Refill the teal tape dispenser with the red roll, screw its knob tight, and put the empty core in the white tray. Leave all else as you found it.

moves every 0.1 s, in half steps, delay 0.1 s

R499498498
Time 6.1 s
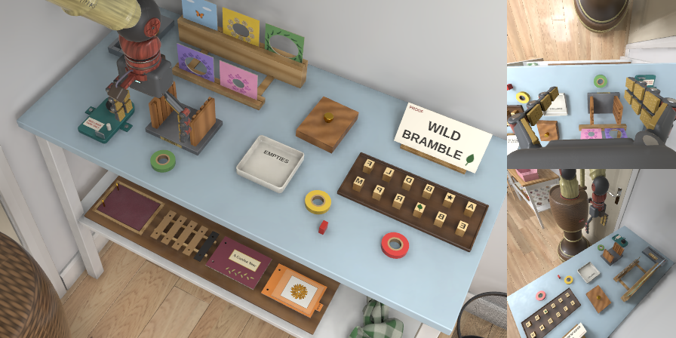C550 R458742477500600500412500547132e408602419

B500496500
B500484500
R502496496 B500469500
B500455500
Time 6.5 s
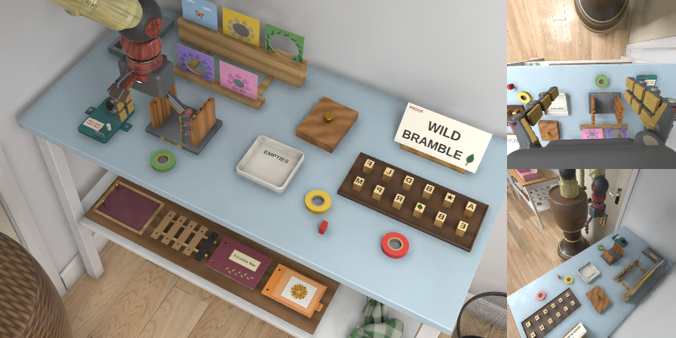C550 R460742476501600500412501547132e410603418

B500446500
B500443501
B500446501
B500454500
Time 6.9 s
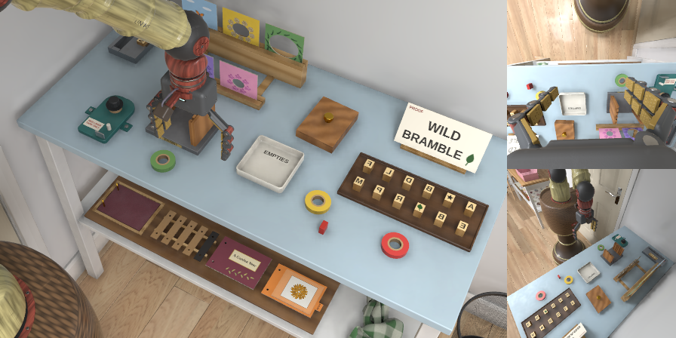C550 R482742465500600500412500547132e428603408

B500467500
B500482500
hold
hold
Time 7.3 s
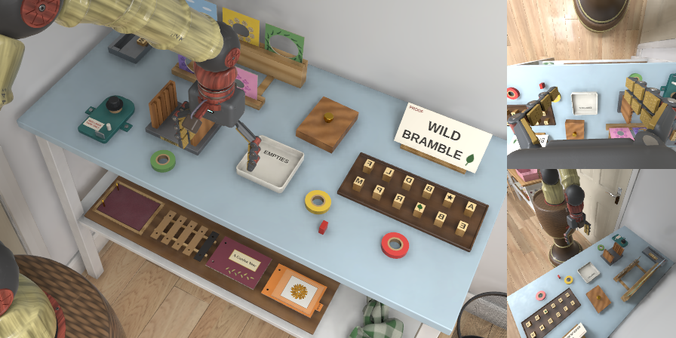C550 R492742460500600500412499547132e440602402

hold
hold
hold
hold
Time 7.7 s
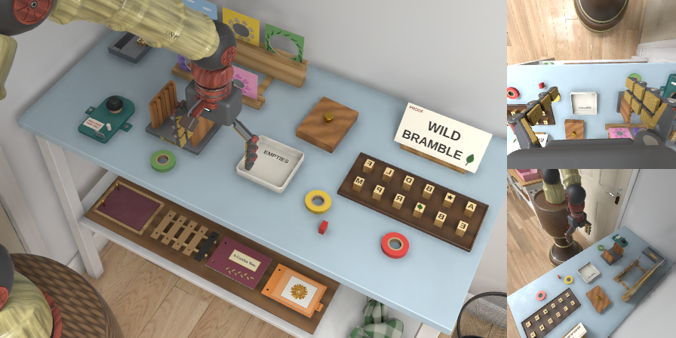C550 R491742460500600500412500547132e440602402

hold
hold
R482498516500516500460
R463498537500532500460
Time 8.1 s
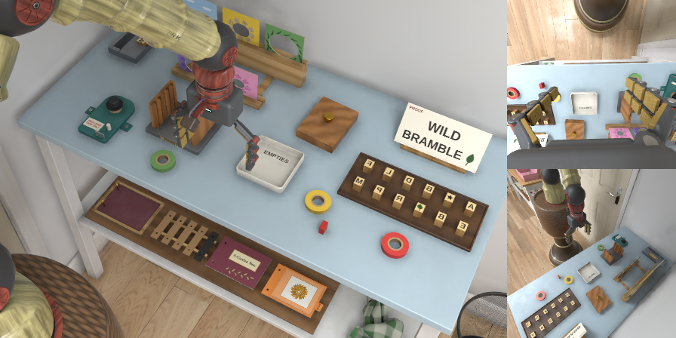C550 R490742461500600500413500550132e440603402

R443500562500540500460
R429502577500538500500
R421504586500538500460
R420504588502538499460
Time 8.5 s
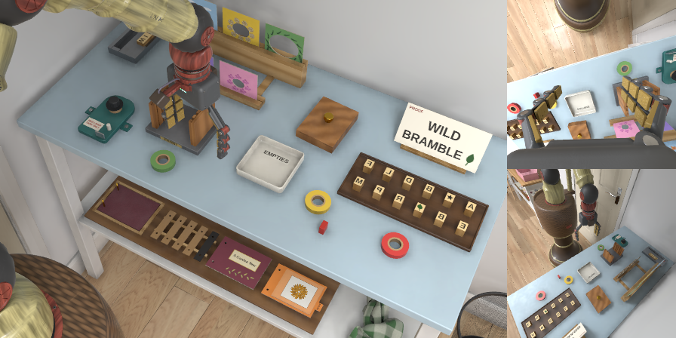C550 R479743474500600499428501570117e437604407

R421506586503540500460
R423506585503540500460
R423508585501538502460
R423512585501538502460
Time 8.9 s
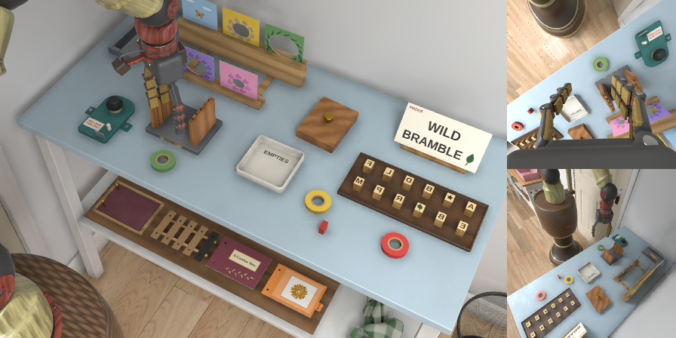C550 R463745492501600499451501587081e432607417

R423514585503538503466
R424516584504540502500
R424520584503540500500
R426526582503540500500
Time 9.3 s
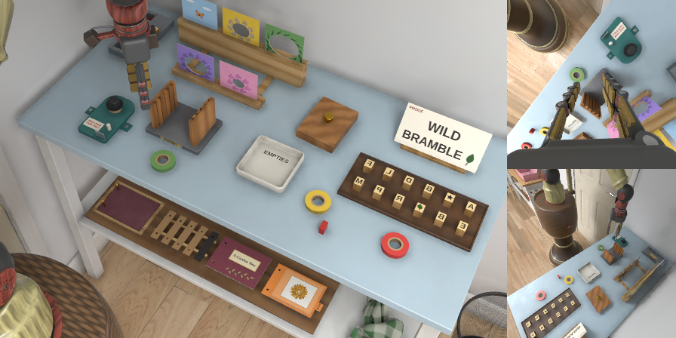C550 R446749509501600499477501597044e427613429

R426532582503538500500
R430538578503538500500
R437546568501540502500
R448552556503540503500
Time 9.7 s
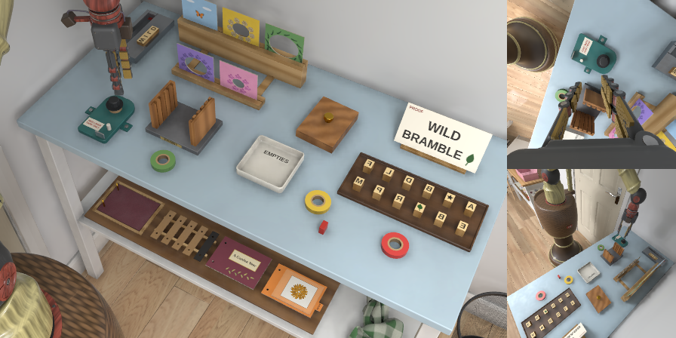C550 R430758528501600499508501600042e419625445

R463554540504532502500
R478550524503522500500
R491538511503512500500
R498526504
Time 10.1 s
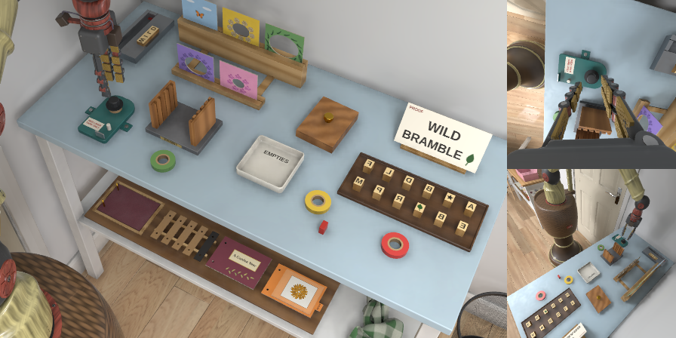C550 R424768534500600499525501597042e417632451

R502512499
hold
hold
hold
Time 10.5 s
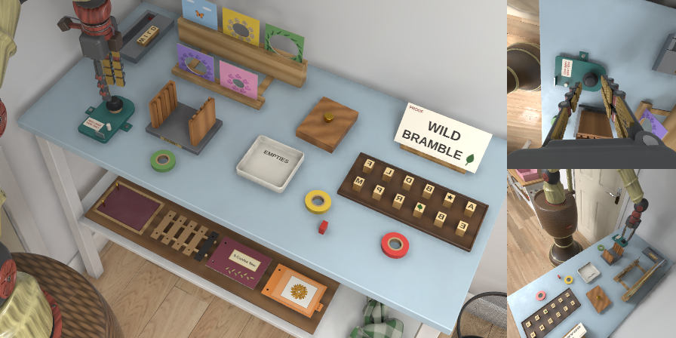C550 R424770535500600500525500597042e417635453

hold
hold
R502494496
R502492493
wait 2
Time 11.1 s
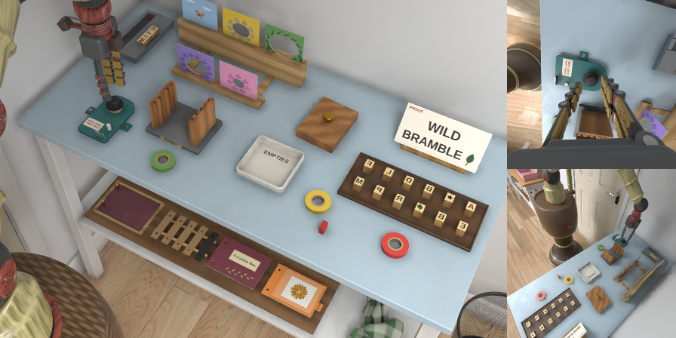C550 R424770534500600500525500597042e417634453

hold
R500512497500506500500
R500526494500510500500
R502534493500510500500
R502530496500508500500
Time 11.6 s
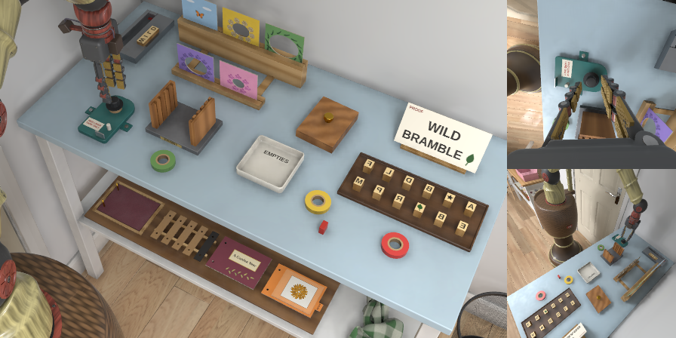C550 R424773534500600500529500596042e417636454

R500522497
R500514497500504500500
R500504497503512500500
R500498497503528500470
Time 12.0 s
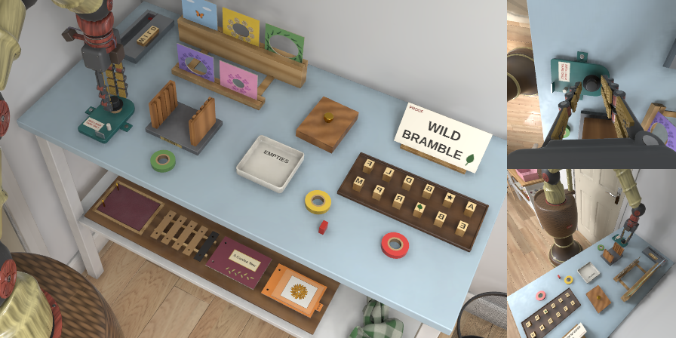C550 R424779534500600499533501594042e417639456

R500496497502562499500
R500496497500590500500
R502498499500578500500
R502496499500548500500
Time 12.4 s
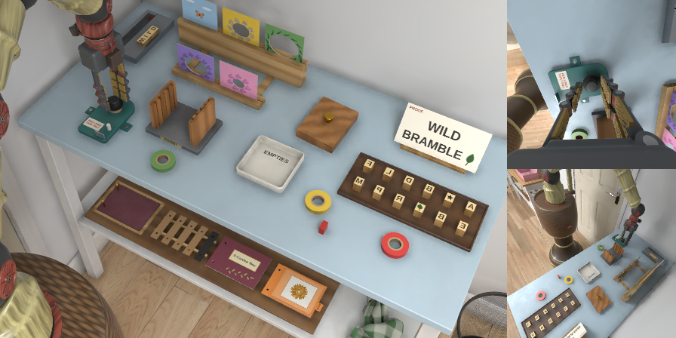C550 R424779534500600500572500569034e417639455

R500496497500522500500
hold
hold
hold
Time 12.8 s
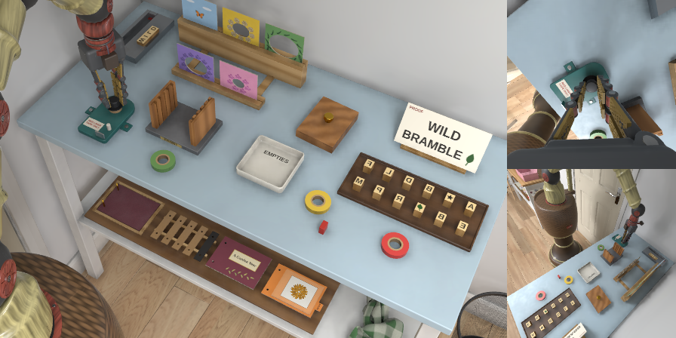C550 R424779534500600500581500558024e417639455

hold
R502494496500456500500
R502494496500410500500
R500494497500386500500
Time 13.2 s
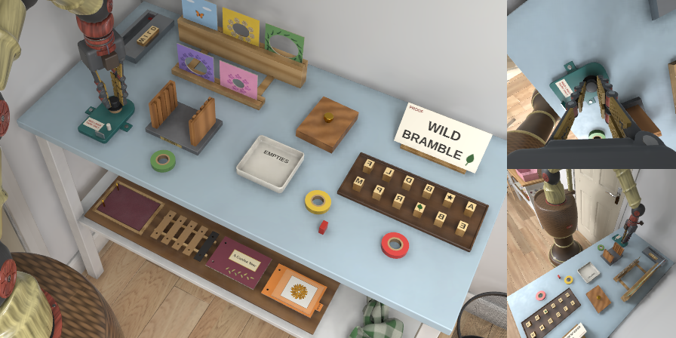C550 R424779534500600500576500565024e417639455

R500496497498384501500
R500496497498386501500
R500496497498386501500
R500496497498386501500
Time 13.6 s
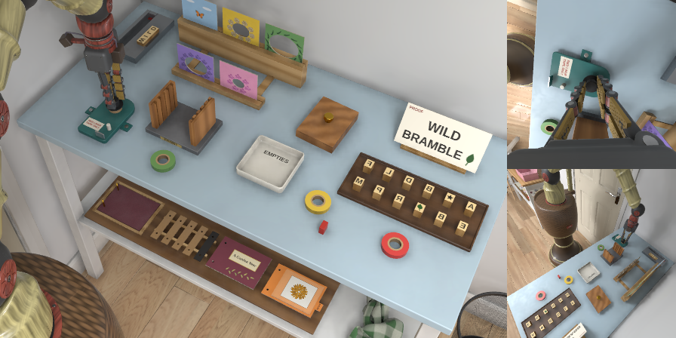C550 R424779534500600500495500600024e417639455

R500496497498386501500
R500496497498386501500
R500496497498386501500
R500496497497386500500
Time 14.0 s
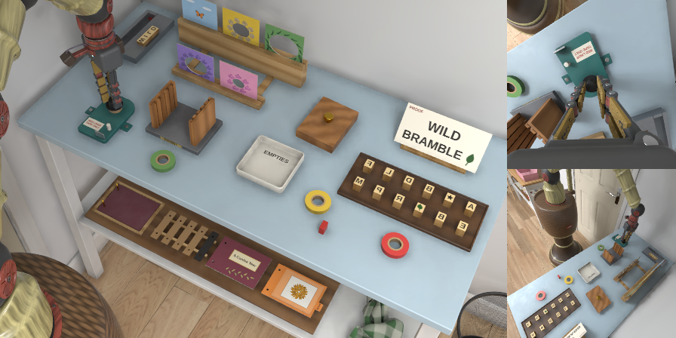C550 R424779534500600501432500573024e417639455

R500496497499386498500
R500496497500386500500
R500496497500386500500
R500496497500386500500
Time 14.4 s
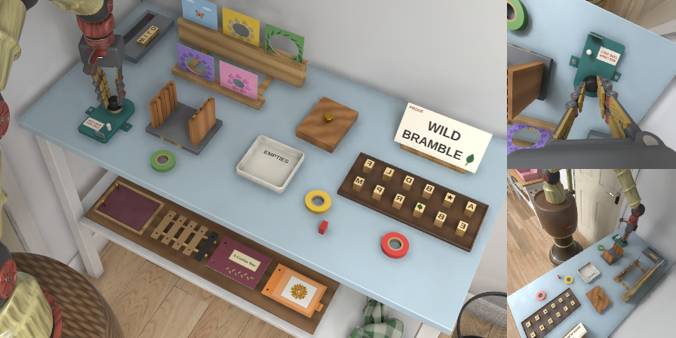C550 R424779534500600500400500501024e417639455

R500496497500386500500
R500496497500386500500
R500496497500386500500
R500496497500386500500
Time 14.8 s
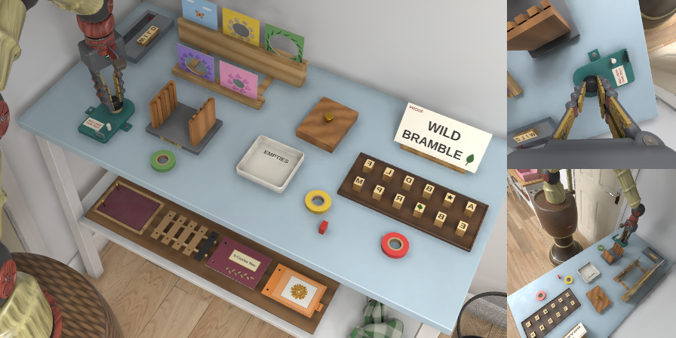C550 R424779534500600500437500422024e417640455

R502498496500386500500
R502498496500384500500
R502498496500386500500
R500498497500386500500
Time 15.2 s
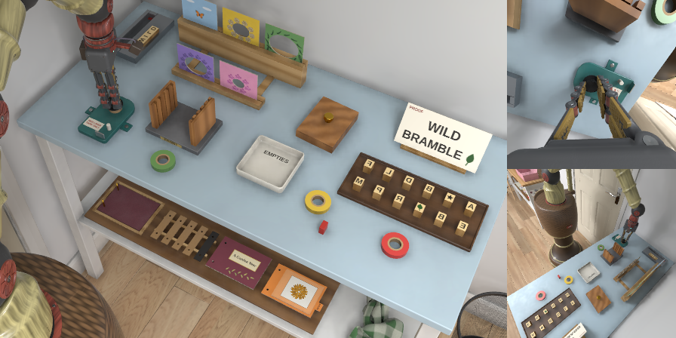C550 R424779534500600500503500400024e417640455

R500498497500386500500
R500498497500386500500
R502498496500392500512
R502498496500418500500
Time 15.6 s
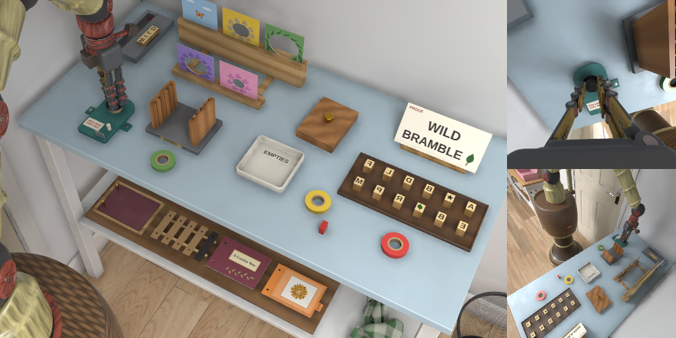C550 R424779534500600500574500433024e417640455

R502498496500452500500
R500498497500490500500
R500498497500522500500
R502496499500562500500
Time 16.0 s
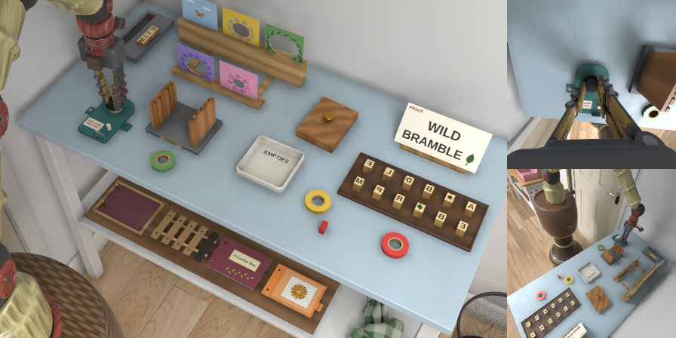C550 R424779534500600500594500466027e417640455

R502494499500594500500
R502496499500612500500
R500496497500616500500
R500496497502616499500
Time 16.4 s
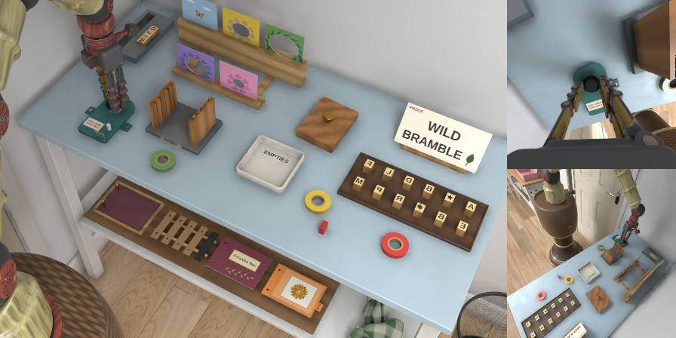C550 R424779534500600500560500420036e417640455

R500496497502616499500
R500496497500616500500
R500496497500616500500
R502496499500614500500
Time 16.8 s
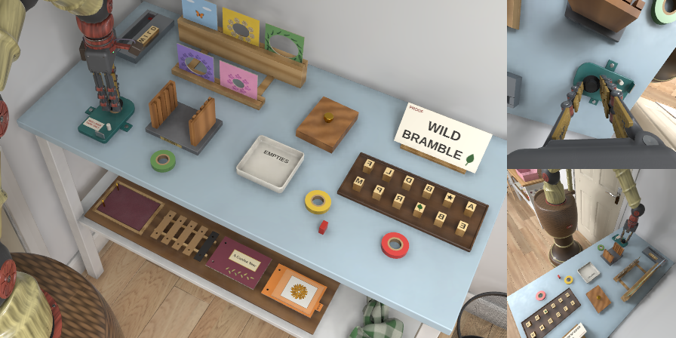C550 R424779534500600500482500402036e417640455

R500496497500614500500
R502496496500616500500
R502496496502616499500
R500496497502616499500
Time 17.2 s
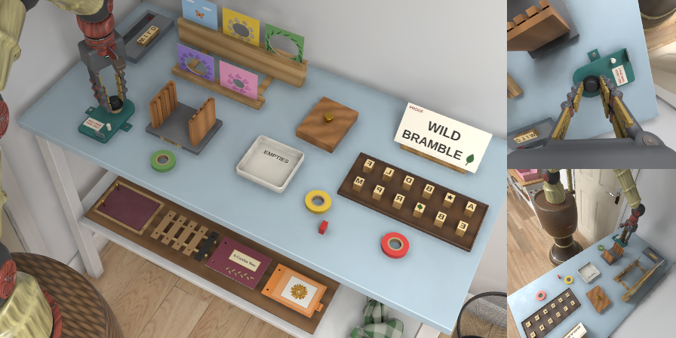C550 R424779534500600500411500454036e417640455

R500496497500616500500
R502496499500616500500
R502496499500616500500
R500496497500614500500
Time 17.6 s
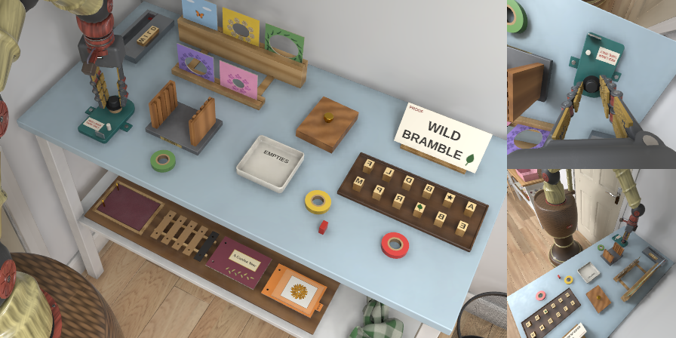C550 R424779534500600500403500524036e417640455

R500496497500614500500
R502496496502616499500
R500496497502616499500
R499496496502616499500
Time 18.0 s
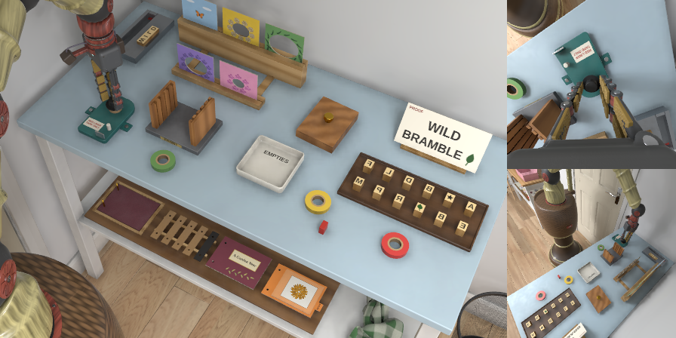C550 R424779534500600500451500587036e417640455

R500496497500616500500
R500496497501616502500
R502496499503616500477
R502496496502614499500
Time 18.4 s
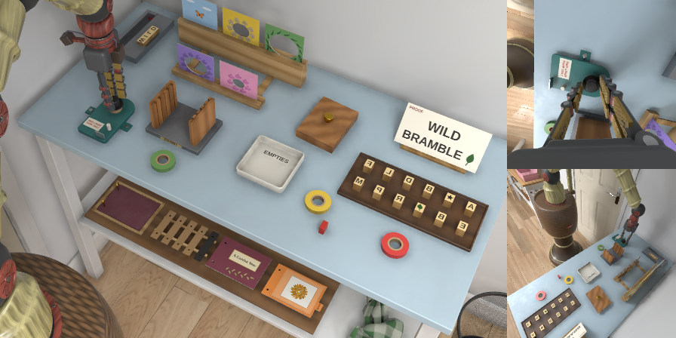C550 R424779534500600500530500595036e417640455

R500496497500610500500
R500496497500582500500
R500496497500548500500
R500496497500522500500
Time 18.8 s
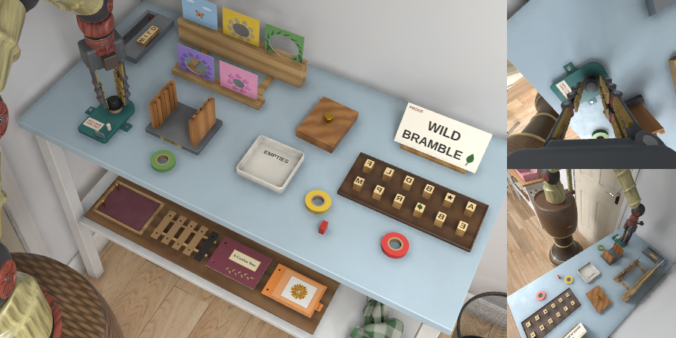C550 R424779534500600500586500551034e417640455

hold
hold
hold
hold
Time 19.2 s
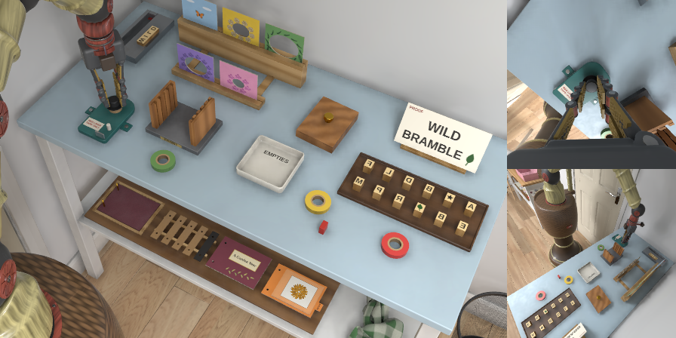C550 R424779534500600500591500542024e417640455

hold
R500496497500452500500
R500496497500406500500
R500496497500384500500
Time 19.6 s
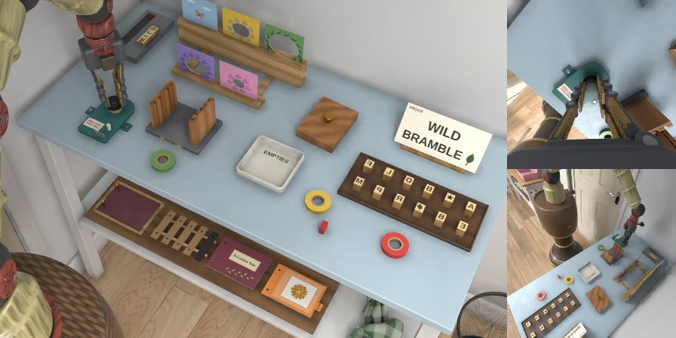C550 R424779534500600500580500560024e417640455

R500496497500384500500
R500496497500382500500
R500496497498382501500
R500496497498382501500
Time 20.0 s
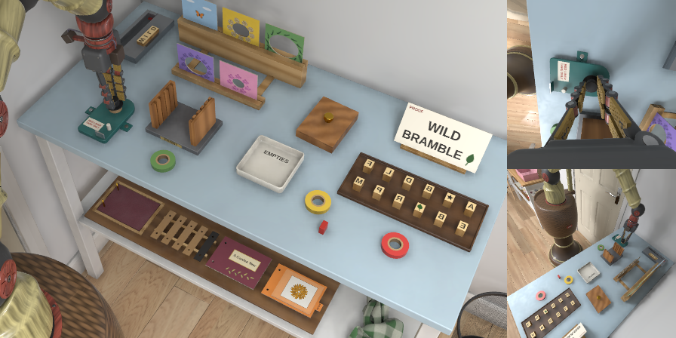C550 R424779534501600500510500600023e417640455

R500496497498382501500
R500496497498382501500
R500496497498382501500
R500496497498382501500
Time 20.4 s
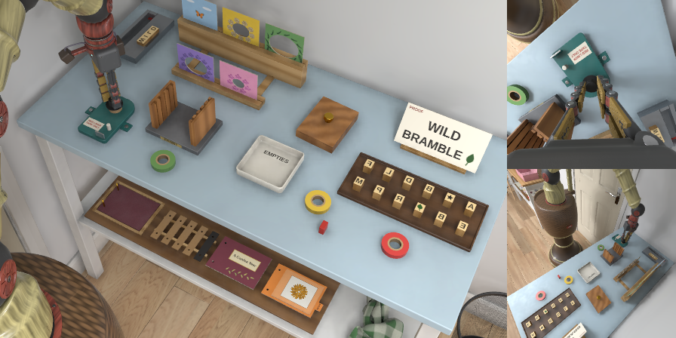C550 R424779534500600501433500574023e417640455

R500496497498382501500
R500496497498382501500
R500496497500382500500
R500496497500382500500
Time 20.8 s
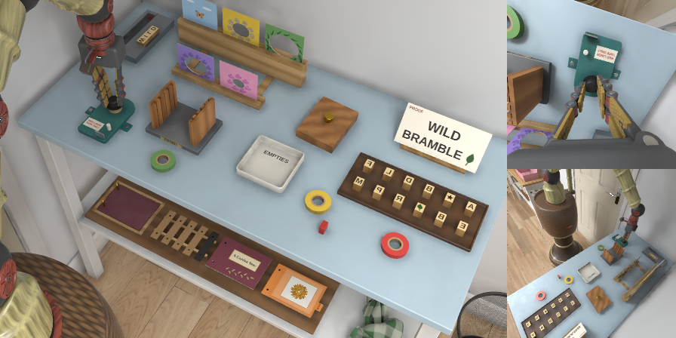C550 R424779534500600500400500500023e417640455

R502496496499382498500
R502496496499382498500
R502496496500382500500
R502496496500382500500
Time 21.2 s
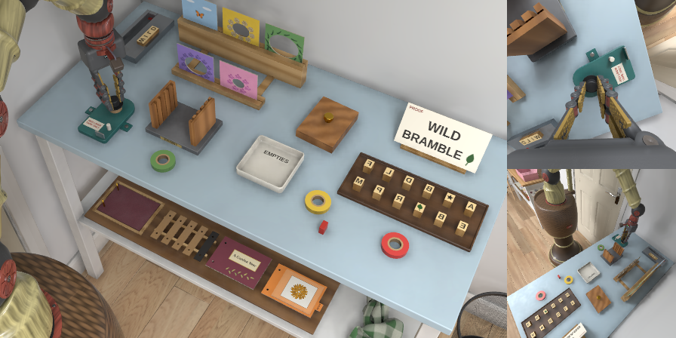C550 R424779534500600500425500433023e417640455

R502496496500382500500
R502496496500380500500
R502496496500382500500
R502496496500382500500
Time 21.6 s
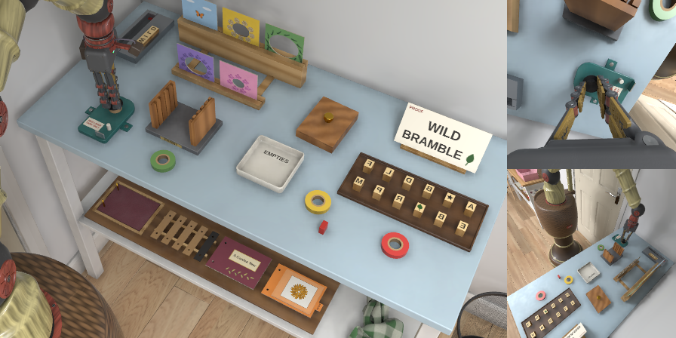C550 R424779534500600500499500400023e417640455

R502496496500382500500
R502496496500382500500
R503496497500388500512
R502496499499416498500
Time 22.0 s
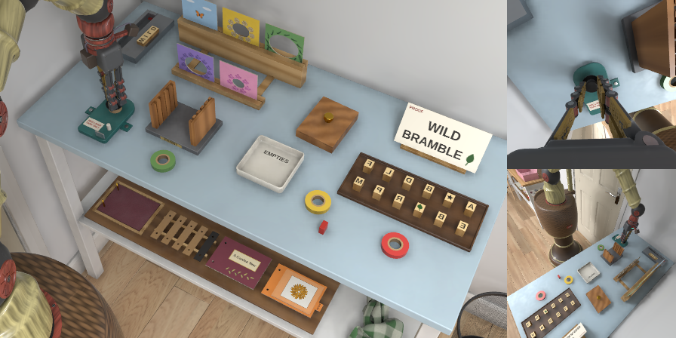C550 R424779534500600500574500432023e417640455

R502496499499452498500
R502496499500490500500
R503496497500520500500
R502496499502562499500
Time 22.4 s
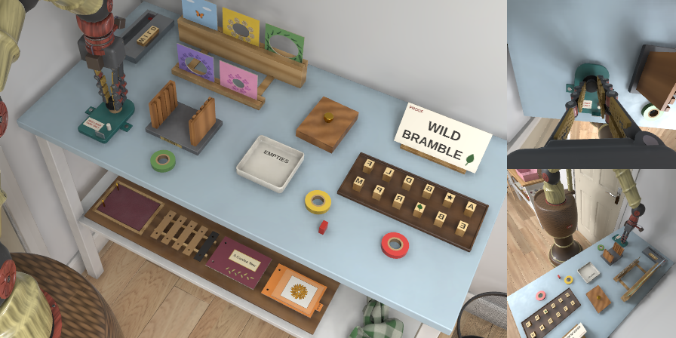C550 R424779534500600500593500464028e417640455

R500496497502594499500
R499496496500612500500
R500496497500616500500
R502496499500616500500
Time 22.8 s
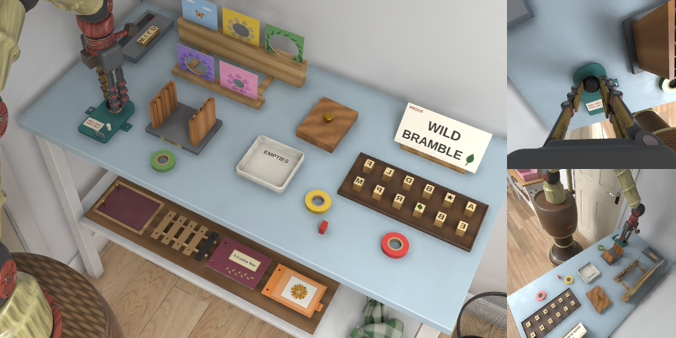C550 R424779534500600500560500420036e417640455

R500496497502616499500
R500496497502616499500
R500496497500616500500
R502496499500614500500
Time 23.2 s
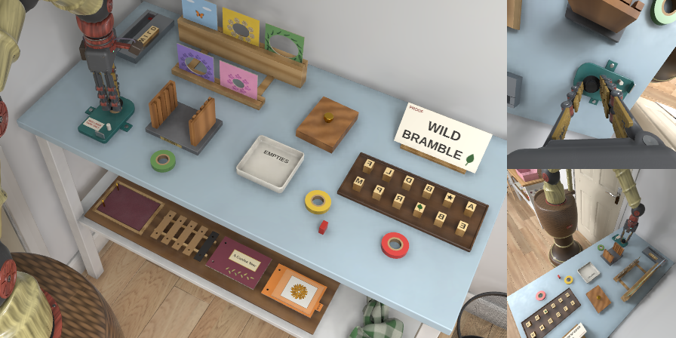C550 R424779534500600500473500404036e417640455

R502496499500616500500
R500496497500616500500
R500496497500616500500
R502496496502614499500
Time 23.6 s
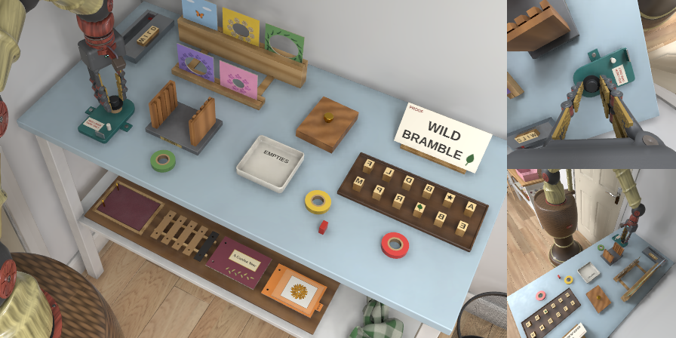C550 R424779534500600500416500446036e417640455

R500496497502616499500
R500496497500616500500
R500496497500616500500
R502496496500616500500
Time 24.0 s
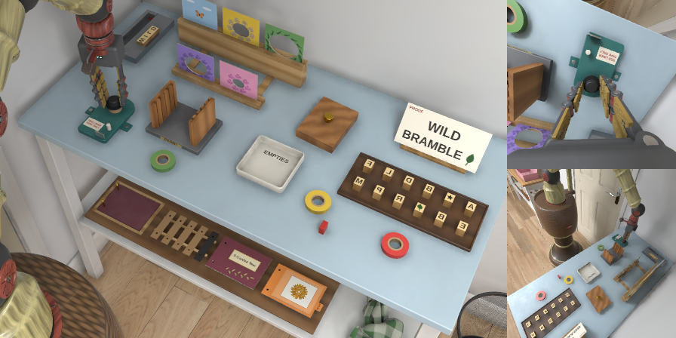C550 R424779534500600500403500524036e417640455

R500496497502616499500
R500494497502614499500
R500496497502614499500
R500496497501616502500
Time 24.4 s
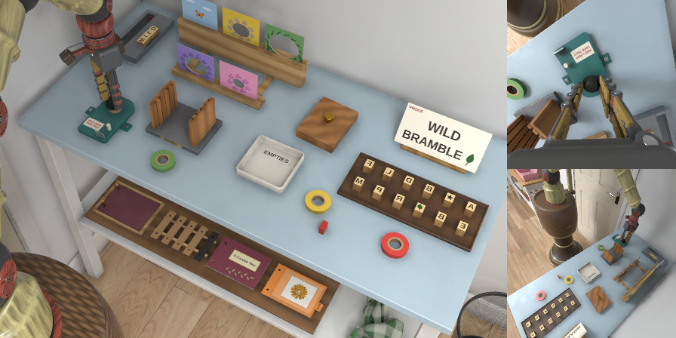C550 R424779534501600500451500587036e417640455

R500496497501616502500
R502496499500616500500
R500496497500616500477
R500496497502616499500
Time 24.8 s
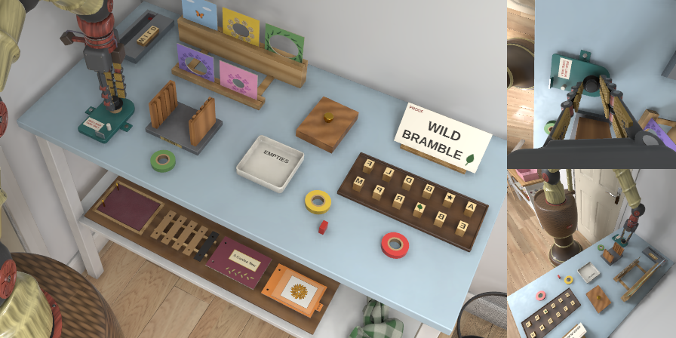C550 R424779534500600500530500595036e417640455

R500496497502610499500
R500496497500580500500
R500496497500548500500
R502496499500522500500
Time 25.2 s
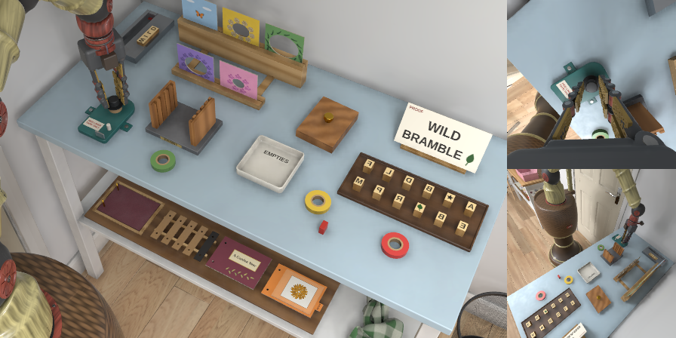C550 R424779534500600500586500551028e417640455

hold
Re500500513
hold
hold
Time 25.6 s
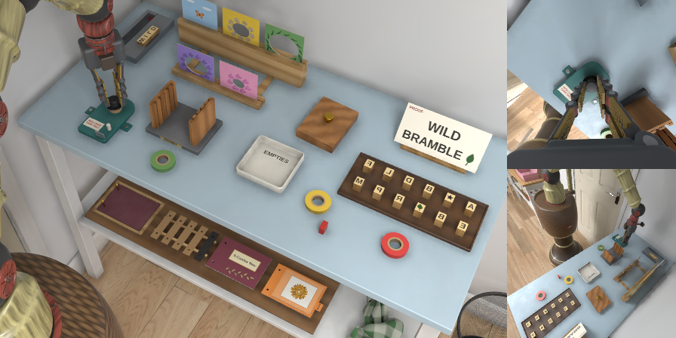C550 R424779534500600500591500542024e417640455

R500496497500454500500
R500496497500406500500
R500496497500384500500
R500496497501382502500
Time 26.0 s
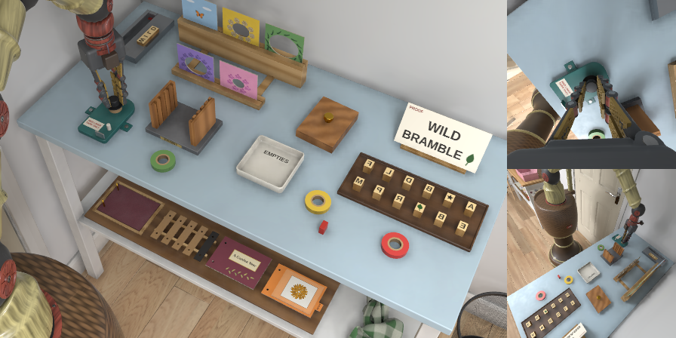C550 R424779534500600500573500568024e417640455

R500496497501382502500
R500496497500382500500
R500496497500382500500
R500496497498382501500
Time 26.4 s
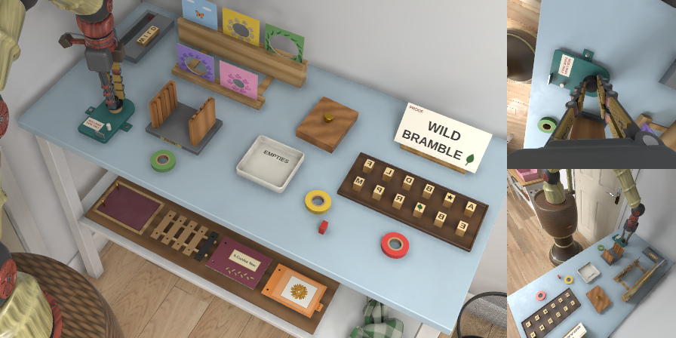C550 R424779534501600500489500599024e417639455

R500496497498382501500
R500496497498382501500
R500496497500382500500
R500496497500382500500
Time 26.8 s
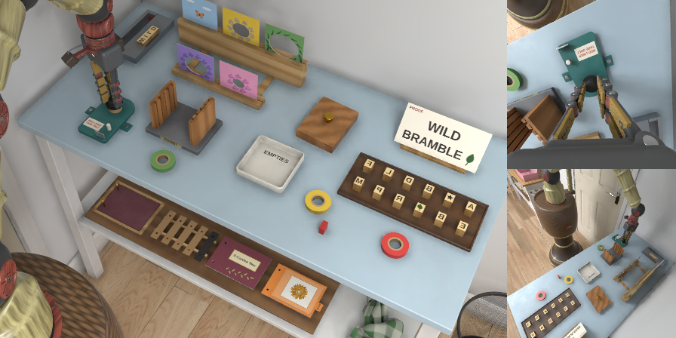C550 R424779534500600500419500558024e417639455

R500496497500382500500
R500496497500382500500
R500496497500382500500
R500496497499382498500
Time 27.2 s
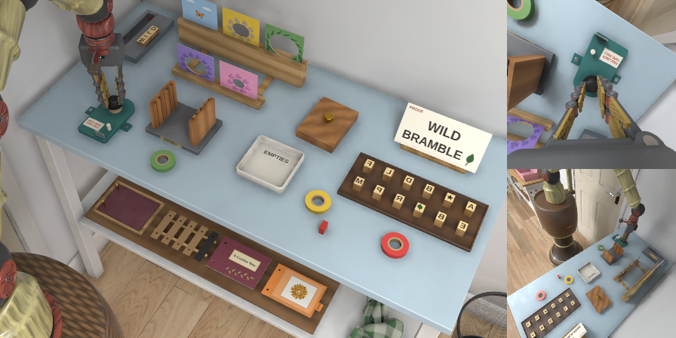C550 R424779534500600501402500479024e417639455

R502496496499382498500
R502496496500382500500
R502496496500382500500
R502496496500382500500
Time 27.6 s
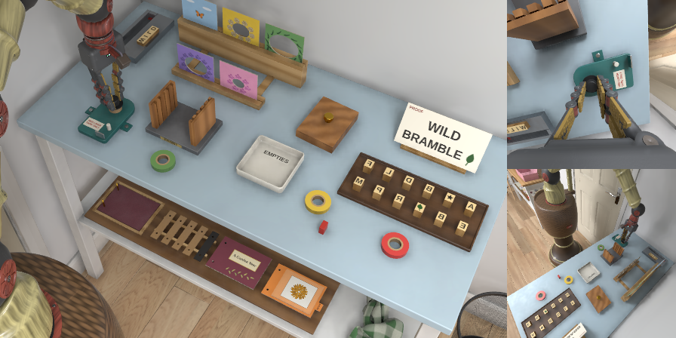C550 R424779534500600500441500419024e417639455

R502496496500382500500
R502496496499382498500
R502496496499382498500
R502496496500382500500
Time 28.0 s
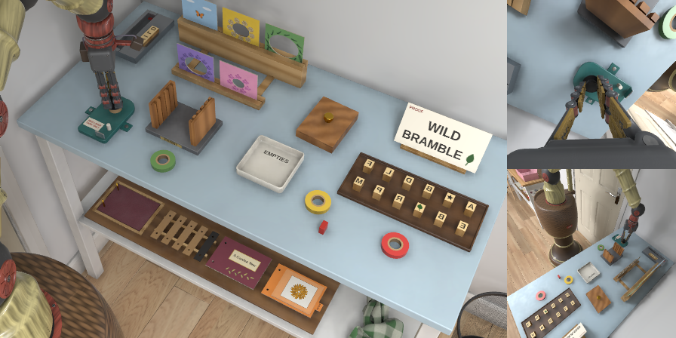C550 R424779534500600500520500402024e417639455

R502496496500382500500
R503496497500388500512
R502496499500416500500
R502496499500452500500
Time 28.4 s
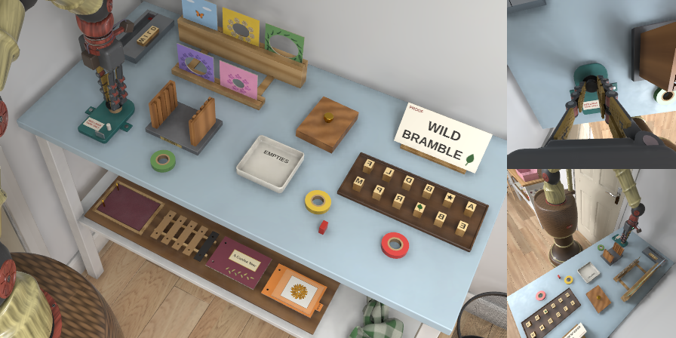C550 R424778534500600500589500455024e417639455

R500496497500490500500
R500496497500520500500
R500496497500560500500
R500496497500594500500
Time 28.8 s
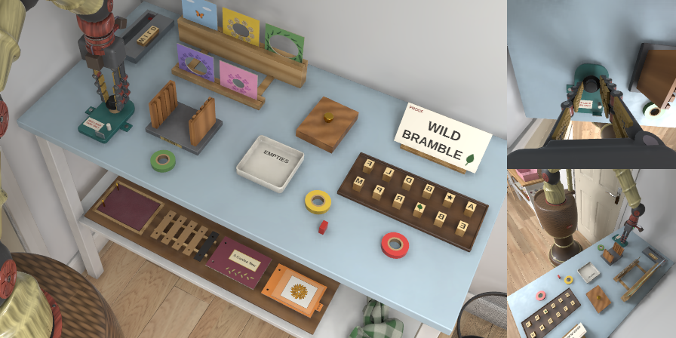C550 R424778534500600500592500461036e417639455

R500496497500612500500
R500496497500616500500
R500496497502616499500
R500496497502616499500
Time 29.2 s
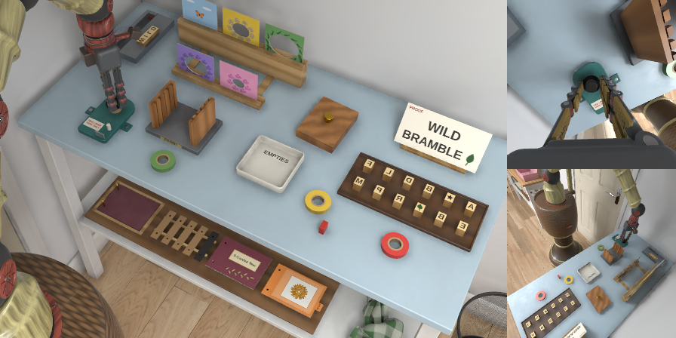C550 R424778534500600500533500406036e417639455

R500496497500616500500
R502496499500616500500
R503496497500616500500
R502496496500616500500
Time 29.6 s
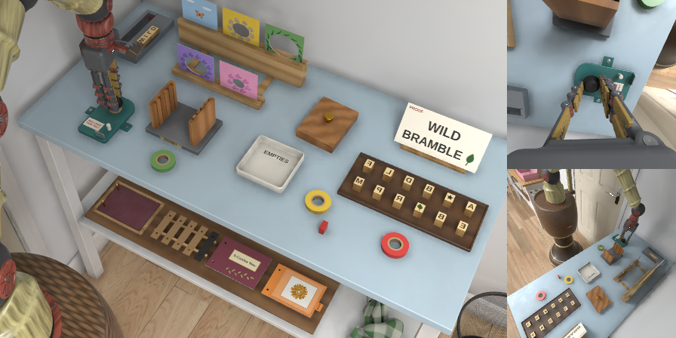C550 R424778534500600500463500407036e417640455

R500496497500616500500
R500496497500616500500
R500496497500614500500
R502496496500614500500
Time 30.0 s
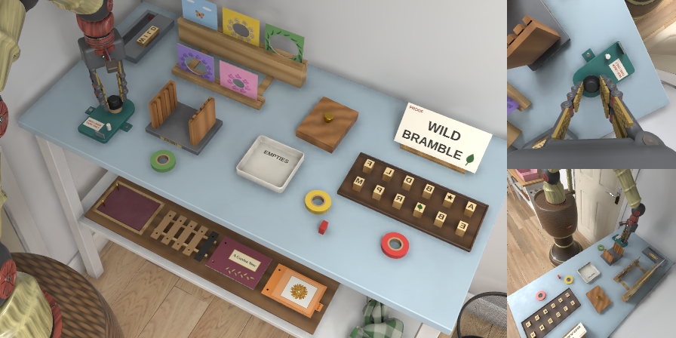C550 R424778534500600500407500464036e417640455

R500496497502616499500
R500496497502616499500
R500496497500616500500
R500496497500616500500
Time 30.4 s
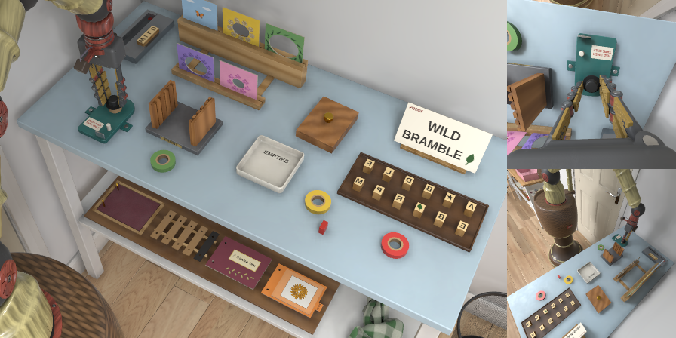C550 R424778534500600500410500543036e417640455

R502496499500616500500
R500496497502614499500
R502496496502614499500
R500496497500616500500
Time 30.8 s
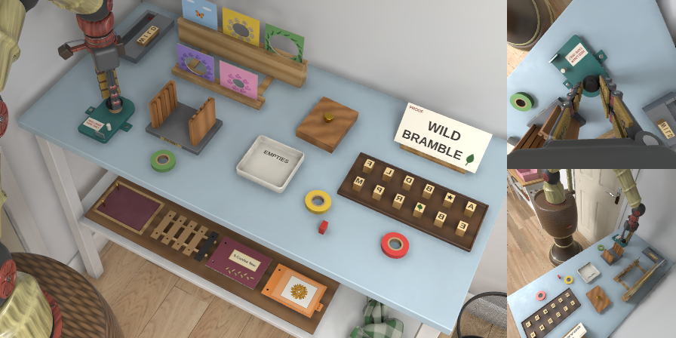C550 R424778534500600500470500595036e417640455

R500496497501616502500
R500496497502616499477
R502496496502616499500
R500496497500610500500
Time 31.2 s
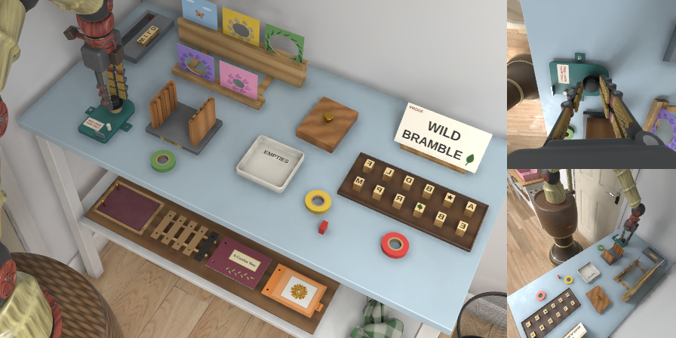C550 R424778534500600500549500587036e417640455

R500496497500582500500
R500496497500548500500
R500496497502522499500
hold
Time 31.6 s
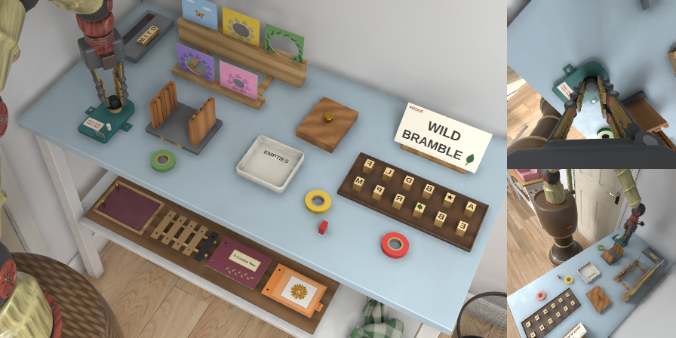C550 R424778534500600500590500544024e417640455

hold
hold
Re505506515
hold
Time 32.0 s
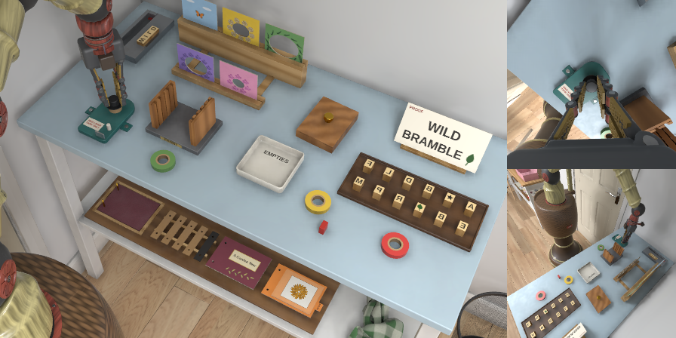C550 R424778534501600500591500542024e417640455

hold
hold
R502496499500454500500
R502496499500406500500
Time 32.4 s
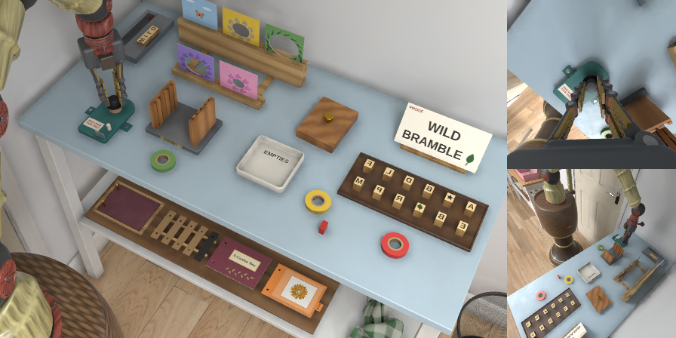C550 R424778534501600500591500542024e417639455

R502496499500382500500
R502496499498382501500
R500496497498382501500
R500496497498382501500
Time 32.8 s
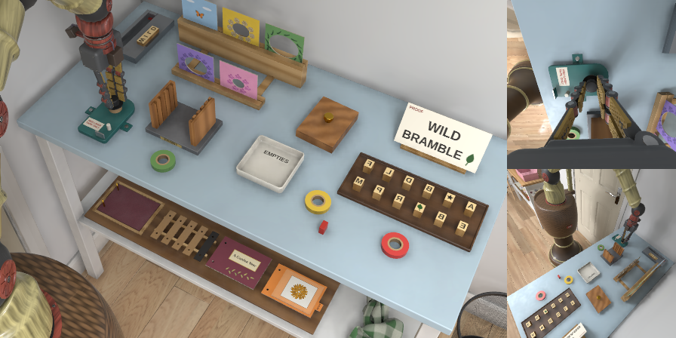C550 R424778534501600500530500595024e417639455

R500496497498382501500
R500496497498382501500
R500496497498382501500
R500496497500382500500
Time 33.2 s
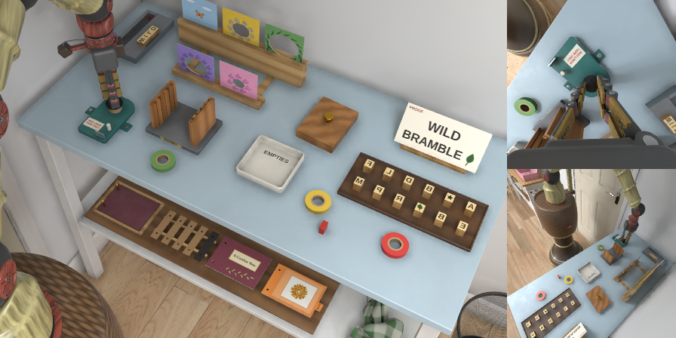C550 R424778534500600500459500591024e417639455

R500496497500382500500
R500496497500382500500
R500496497500382500500
R500496497500382500500
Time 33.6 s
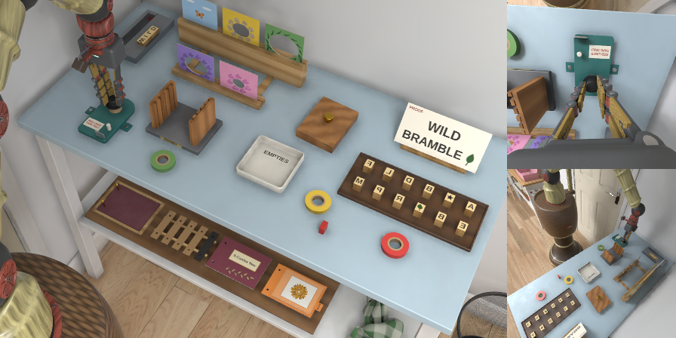C550 R424778534500600500405500530024e417639455

R500496497500382500500
R502496496499382498500
R502496496499382498500
R502496496498382501500
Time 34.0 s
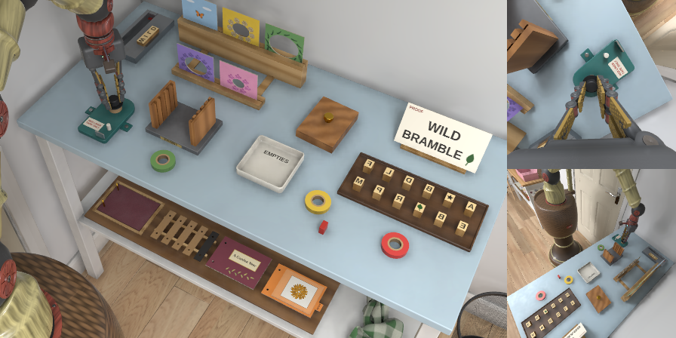C550 R424778534500600501413500450024e417639455

R502496496498382501500
R502496496500382500500
R502496496500382500500
R502496496500382500500
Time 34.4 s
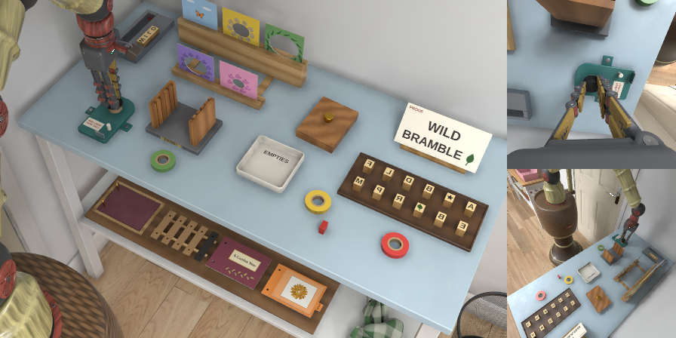C550 R424778534500600500489500401024e417639455

R502496496499382498500
R502496496499382498500
R502496496500382500500
R503496497500388500512
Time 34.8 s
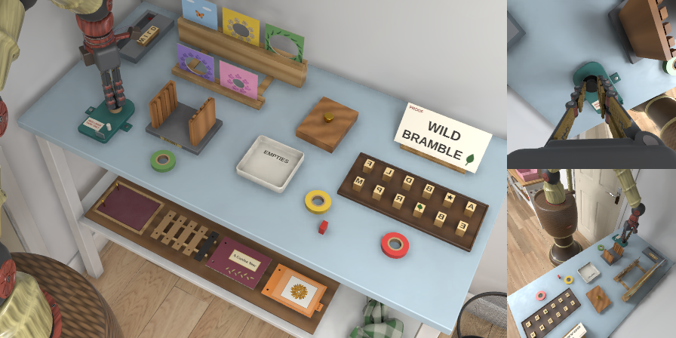C550 R424778534500600500566500425024e417639455

R503496497500416500500
R503496497500452500500
R500496497500490500500
R499496498500520500500
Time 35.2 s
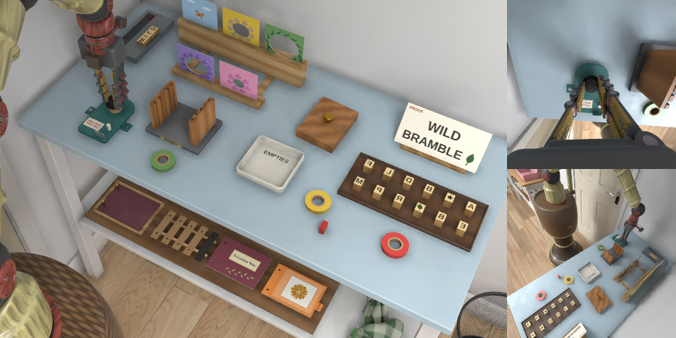C550 R424778534500600500594500466030e417639455

R499496498500562500500
R500496497500596500500
R502496496502614499500
R502496496502616499500
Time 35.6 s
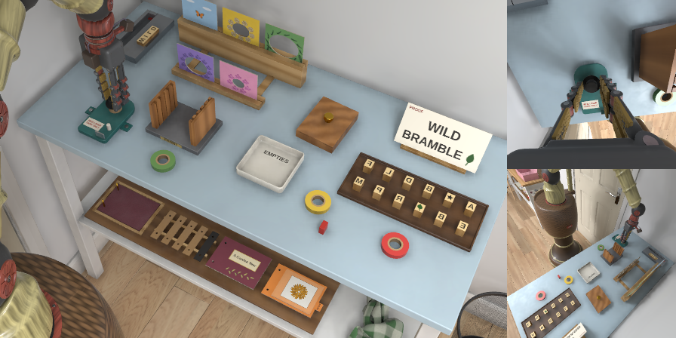C550 R424778534500600500568500426036e417639455

R500494497500616500500
R500494500500616500500
R502496499500616500500
R500498497500616500500
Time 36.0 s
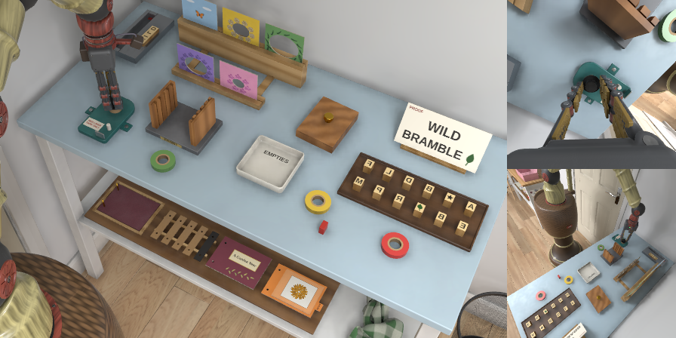C550 R424778534500600500492500400036e417639455

R502496496500616500500
R500496497500616500500
R500496497500616500500
R500496497500616500500
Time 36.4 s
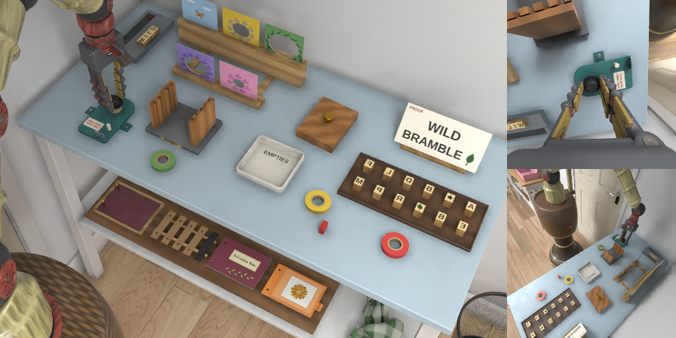C550 R424778534500600500428500430036e417639455

R500496497502616499500
R500496497502616499500
R500496497500616500500
R502496496500616500500
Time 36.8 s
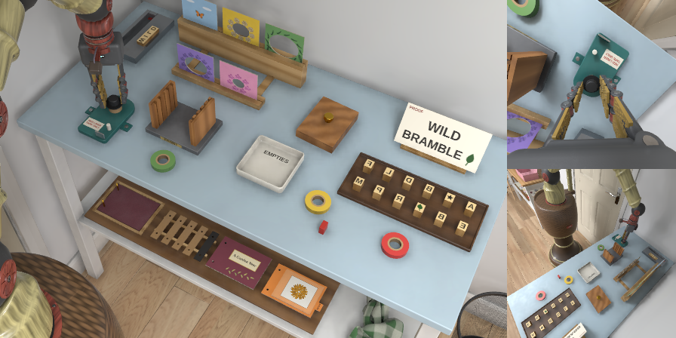C550 R424778534500600500400500505036e417639455

R502496496500616500500
R500496497500616500500
R500496497500618500500
R500496497502618499477
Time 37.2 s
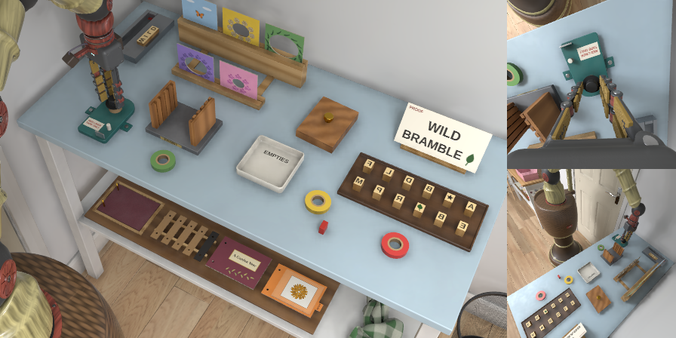C550 R424778534500600500436500576036e417639455

R500496497502616499500
R500496497502610499500
R502496496500582500500
R500496497501548502500
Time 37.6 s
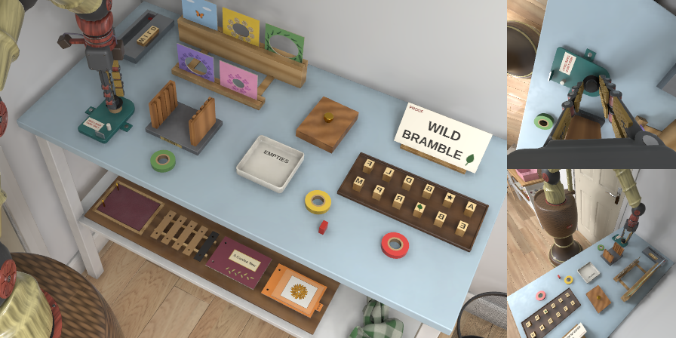C550 R424778534501600500519500598027e417639455

R502496499501522502500
hold
hold
R502496499500456500500
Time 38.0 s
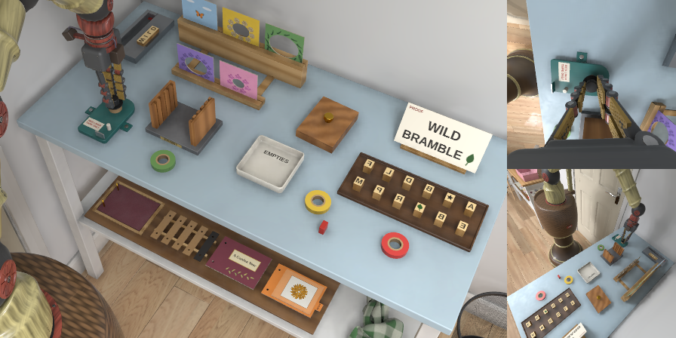C550 R424778534500600500534500594024e417640455

R502494499500414500500
R500494497500392500500
R500494497500390500500
R500494497500390500500
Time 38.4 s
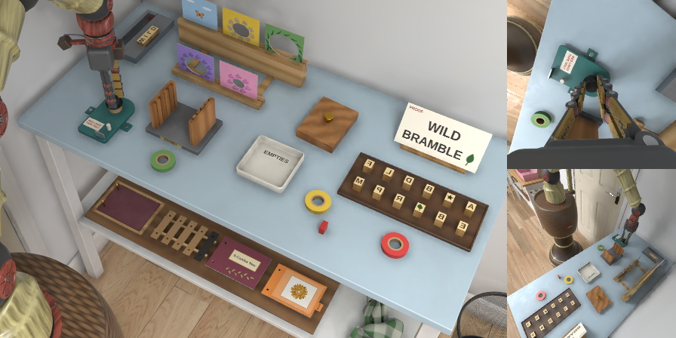C550 R424778534500600500487500599024e417640455

R500494497501390502500
R500492497500392500500
R500492497500392500500
R500494497498390501500
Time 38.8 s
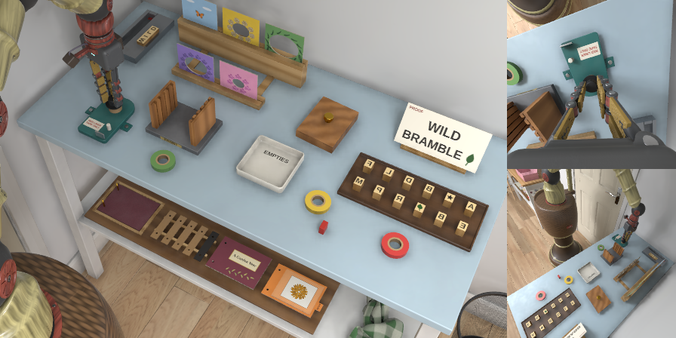C550 R424778534501600500421500562024e417639454

R500494497498390501500
R500494497500390500500
R500494497500392500500
R500494497498392501500
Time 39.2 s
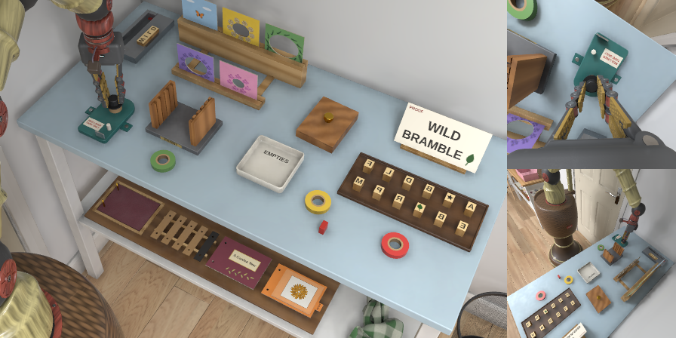C550 R424778534501600500402501479024e417639454

R500494497498390501500
R500494497498390501500
R502494496498392501500
R502494496498392501500
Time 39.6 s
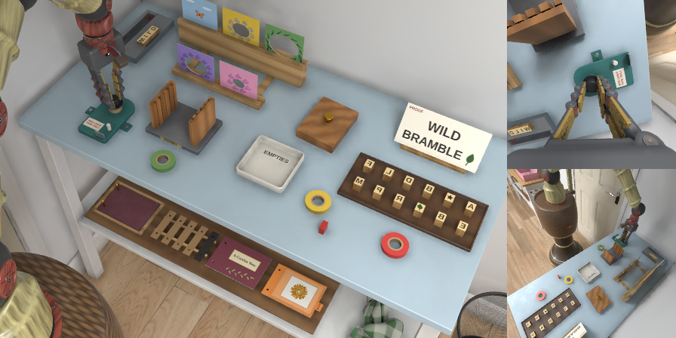C550 R424778534501600500444501417024e417639454

R502492496498390501500
R502492496498390501500
R502492496497392500500
R502492496497392500500
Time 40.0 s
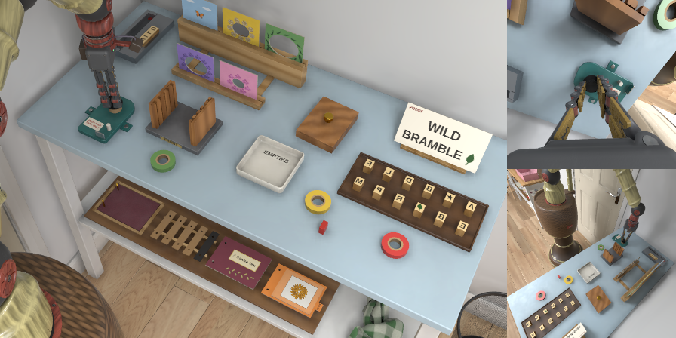C550 R424778534500600501518501402024e417639454

R502490496499390498500
R500494497500390500500
R500496497500396500500
R500496497498422501500
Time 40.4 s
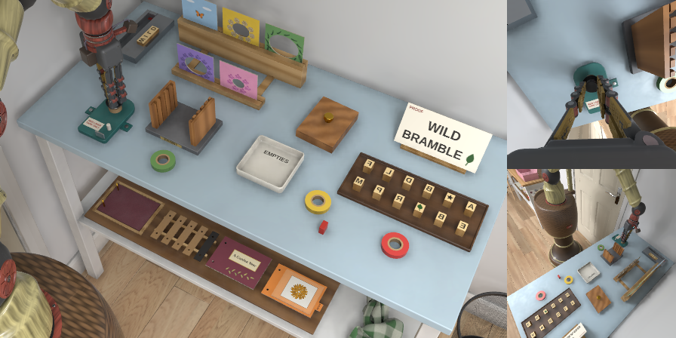C550 R424777534501600500576500434024e417639454

R500496497500454500500
R500494497500480500500
hold
hold
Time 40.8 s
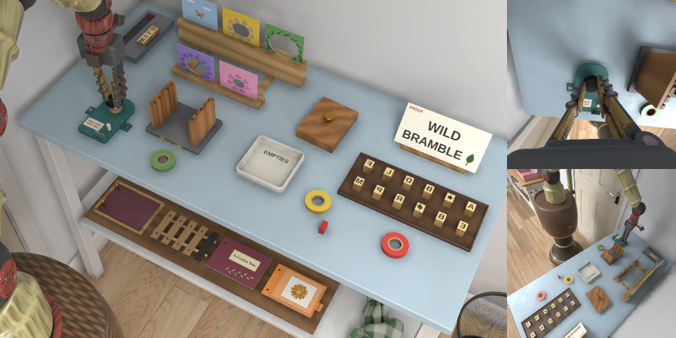C550 R424777534501600500595499469024e417639454

hold
R498486501
R492476507
R474472525501504502500
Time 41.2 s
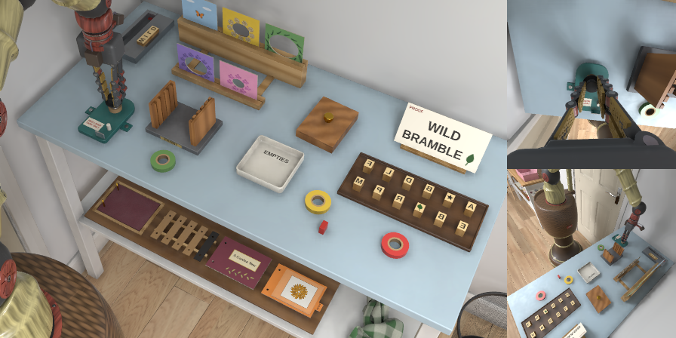C550 R424775534500600500595500469024e417639454

R453482543500506500500
R437494559500508500500
R434508562500510500500
R445524550501510502500
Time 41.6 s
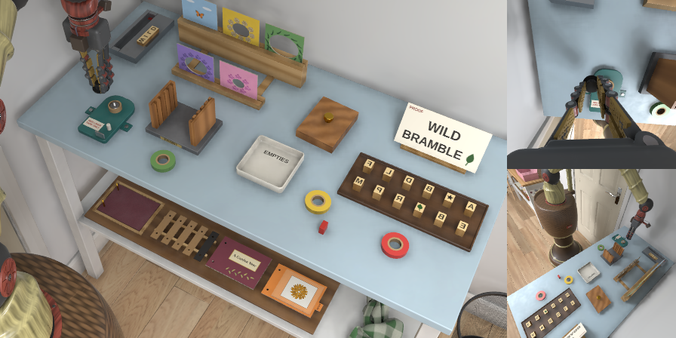C550 R414773544500600499593499464024e412642457

R462536535503510500500
R480542517503508500500
R491540505503506500500
R499532498
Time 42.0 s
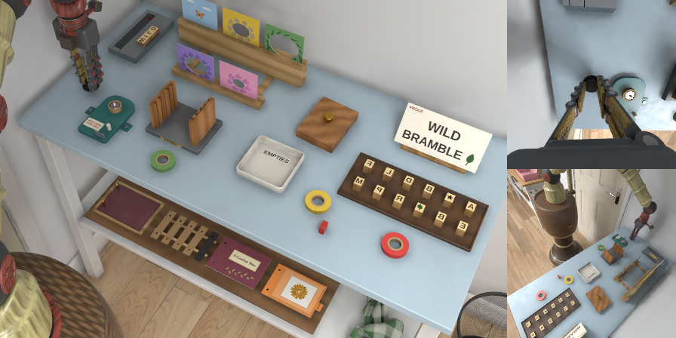C550 R406782551501600499591499458024e408653464

R500520497501500502518
R500508497
hold
hold
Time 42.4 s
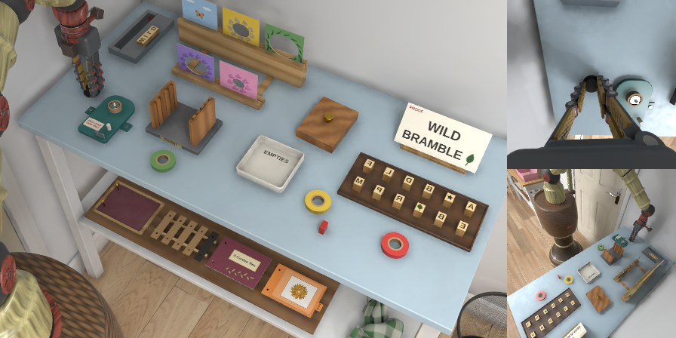C550 R406786551500600500591500458026e408655465

hold
hold
hold
hold
R500476497500500500508
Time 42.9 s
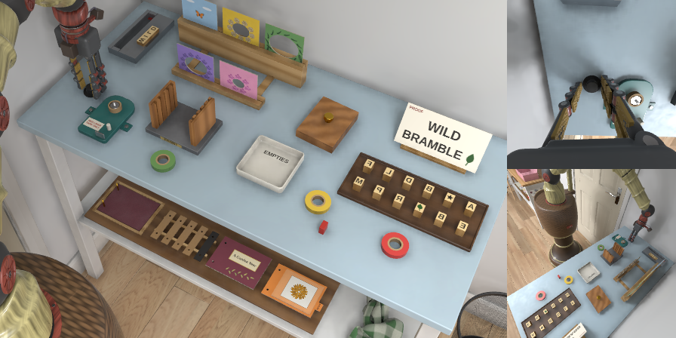C550 R406786551500600500591500458042e408655465

R503454495
R518436482
R539438459
R558456442
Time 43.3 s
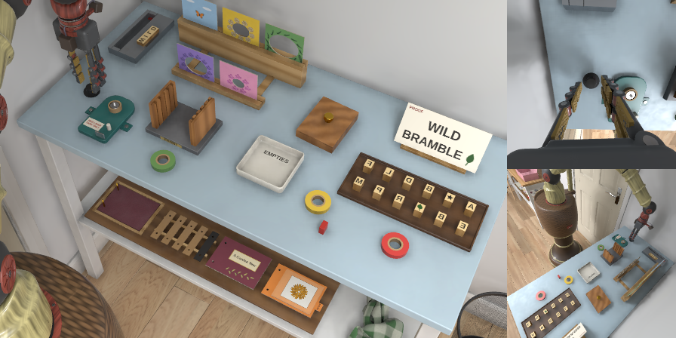C550 R407779550500600500591500458042e408649462

R567478434
R563506435
R552520450
R532536467
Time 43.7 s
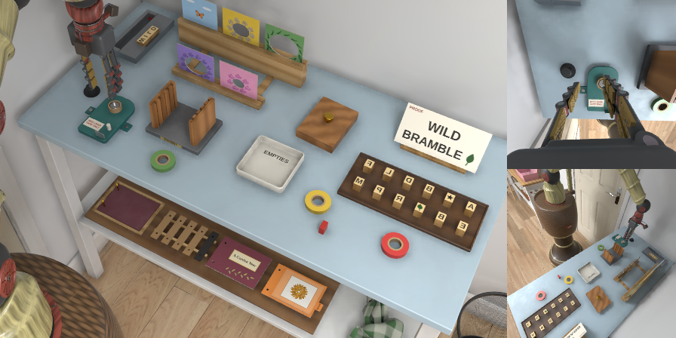C550 R420774538500600500591501458050e415639455

R514538483
R503532492
R502520496
R502508499
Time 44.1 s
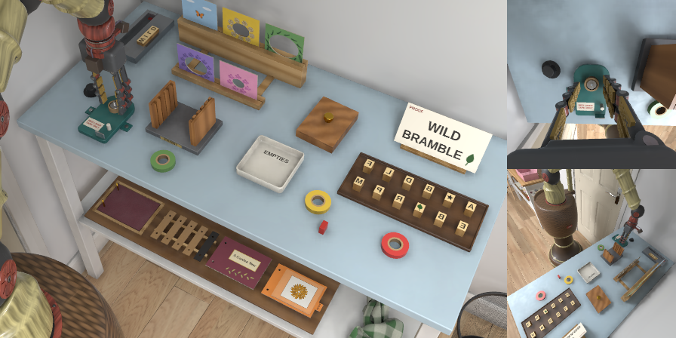C550 R424782534500600500591500458050e417643456

hold
hold
R500496497500500500478
Re502502511
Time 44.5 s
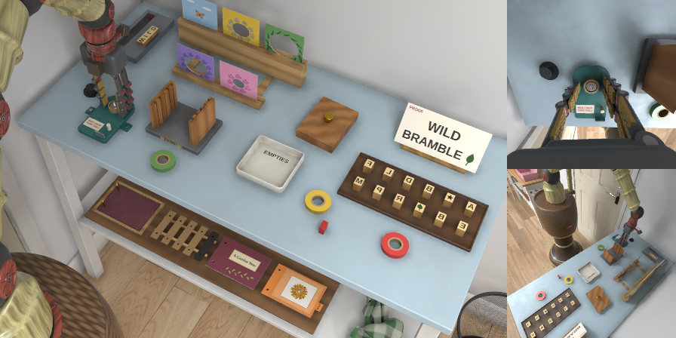C550 R424783534500600500591500458050e417643456

hold
hold
hold
hold
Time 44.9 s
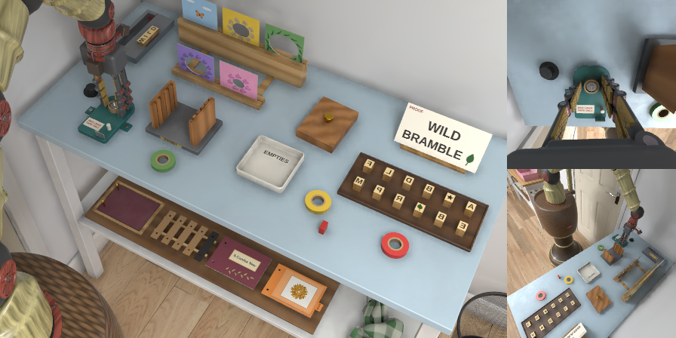C550 R424783534500600500591500458040e417643457

hold
R502496496500500500494
hold
hold
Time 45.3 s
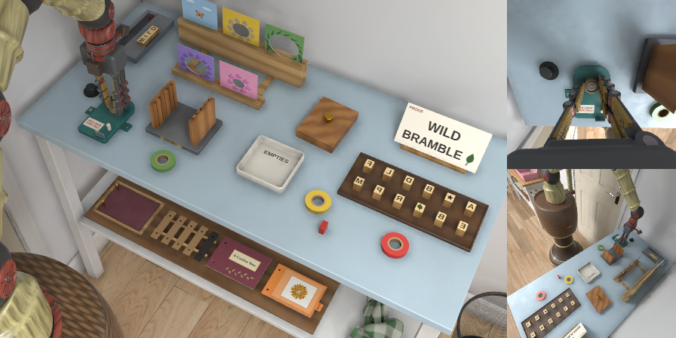C550 R424783534500600500591500458031e417643457

R500482497
R500468497502502499500
R502452496502506499500
R503444495500508500500
R511426491500510500500
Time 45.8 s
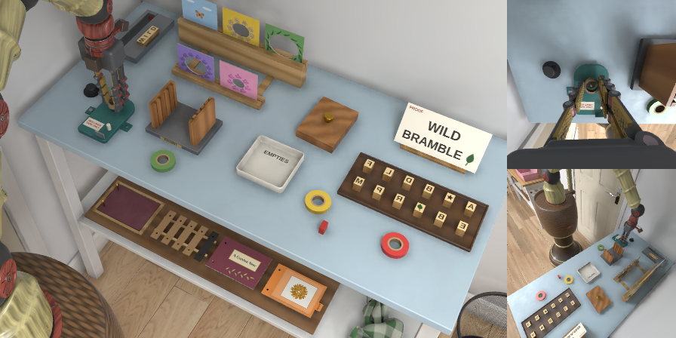C550 R424779534501600500590500456030e417639455

R520410483500510500500
R538412465500512500500
R555426447498512501500
R569454433498512501500
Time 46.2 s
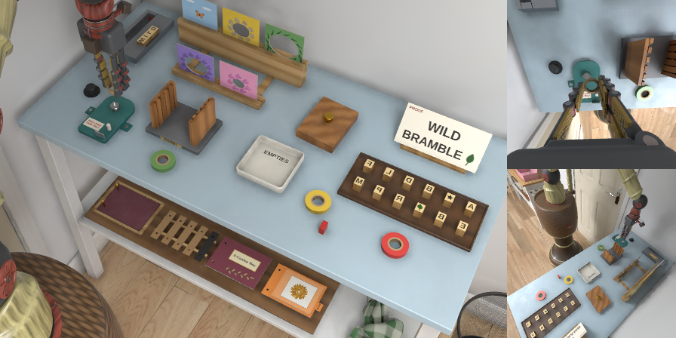C550 R428763530501600501586500450030e419628447

R578476428498510501500
R582494424497510500500
R582496424499510498500
R582496424499512498500
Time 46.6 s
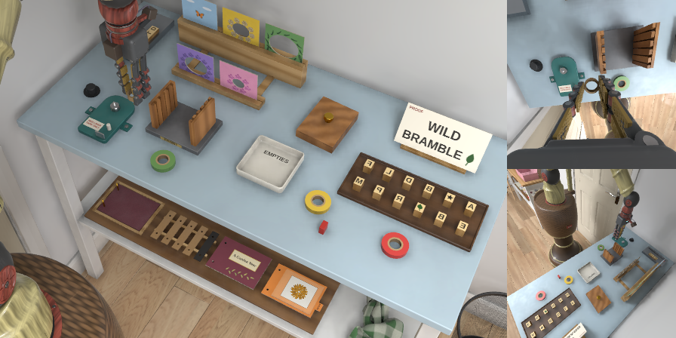C550 R445757515500600500582500442030e428619435

R581496422499512498500
R581496422499512498500
R582500424500510500500
R581512425500510500500
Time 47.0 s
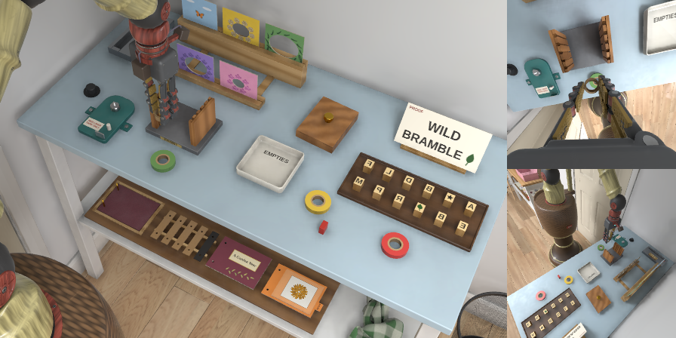C550 R460757501500600500577500436030e433616429

R576528429499510498500
R561552442499512498500
R546576455499512498500
R528588471499512498500
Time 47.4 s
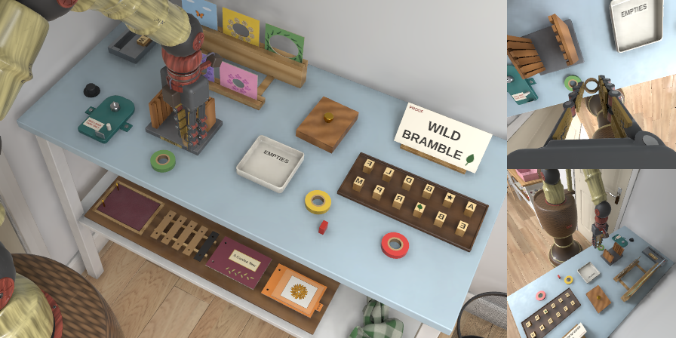C550 R477765487499600500571501430030e444619426

R515582484500510497500
R505570490502508499500
R502556496502506499500
R500538497
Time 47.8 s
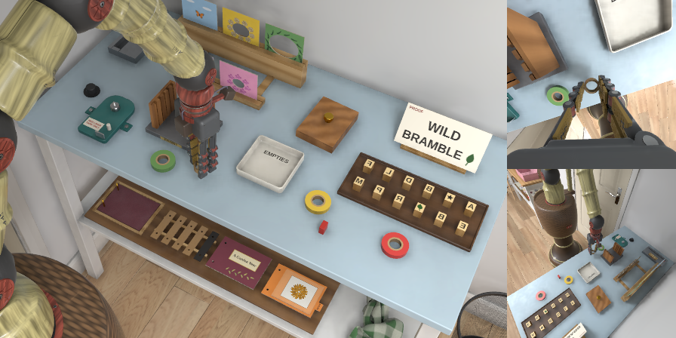C550 R480780484500600500567500426030e448626430

R499524498502502499515
R499510498
R499502498500500500500
hold
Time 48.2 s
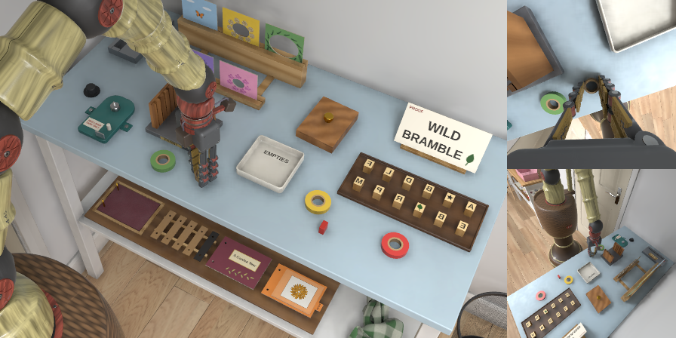C550 R480786484500600500565500424030e450630433

hold
hold
hold
hold
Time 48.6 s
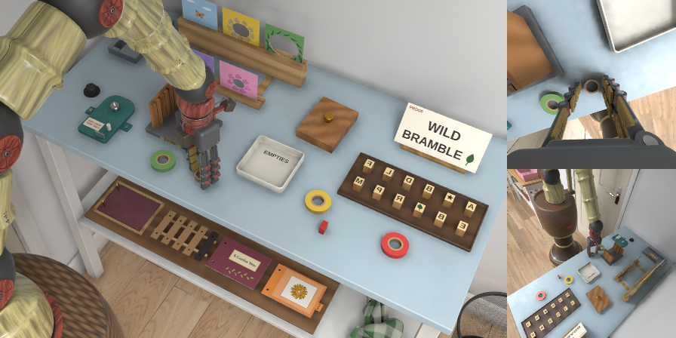C550 R480787484500600500566500425046e450631433

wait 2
R500482497500500500534
R502464496500502500500
R506444495500514500500
R515434490500528500500
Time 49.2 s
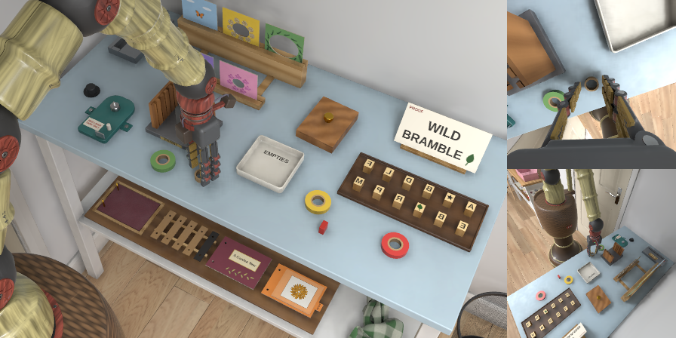C550 R480782484500600500565500424046e449629432

R537434484500536500500
R556444473500538500500
R571464466500538500500
R576480466500538500500
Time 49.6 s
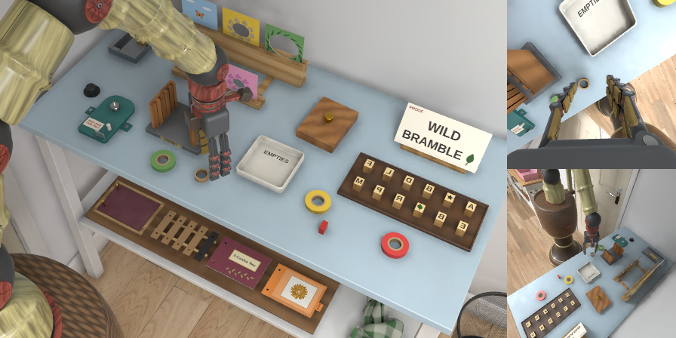C550 R488770480500600500543500410068e449622425

R577492463500538500500
R579496463500538500500
R578496462499536498500
R578496462499536498500
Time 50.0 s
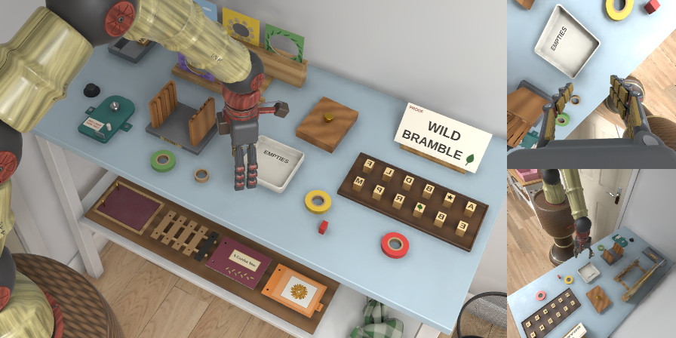C550 R507769472499600500515500401080e459623420

R578496465499536498500
R578496465500538500500
R577498463499538498500
R577498463500538497500
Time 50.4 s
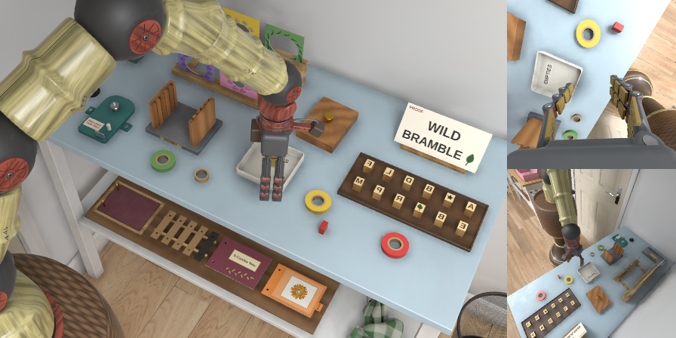C550 R521769466499600500491500400080e466625417

R575498464500536497500
R575496464500536497500
R577496463499538498500
R577496463500538500500
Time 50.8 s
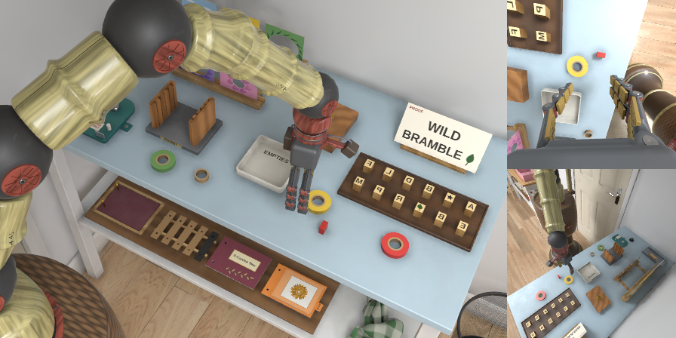C550 R537769459500600500465500406080e474629413

R576496466500536500500
R575496464499536498500
R575496464500538497500
R575496464500538497500
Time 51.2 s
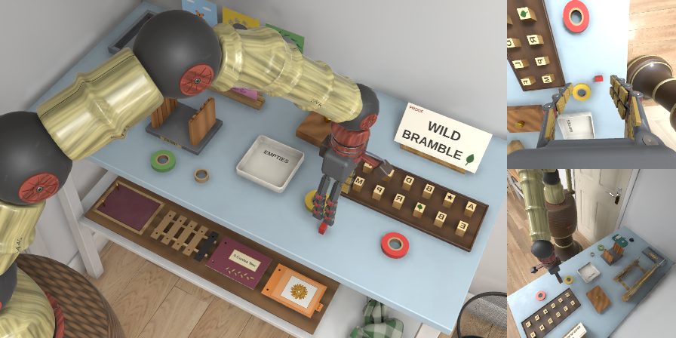C550 R556769451499600500439500421080e484635409

R574498463499538498500
R575496464499536498500
R572500467499536498500
R566502469500538497500
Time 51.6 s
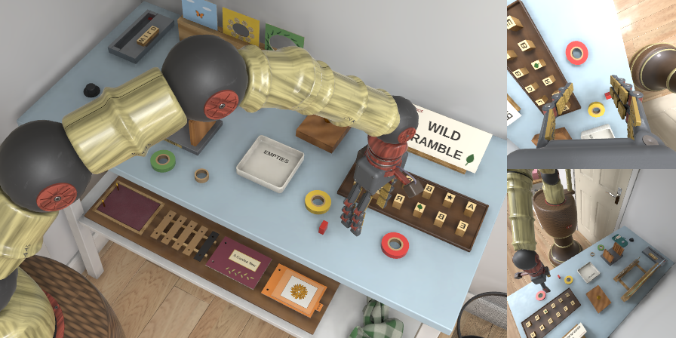C550 R570769445499600500422499437080e491640406

R554508474500538497500
R544510478500536497500
R531516484499528498500
R521518487500520500500
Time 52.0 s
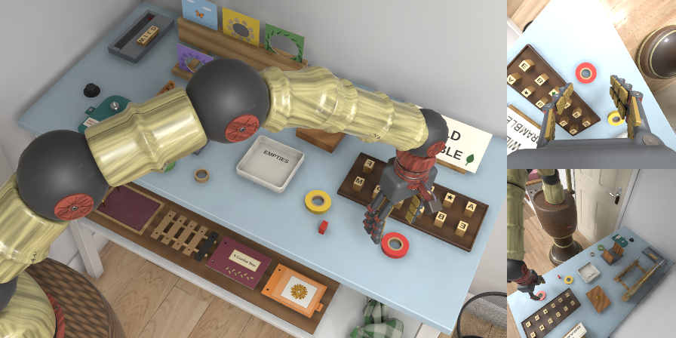C550 R581772440500600500409500459080e498648404

R510518494502512499500
R502512496
hold
hold
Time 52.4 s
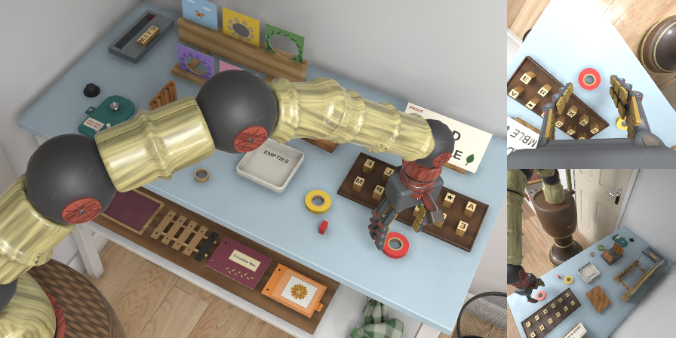C550 R583776439500600500406500466080e500652403

hold
R497498500
hold
hold
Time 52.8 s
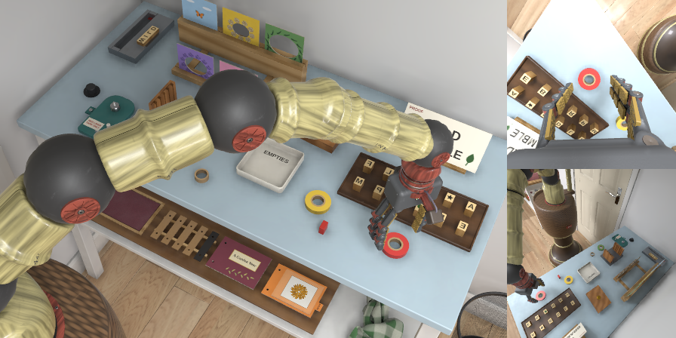C550 R583776439500600500406500466080e500652403

R496494501
R494494502
hold
hold
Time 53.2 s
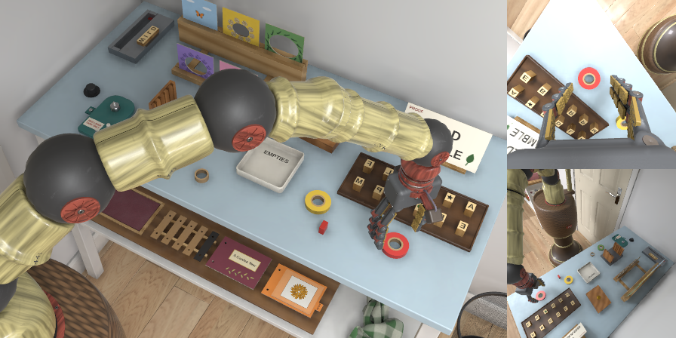C550 R583776439500600501406500466080e500652403

hold
R503512500
R507530502
R504542502
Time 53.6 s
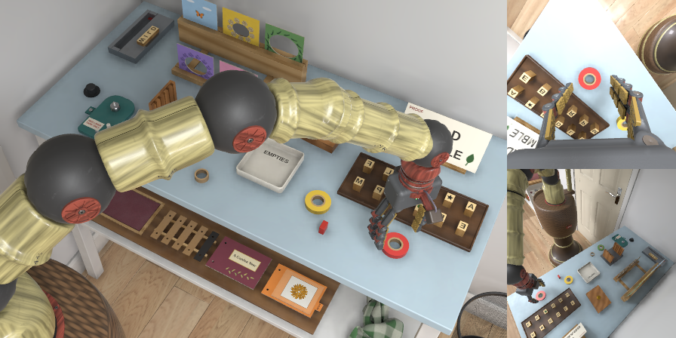C550 R584778439500600500406500466080e500653404

R500538500
R497528500
R496516498
R499506498
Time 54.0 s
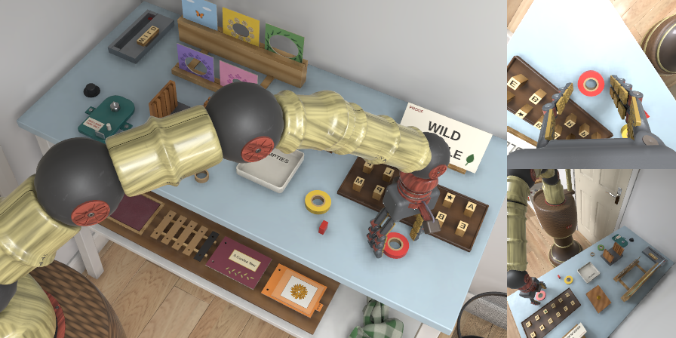C550 R584786440500600500406500466080e503659405

hold
hold
R497494500500500500464
hold
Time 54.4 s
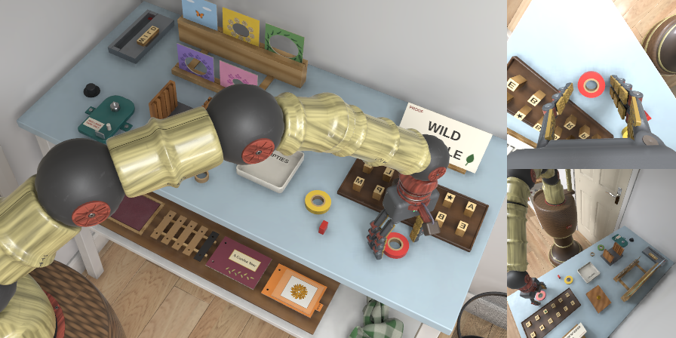C550 R585786440500600500406500466080e503660405

hold
hold
hold
hold
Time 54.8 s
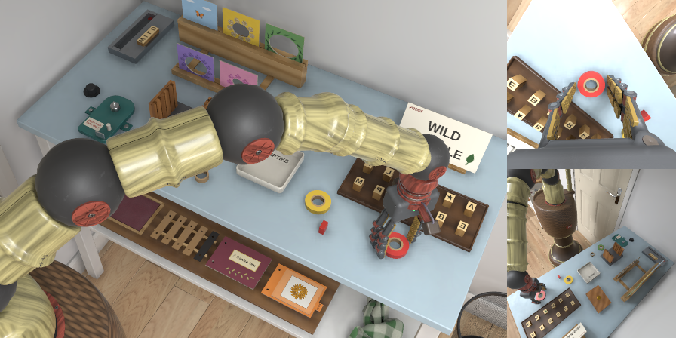C550 R584786440500600500406500466059e503660405

hold
hold
hold
hold
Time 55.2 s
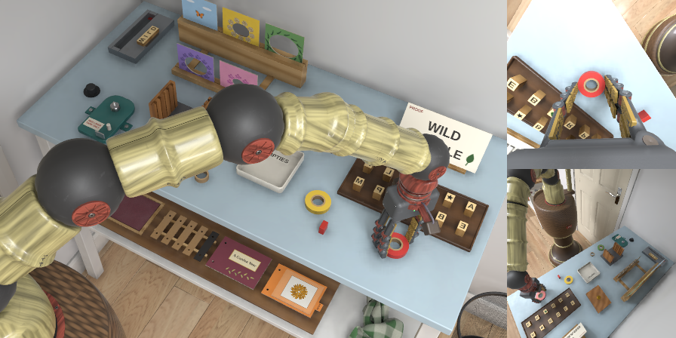C550 R584786440500600500406500466056e503660405

hold
hold
R496474498
R494446500
R493412504499492498500
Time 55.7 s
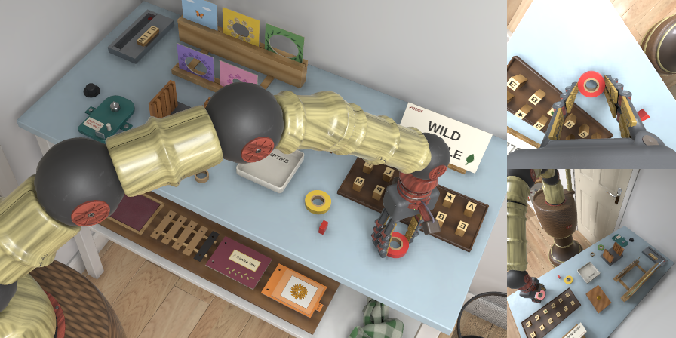C550 R584782440500600501406500466056e502656404

R482396507500484500500
R467392517500480500500
R450402527498480501500
R429430540498480501500
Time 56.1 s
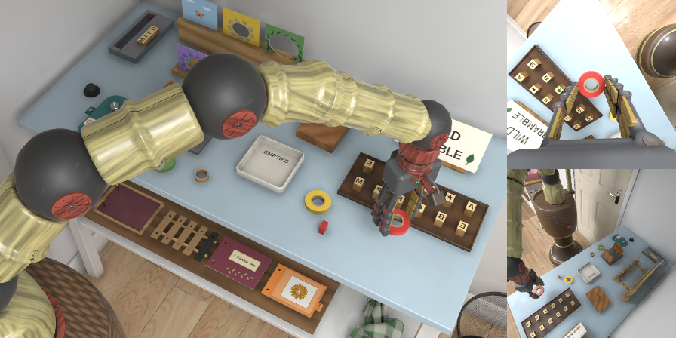C550 R580764442501600501410501456056e497646404

R414458550498480501500
R402482555500480503500
R399490558501480502500
R399494558501480502500
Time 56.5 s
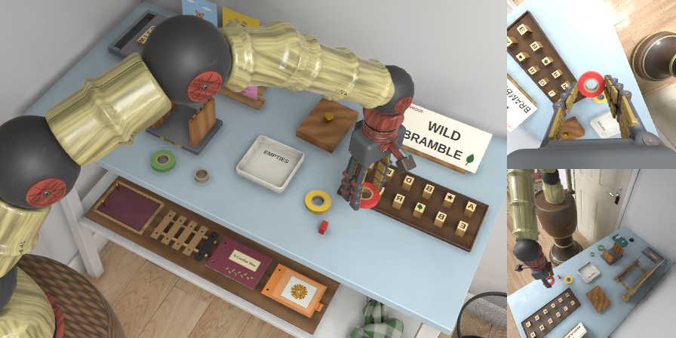C550 R562757452500600500417500444056e485634407

R399496558501480502500
R401496556500480503500
R401498556500480500500
R399496558500480500500
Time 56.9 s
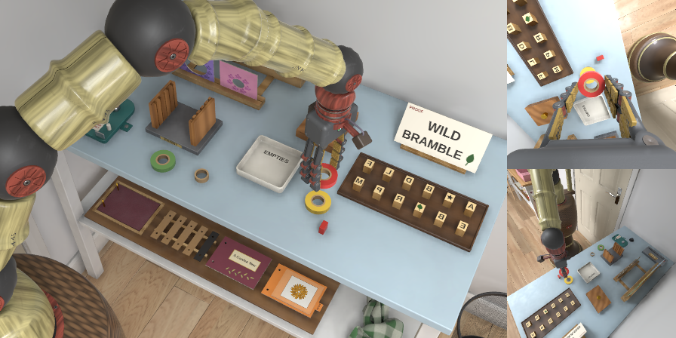C550 R540757466501600500427500431056e472626414

R399496558501482502500
R401494556501482502500
R401496556501480502500
R399496558501480502500
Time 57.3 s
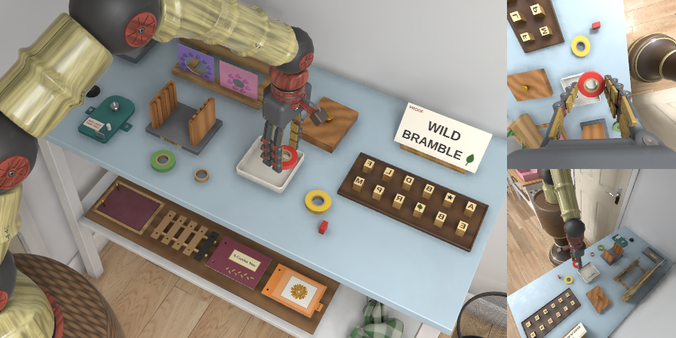C550 R522757476501600500436501423056e464623417

R399496558500480503500
R402496558500480500500
R401498556500480500500
R401496556501480502500
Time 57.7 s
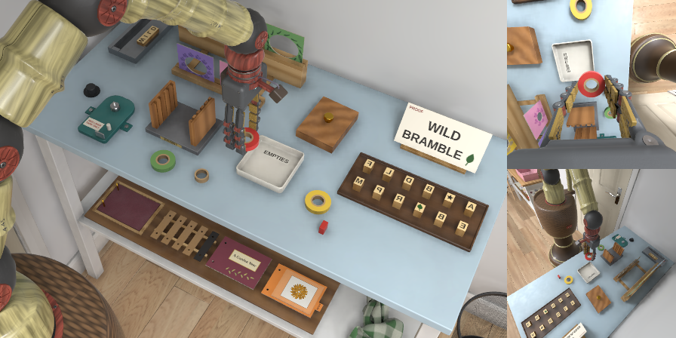C550 R502757488501600500448500415056e454620423

R402494558501480502500
R404496557501480502500
R402498555501480502500
R402498555501480502500
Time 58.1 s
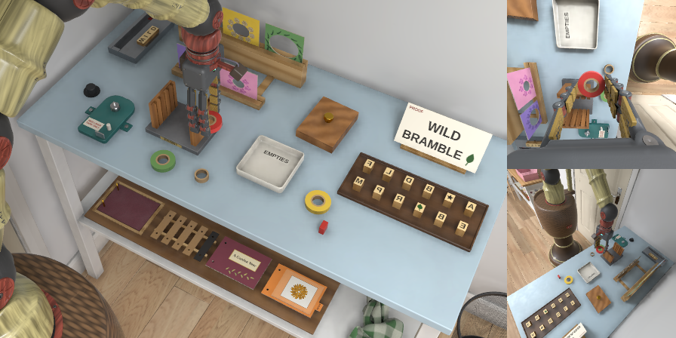C550 R479757501501600500462500408056e442620430

R404498557501480502500
R404496557501480502500
R404496557501480502500
R405496555501480502500
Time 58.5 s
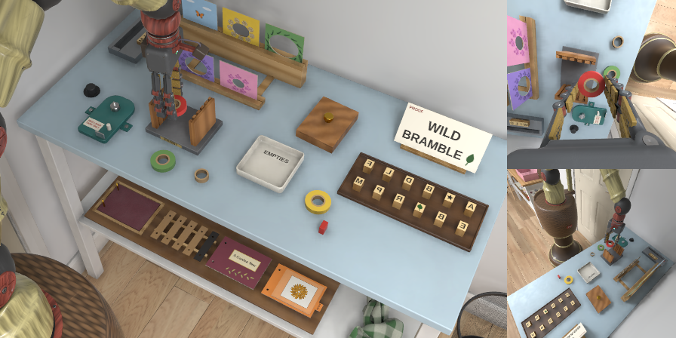C550 R458757513501600500476500403056e432621436

R405496555501482502500
R404496557501482502500
R402500555501480502500
R407516551500480503500
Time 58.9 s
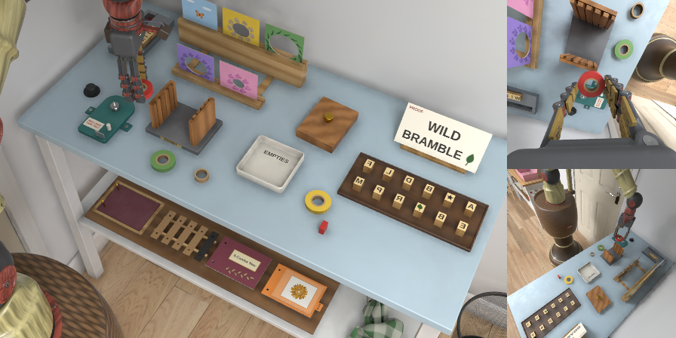C550 R441757524501600500487500401056e425623440

R415532549501480502500
R436554536501480502500
R459568522501480502500
R481568508501484502500
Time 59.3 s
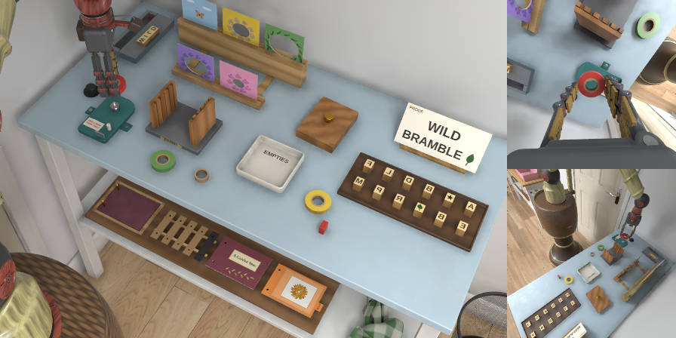C550 R425765533501600499502499400056e417631449

R494558502503488500500
R499540498
R499526496
R500510497
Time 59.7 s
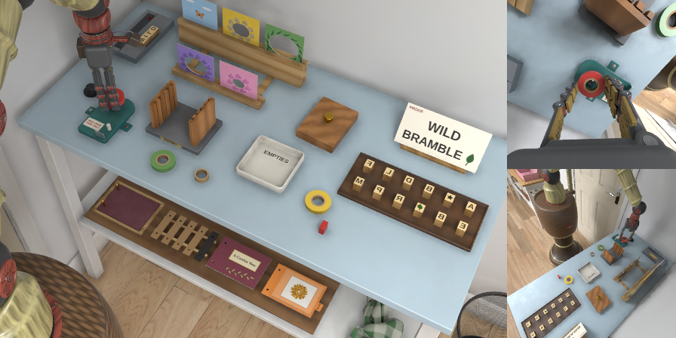C550 R423777534500600500509500400056e416639454

R502502496
hold
hold
Re502506517
hold
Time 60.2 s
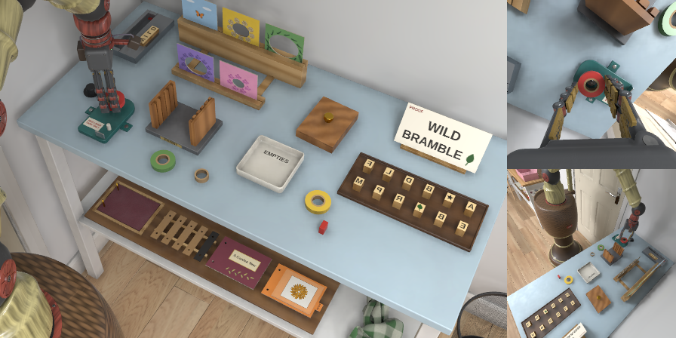C550 R423778534500600500509500400056e416640455

R500500497
R502504496
R502508496
R503508497
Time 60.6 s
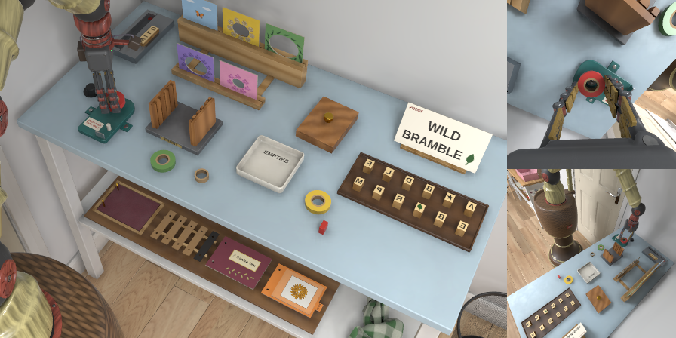C550 R423779534500600500509500400056e416639455

R503510497
R500510497
R500510497
R500508497
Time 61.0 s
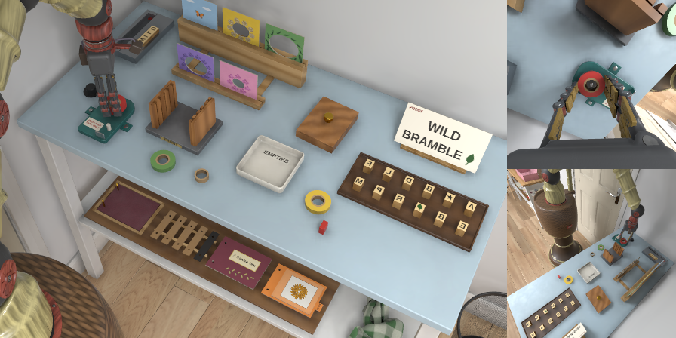C550 R423782534500600500509500400056e417641456

R500506497
R500502497
hold
hold
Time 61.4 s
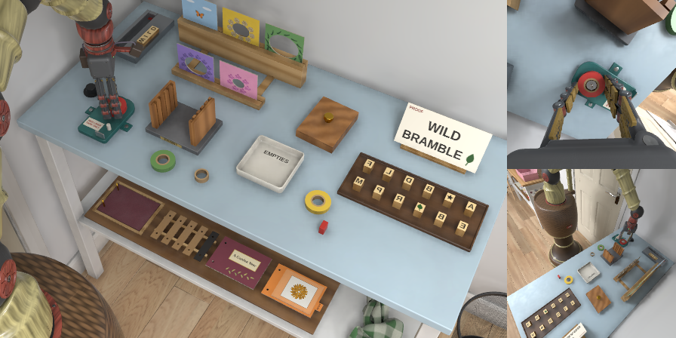C550 R423783534500600500509500400056e417642457

R500498497500500500514
hold
hold
hold
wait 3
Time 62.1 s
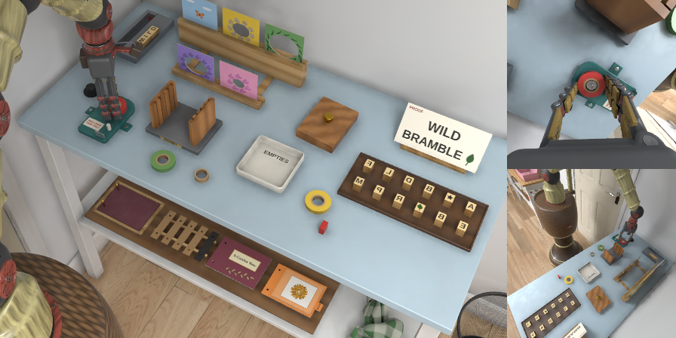C550 R423784534500600500509500400063e417643457

hold
R500492497
R500486497
R502478499
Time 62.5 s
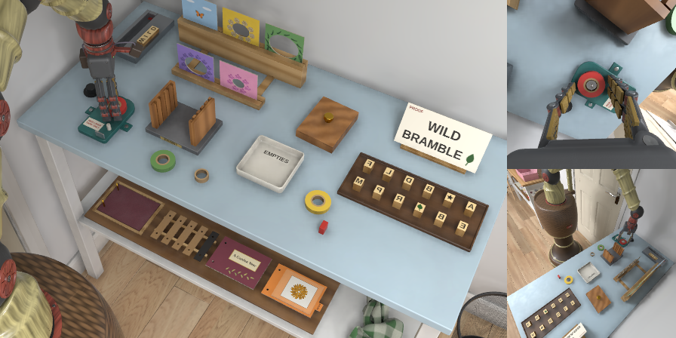C550 R423783534500600500509500400070e417642457

R502470499
R500466500500492500474
R494464502500476500500
R486468512500464500500
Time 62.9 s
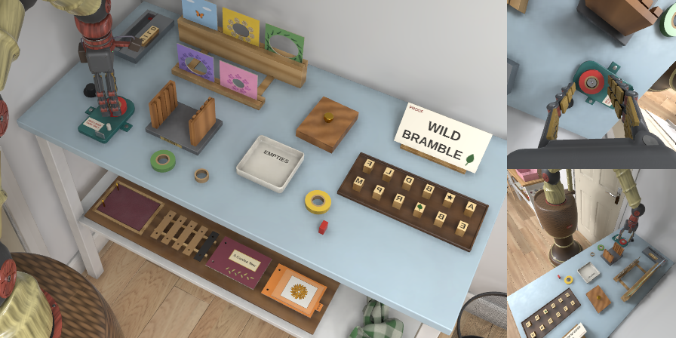C550 R423779534500600500510500401070e417639455

R476472521500462500500
R469480529498462501500
R468488530500462500500
R471492530501460502500
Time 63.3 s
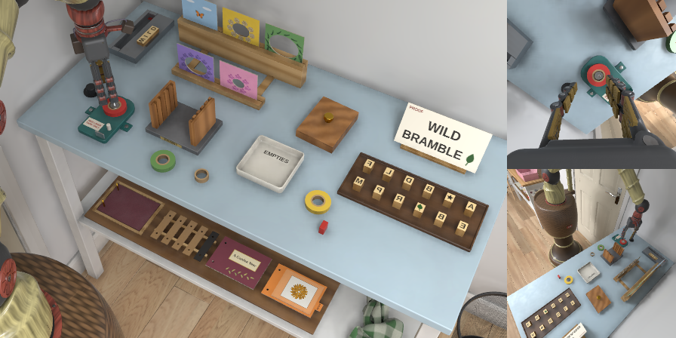C550 R418773539500600500539499408054e413640457

R470496526501460502500
R471496525501462502500
R476496524500462500500
R477496520500462500500
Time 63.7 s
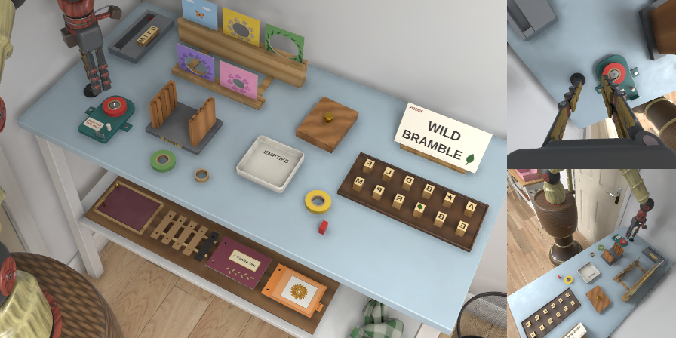C550 R412773545500600500560500420044e411642459

R479498518501460502500
R482498516501460502500
R486498515500462500500
R489498509500466500500
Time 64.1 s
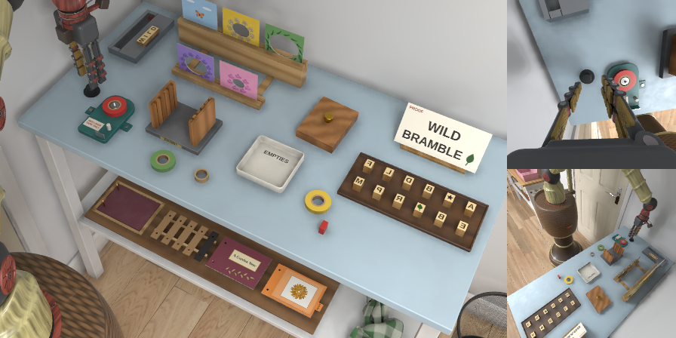C550 R408774549500600500580500440044e409646461

R491502505500474500500
R494502502501482502500
R497504500
hold
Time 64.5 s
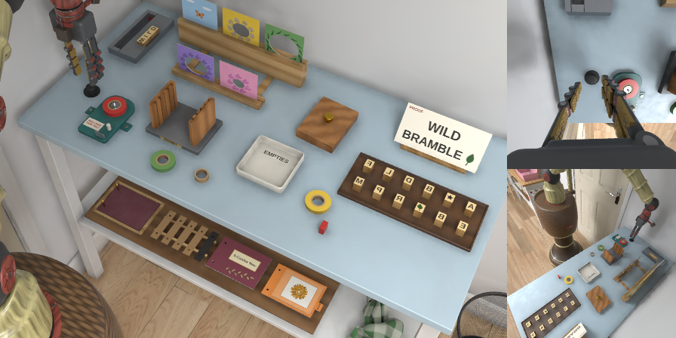C550 R406774551500600500590500457044e407648462

hold
hold
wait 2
R503496495
hold
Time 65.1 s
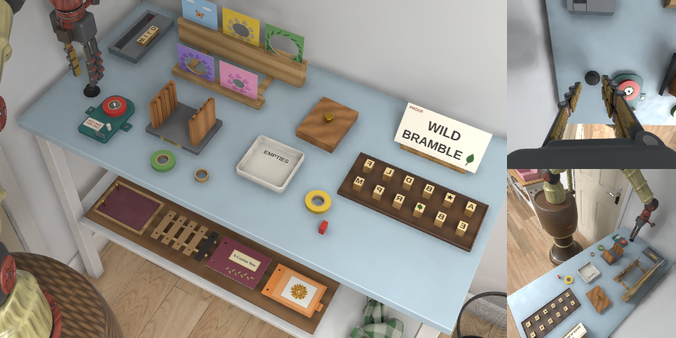C550 R406775551500600500591500458044e408648462

R503496495
hold
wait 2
R502512499
R503530497
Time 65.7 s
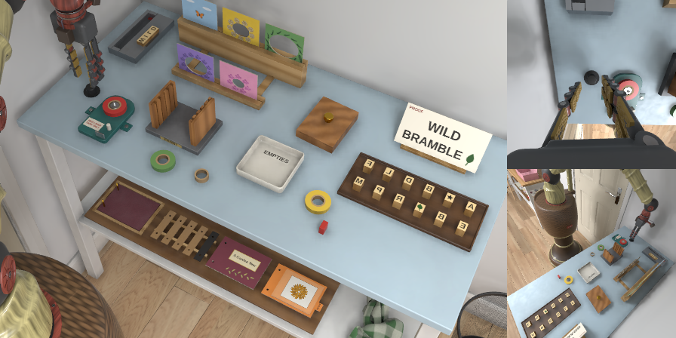C550 R406775551500600500591500458044e408648462

R502542496
R502538496
R500526497
R500516497
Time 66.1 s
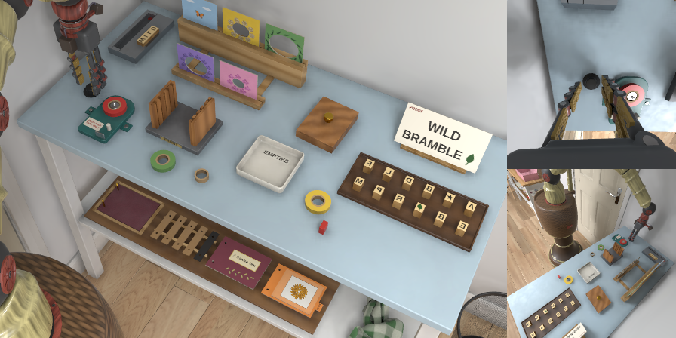C550 R406783551500600499591500458044e408653464

R500504497
hold
hold
R502496499502500499469
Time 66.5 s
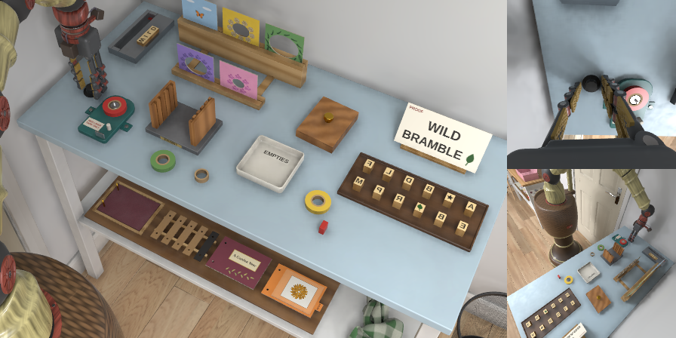C550 R406786551500600500591500458044e408654465

hold
R500496497500500500500
hold
hold
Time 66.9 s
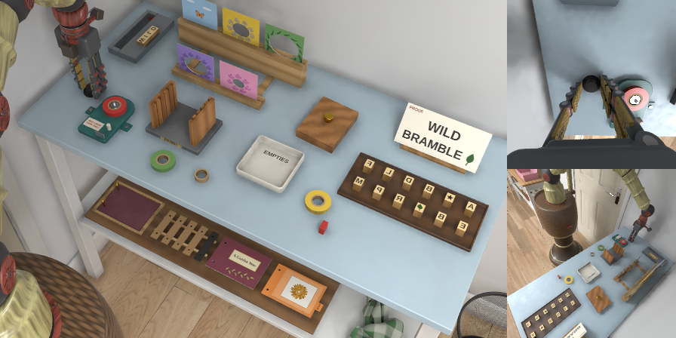C550 R406786551500600500591500458036e408654465

hold
hold
hold
hold
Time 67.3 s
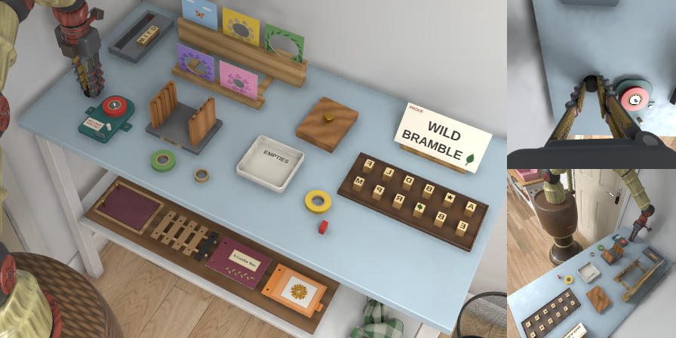C550 R406786551500600500591500458024e408654465

hold
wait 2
R502472496
R506448492
R526426475
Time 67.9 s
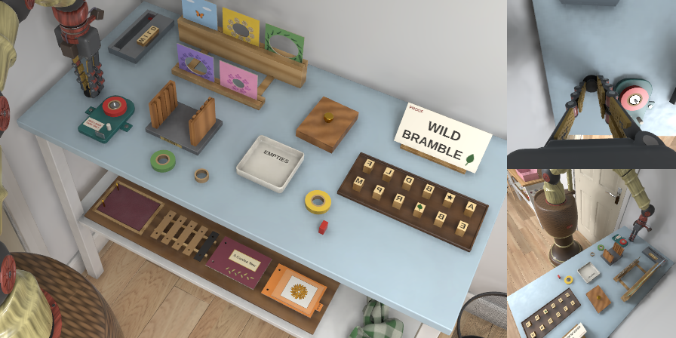C550 R406785550500600500591500458024e408653465

R545430451
R561450439
R565480434
R558502442
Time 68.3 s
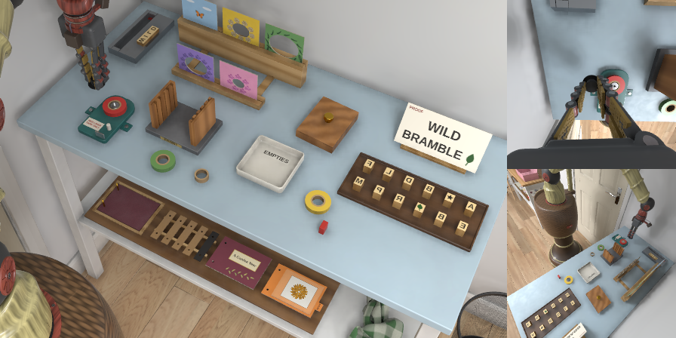C550 R414772543500600501591500458024e412640457

R543508455
R526514472
R511516485
hold
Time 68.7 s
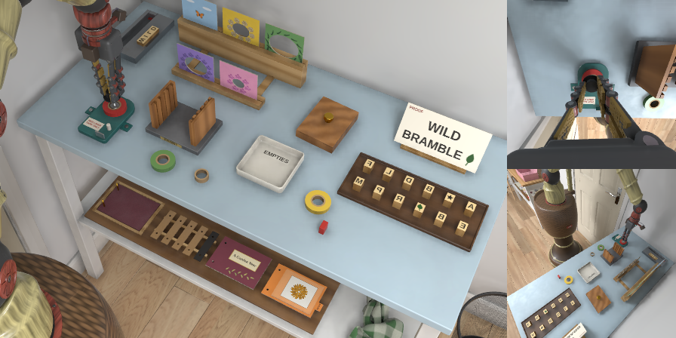C550 R424774534500600500591500458024e417637454

R500500497
hold
R502496496
hold
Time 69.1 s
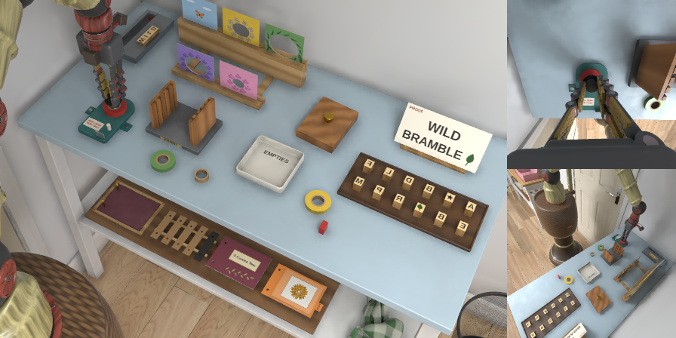C550 R424775534500600500591500458024e417637454

hold
hold
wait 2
R502500499
R502504499
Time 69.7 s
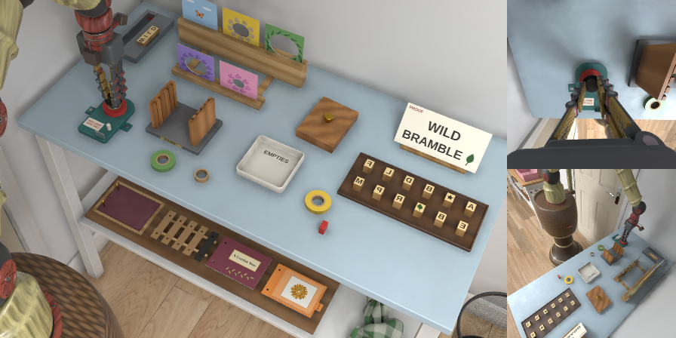C550 R424776534500600500591500458024e417638454

R500506497
R500506497
R500506497
R500506497
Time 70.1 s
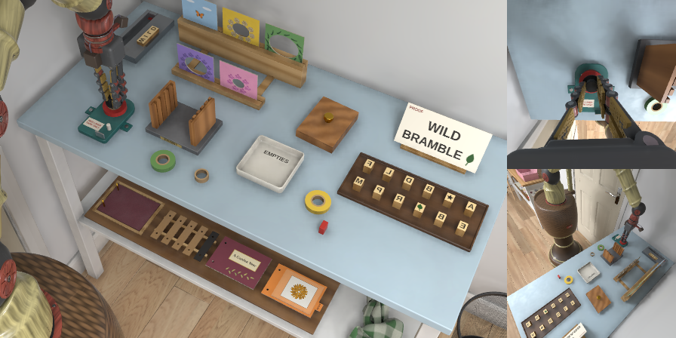C550 R424778534500600500591500457024e417639455

hold
R502500499
hold
hold
R502500499500544500500
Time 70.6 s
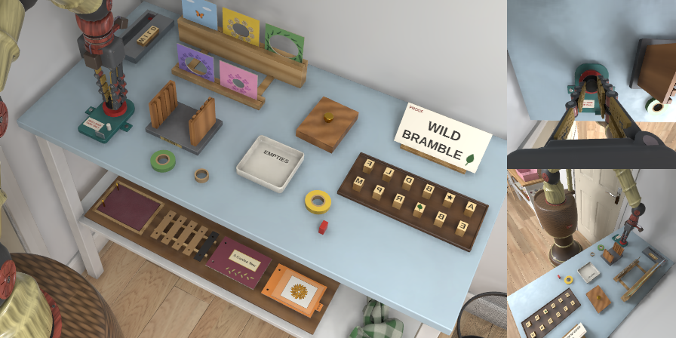C550 R424778534500600500590500457024e417639455

R503500497500588500500
R503500497502612499500
R503500497502614499500
R503500497502614499500
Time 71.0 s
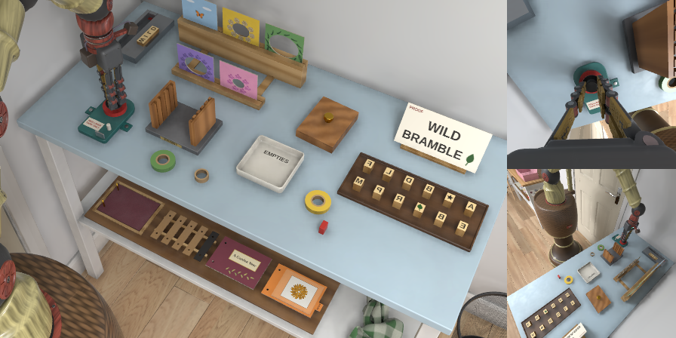C550 R424778534500600500552500415024e417639455

R505500496500616500500
R505500496500616500500
R503500495500614500500
R503500495502614499500
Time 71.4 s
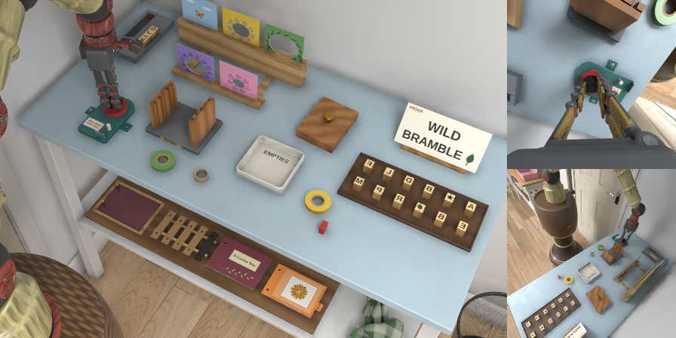C550 R424778534500600500475500403024e417639455

R503500495499614498500
R503498495500616500500
R503498495500616500500
R503498495500614500500
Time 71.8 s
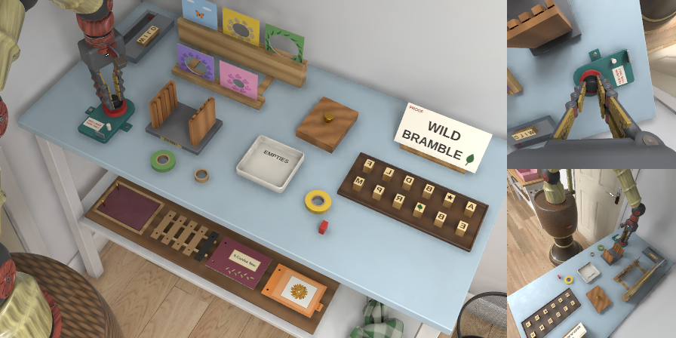C550 R424778534500600500418500442024e417639455

R502498496499614498500
R500498494499614498500
R500498494500614500500
R500498494502614499500
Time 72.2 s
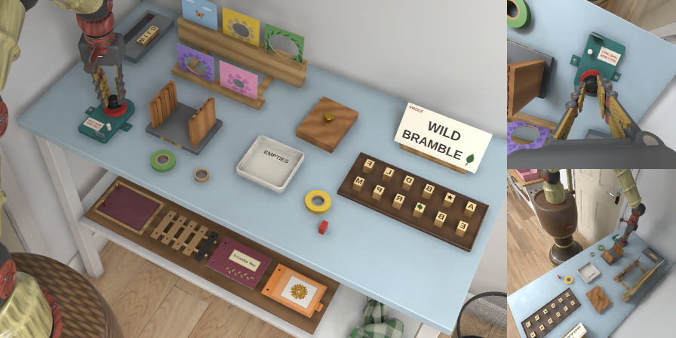C550 R424778534500600500402500519024e417640455

R502498496500614500500
R502498496500614500500
R502498496500614500500
R500498497502614499500
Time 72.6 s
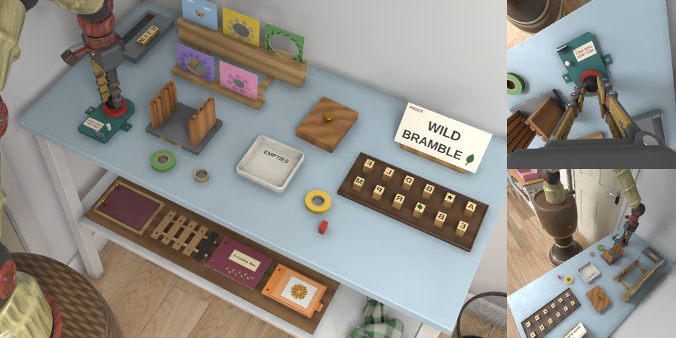C550 R424778534500600500445500584024e417640455

R500498497502612499500
R500498497500612500500
R500498497500614500500
R500496497502614499500
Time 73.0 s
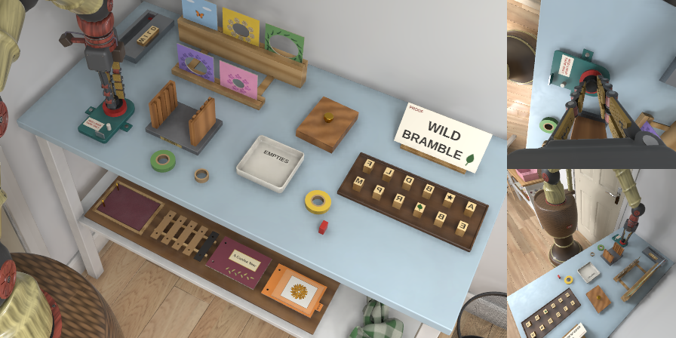C550 R424778534500600500522500598024e417640455

R500496497502612499500
R502496499500612500500
R502496499502608499512
R503496497502582499500
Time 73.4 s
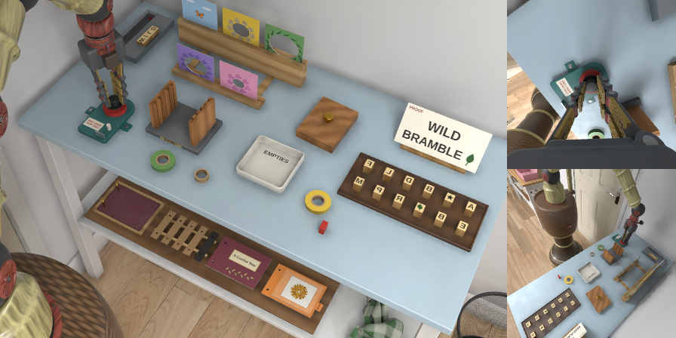C550 R424778534500600500585500552024e417640455

R503496497502546499500
R503496497500510500500
R502496499500480500500
R500496497500438500500
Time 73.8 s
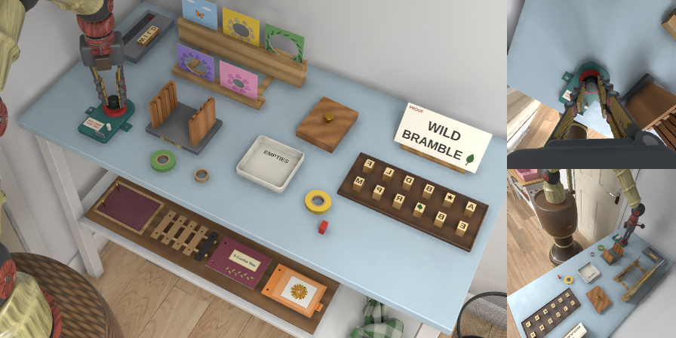C550 R424778534500600500598500519033e418640455

R500496497502404499500
R500496497500388500500
R500496497500386500500
R500496497500384500500
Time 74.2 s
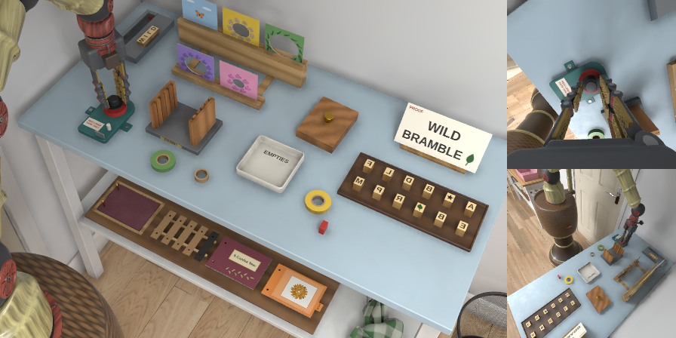C550 R424778534500600500566500575036e417640455

R500496497500384500500
R500496497500384500500
R500496497500384500500
R500496497498384501500
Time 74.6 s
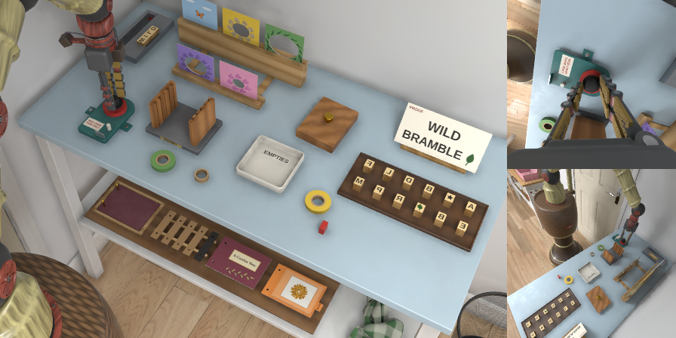C550 R424778534500600500490500600036e417639455

R500496497498384501500
R503496497500386500500
R502496496500386500500
R500496497500384500500
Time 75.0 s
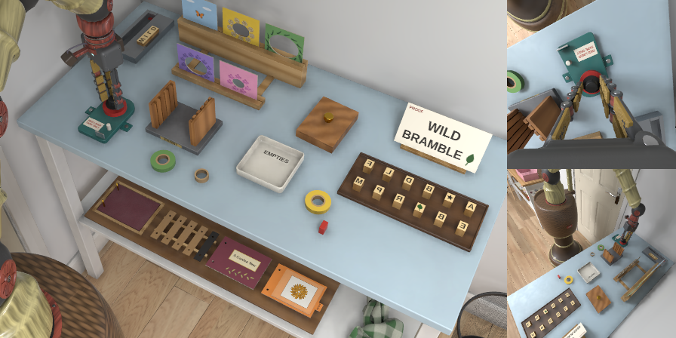C550 R424778534500600500427500569036e417640455

R500496497500384500500
R502496499500384500500
R500496497498384501500
R500496497498384501500
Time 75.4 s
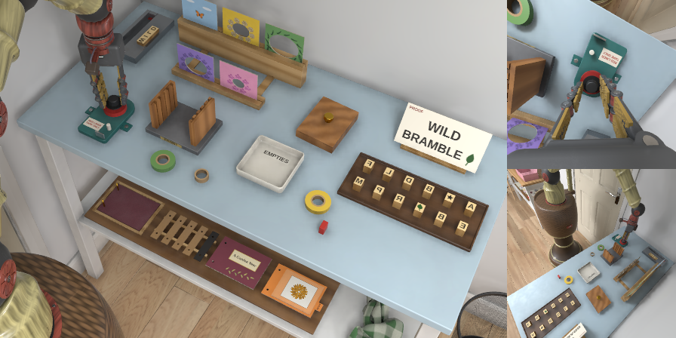C550 R424778534501600500400501494036e417639455

R500496497500384500500
R502496499501386502500
R500496497500386500500
R502496496500384500500
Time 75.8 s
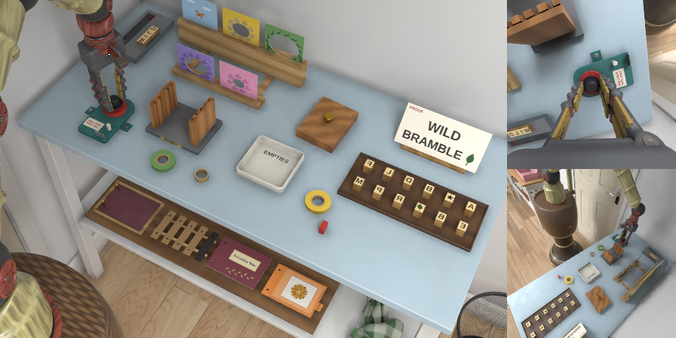C550 R424778534500600500436500423036e417640455

R500496497500384500500
R500496497500384500500
R500496497500384500477
R500496497500384500500
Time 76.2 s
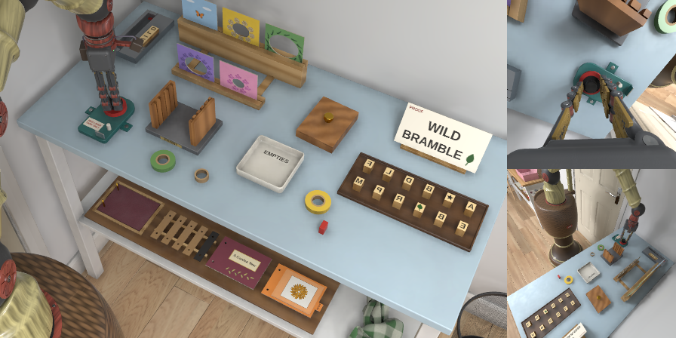C550 R424778534500600500523500403036e417640455

R502496499498390501500
R500496497498418501500
R500496497500452500500
R500496497501480502500
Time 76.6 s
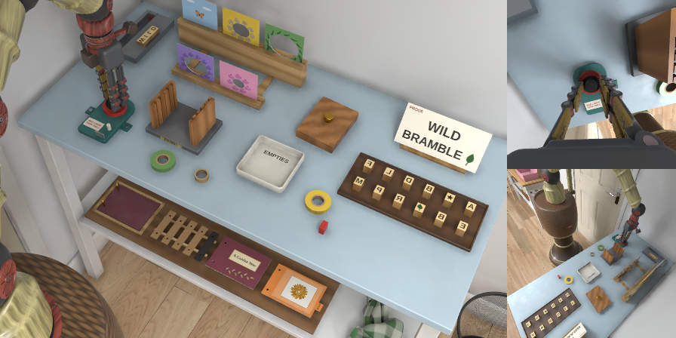C550 R424778534500600499578499438029e417640455

hold
R502496496500500500500
hold
Re502502511
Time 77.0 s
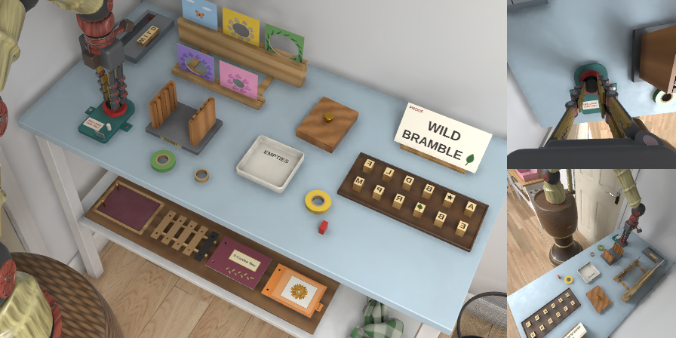C550 R424778534500600500581500442024e417640455

R502496496500500500500
hold
hold
R502496496500546500500
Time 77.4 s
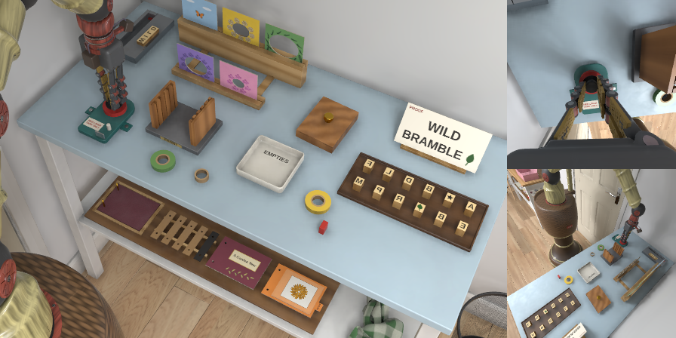C550 R424778534500600500582500442024e417639455

R502496496500592500500
R502496496500618500500
R502496496500620500500
R502496496499620498500
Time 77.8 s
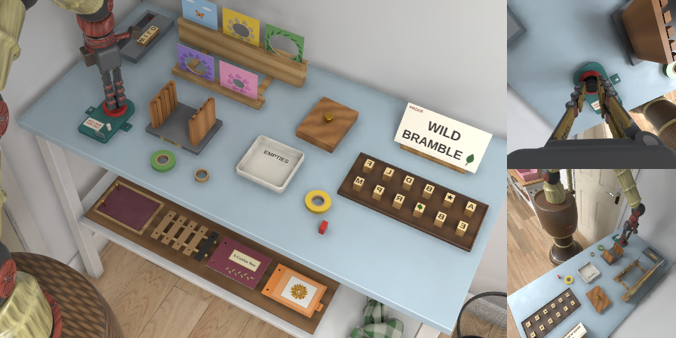C550 R424778534500600500543500410024e417639455

R502496496499620498500
R502496496500620500500
R502496496500620500500
R502496496500620500500
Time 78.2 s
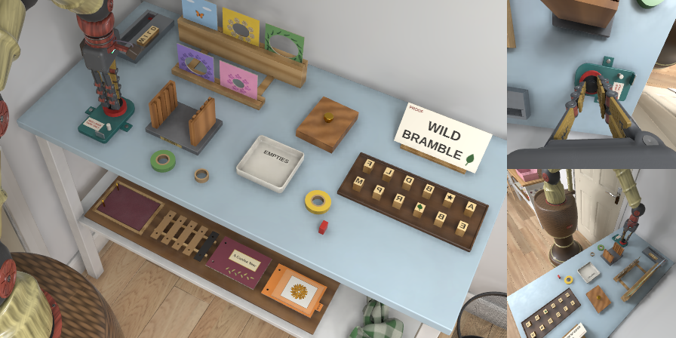C550 R424778534500600500462500408024e417639455

R502496496499618498500
R502496496499618498500
R502496496500620500500
R502496496502620499500
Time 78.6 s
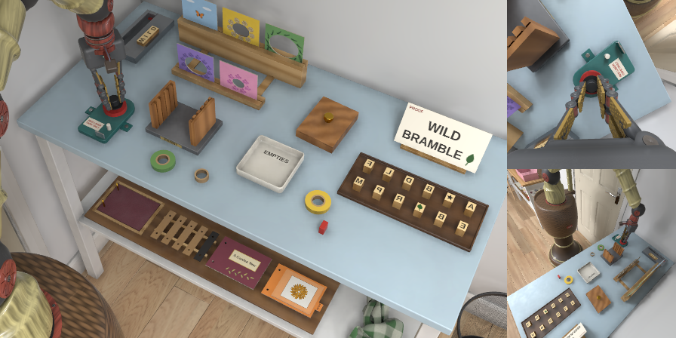C550 R424778534500600500406500466024e417639455

R502496496502618499500
R500496497500618500500
R500496497500620500500
R500496497500620500500
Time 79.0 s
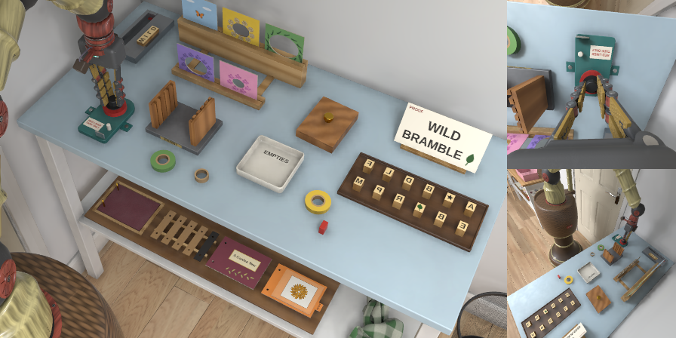C550 R424779534500600500412500547024e417639455

R502496496500618500500
R503496497500618500500
R503496497500618500500
R503496497499618498500
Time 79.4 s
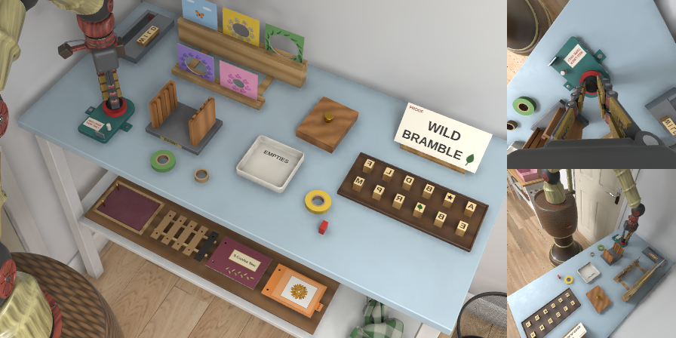C550 R424779534500600500476500597024e417639455

R503496497500618497500
R503496497500618497500
R503496497502618499500
R503496497502618499500
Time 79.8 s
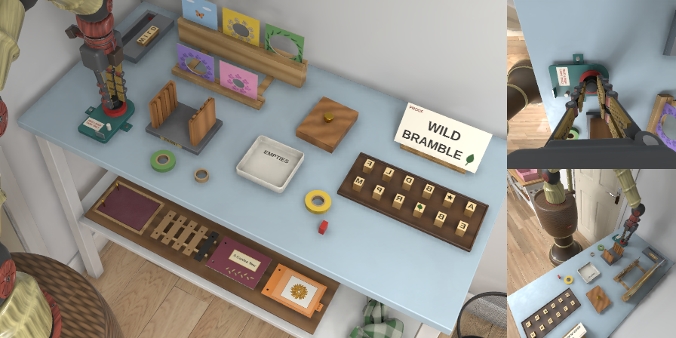C550 R424779534500600500556500583024e417640455

R503496497502612499512
R503496497502584499500
R503496497500548500500
R502496496499510498500
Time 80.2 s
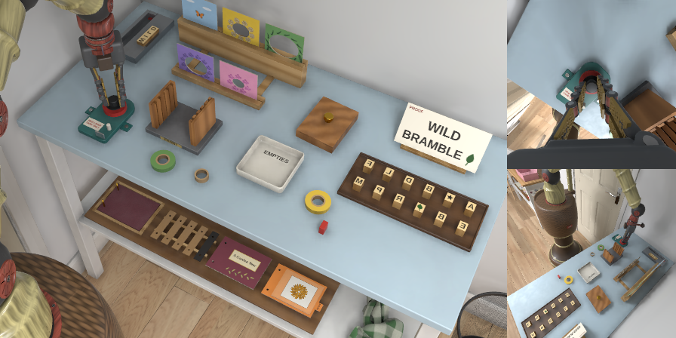C550 R424779534500600500598500519025e418640455

R500496497500478497500
R500496497502438499500
R500496497500406500500
R500496497500388500500
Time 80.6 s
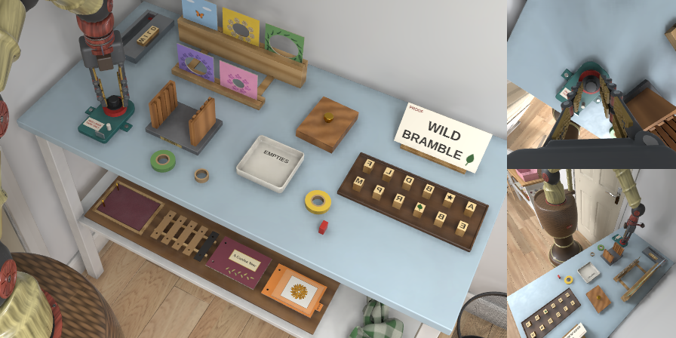C550 R424779534500600500594500535036e417640455

R500496497500384500500
R500496497498384501500
R502496499498384501500
R502496499500384500500
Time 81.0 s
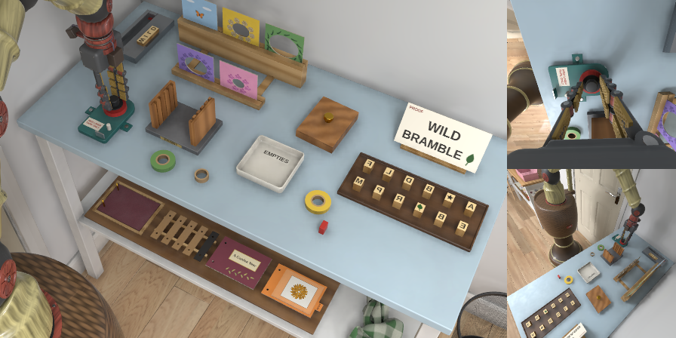C550 R424779534500600500540500592036e417640455

R502496496501384502500
R500496494500386500500
R500496497500386500500
R499496498498384501500
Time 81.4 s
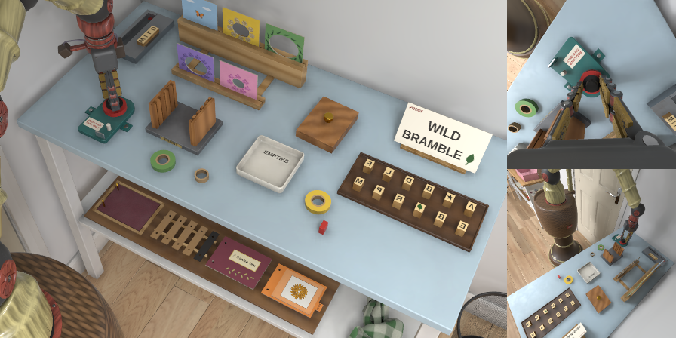C550 R424779534500600500461500592036e417639455

R502496499498384501500
R503496497500384500500
R502496496500384500500
R500496497500384500500
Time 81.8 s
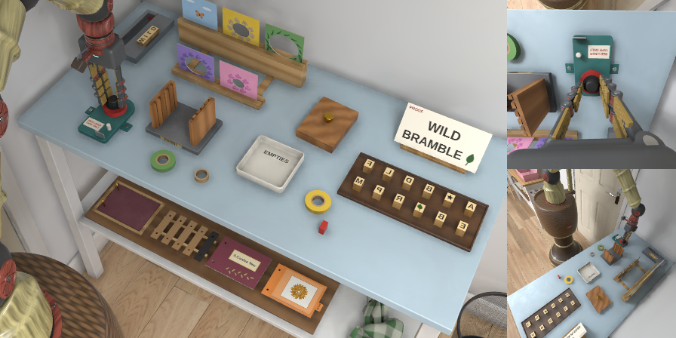C550 R424779534500600500403500524036e417640455

R500496497500386500500
R500496497500386500500
R500496497500384500500
R500496497498384501500
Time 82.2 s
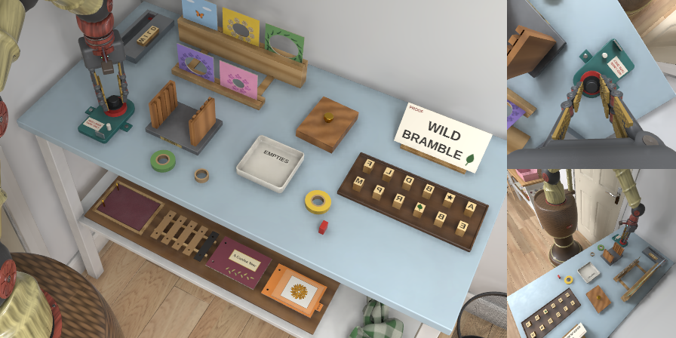C550 R424779534500600500416500446036e417640455

R500496497498384501500
R502496499500384500500
R500496497501384502500
R500496497500384500500
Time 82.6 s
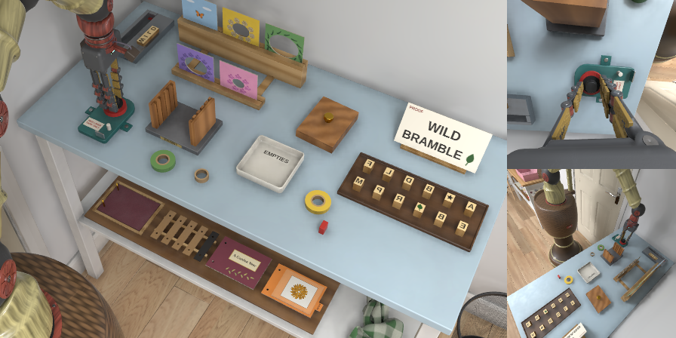C550 R424779534500600500472500404036e417640455

R502496496500386500477
R500496497500386500500
R500496497500390500500
R500496497500418500500
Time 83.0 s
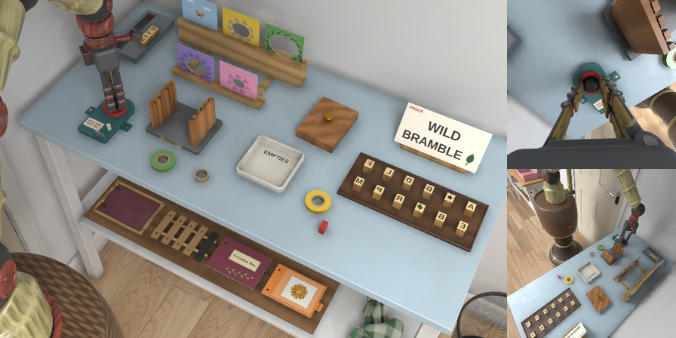C550 R424779534500600500551500414036e417640455

R500496497500450500500
R500496497501478502500
hold
R502496496500500500500
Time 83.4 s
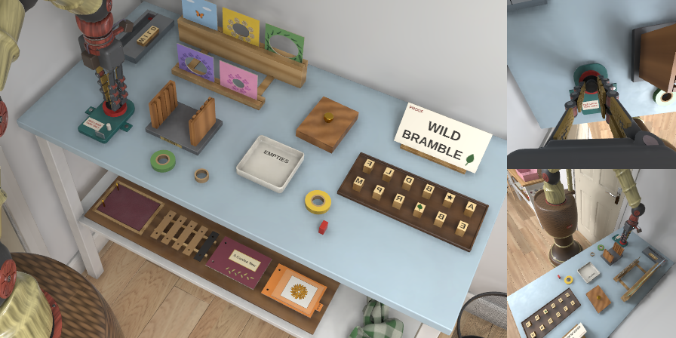C550 R424779534500600500582500442025e417640455

hold
hold
hold
R502496496500548500500
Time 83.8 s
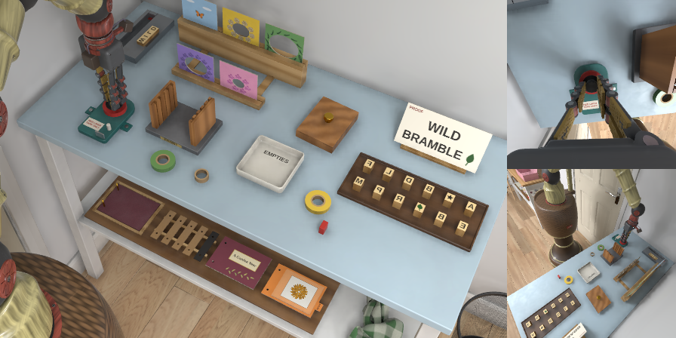C550 R424779534500600500582500442024e417639455

R502496496500594500500
R502496496500618500500
R502496496500618500500
R502496496500620500500
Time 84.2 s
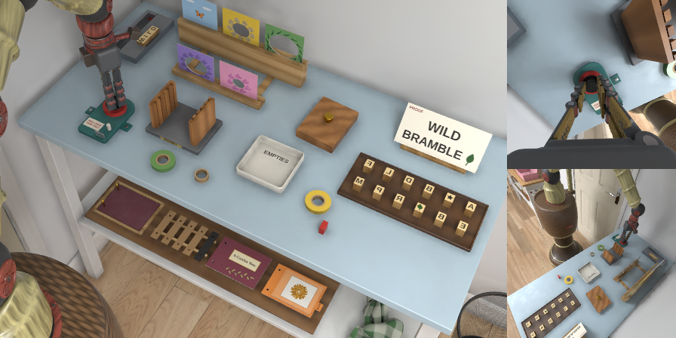C550 R424779534500600500543500410024e417639455

R502496496500620500500
R502496496500620500500
R502496496500620500500
R502496496500620500500
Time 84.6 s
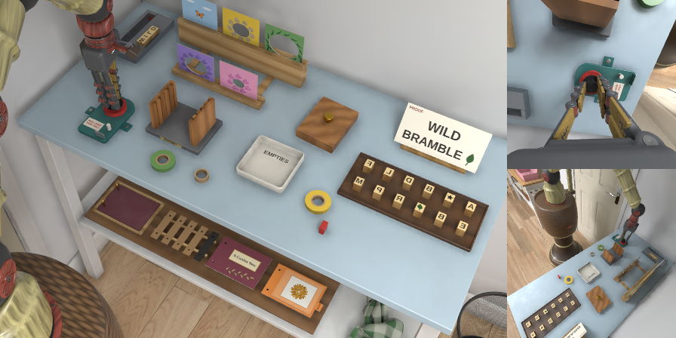C550 R424779534500600500453500412024e417640455

R502496496500620500500
R502496496500620500500
R502496496502620499500
R502496496500620497500
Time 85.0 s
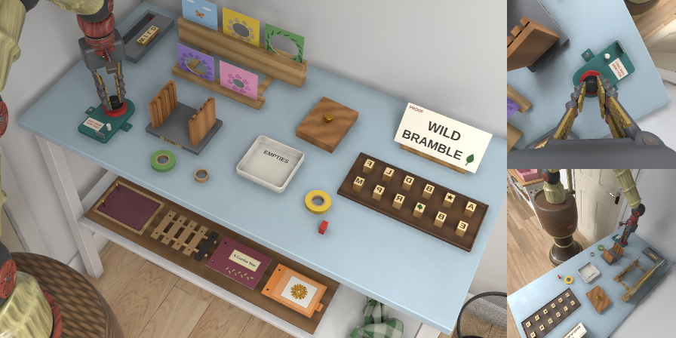C550 R424779534500600500406500466024e417640455

R502496496500620500500
R502496496500620500500
R502496496500618500500
R502496496500618500500
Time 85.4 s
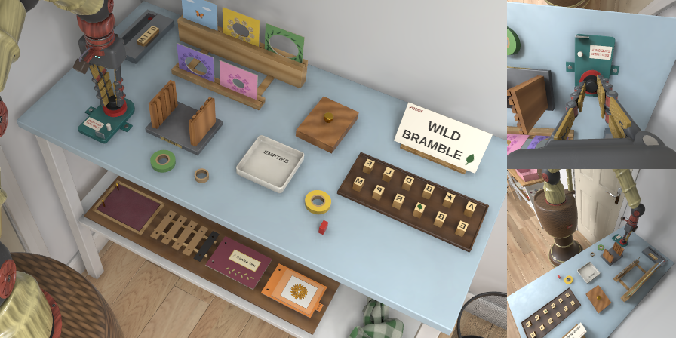C550 R424779534500600500412500547024e417640455

R502496496500618500500
R500496497499618498500
R500496497499618498500
R502496496502618499500
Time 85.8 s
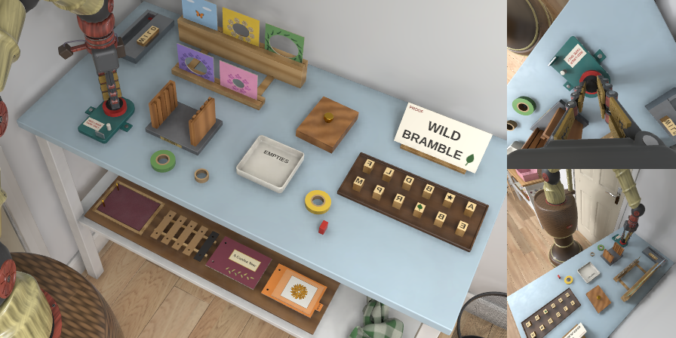C550 R424779534500600500486500599024e417640455

R502496496502618499500
R503496497500618500500
R503496497500618500500
R503496497500618497500
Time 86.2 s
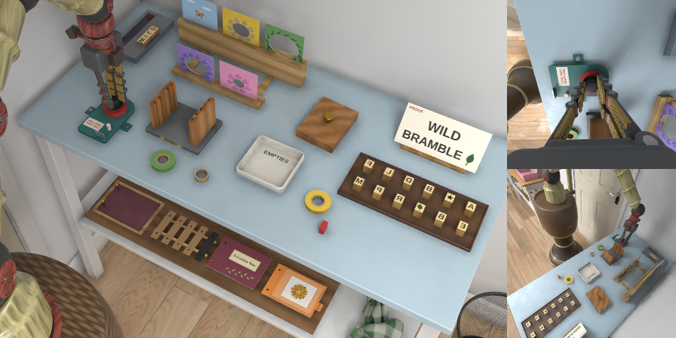C550 R424779534500600500556500583024e417640455

R503496497500612497512
R503496497499584498500
R503496497500548500500
R502496496502510499500
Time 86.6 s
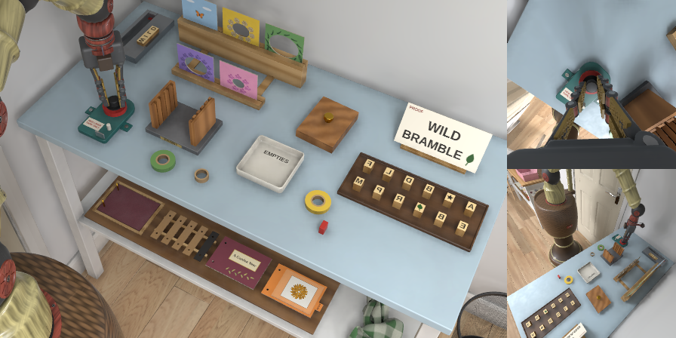C550 R424779534500600500597500523024e417640455

R502496496502480499500
R500496497500438500500
R500496500500404500500
R500496500500388500500
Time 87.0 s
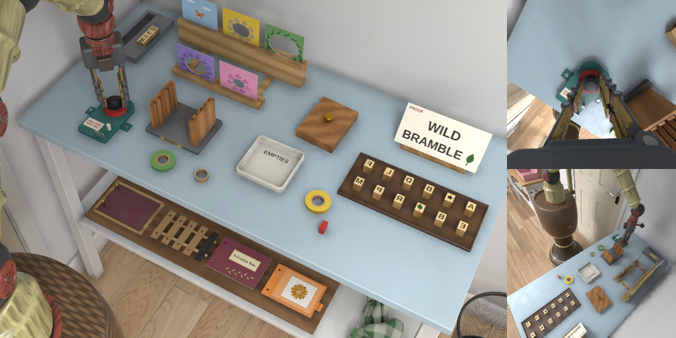C550 R424779533500600500594500534036e417640455

R500496497500386500500
R500496497500384500500
R500496497500384500500
R502496499500384500500
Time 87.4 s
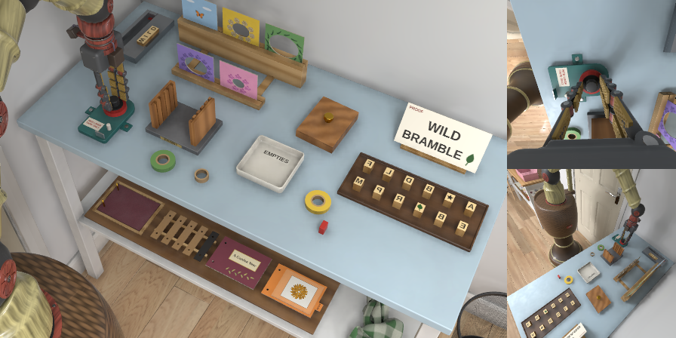C550 R424779534500600500531500595036e417640455

R502496496500384500500
R502496496500384500500
R500496497500386500500
R502496499498386501500
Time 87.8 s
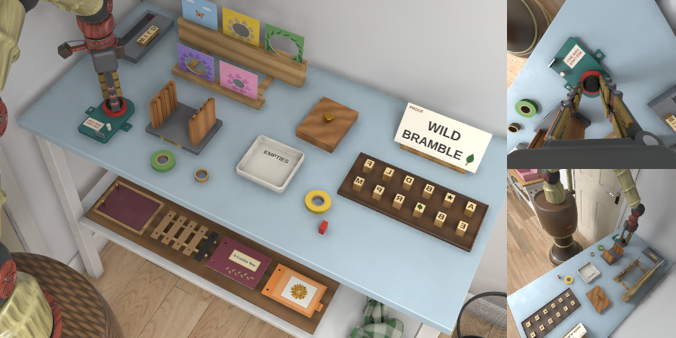C550 R424779534500600500451500587036e417640455

R502496499498384501500
R502496499500384500500
R500496497500384500500
R499496496500384500500
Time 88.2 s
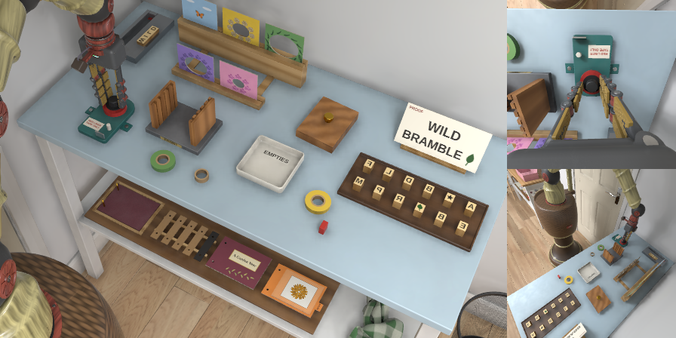C550 R424779534500600500406500534036e417640455

R500496497500384500500
R500496497500384500500
R500496497500384500500
R500496497498386501500
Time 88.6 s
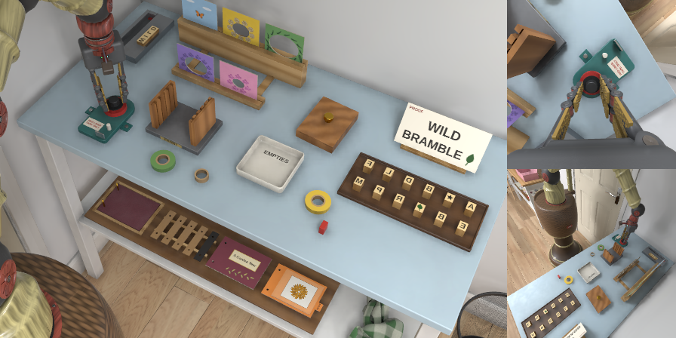C550 R424779534500600500411500455036e417640455

R500496497498386501500
R502496499500384500500
R502496496501384502500
R502496496501384502500
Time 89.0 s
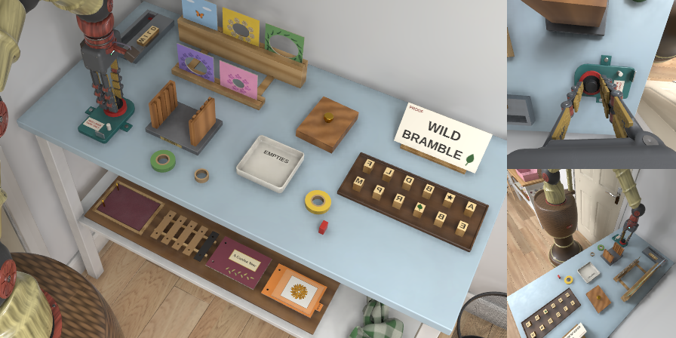C550 R424779534500600500472500404036e417640455

R500496497500384500477
R500496497500384500500
R500496497500390500500
R502496499500420500500
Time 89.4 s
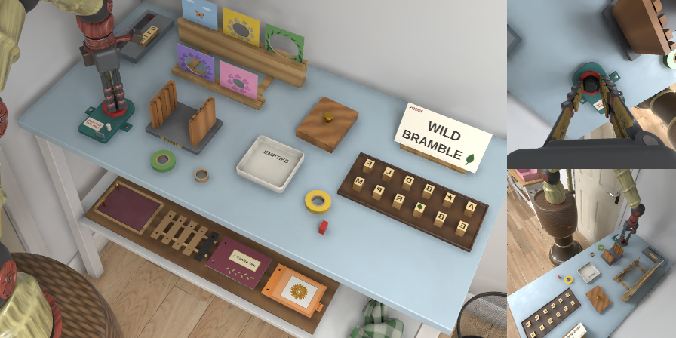C550 R424779534500600500551500414036e417640455

R502496499500452500500
R500496497500478500500
hold
hold
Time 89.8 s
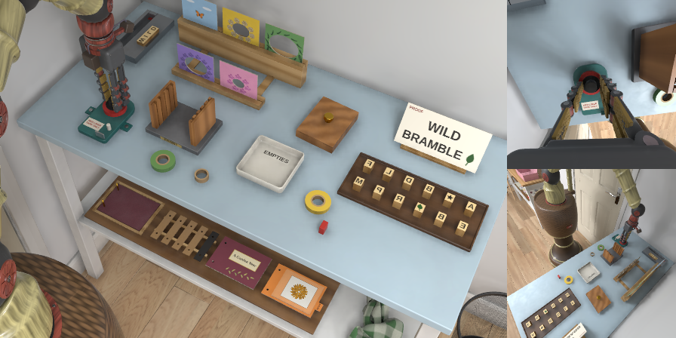C550 R424779534500600500582500442036e417640455

hold
hold
hold
R503496497500546500500
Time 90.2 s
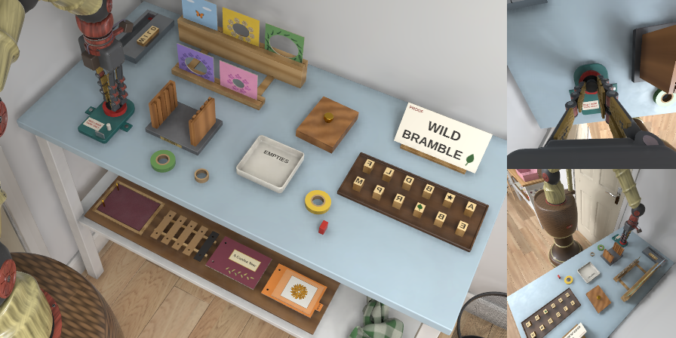C550 R424779534500600500581500442024e417640455

R503496497500592500500
R503496497500618500500
R503496497502620499500
R502496496502620499500
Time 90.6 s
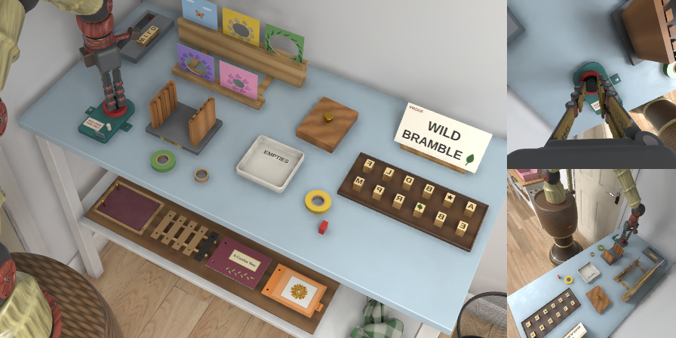C550 R424779534500600500543500410024e417640455

R502496496500620500500
R503496495500620500500
R503496495500620500500
R503496495500620500500
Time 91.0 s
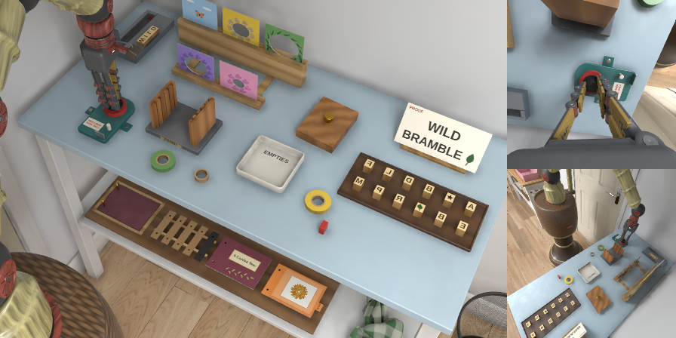C550 R424779534500600500462500408024e417640455

R502496496500620500500
R502496496500618500500
R502496496502618499500
R502496496500620497500
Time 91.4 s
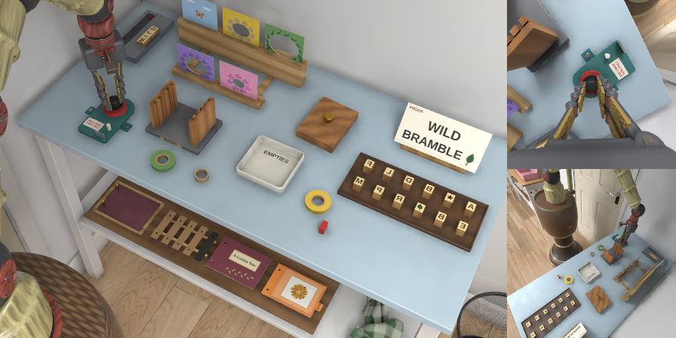C550 R424779534500600500403500476024e417640455

R502496496500620500500
R502496496500620500500
R502496496500620500500
R502496496500618500500
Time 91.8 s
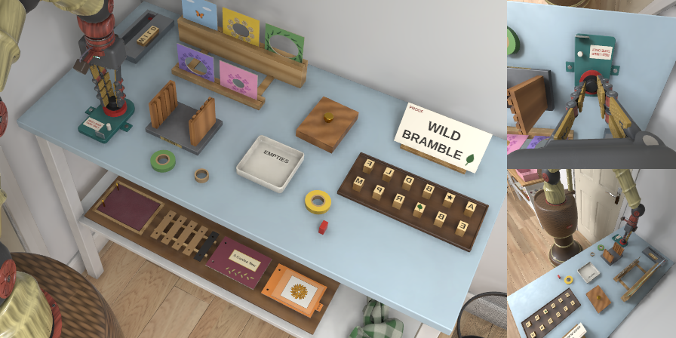C550 R424779534500600500412500547024e417640455

R502496496500618500500
R500496497502618499500
R500496497502618499500
R500496497500618500500
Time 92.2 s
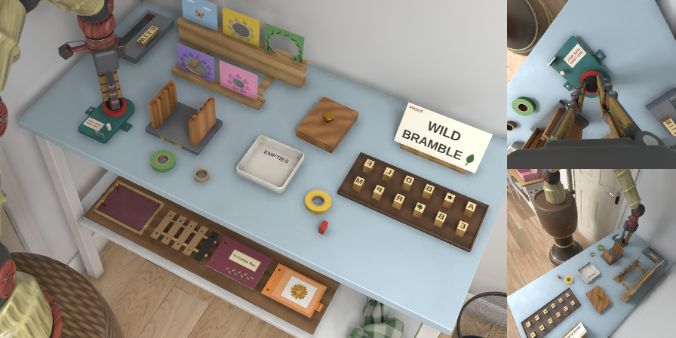C550 R424779534500600500476500597024e417640455

R500496497500618500500
R500496497500618500500
R502496496500618500500
R503496497500618500500
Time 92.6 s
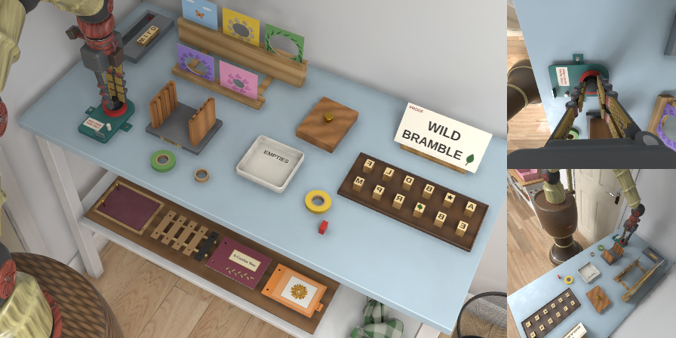C550 R424779534500600500556500583023e417640455

R503496497499612498512
R503496497499584498500
R503496497502548499500
R500496497502510499500
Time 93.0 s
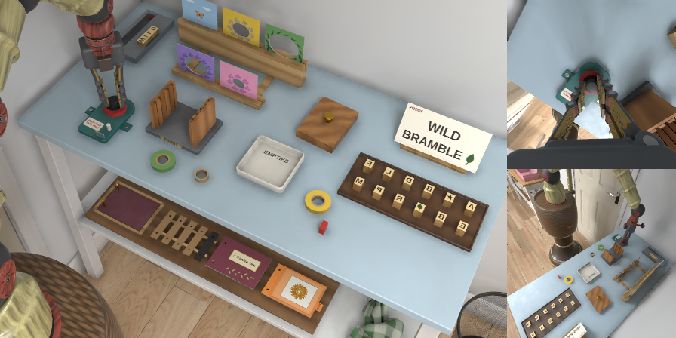C550 R424779534500600500597500523025e417641455

R499496496500478500500
R499496498500438500500
R502496499500406500500
R500496497500388500500
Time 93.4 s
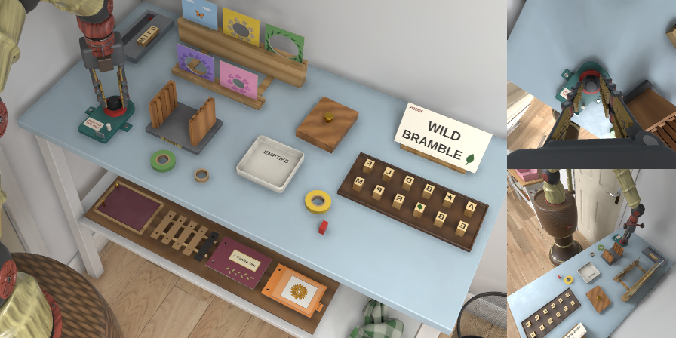C550 R424779534500600500594500535036e417640455

R500496497500386500500
R500496497500386500500
R500496497498384501500
R502496496498384501500
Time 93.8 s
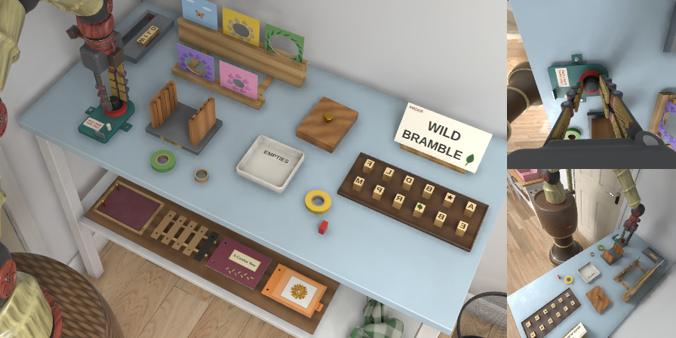C550 R424779534500600500541499591036e417640455

R503496497500384500500
R500496497500386500500
R500496497500386500500
R500496497500384500500
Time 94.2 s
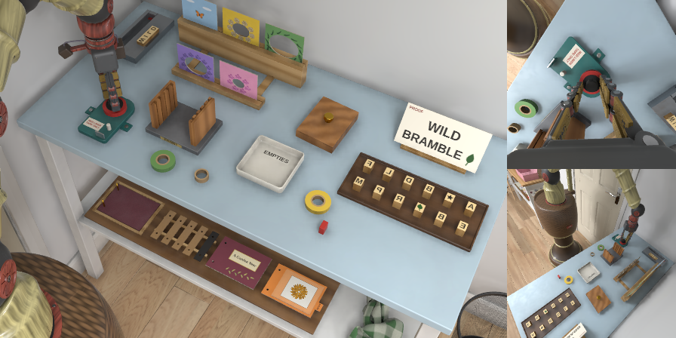C550 R424779534500600500461500592036e417640455

R500496497500384500500
R500496497498386501500
R502496499498386501500
R502496499500384500500
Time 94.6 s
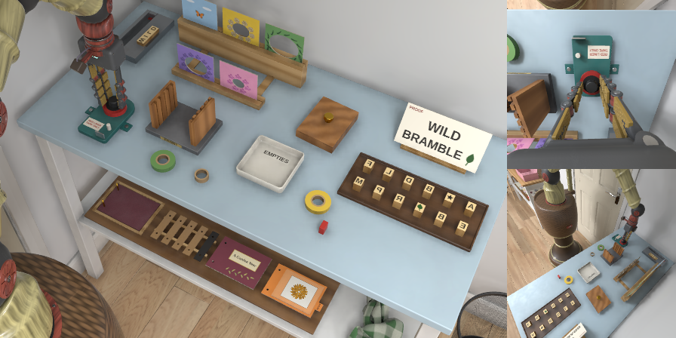C550 R424779534500600500406500535036e417640455

R500496497500384500500
R500496494500384500500
R502496496500386500500
R502496499500386500500
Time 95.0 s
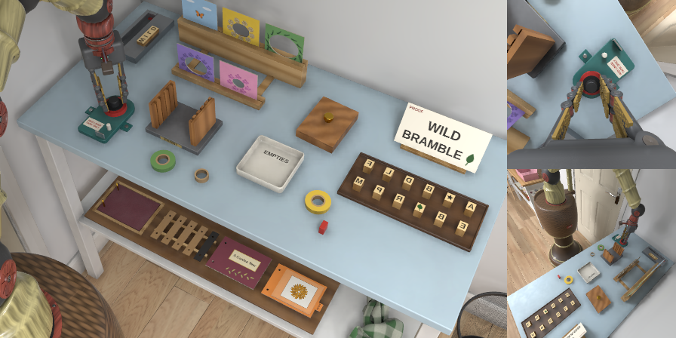C550 R424779534500600500410500456036e417640455

R502496499500386500477
R500496497498384501500
R500496497498390501500
R500496497501418502500
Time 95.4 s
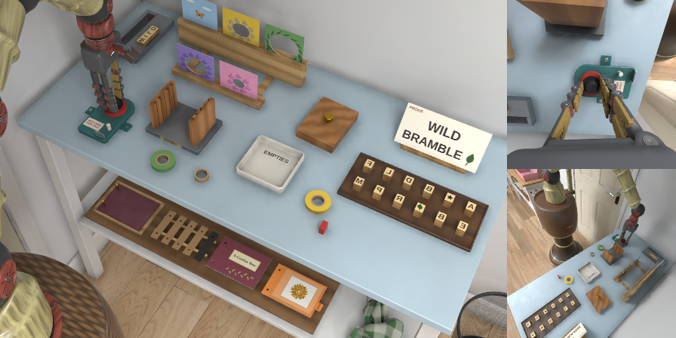C550 R424779534500600500470500404036e417640455

R500496497501452502500
R500496497500478500500
Re502502514
hold
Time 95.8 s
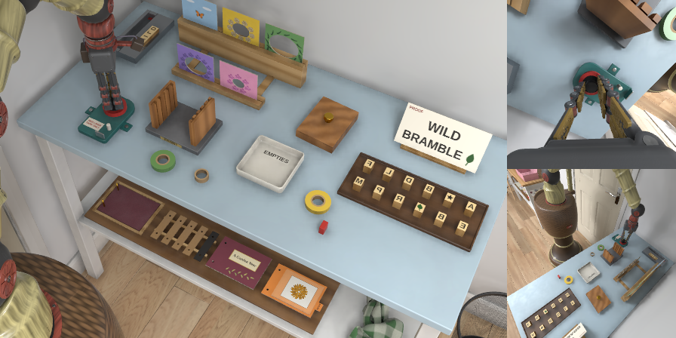C550 R424779534500600500512500401025e417640455

hold
hold
hold
hold
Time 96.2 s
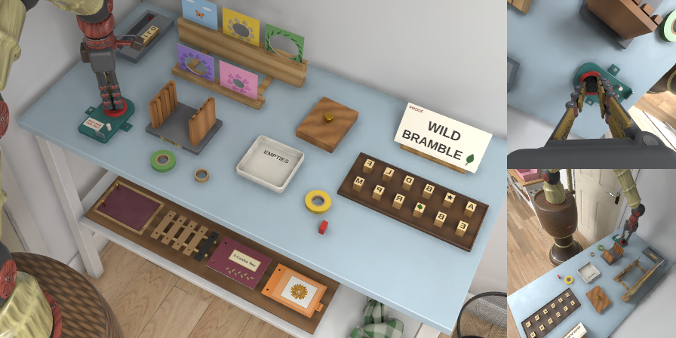C550 R424779534500600500512500401023e417640455

R502496496500544500500
R502496496500588500500
R502496496500610500500
R502496496500612500500
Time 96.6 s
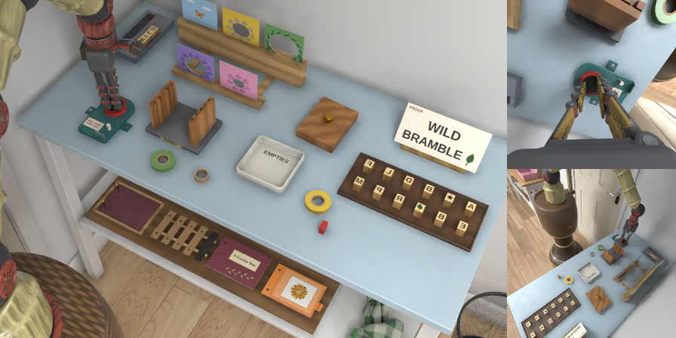C550 R424779534500600500473500404023e417640455

R500496497500612500500
R500496497500612500500
R500496497500612500500
R500496497502612499500
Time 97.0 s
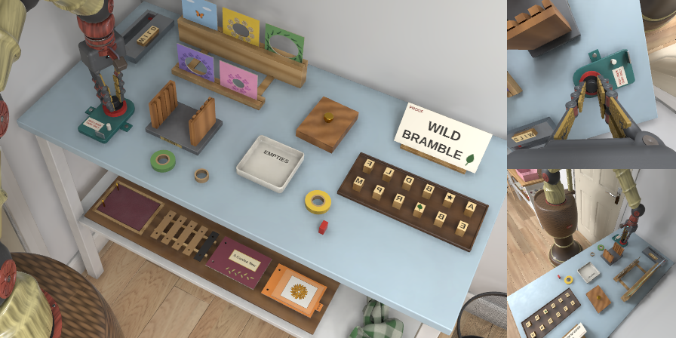C550 R424779534500600500413500451023e417640455

R500496497502612499500
R500496497500612500500
R502496499500612500500
R502496499500612500500
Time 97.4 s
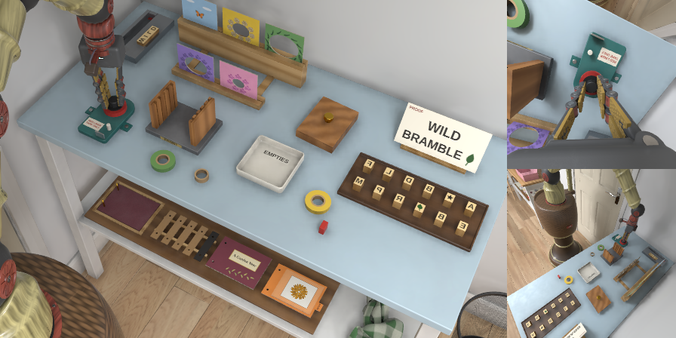C550 R424779534500600500404500528023e417640455

R503496497500612497500
R503496497500612497500
R503496497500612500500
R503496497500612500500
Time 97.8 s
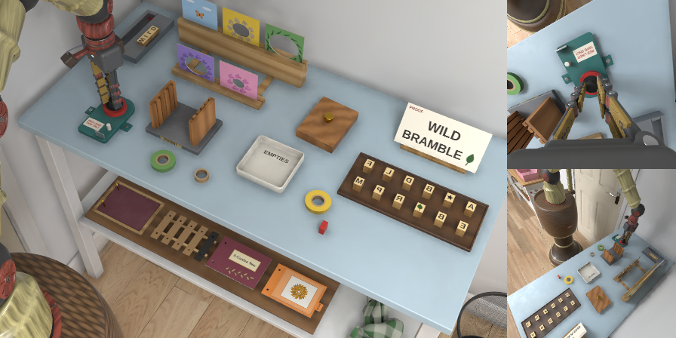C550 R424779534500600500444500583023e417640455

R503496497499612498500
R503496497500614497500
R503496497500614497500
R502496496500610500500
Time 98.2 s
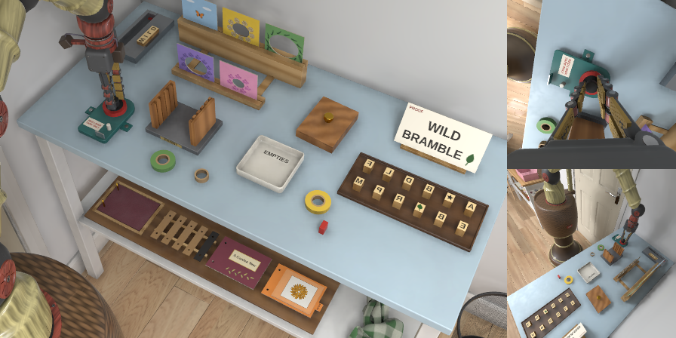C550 R424779534500600500518500598024e417640455

R503498497500582500500
R503498497502552499500
R502498496502524499500
hold
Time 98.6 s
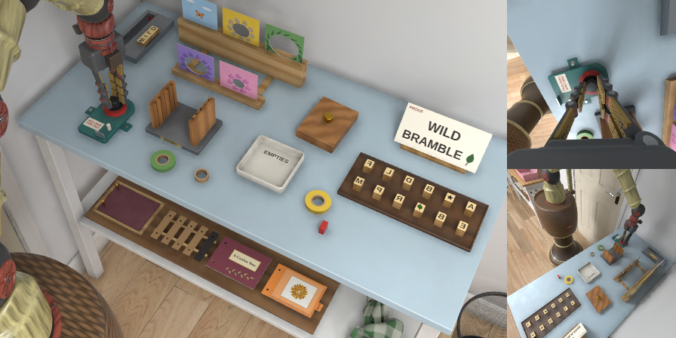C550 R424779534500600500569500573024e417640455

hold
R502496496500502500516
hold
hold
hold
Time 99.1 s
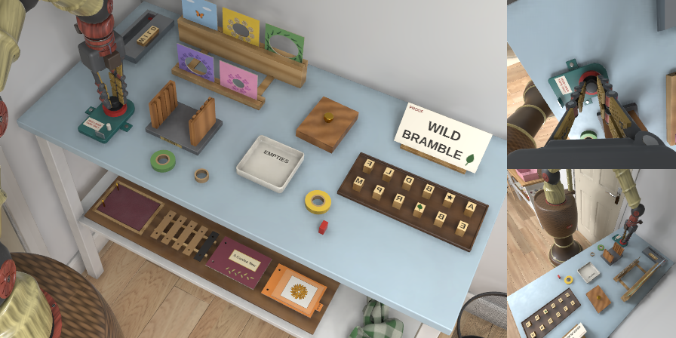C550 R424779534500600501571500570023e417640455

hold
hold
hold
R502496496
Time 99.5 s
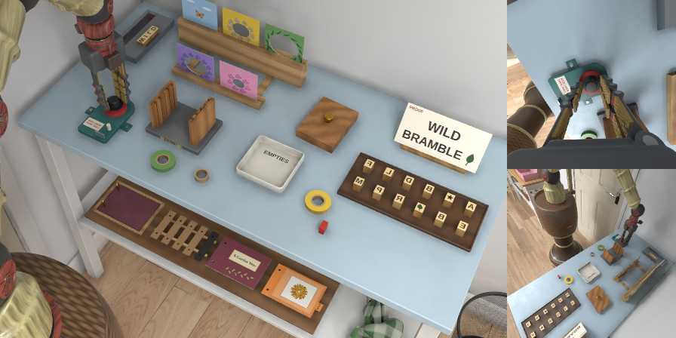C550 R424779534500600500572500569040e417640455

R500494497500500500510
R500476497
R502452496
R509424489
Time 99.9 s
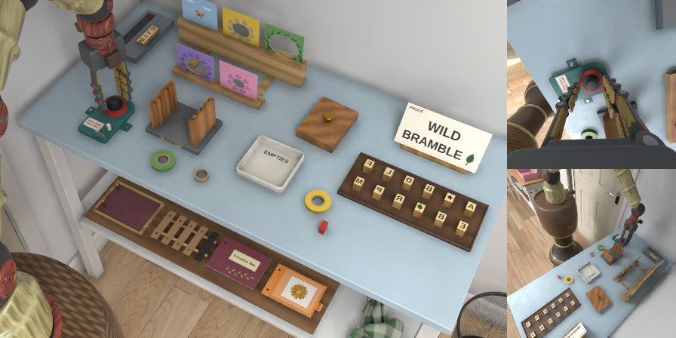C550 R424775534500600501572500569050e417637453

R521410479
R542414463
R558432445
R573462432
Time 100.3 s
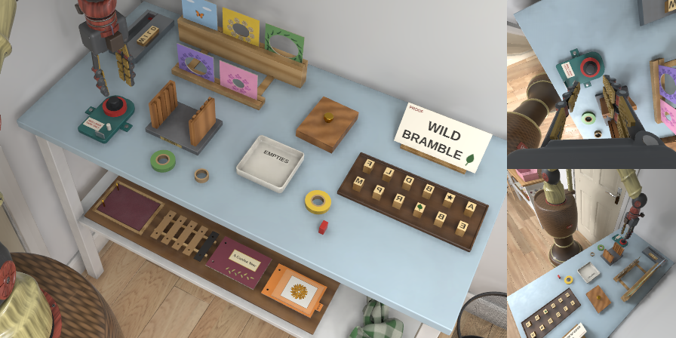C550 R430761528500600501572499569050e419628446

R579482427
R584496423
R582496424
R582496424
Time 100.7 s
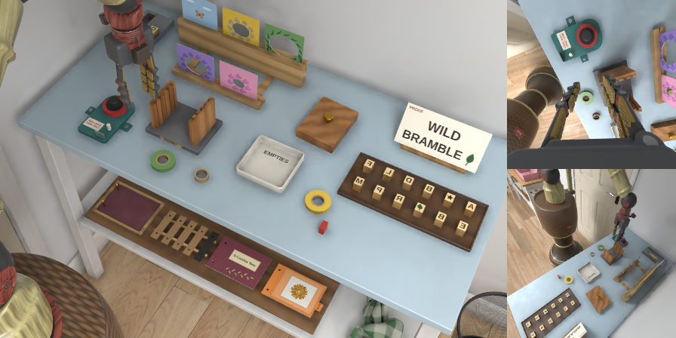C550 R448758512499600501572500569050e428620435

R581496422
R582496421
R581498422
R581508425
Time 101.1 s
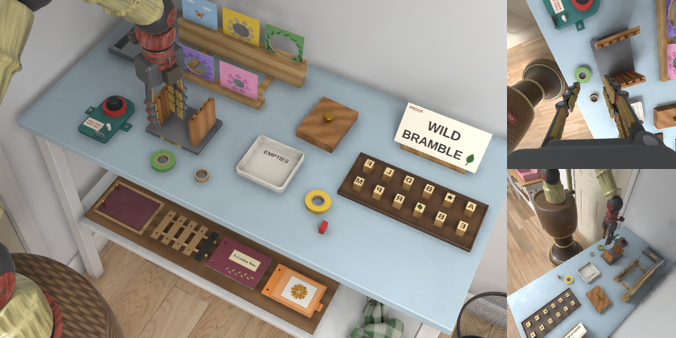C550 R463757499499600501572500569050e434617428

R576520429
R563540441
R546554455
R526560472
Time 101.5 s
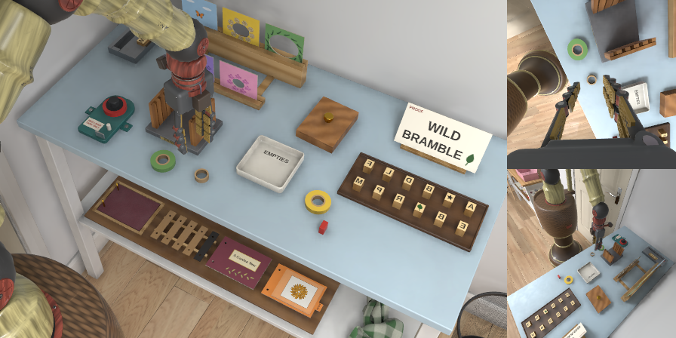C550 R478764486499600501572500569050e442617423

R512552487
R503540495
R500524497
R499510498
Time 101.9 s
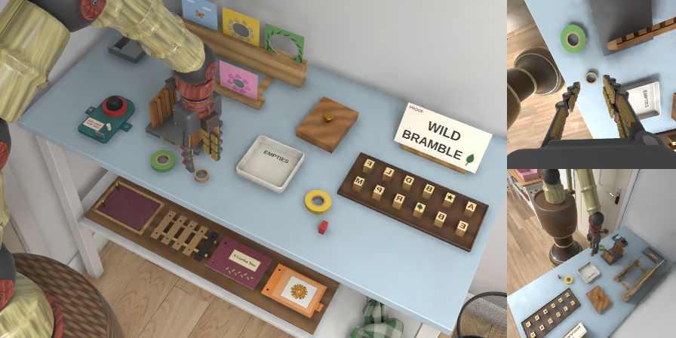C550 R480774484500600500572500569050e446623427

hold
hold
hold
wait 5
R499516498
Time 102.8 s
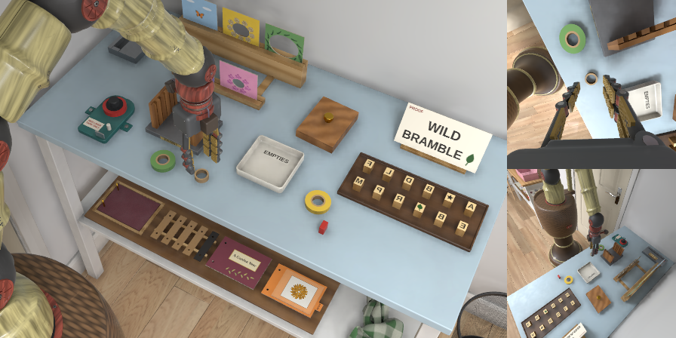C550 R480775484500600500572500569050e447623428

R499534498
R499546498
R500540500
R499532496
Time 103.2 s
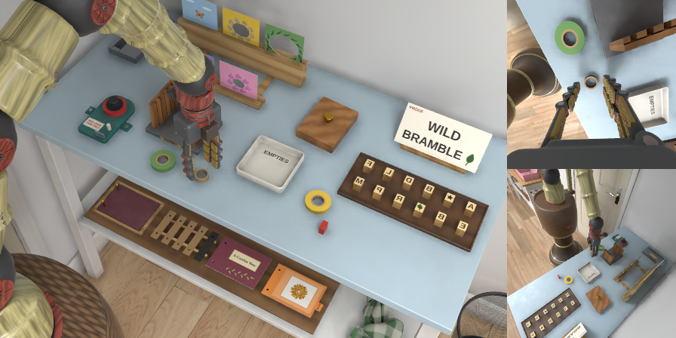C550 R480782484500600500572500569050e448627431

R499520496
R500508497
hold
hold
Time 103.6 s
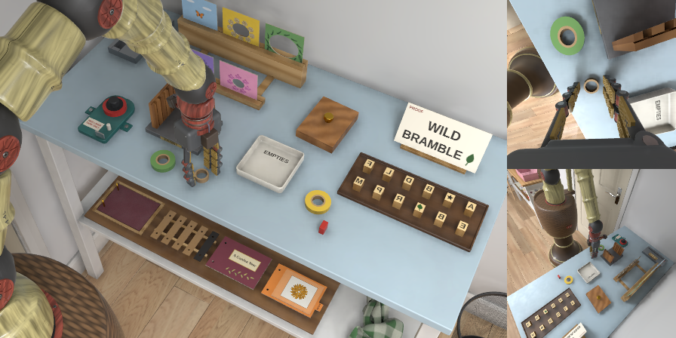C550 R480786484500600500572500569050e450631433

R500496497500500500478
hold
hold
hold
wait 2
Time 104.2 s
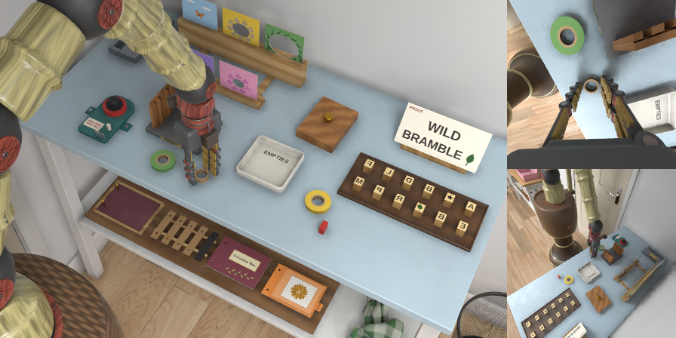C550 R480786484500600500572500569037e450631433

R499498498500500500494
hold
hold
hold
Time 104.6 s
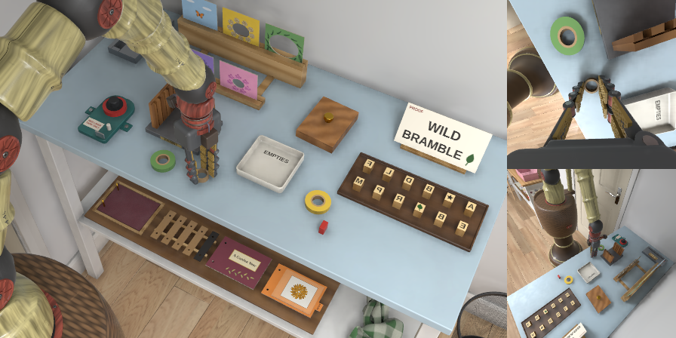C550 R480786484500600500572500569030e450631433

R502472499
R510446499
R539428506
R570434508
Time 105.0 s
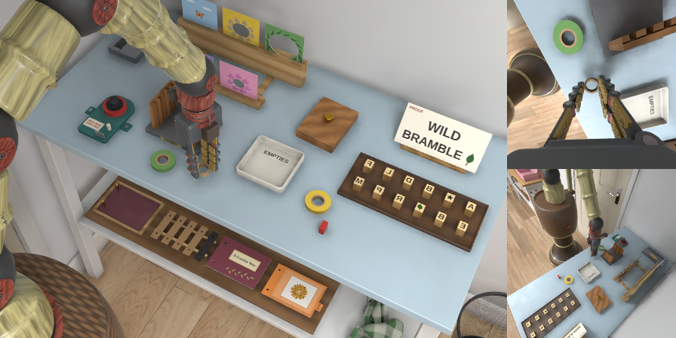C550 R483778484500600500572500570030e449626429

R601454516
R613478518
R611496518
R601498516
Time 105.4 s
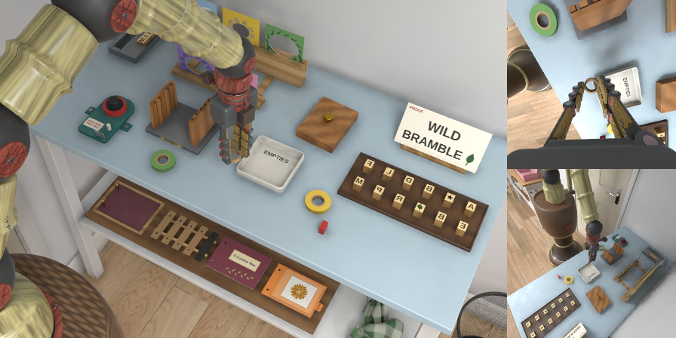C550 R504772489499600500572501569030e459630429

R581498512
R563498509
R538506504
R517514501
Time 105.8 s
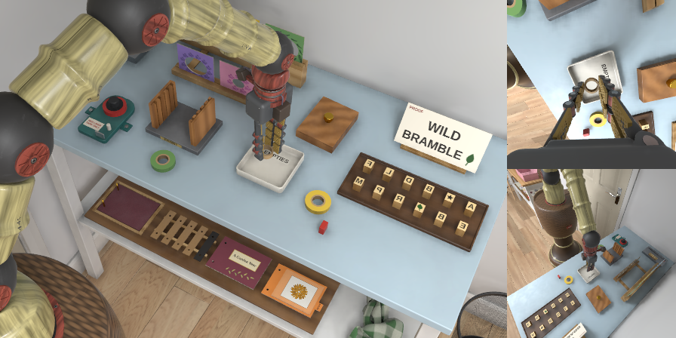C550 R518773491499600500572500569030e466635430

hold
R497502500
R497496500
hold
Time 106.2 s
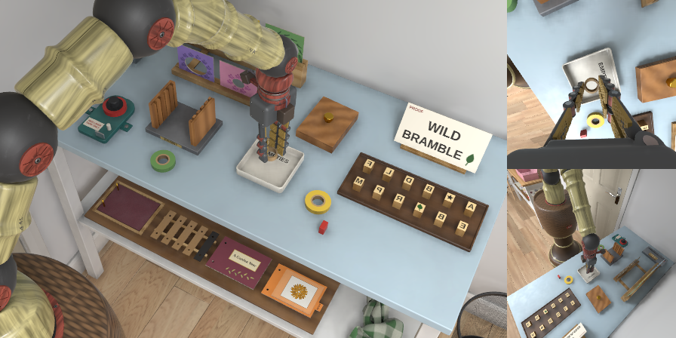C550 R519775491500600500572500569030e467637431

hold
hold
R499514498
R499530498
R497540497
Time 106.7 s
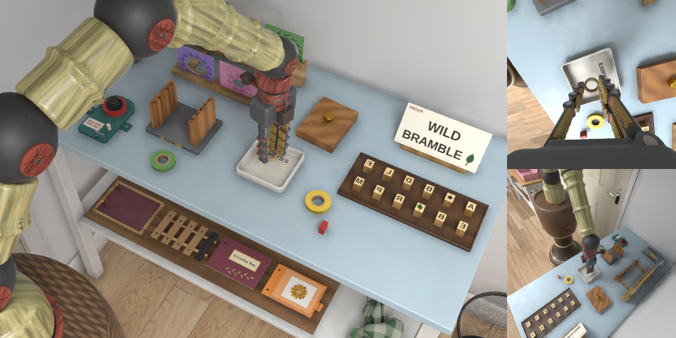C550 R519777491500600500572500569030e467637431

R500536500
R499528498
R497518497500500500515
R497508497
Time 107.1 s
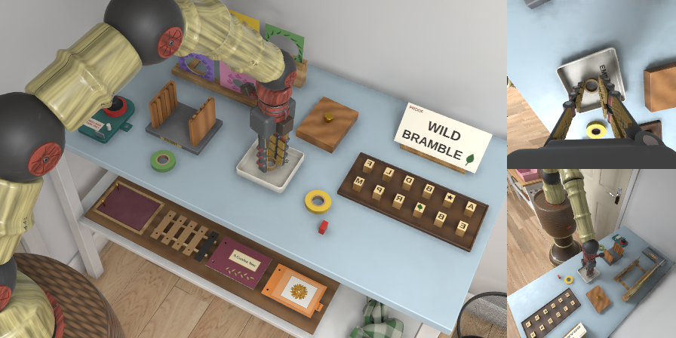C550 R519785491500600500572500569030e469642433

Re508504509
R499498498
hold
hold
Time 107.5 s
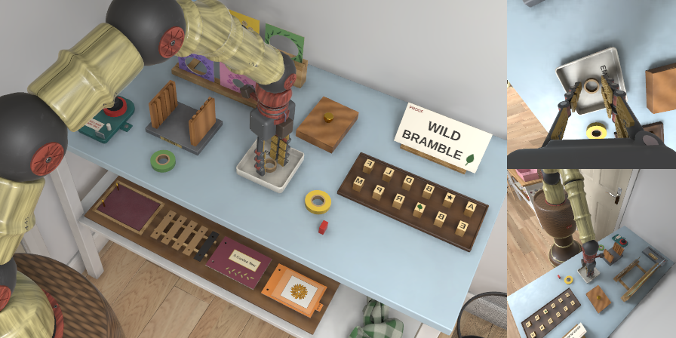C550 R519786491500600500572500569046e469643434

hold
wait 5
R496474498
R496448498502500499540
R496420495502500499540
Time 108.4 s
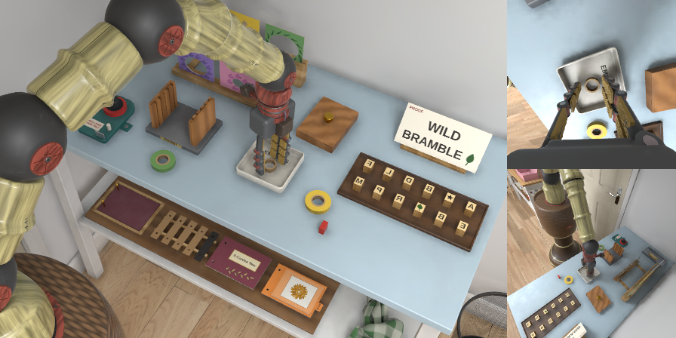C550 R518783491500600500572500569046e469642434

R490408488500500500540
R482404479500500500540
R472412471498500501540
R468430466498500501540
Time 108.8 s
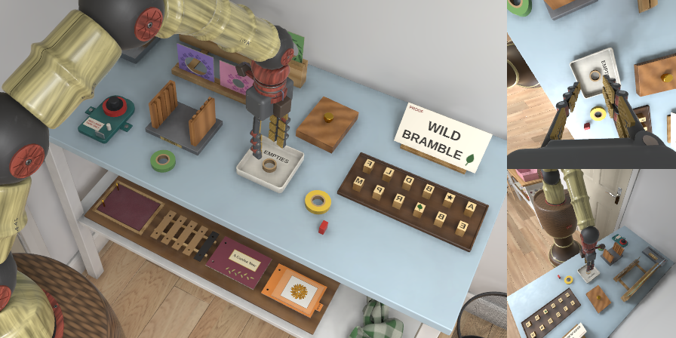C550 R516765488501600501572499569051e464630428

R471448469498500501540
R478466474498500501540
R484478482498500501540
R491488489500500500540
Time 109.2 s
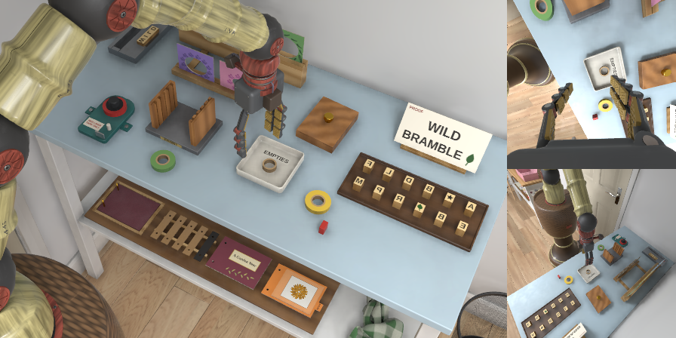C550 R511756482500600500572500569085e458621421

R496494495500500500540
R497496497500500500534
hold
hold
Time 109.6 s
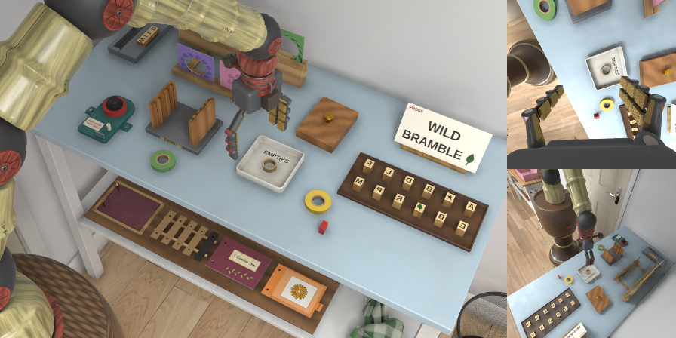C550 R510755482500600500572500569124e457619420

hold
R499498498
hold
hold
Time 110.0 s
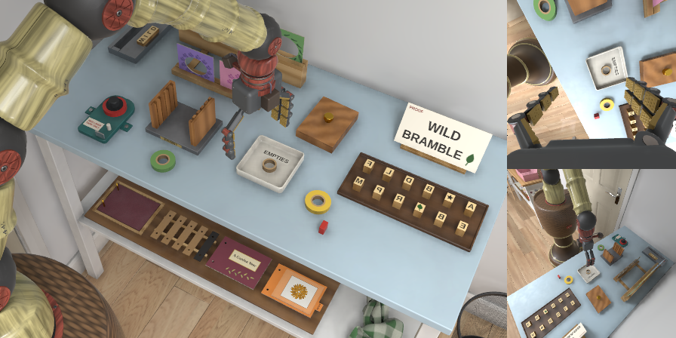C550 R510755482500600500572500569132e457619420

hold
hold
hold
hold
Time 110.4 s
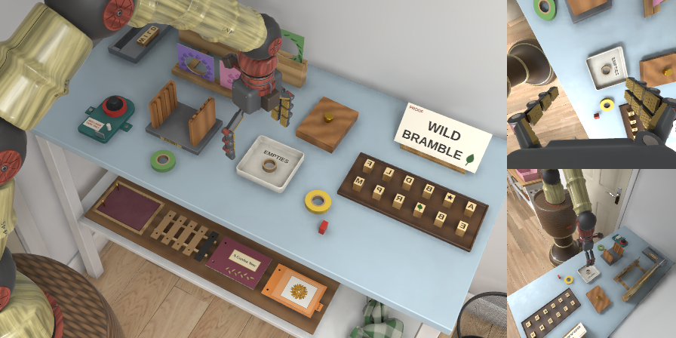C550 R510755482500600500572500569132e457619420

hold
hold
hold
hold
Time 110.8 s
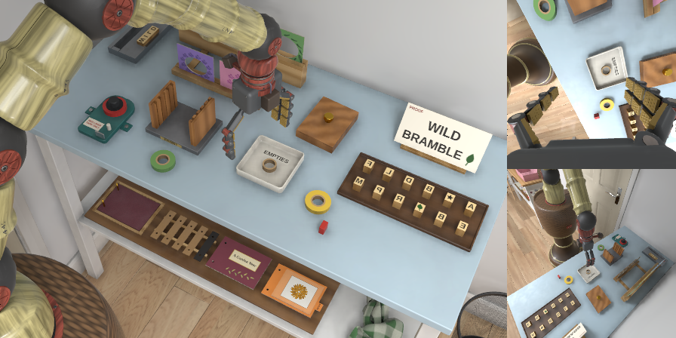C550 R510755482500600500572500569132e457619420

done
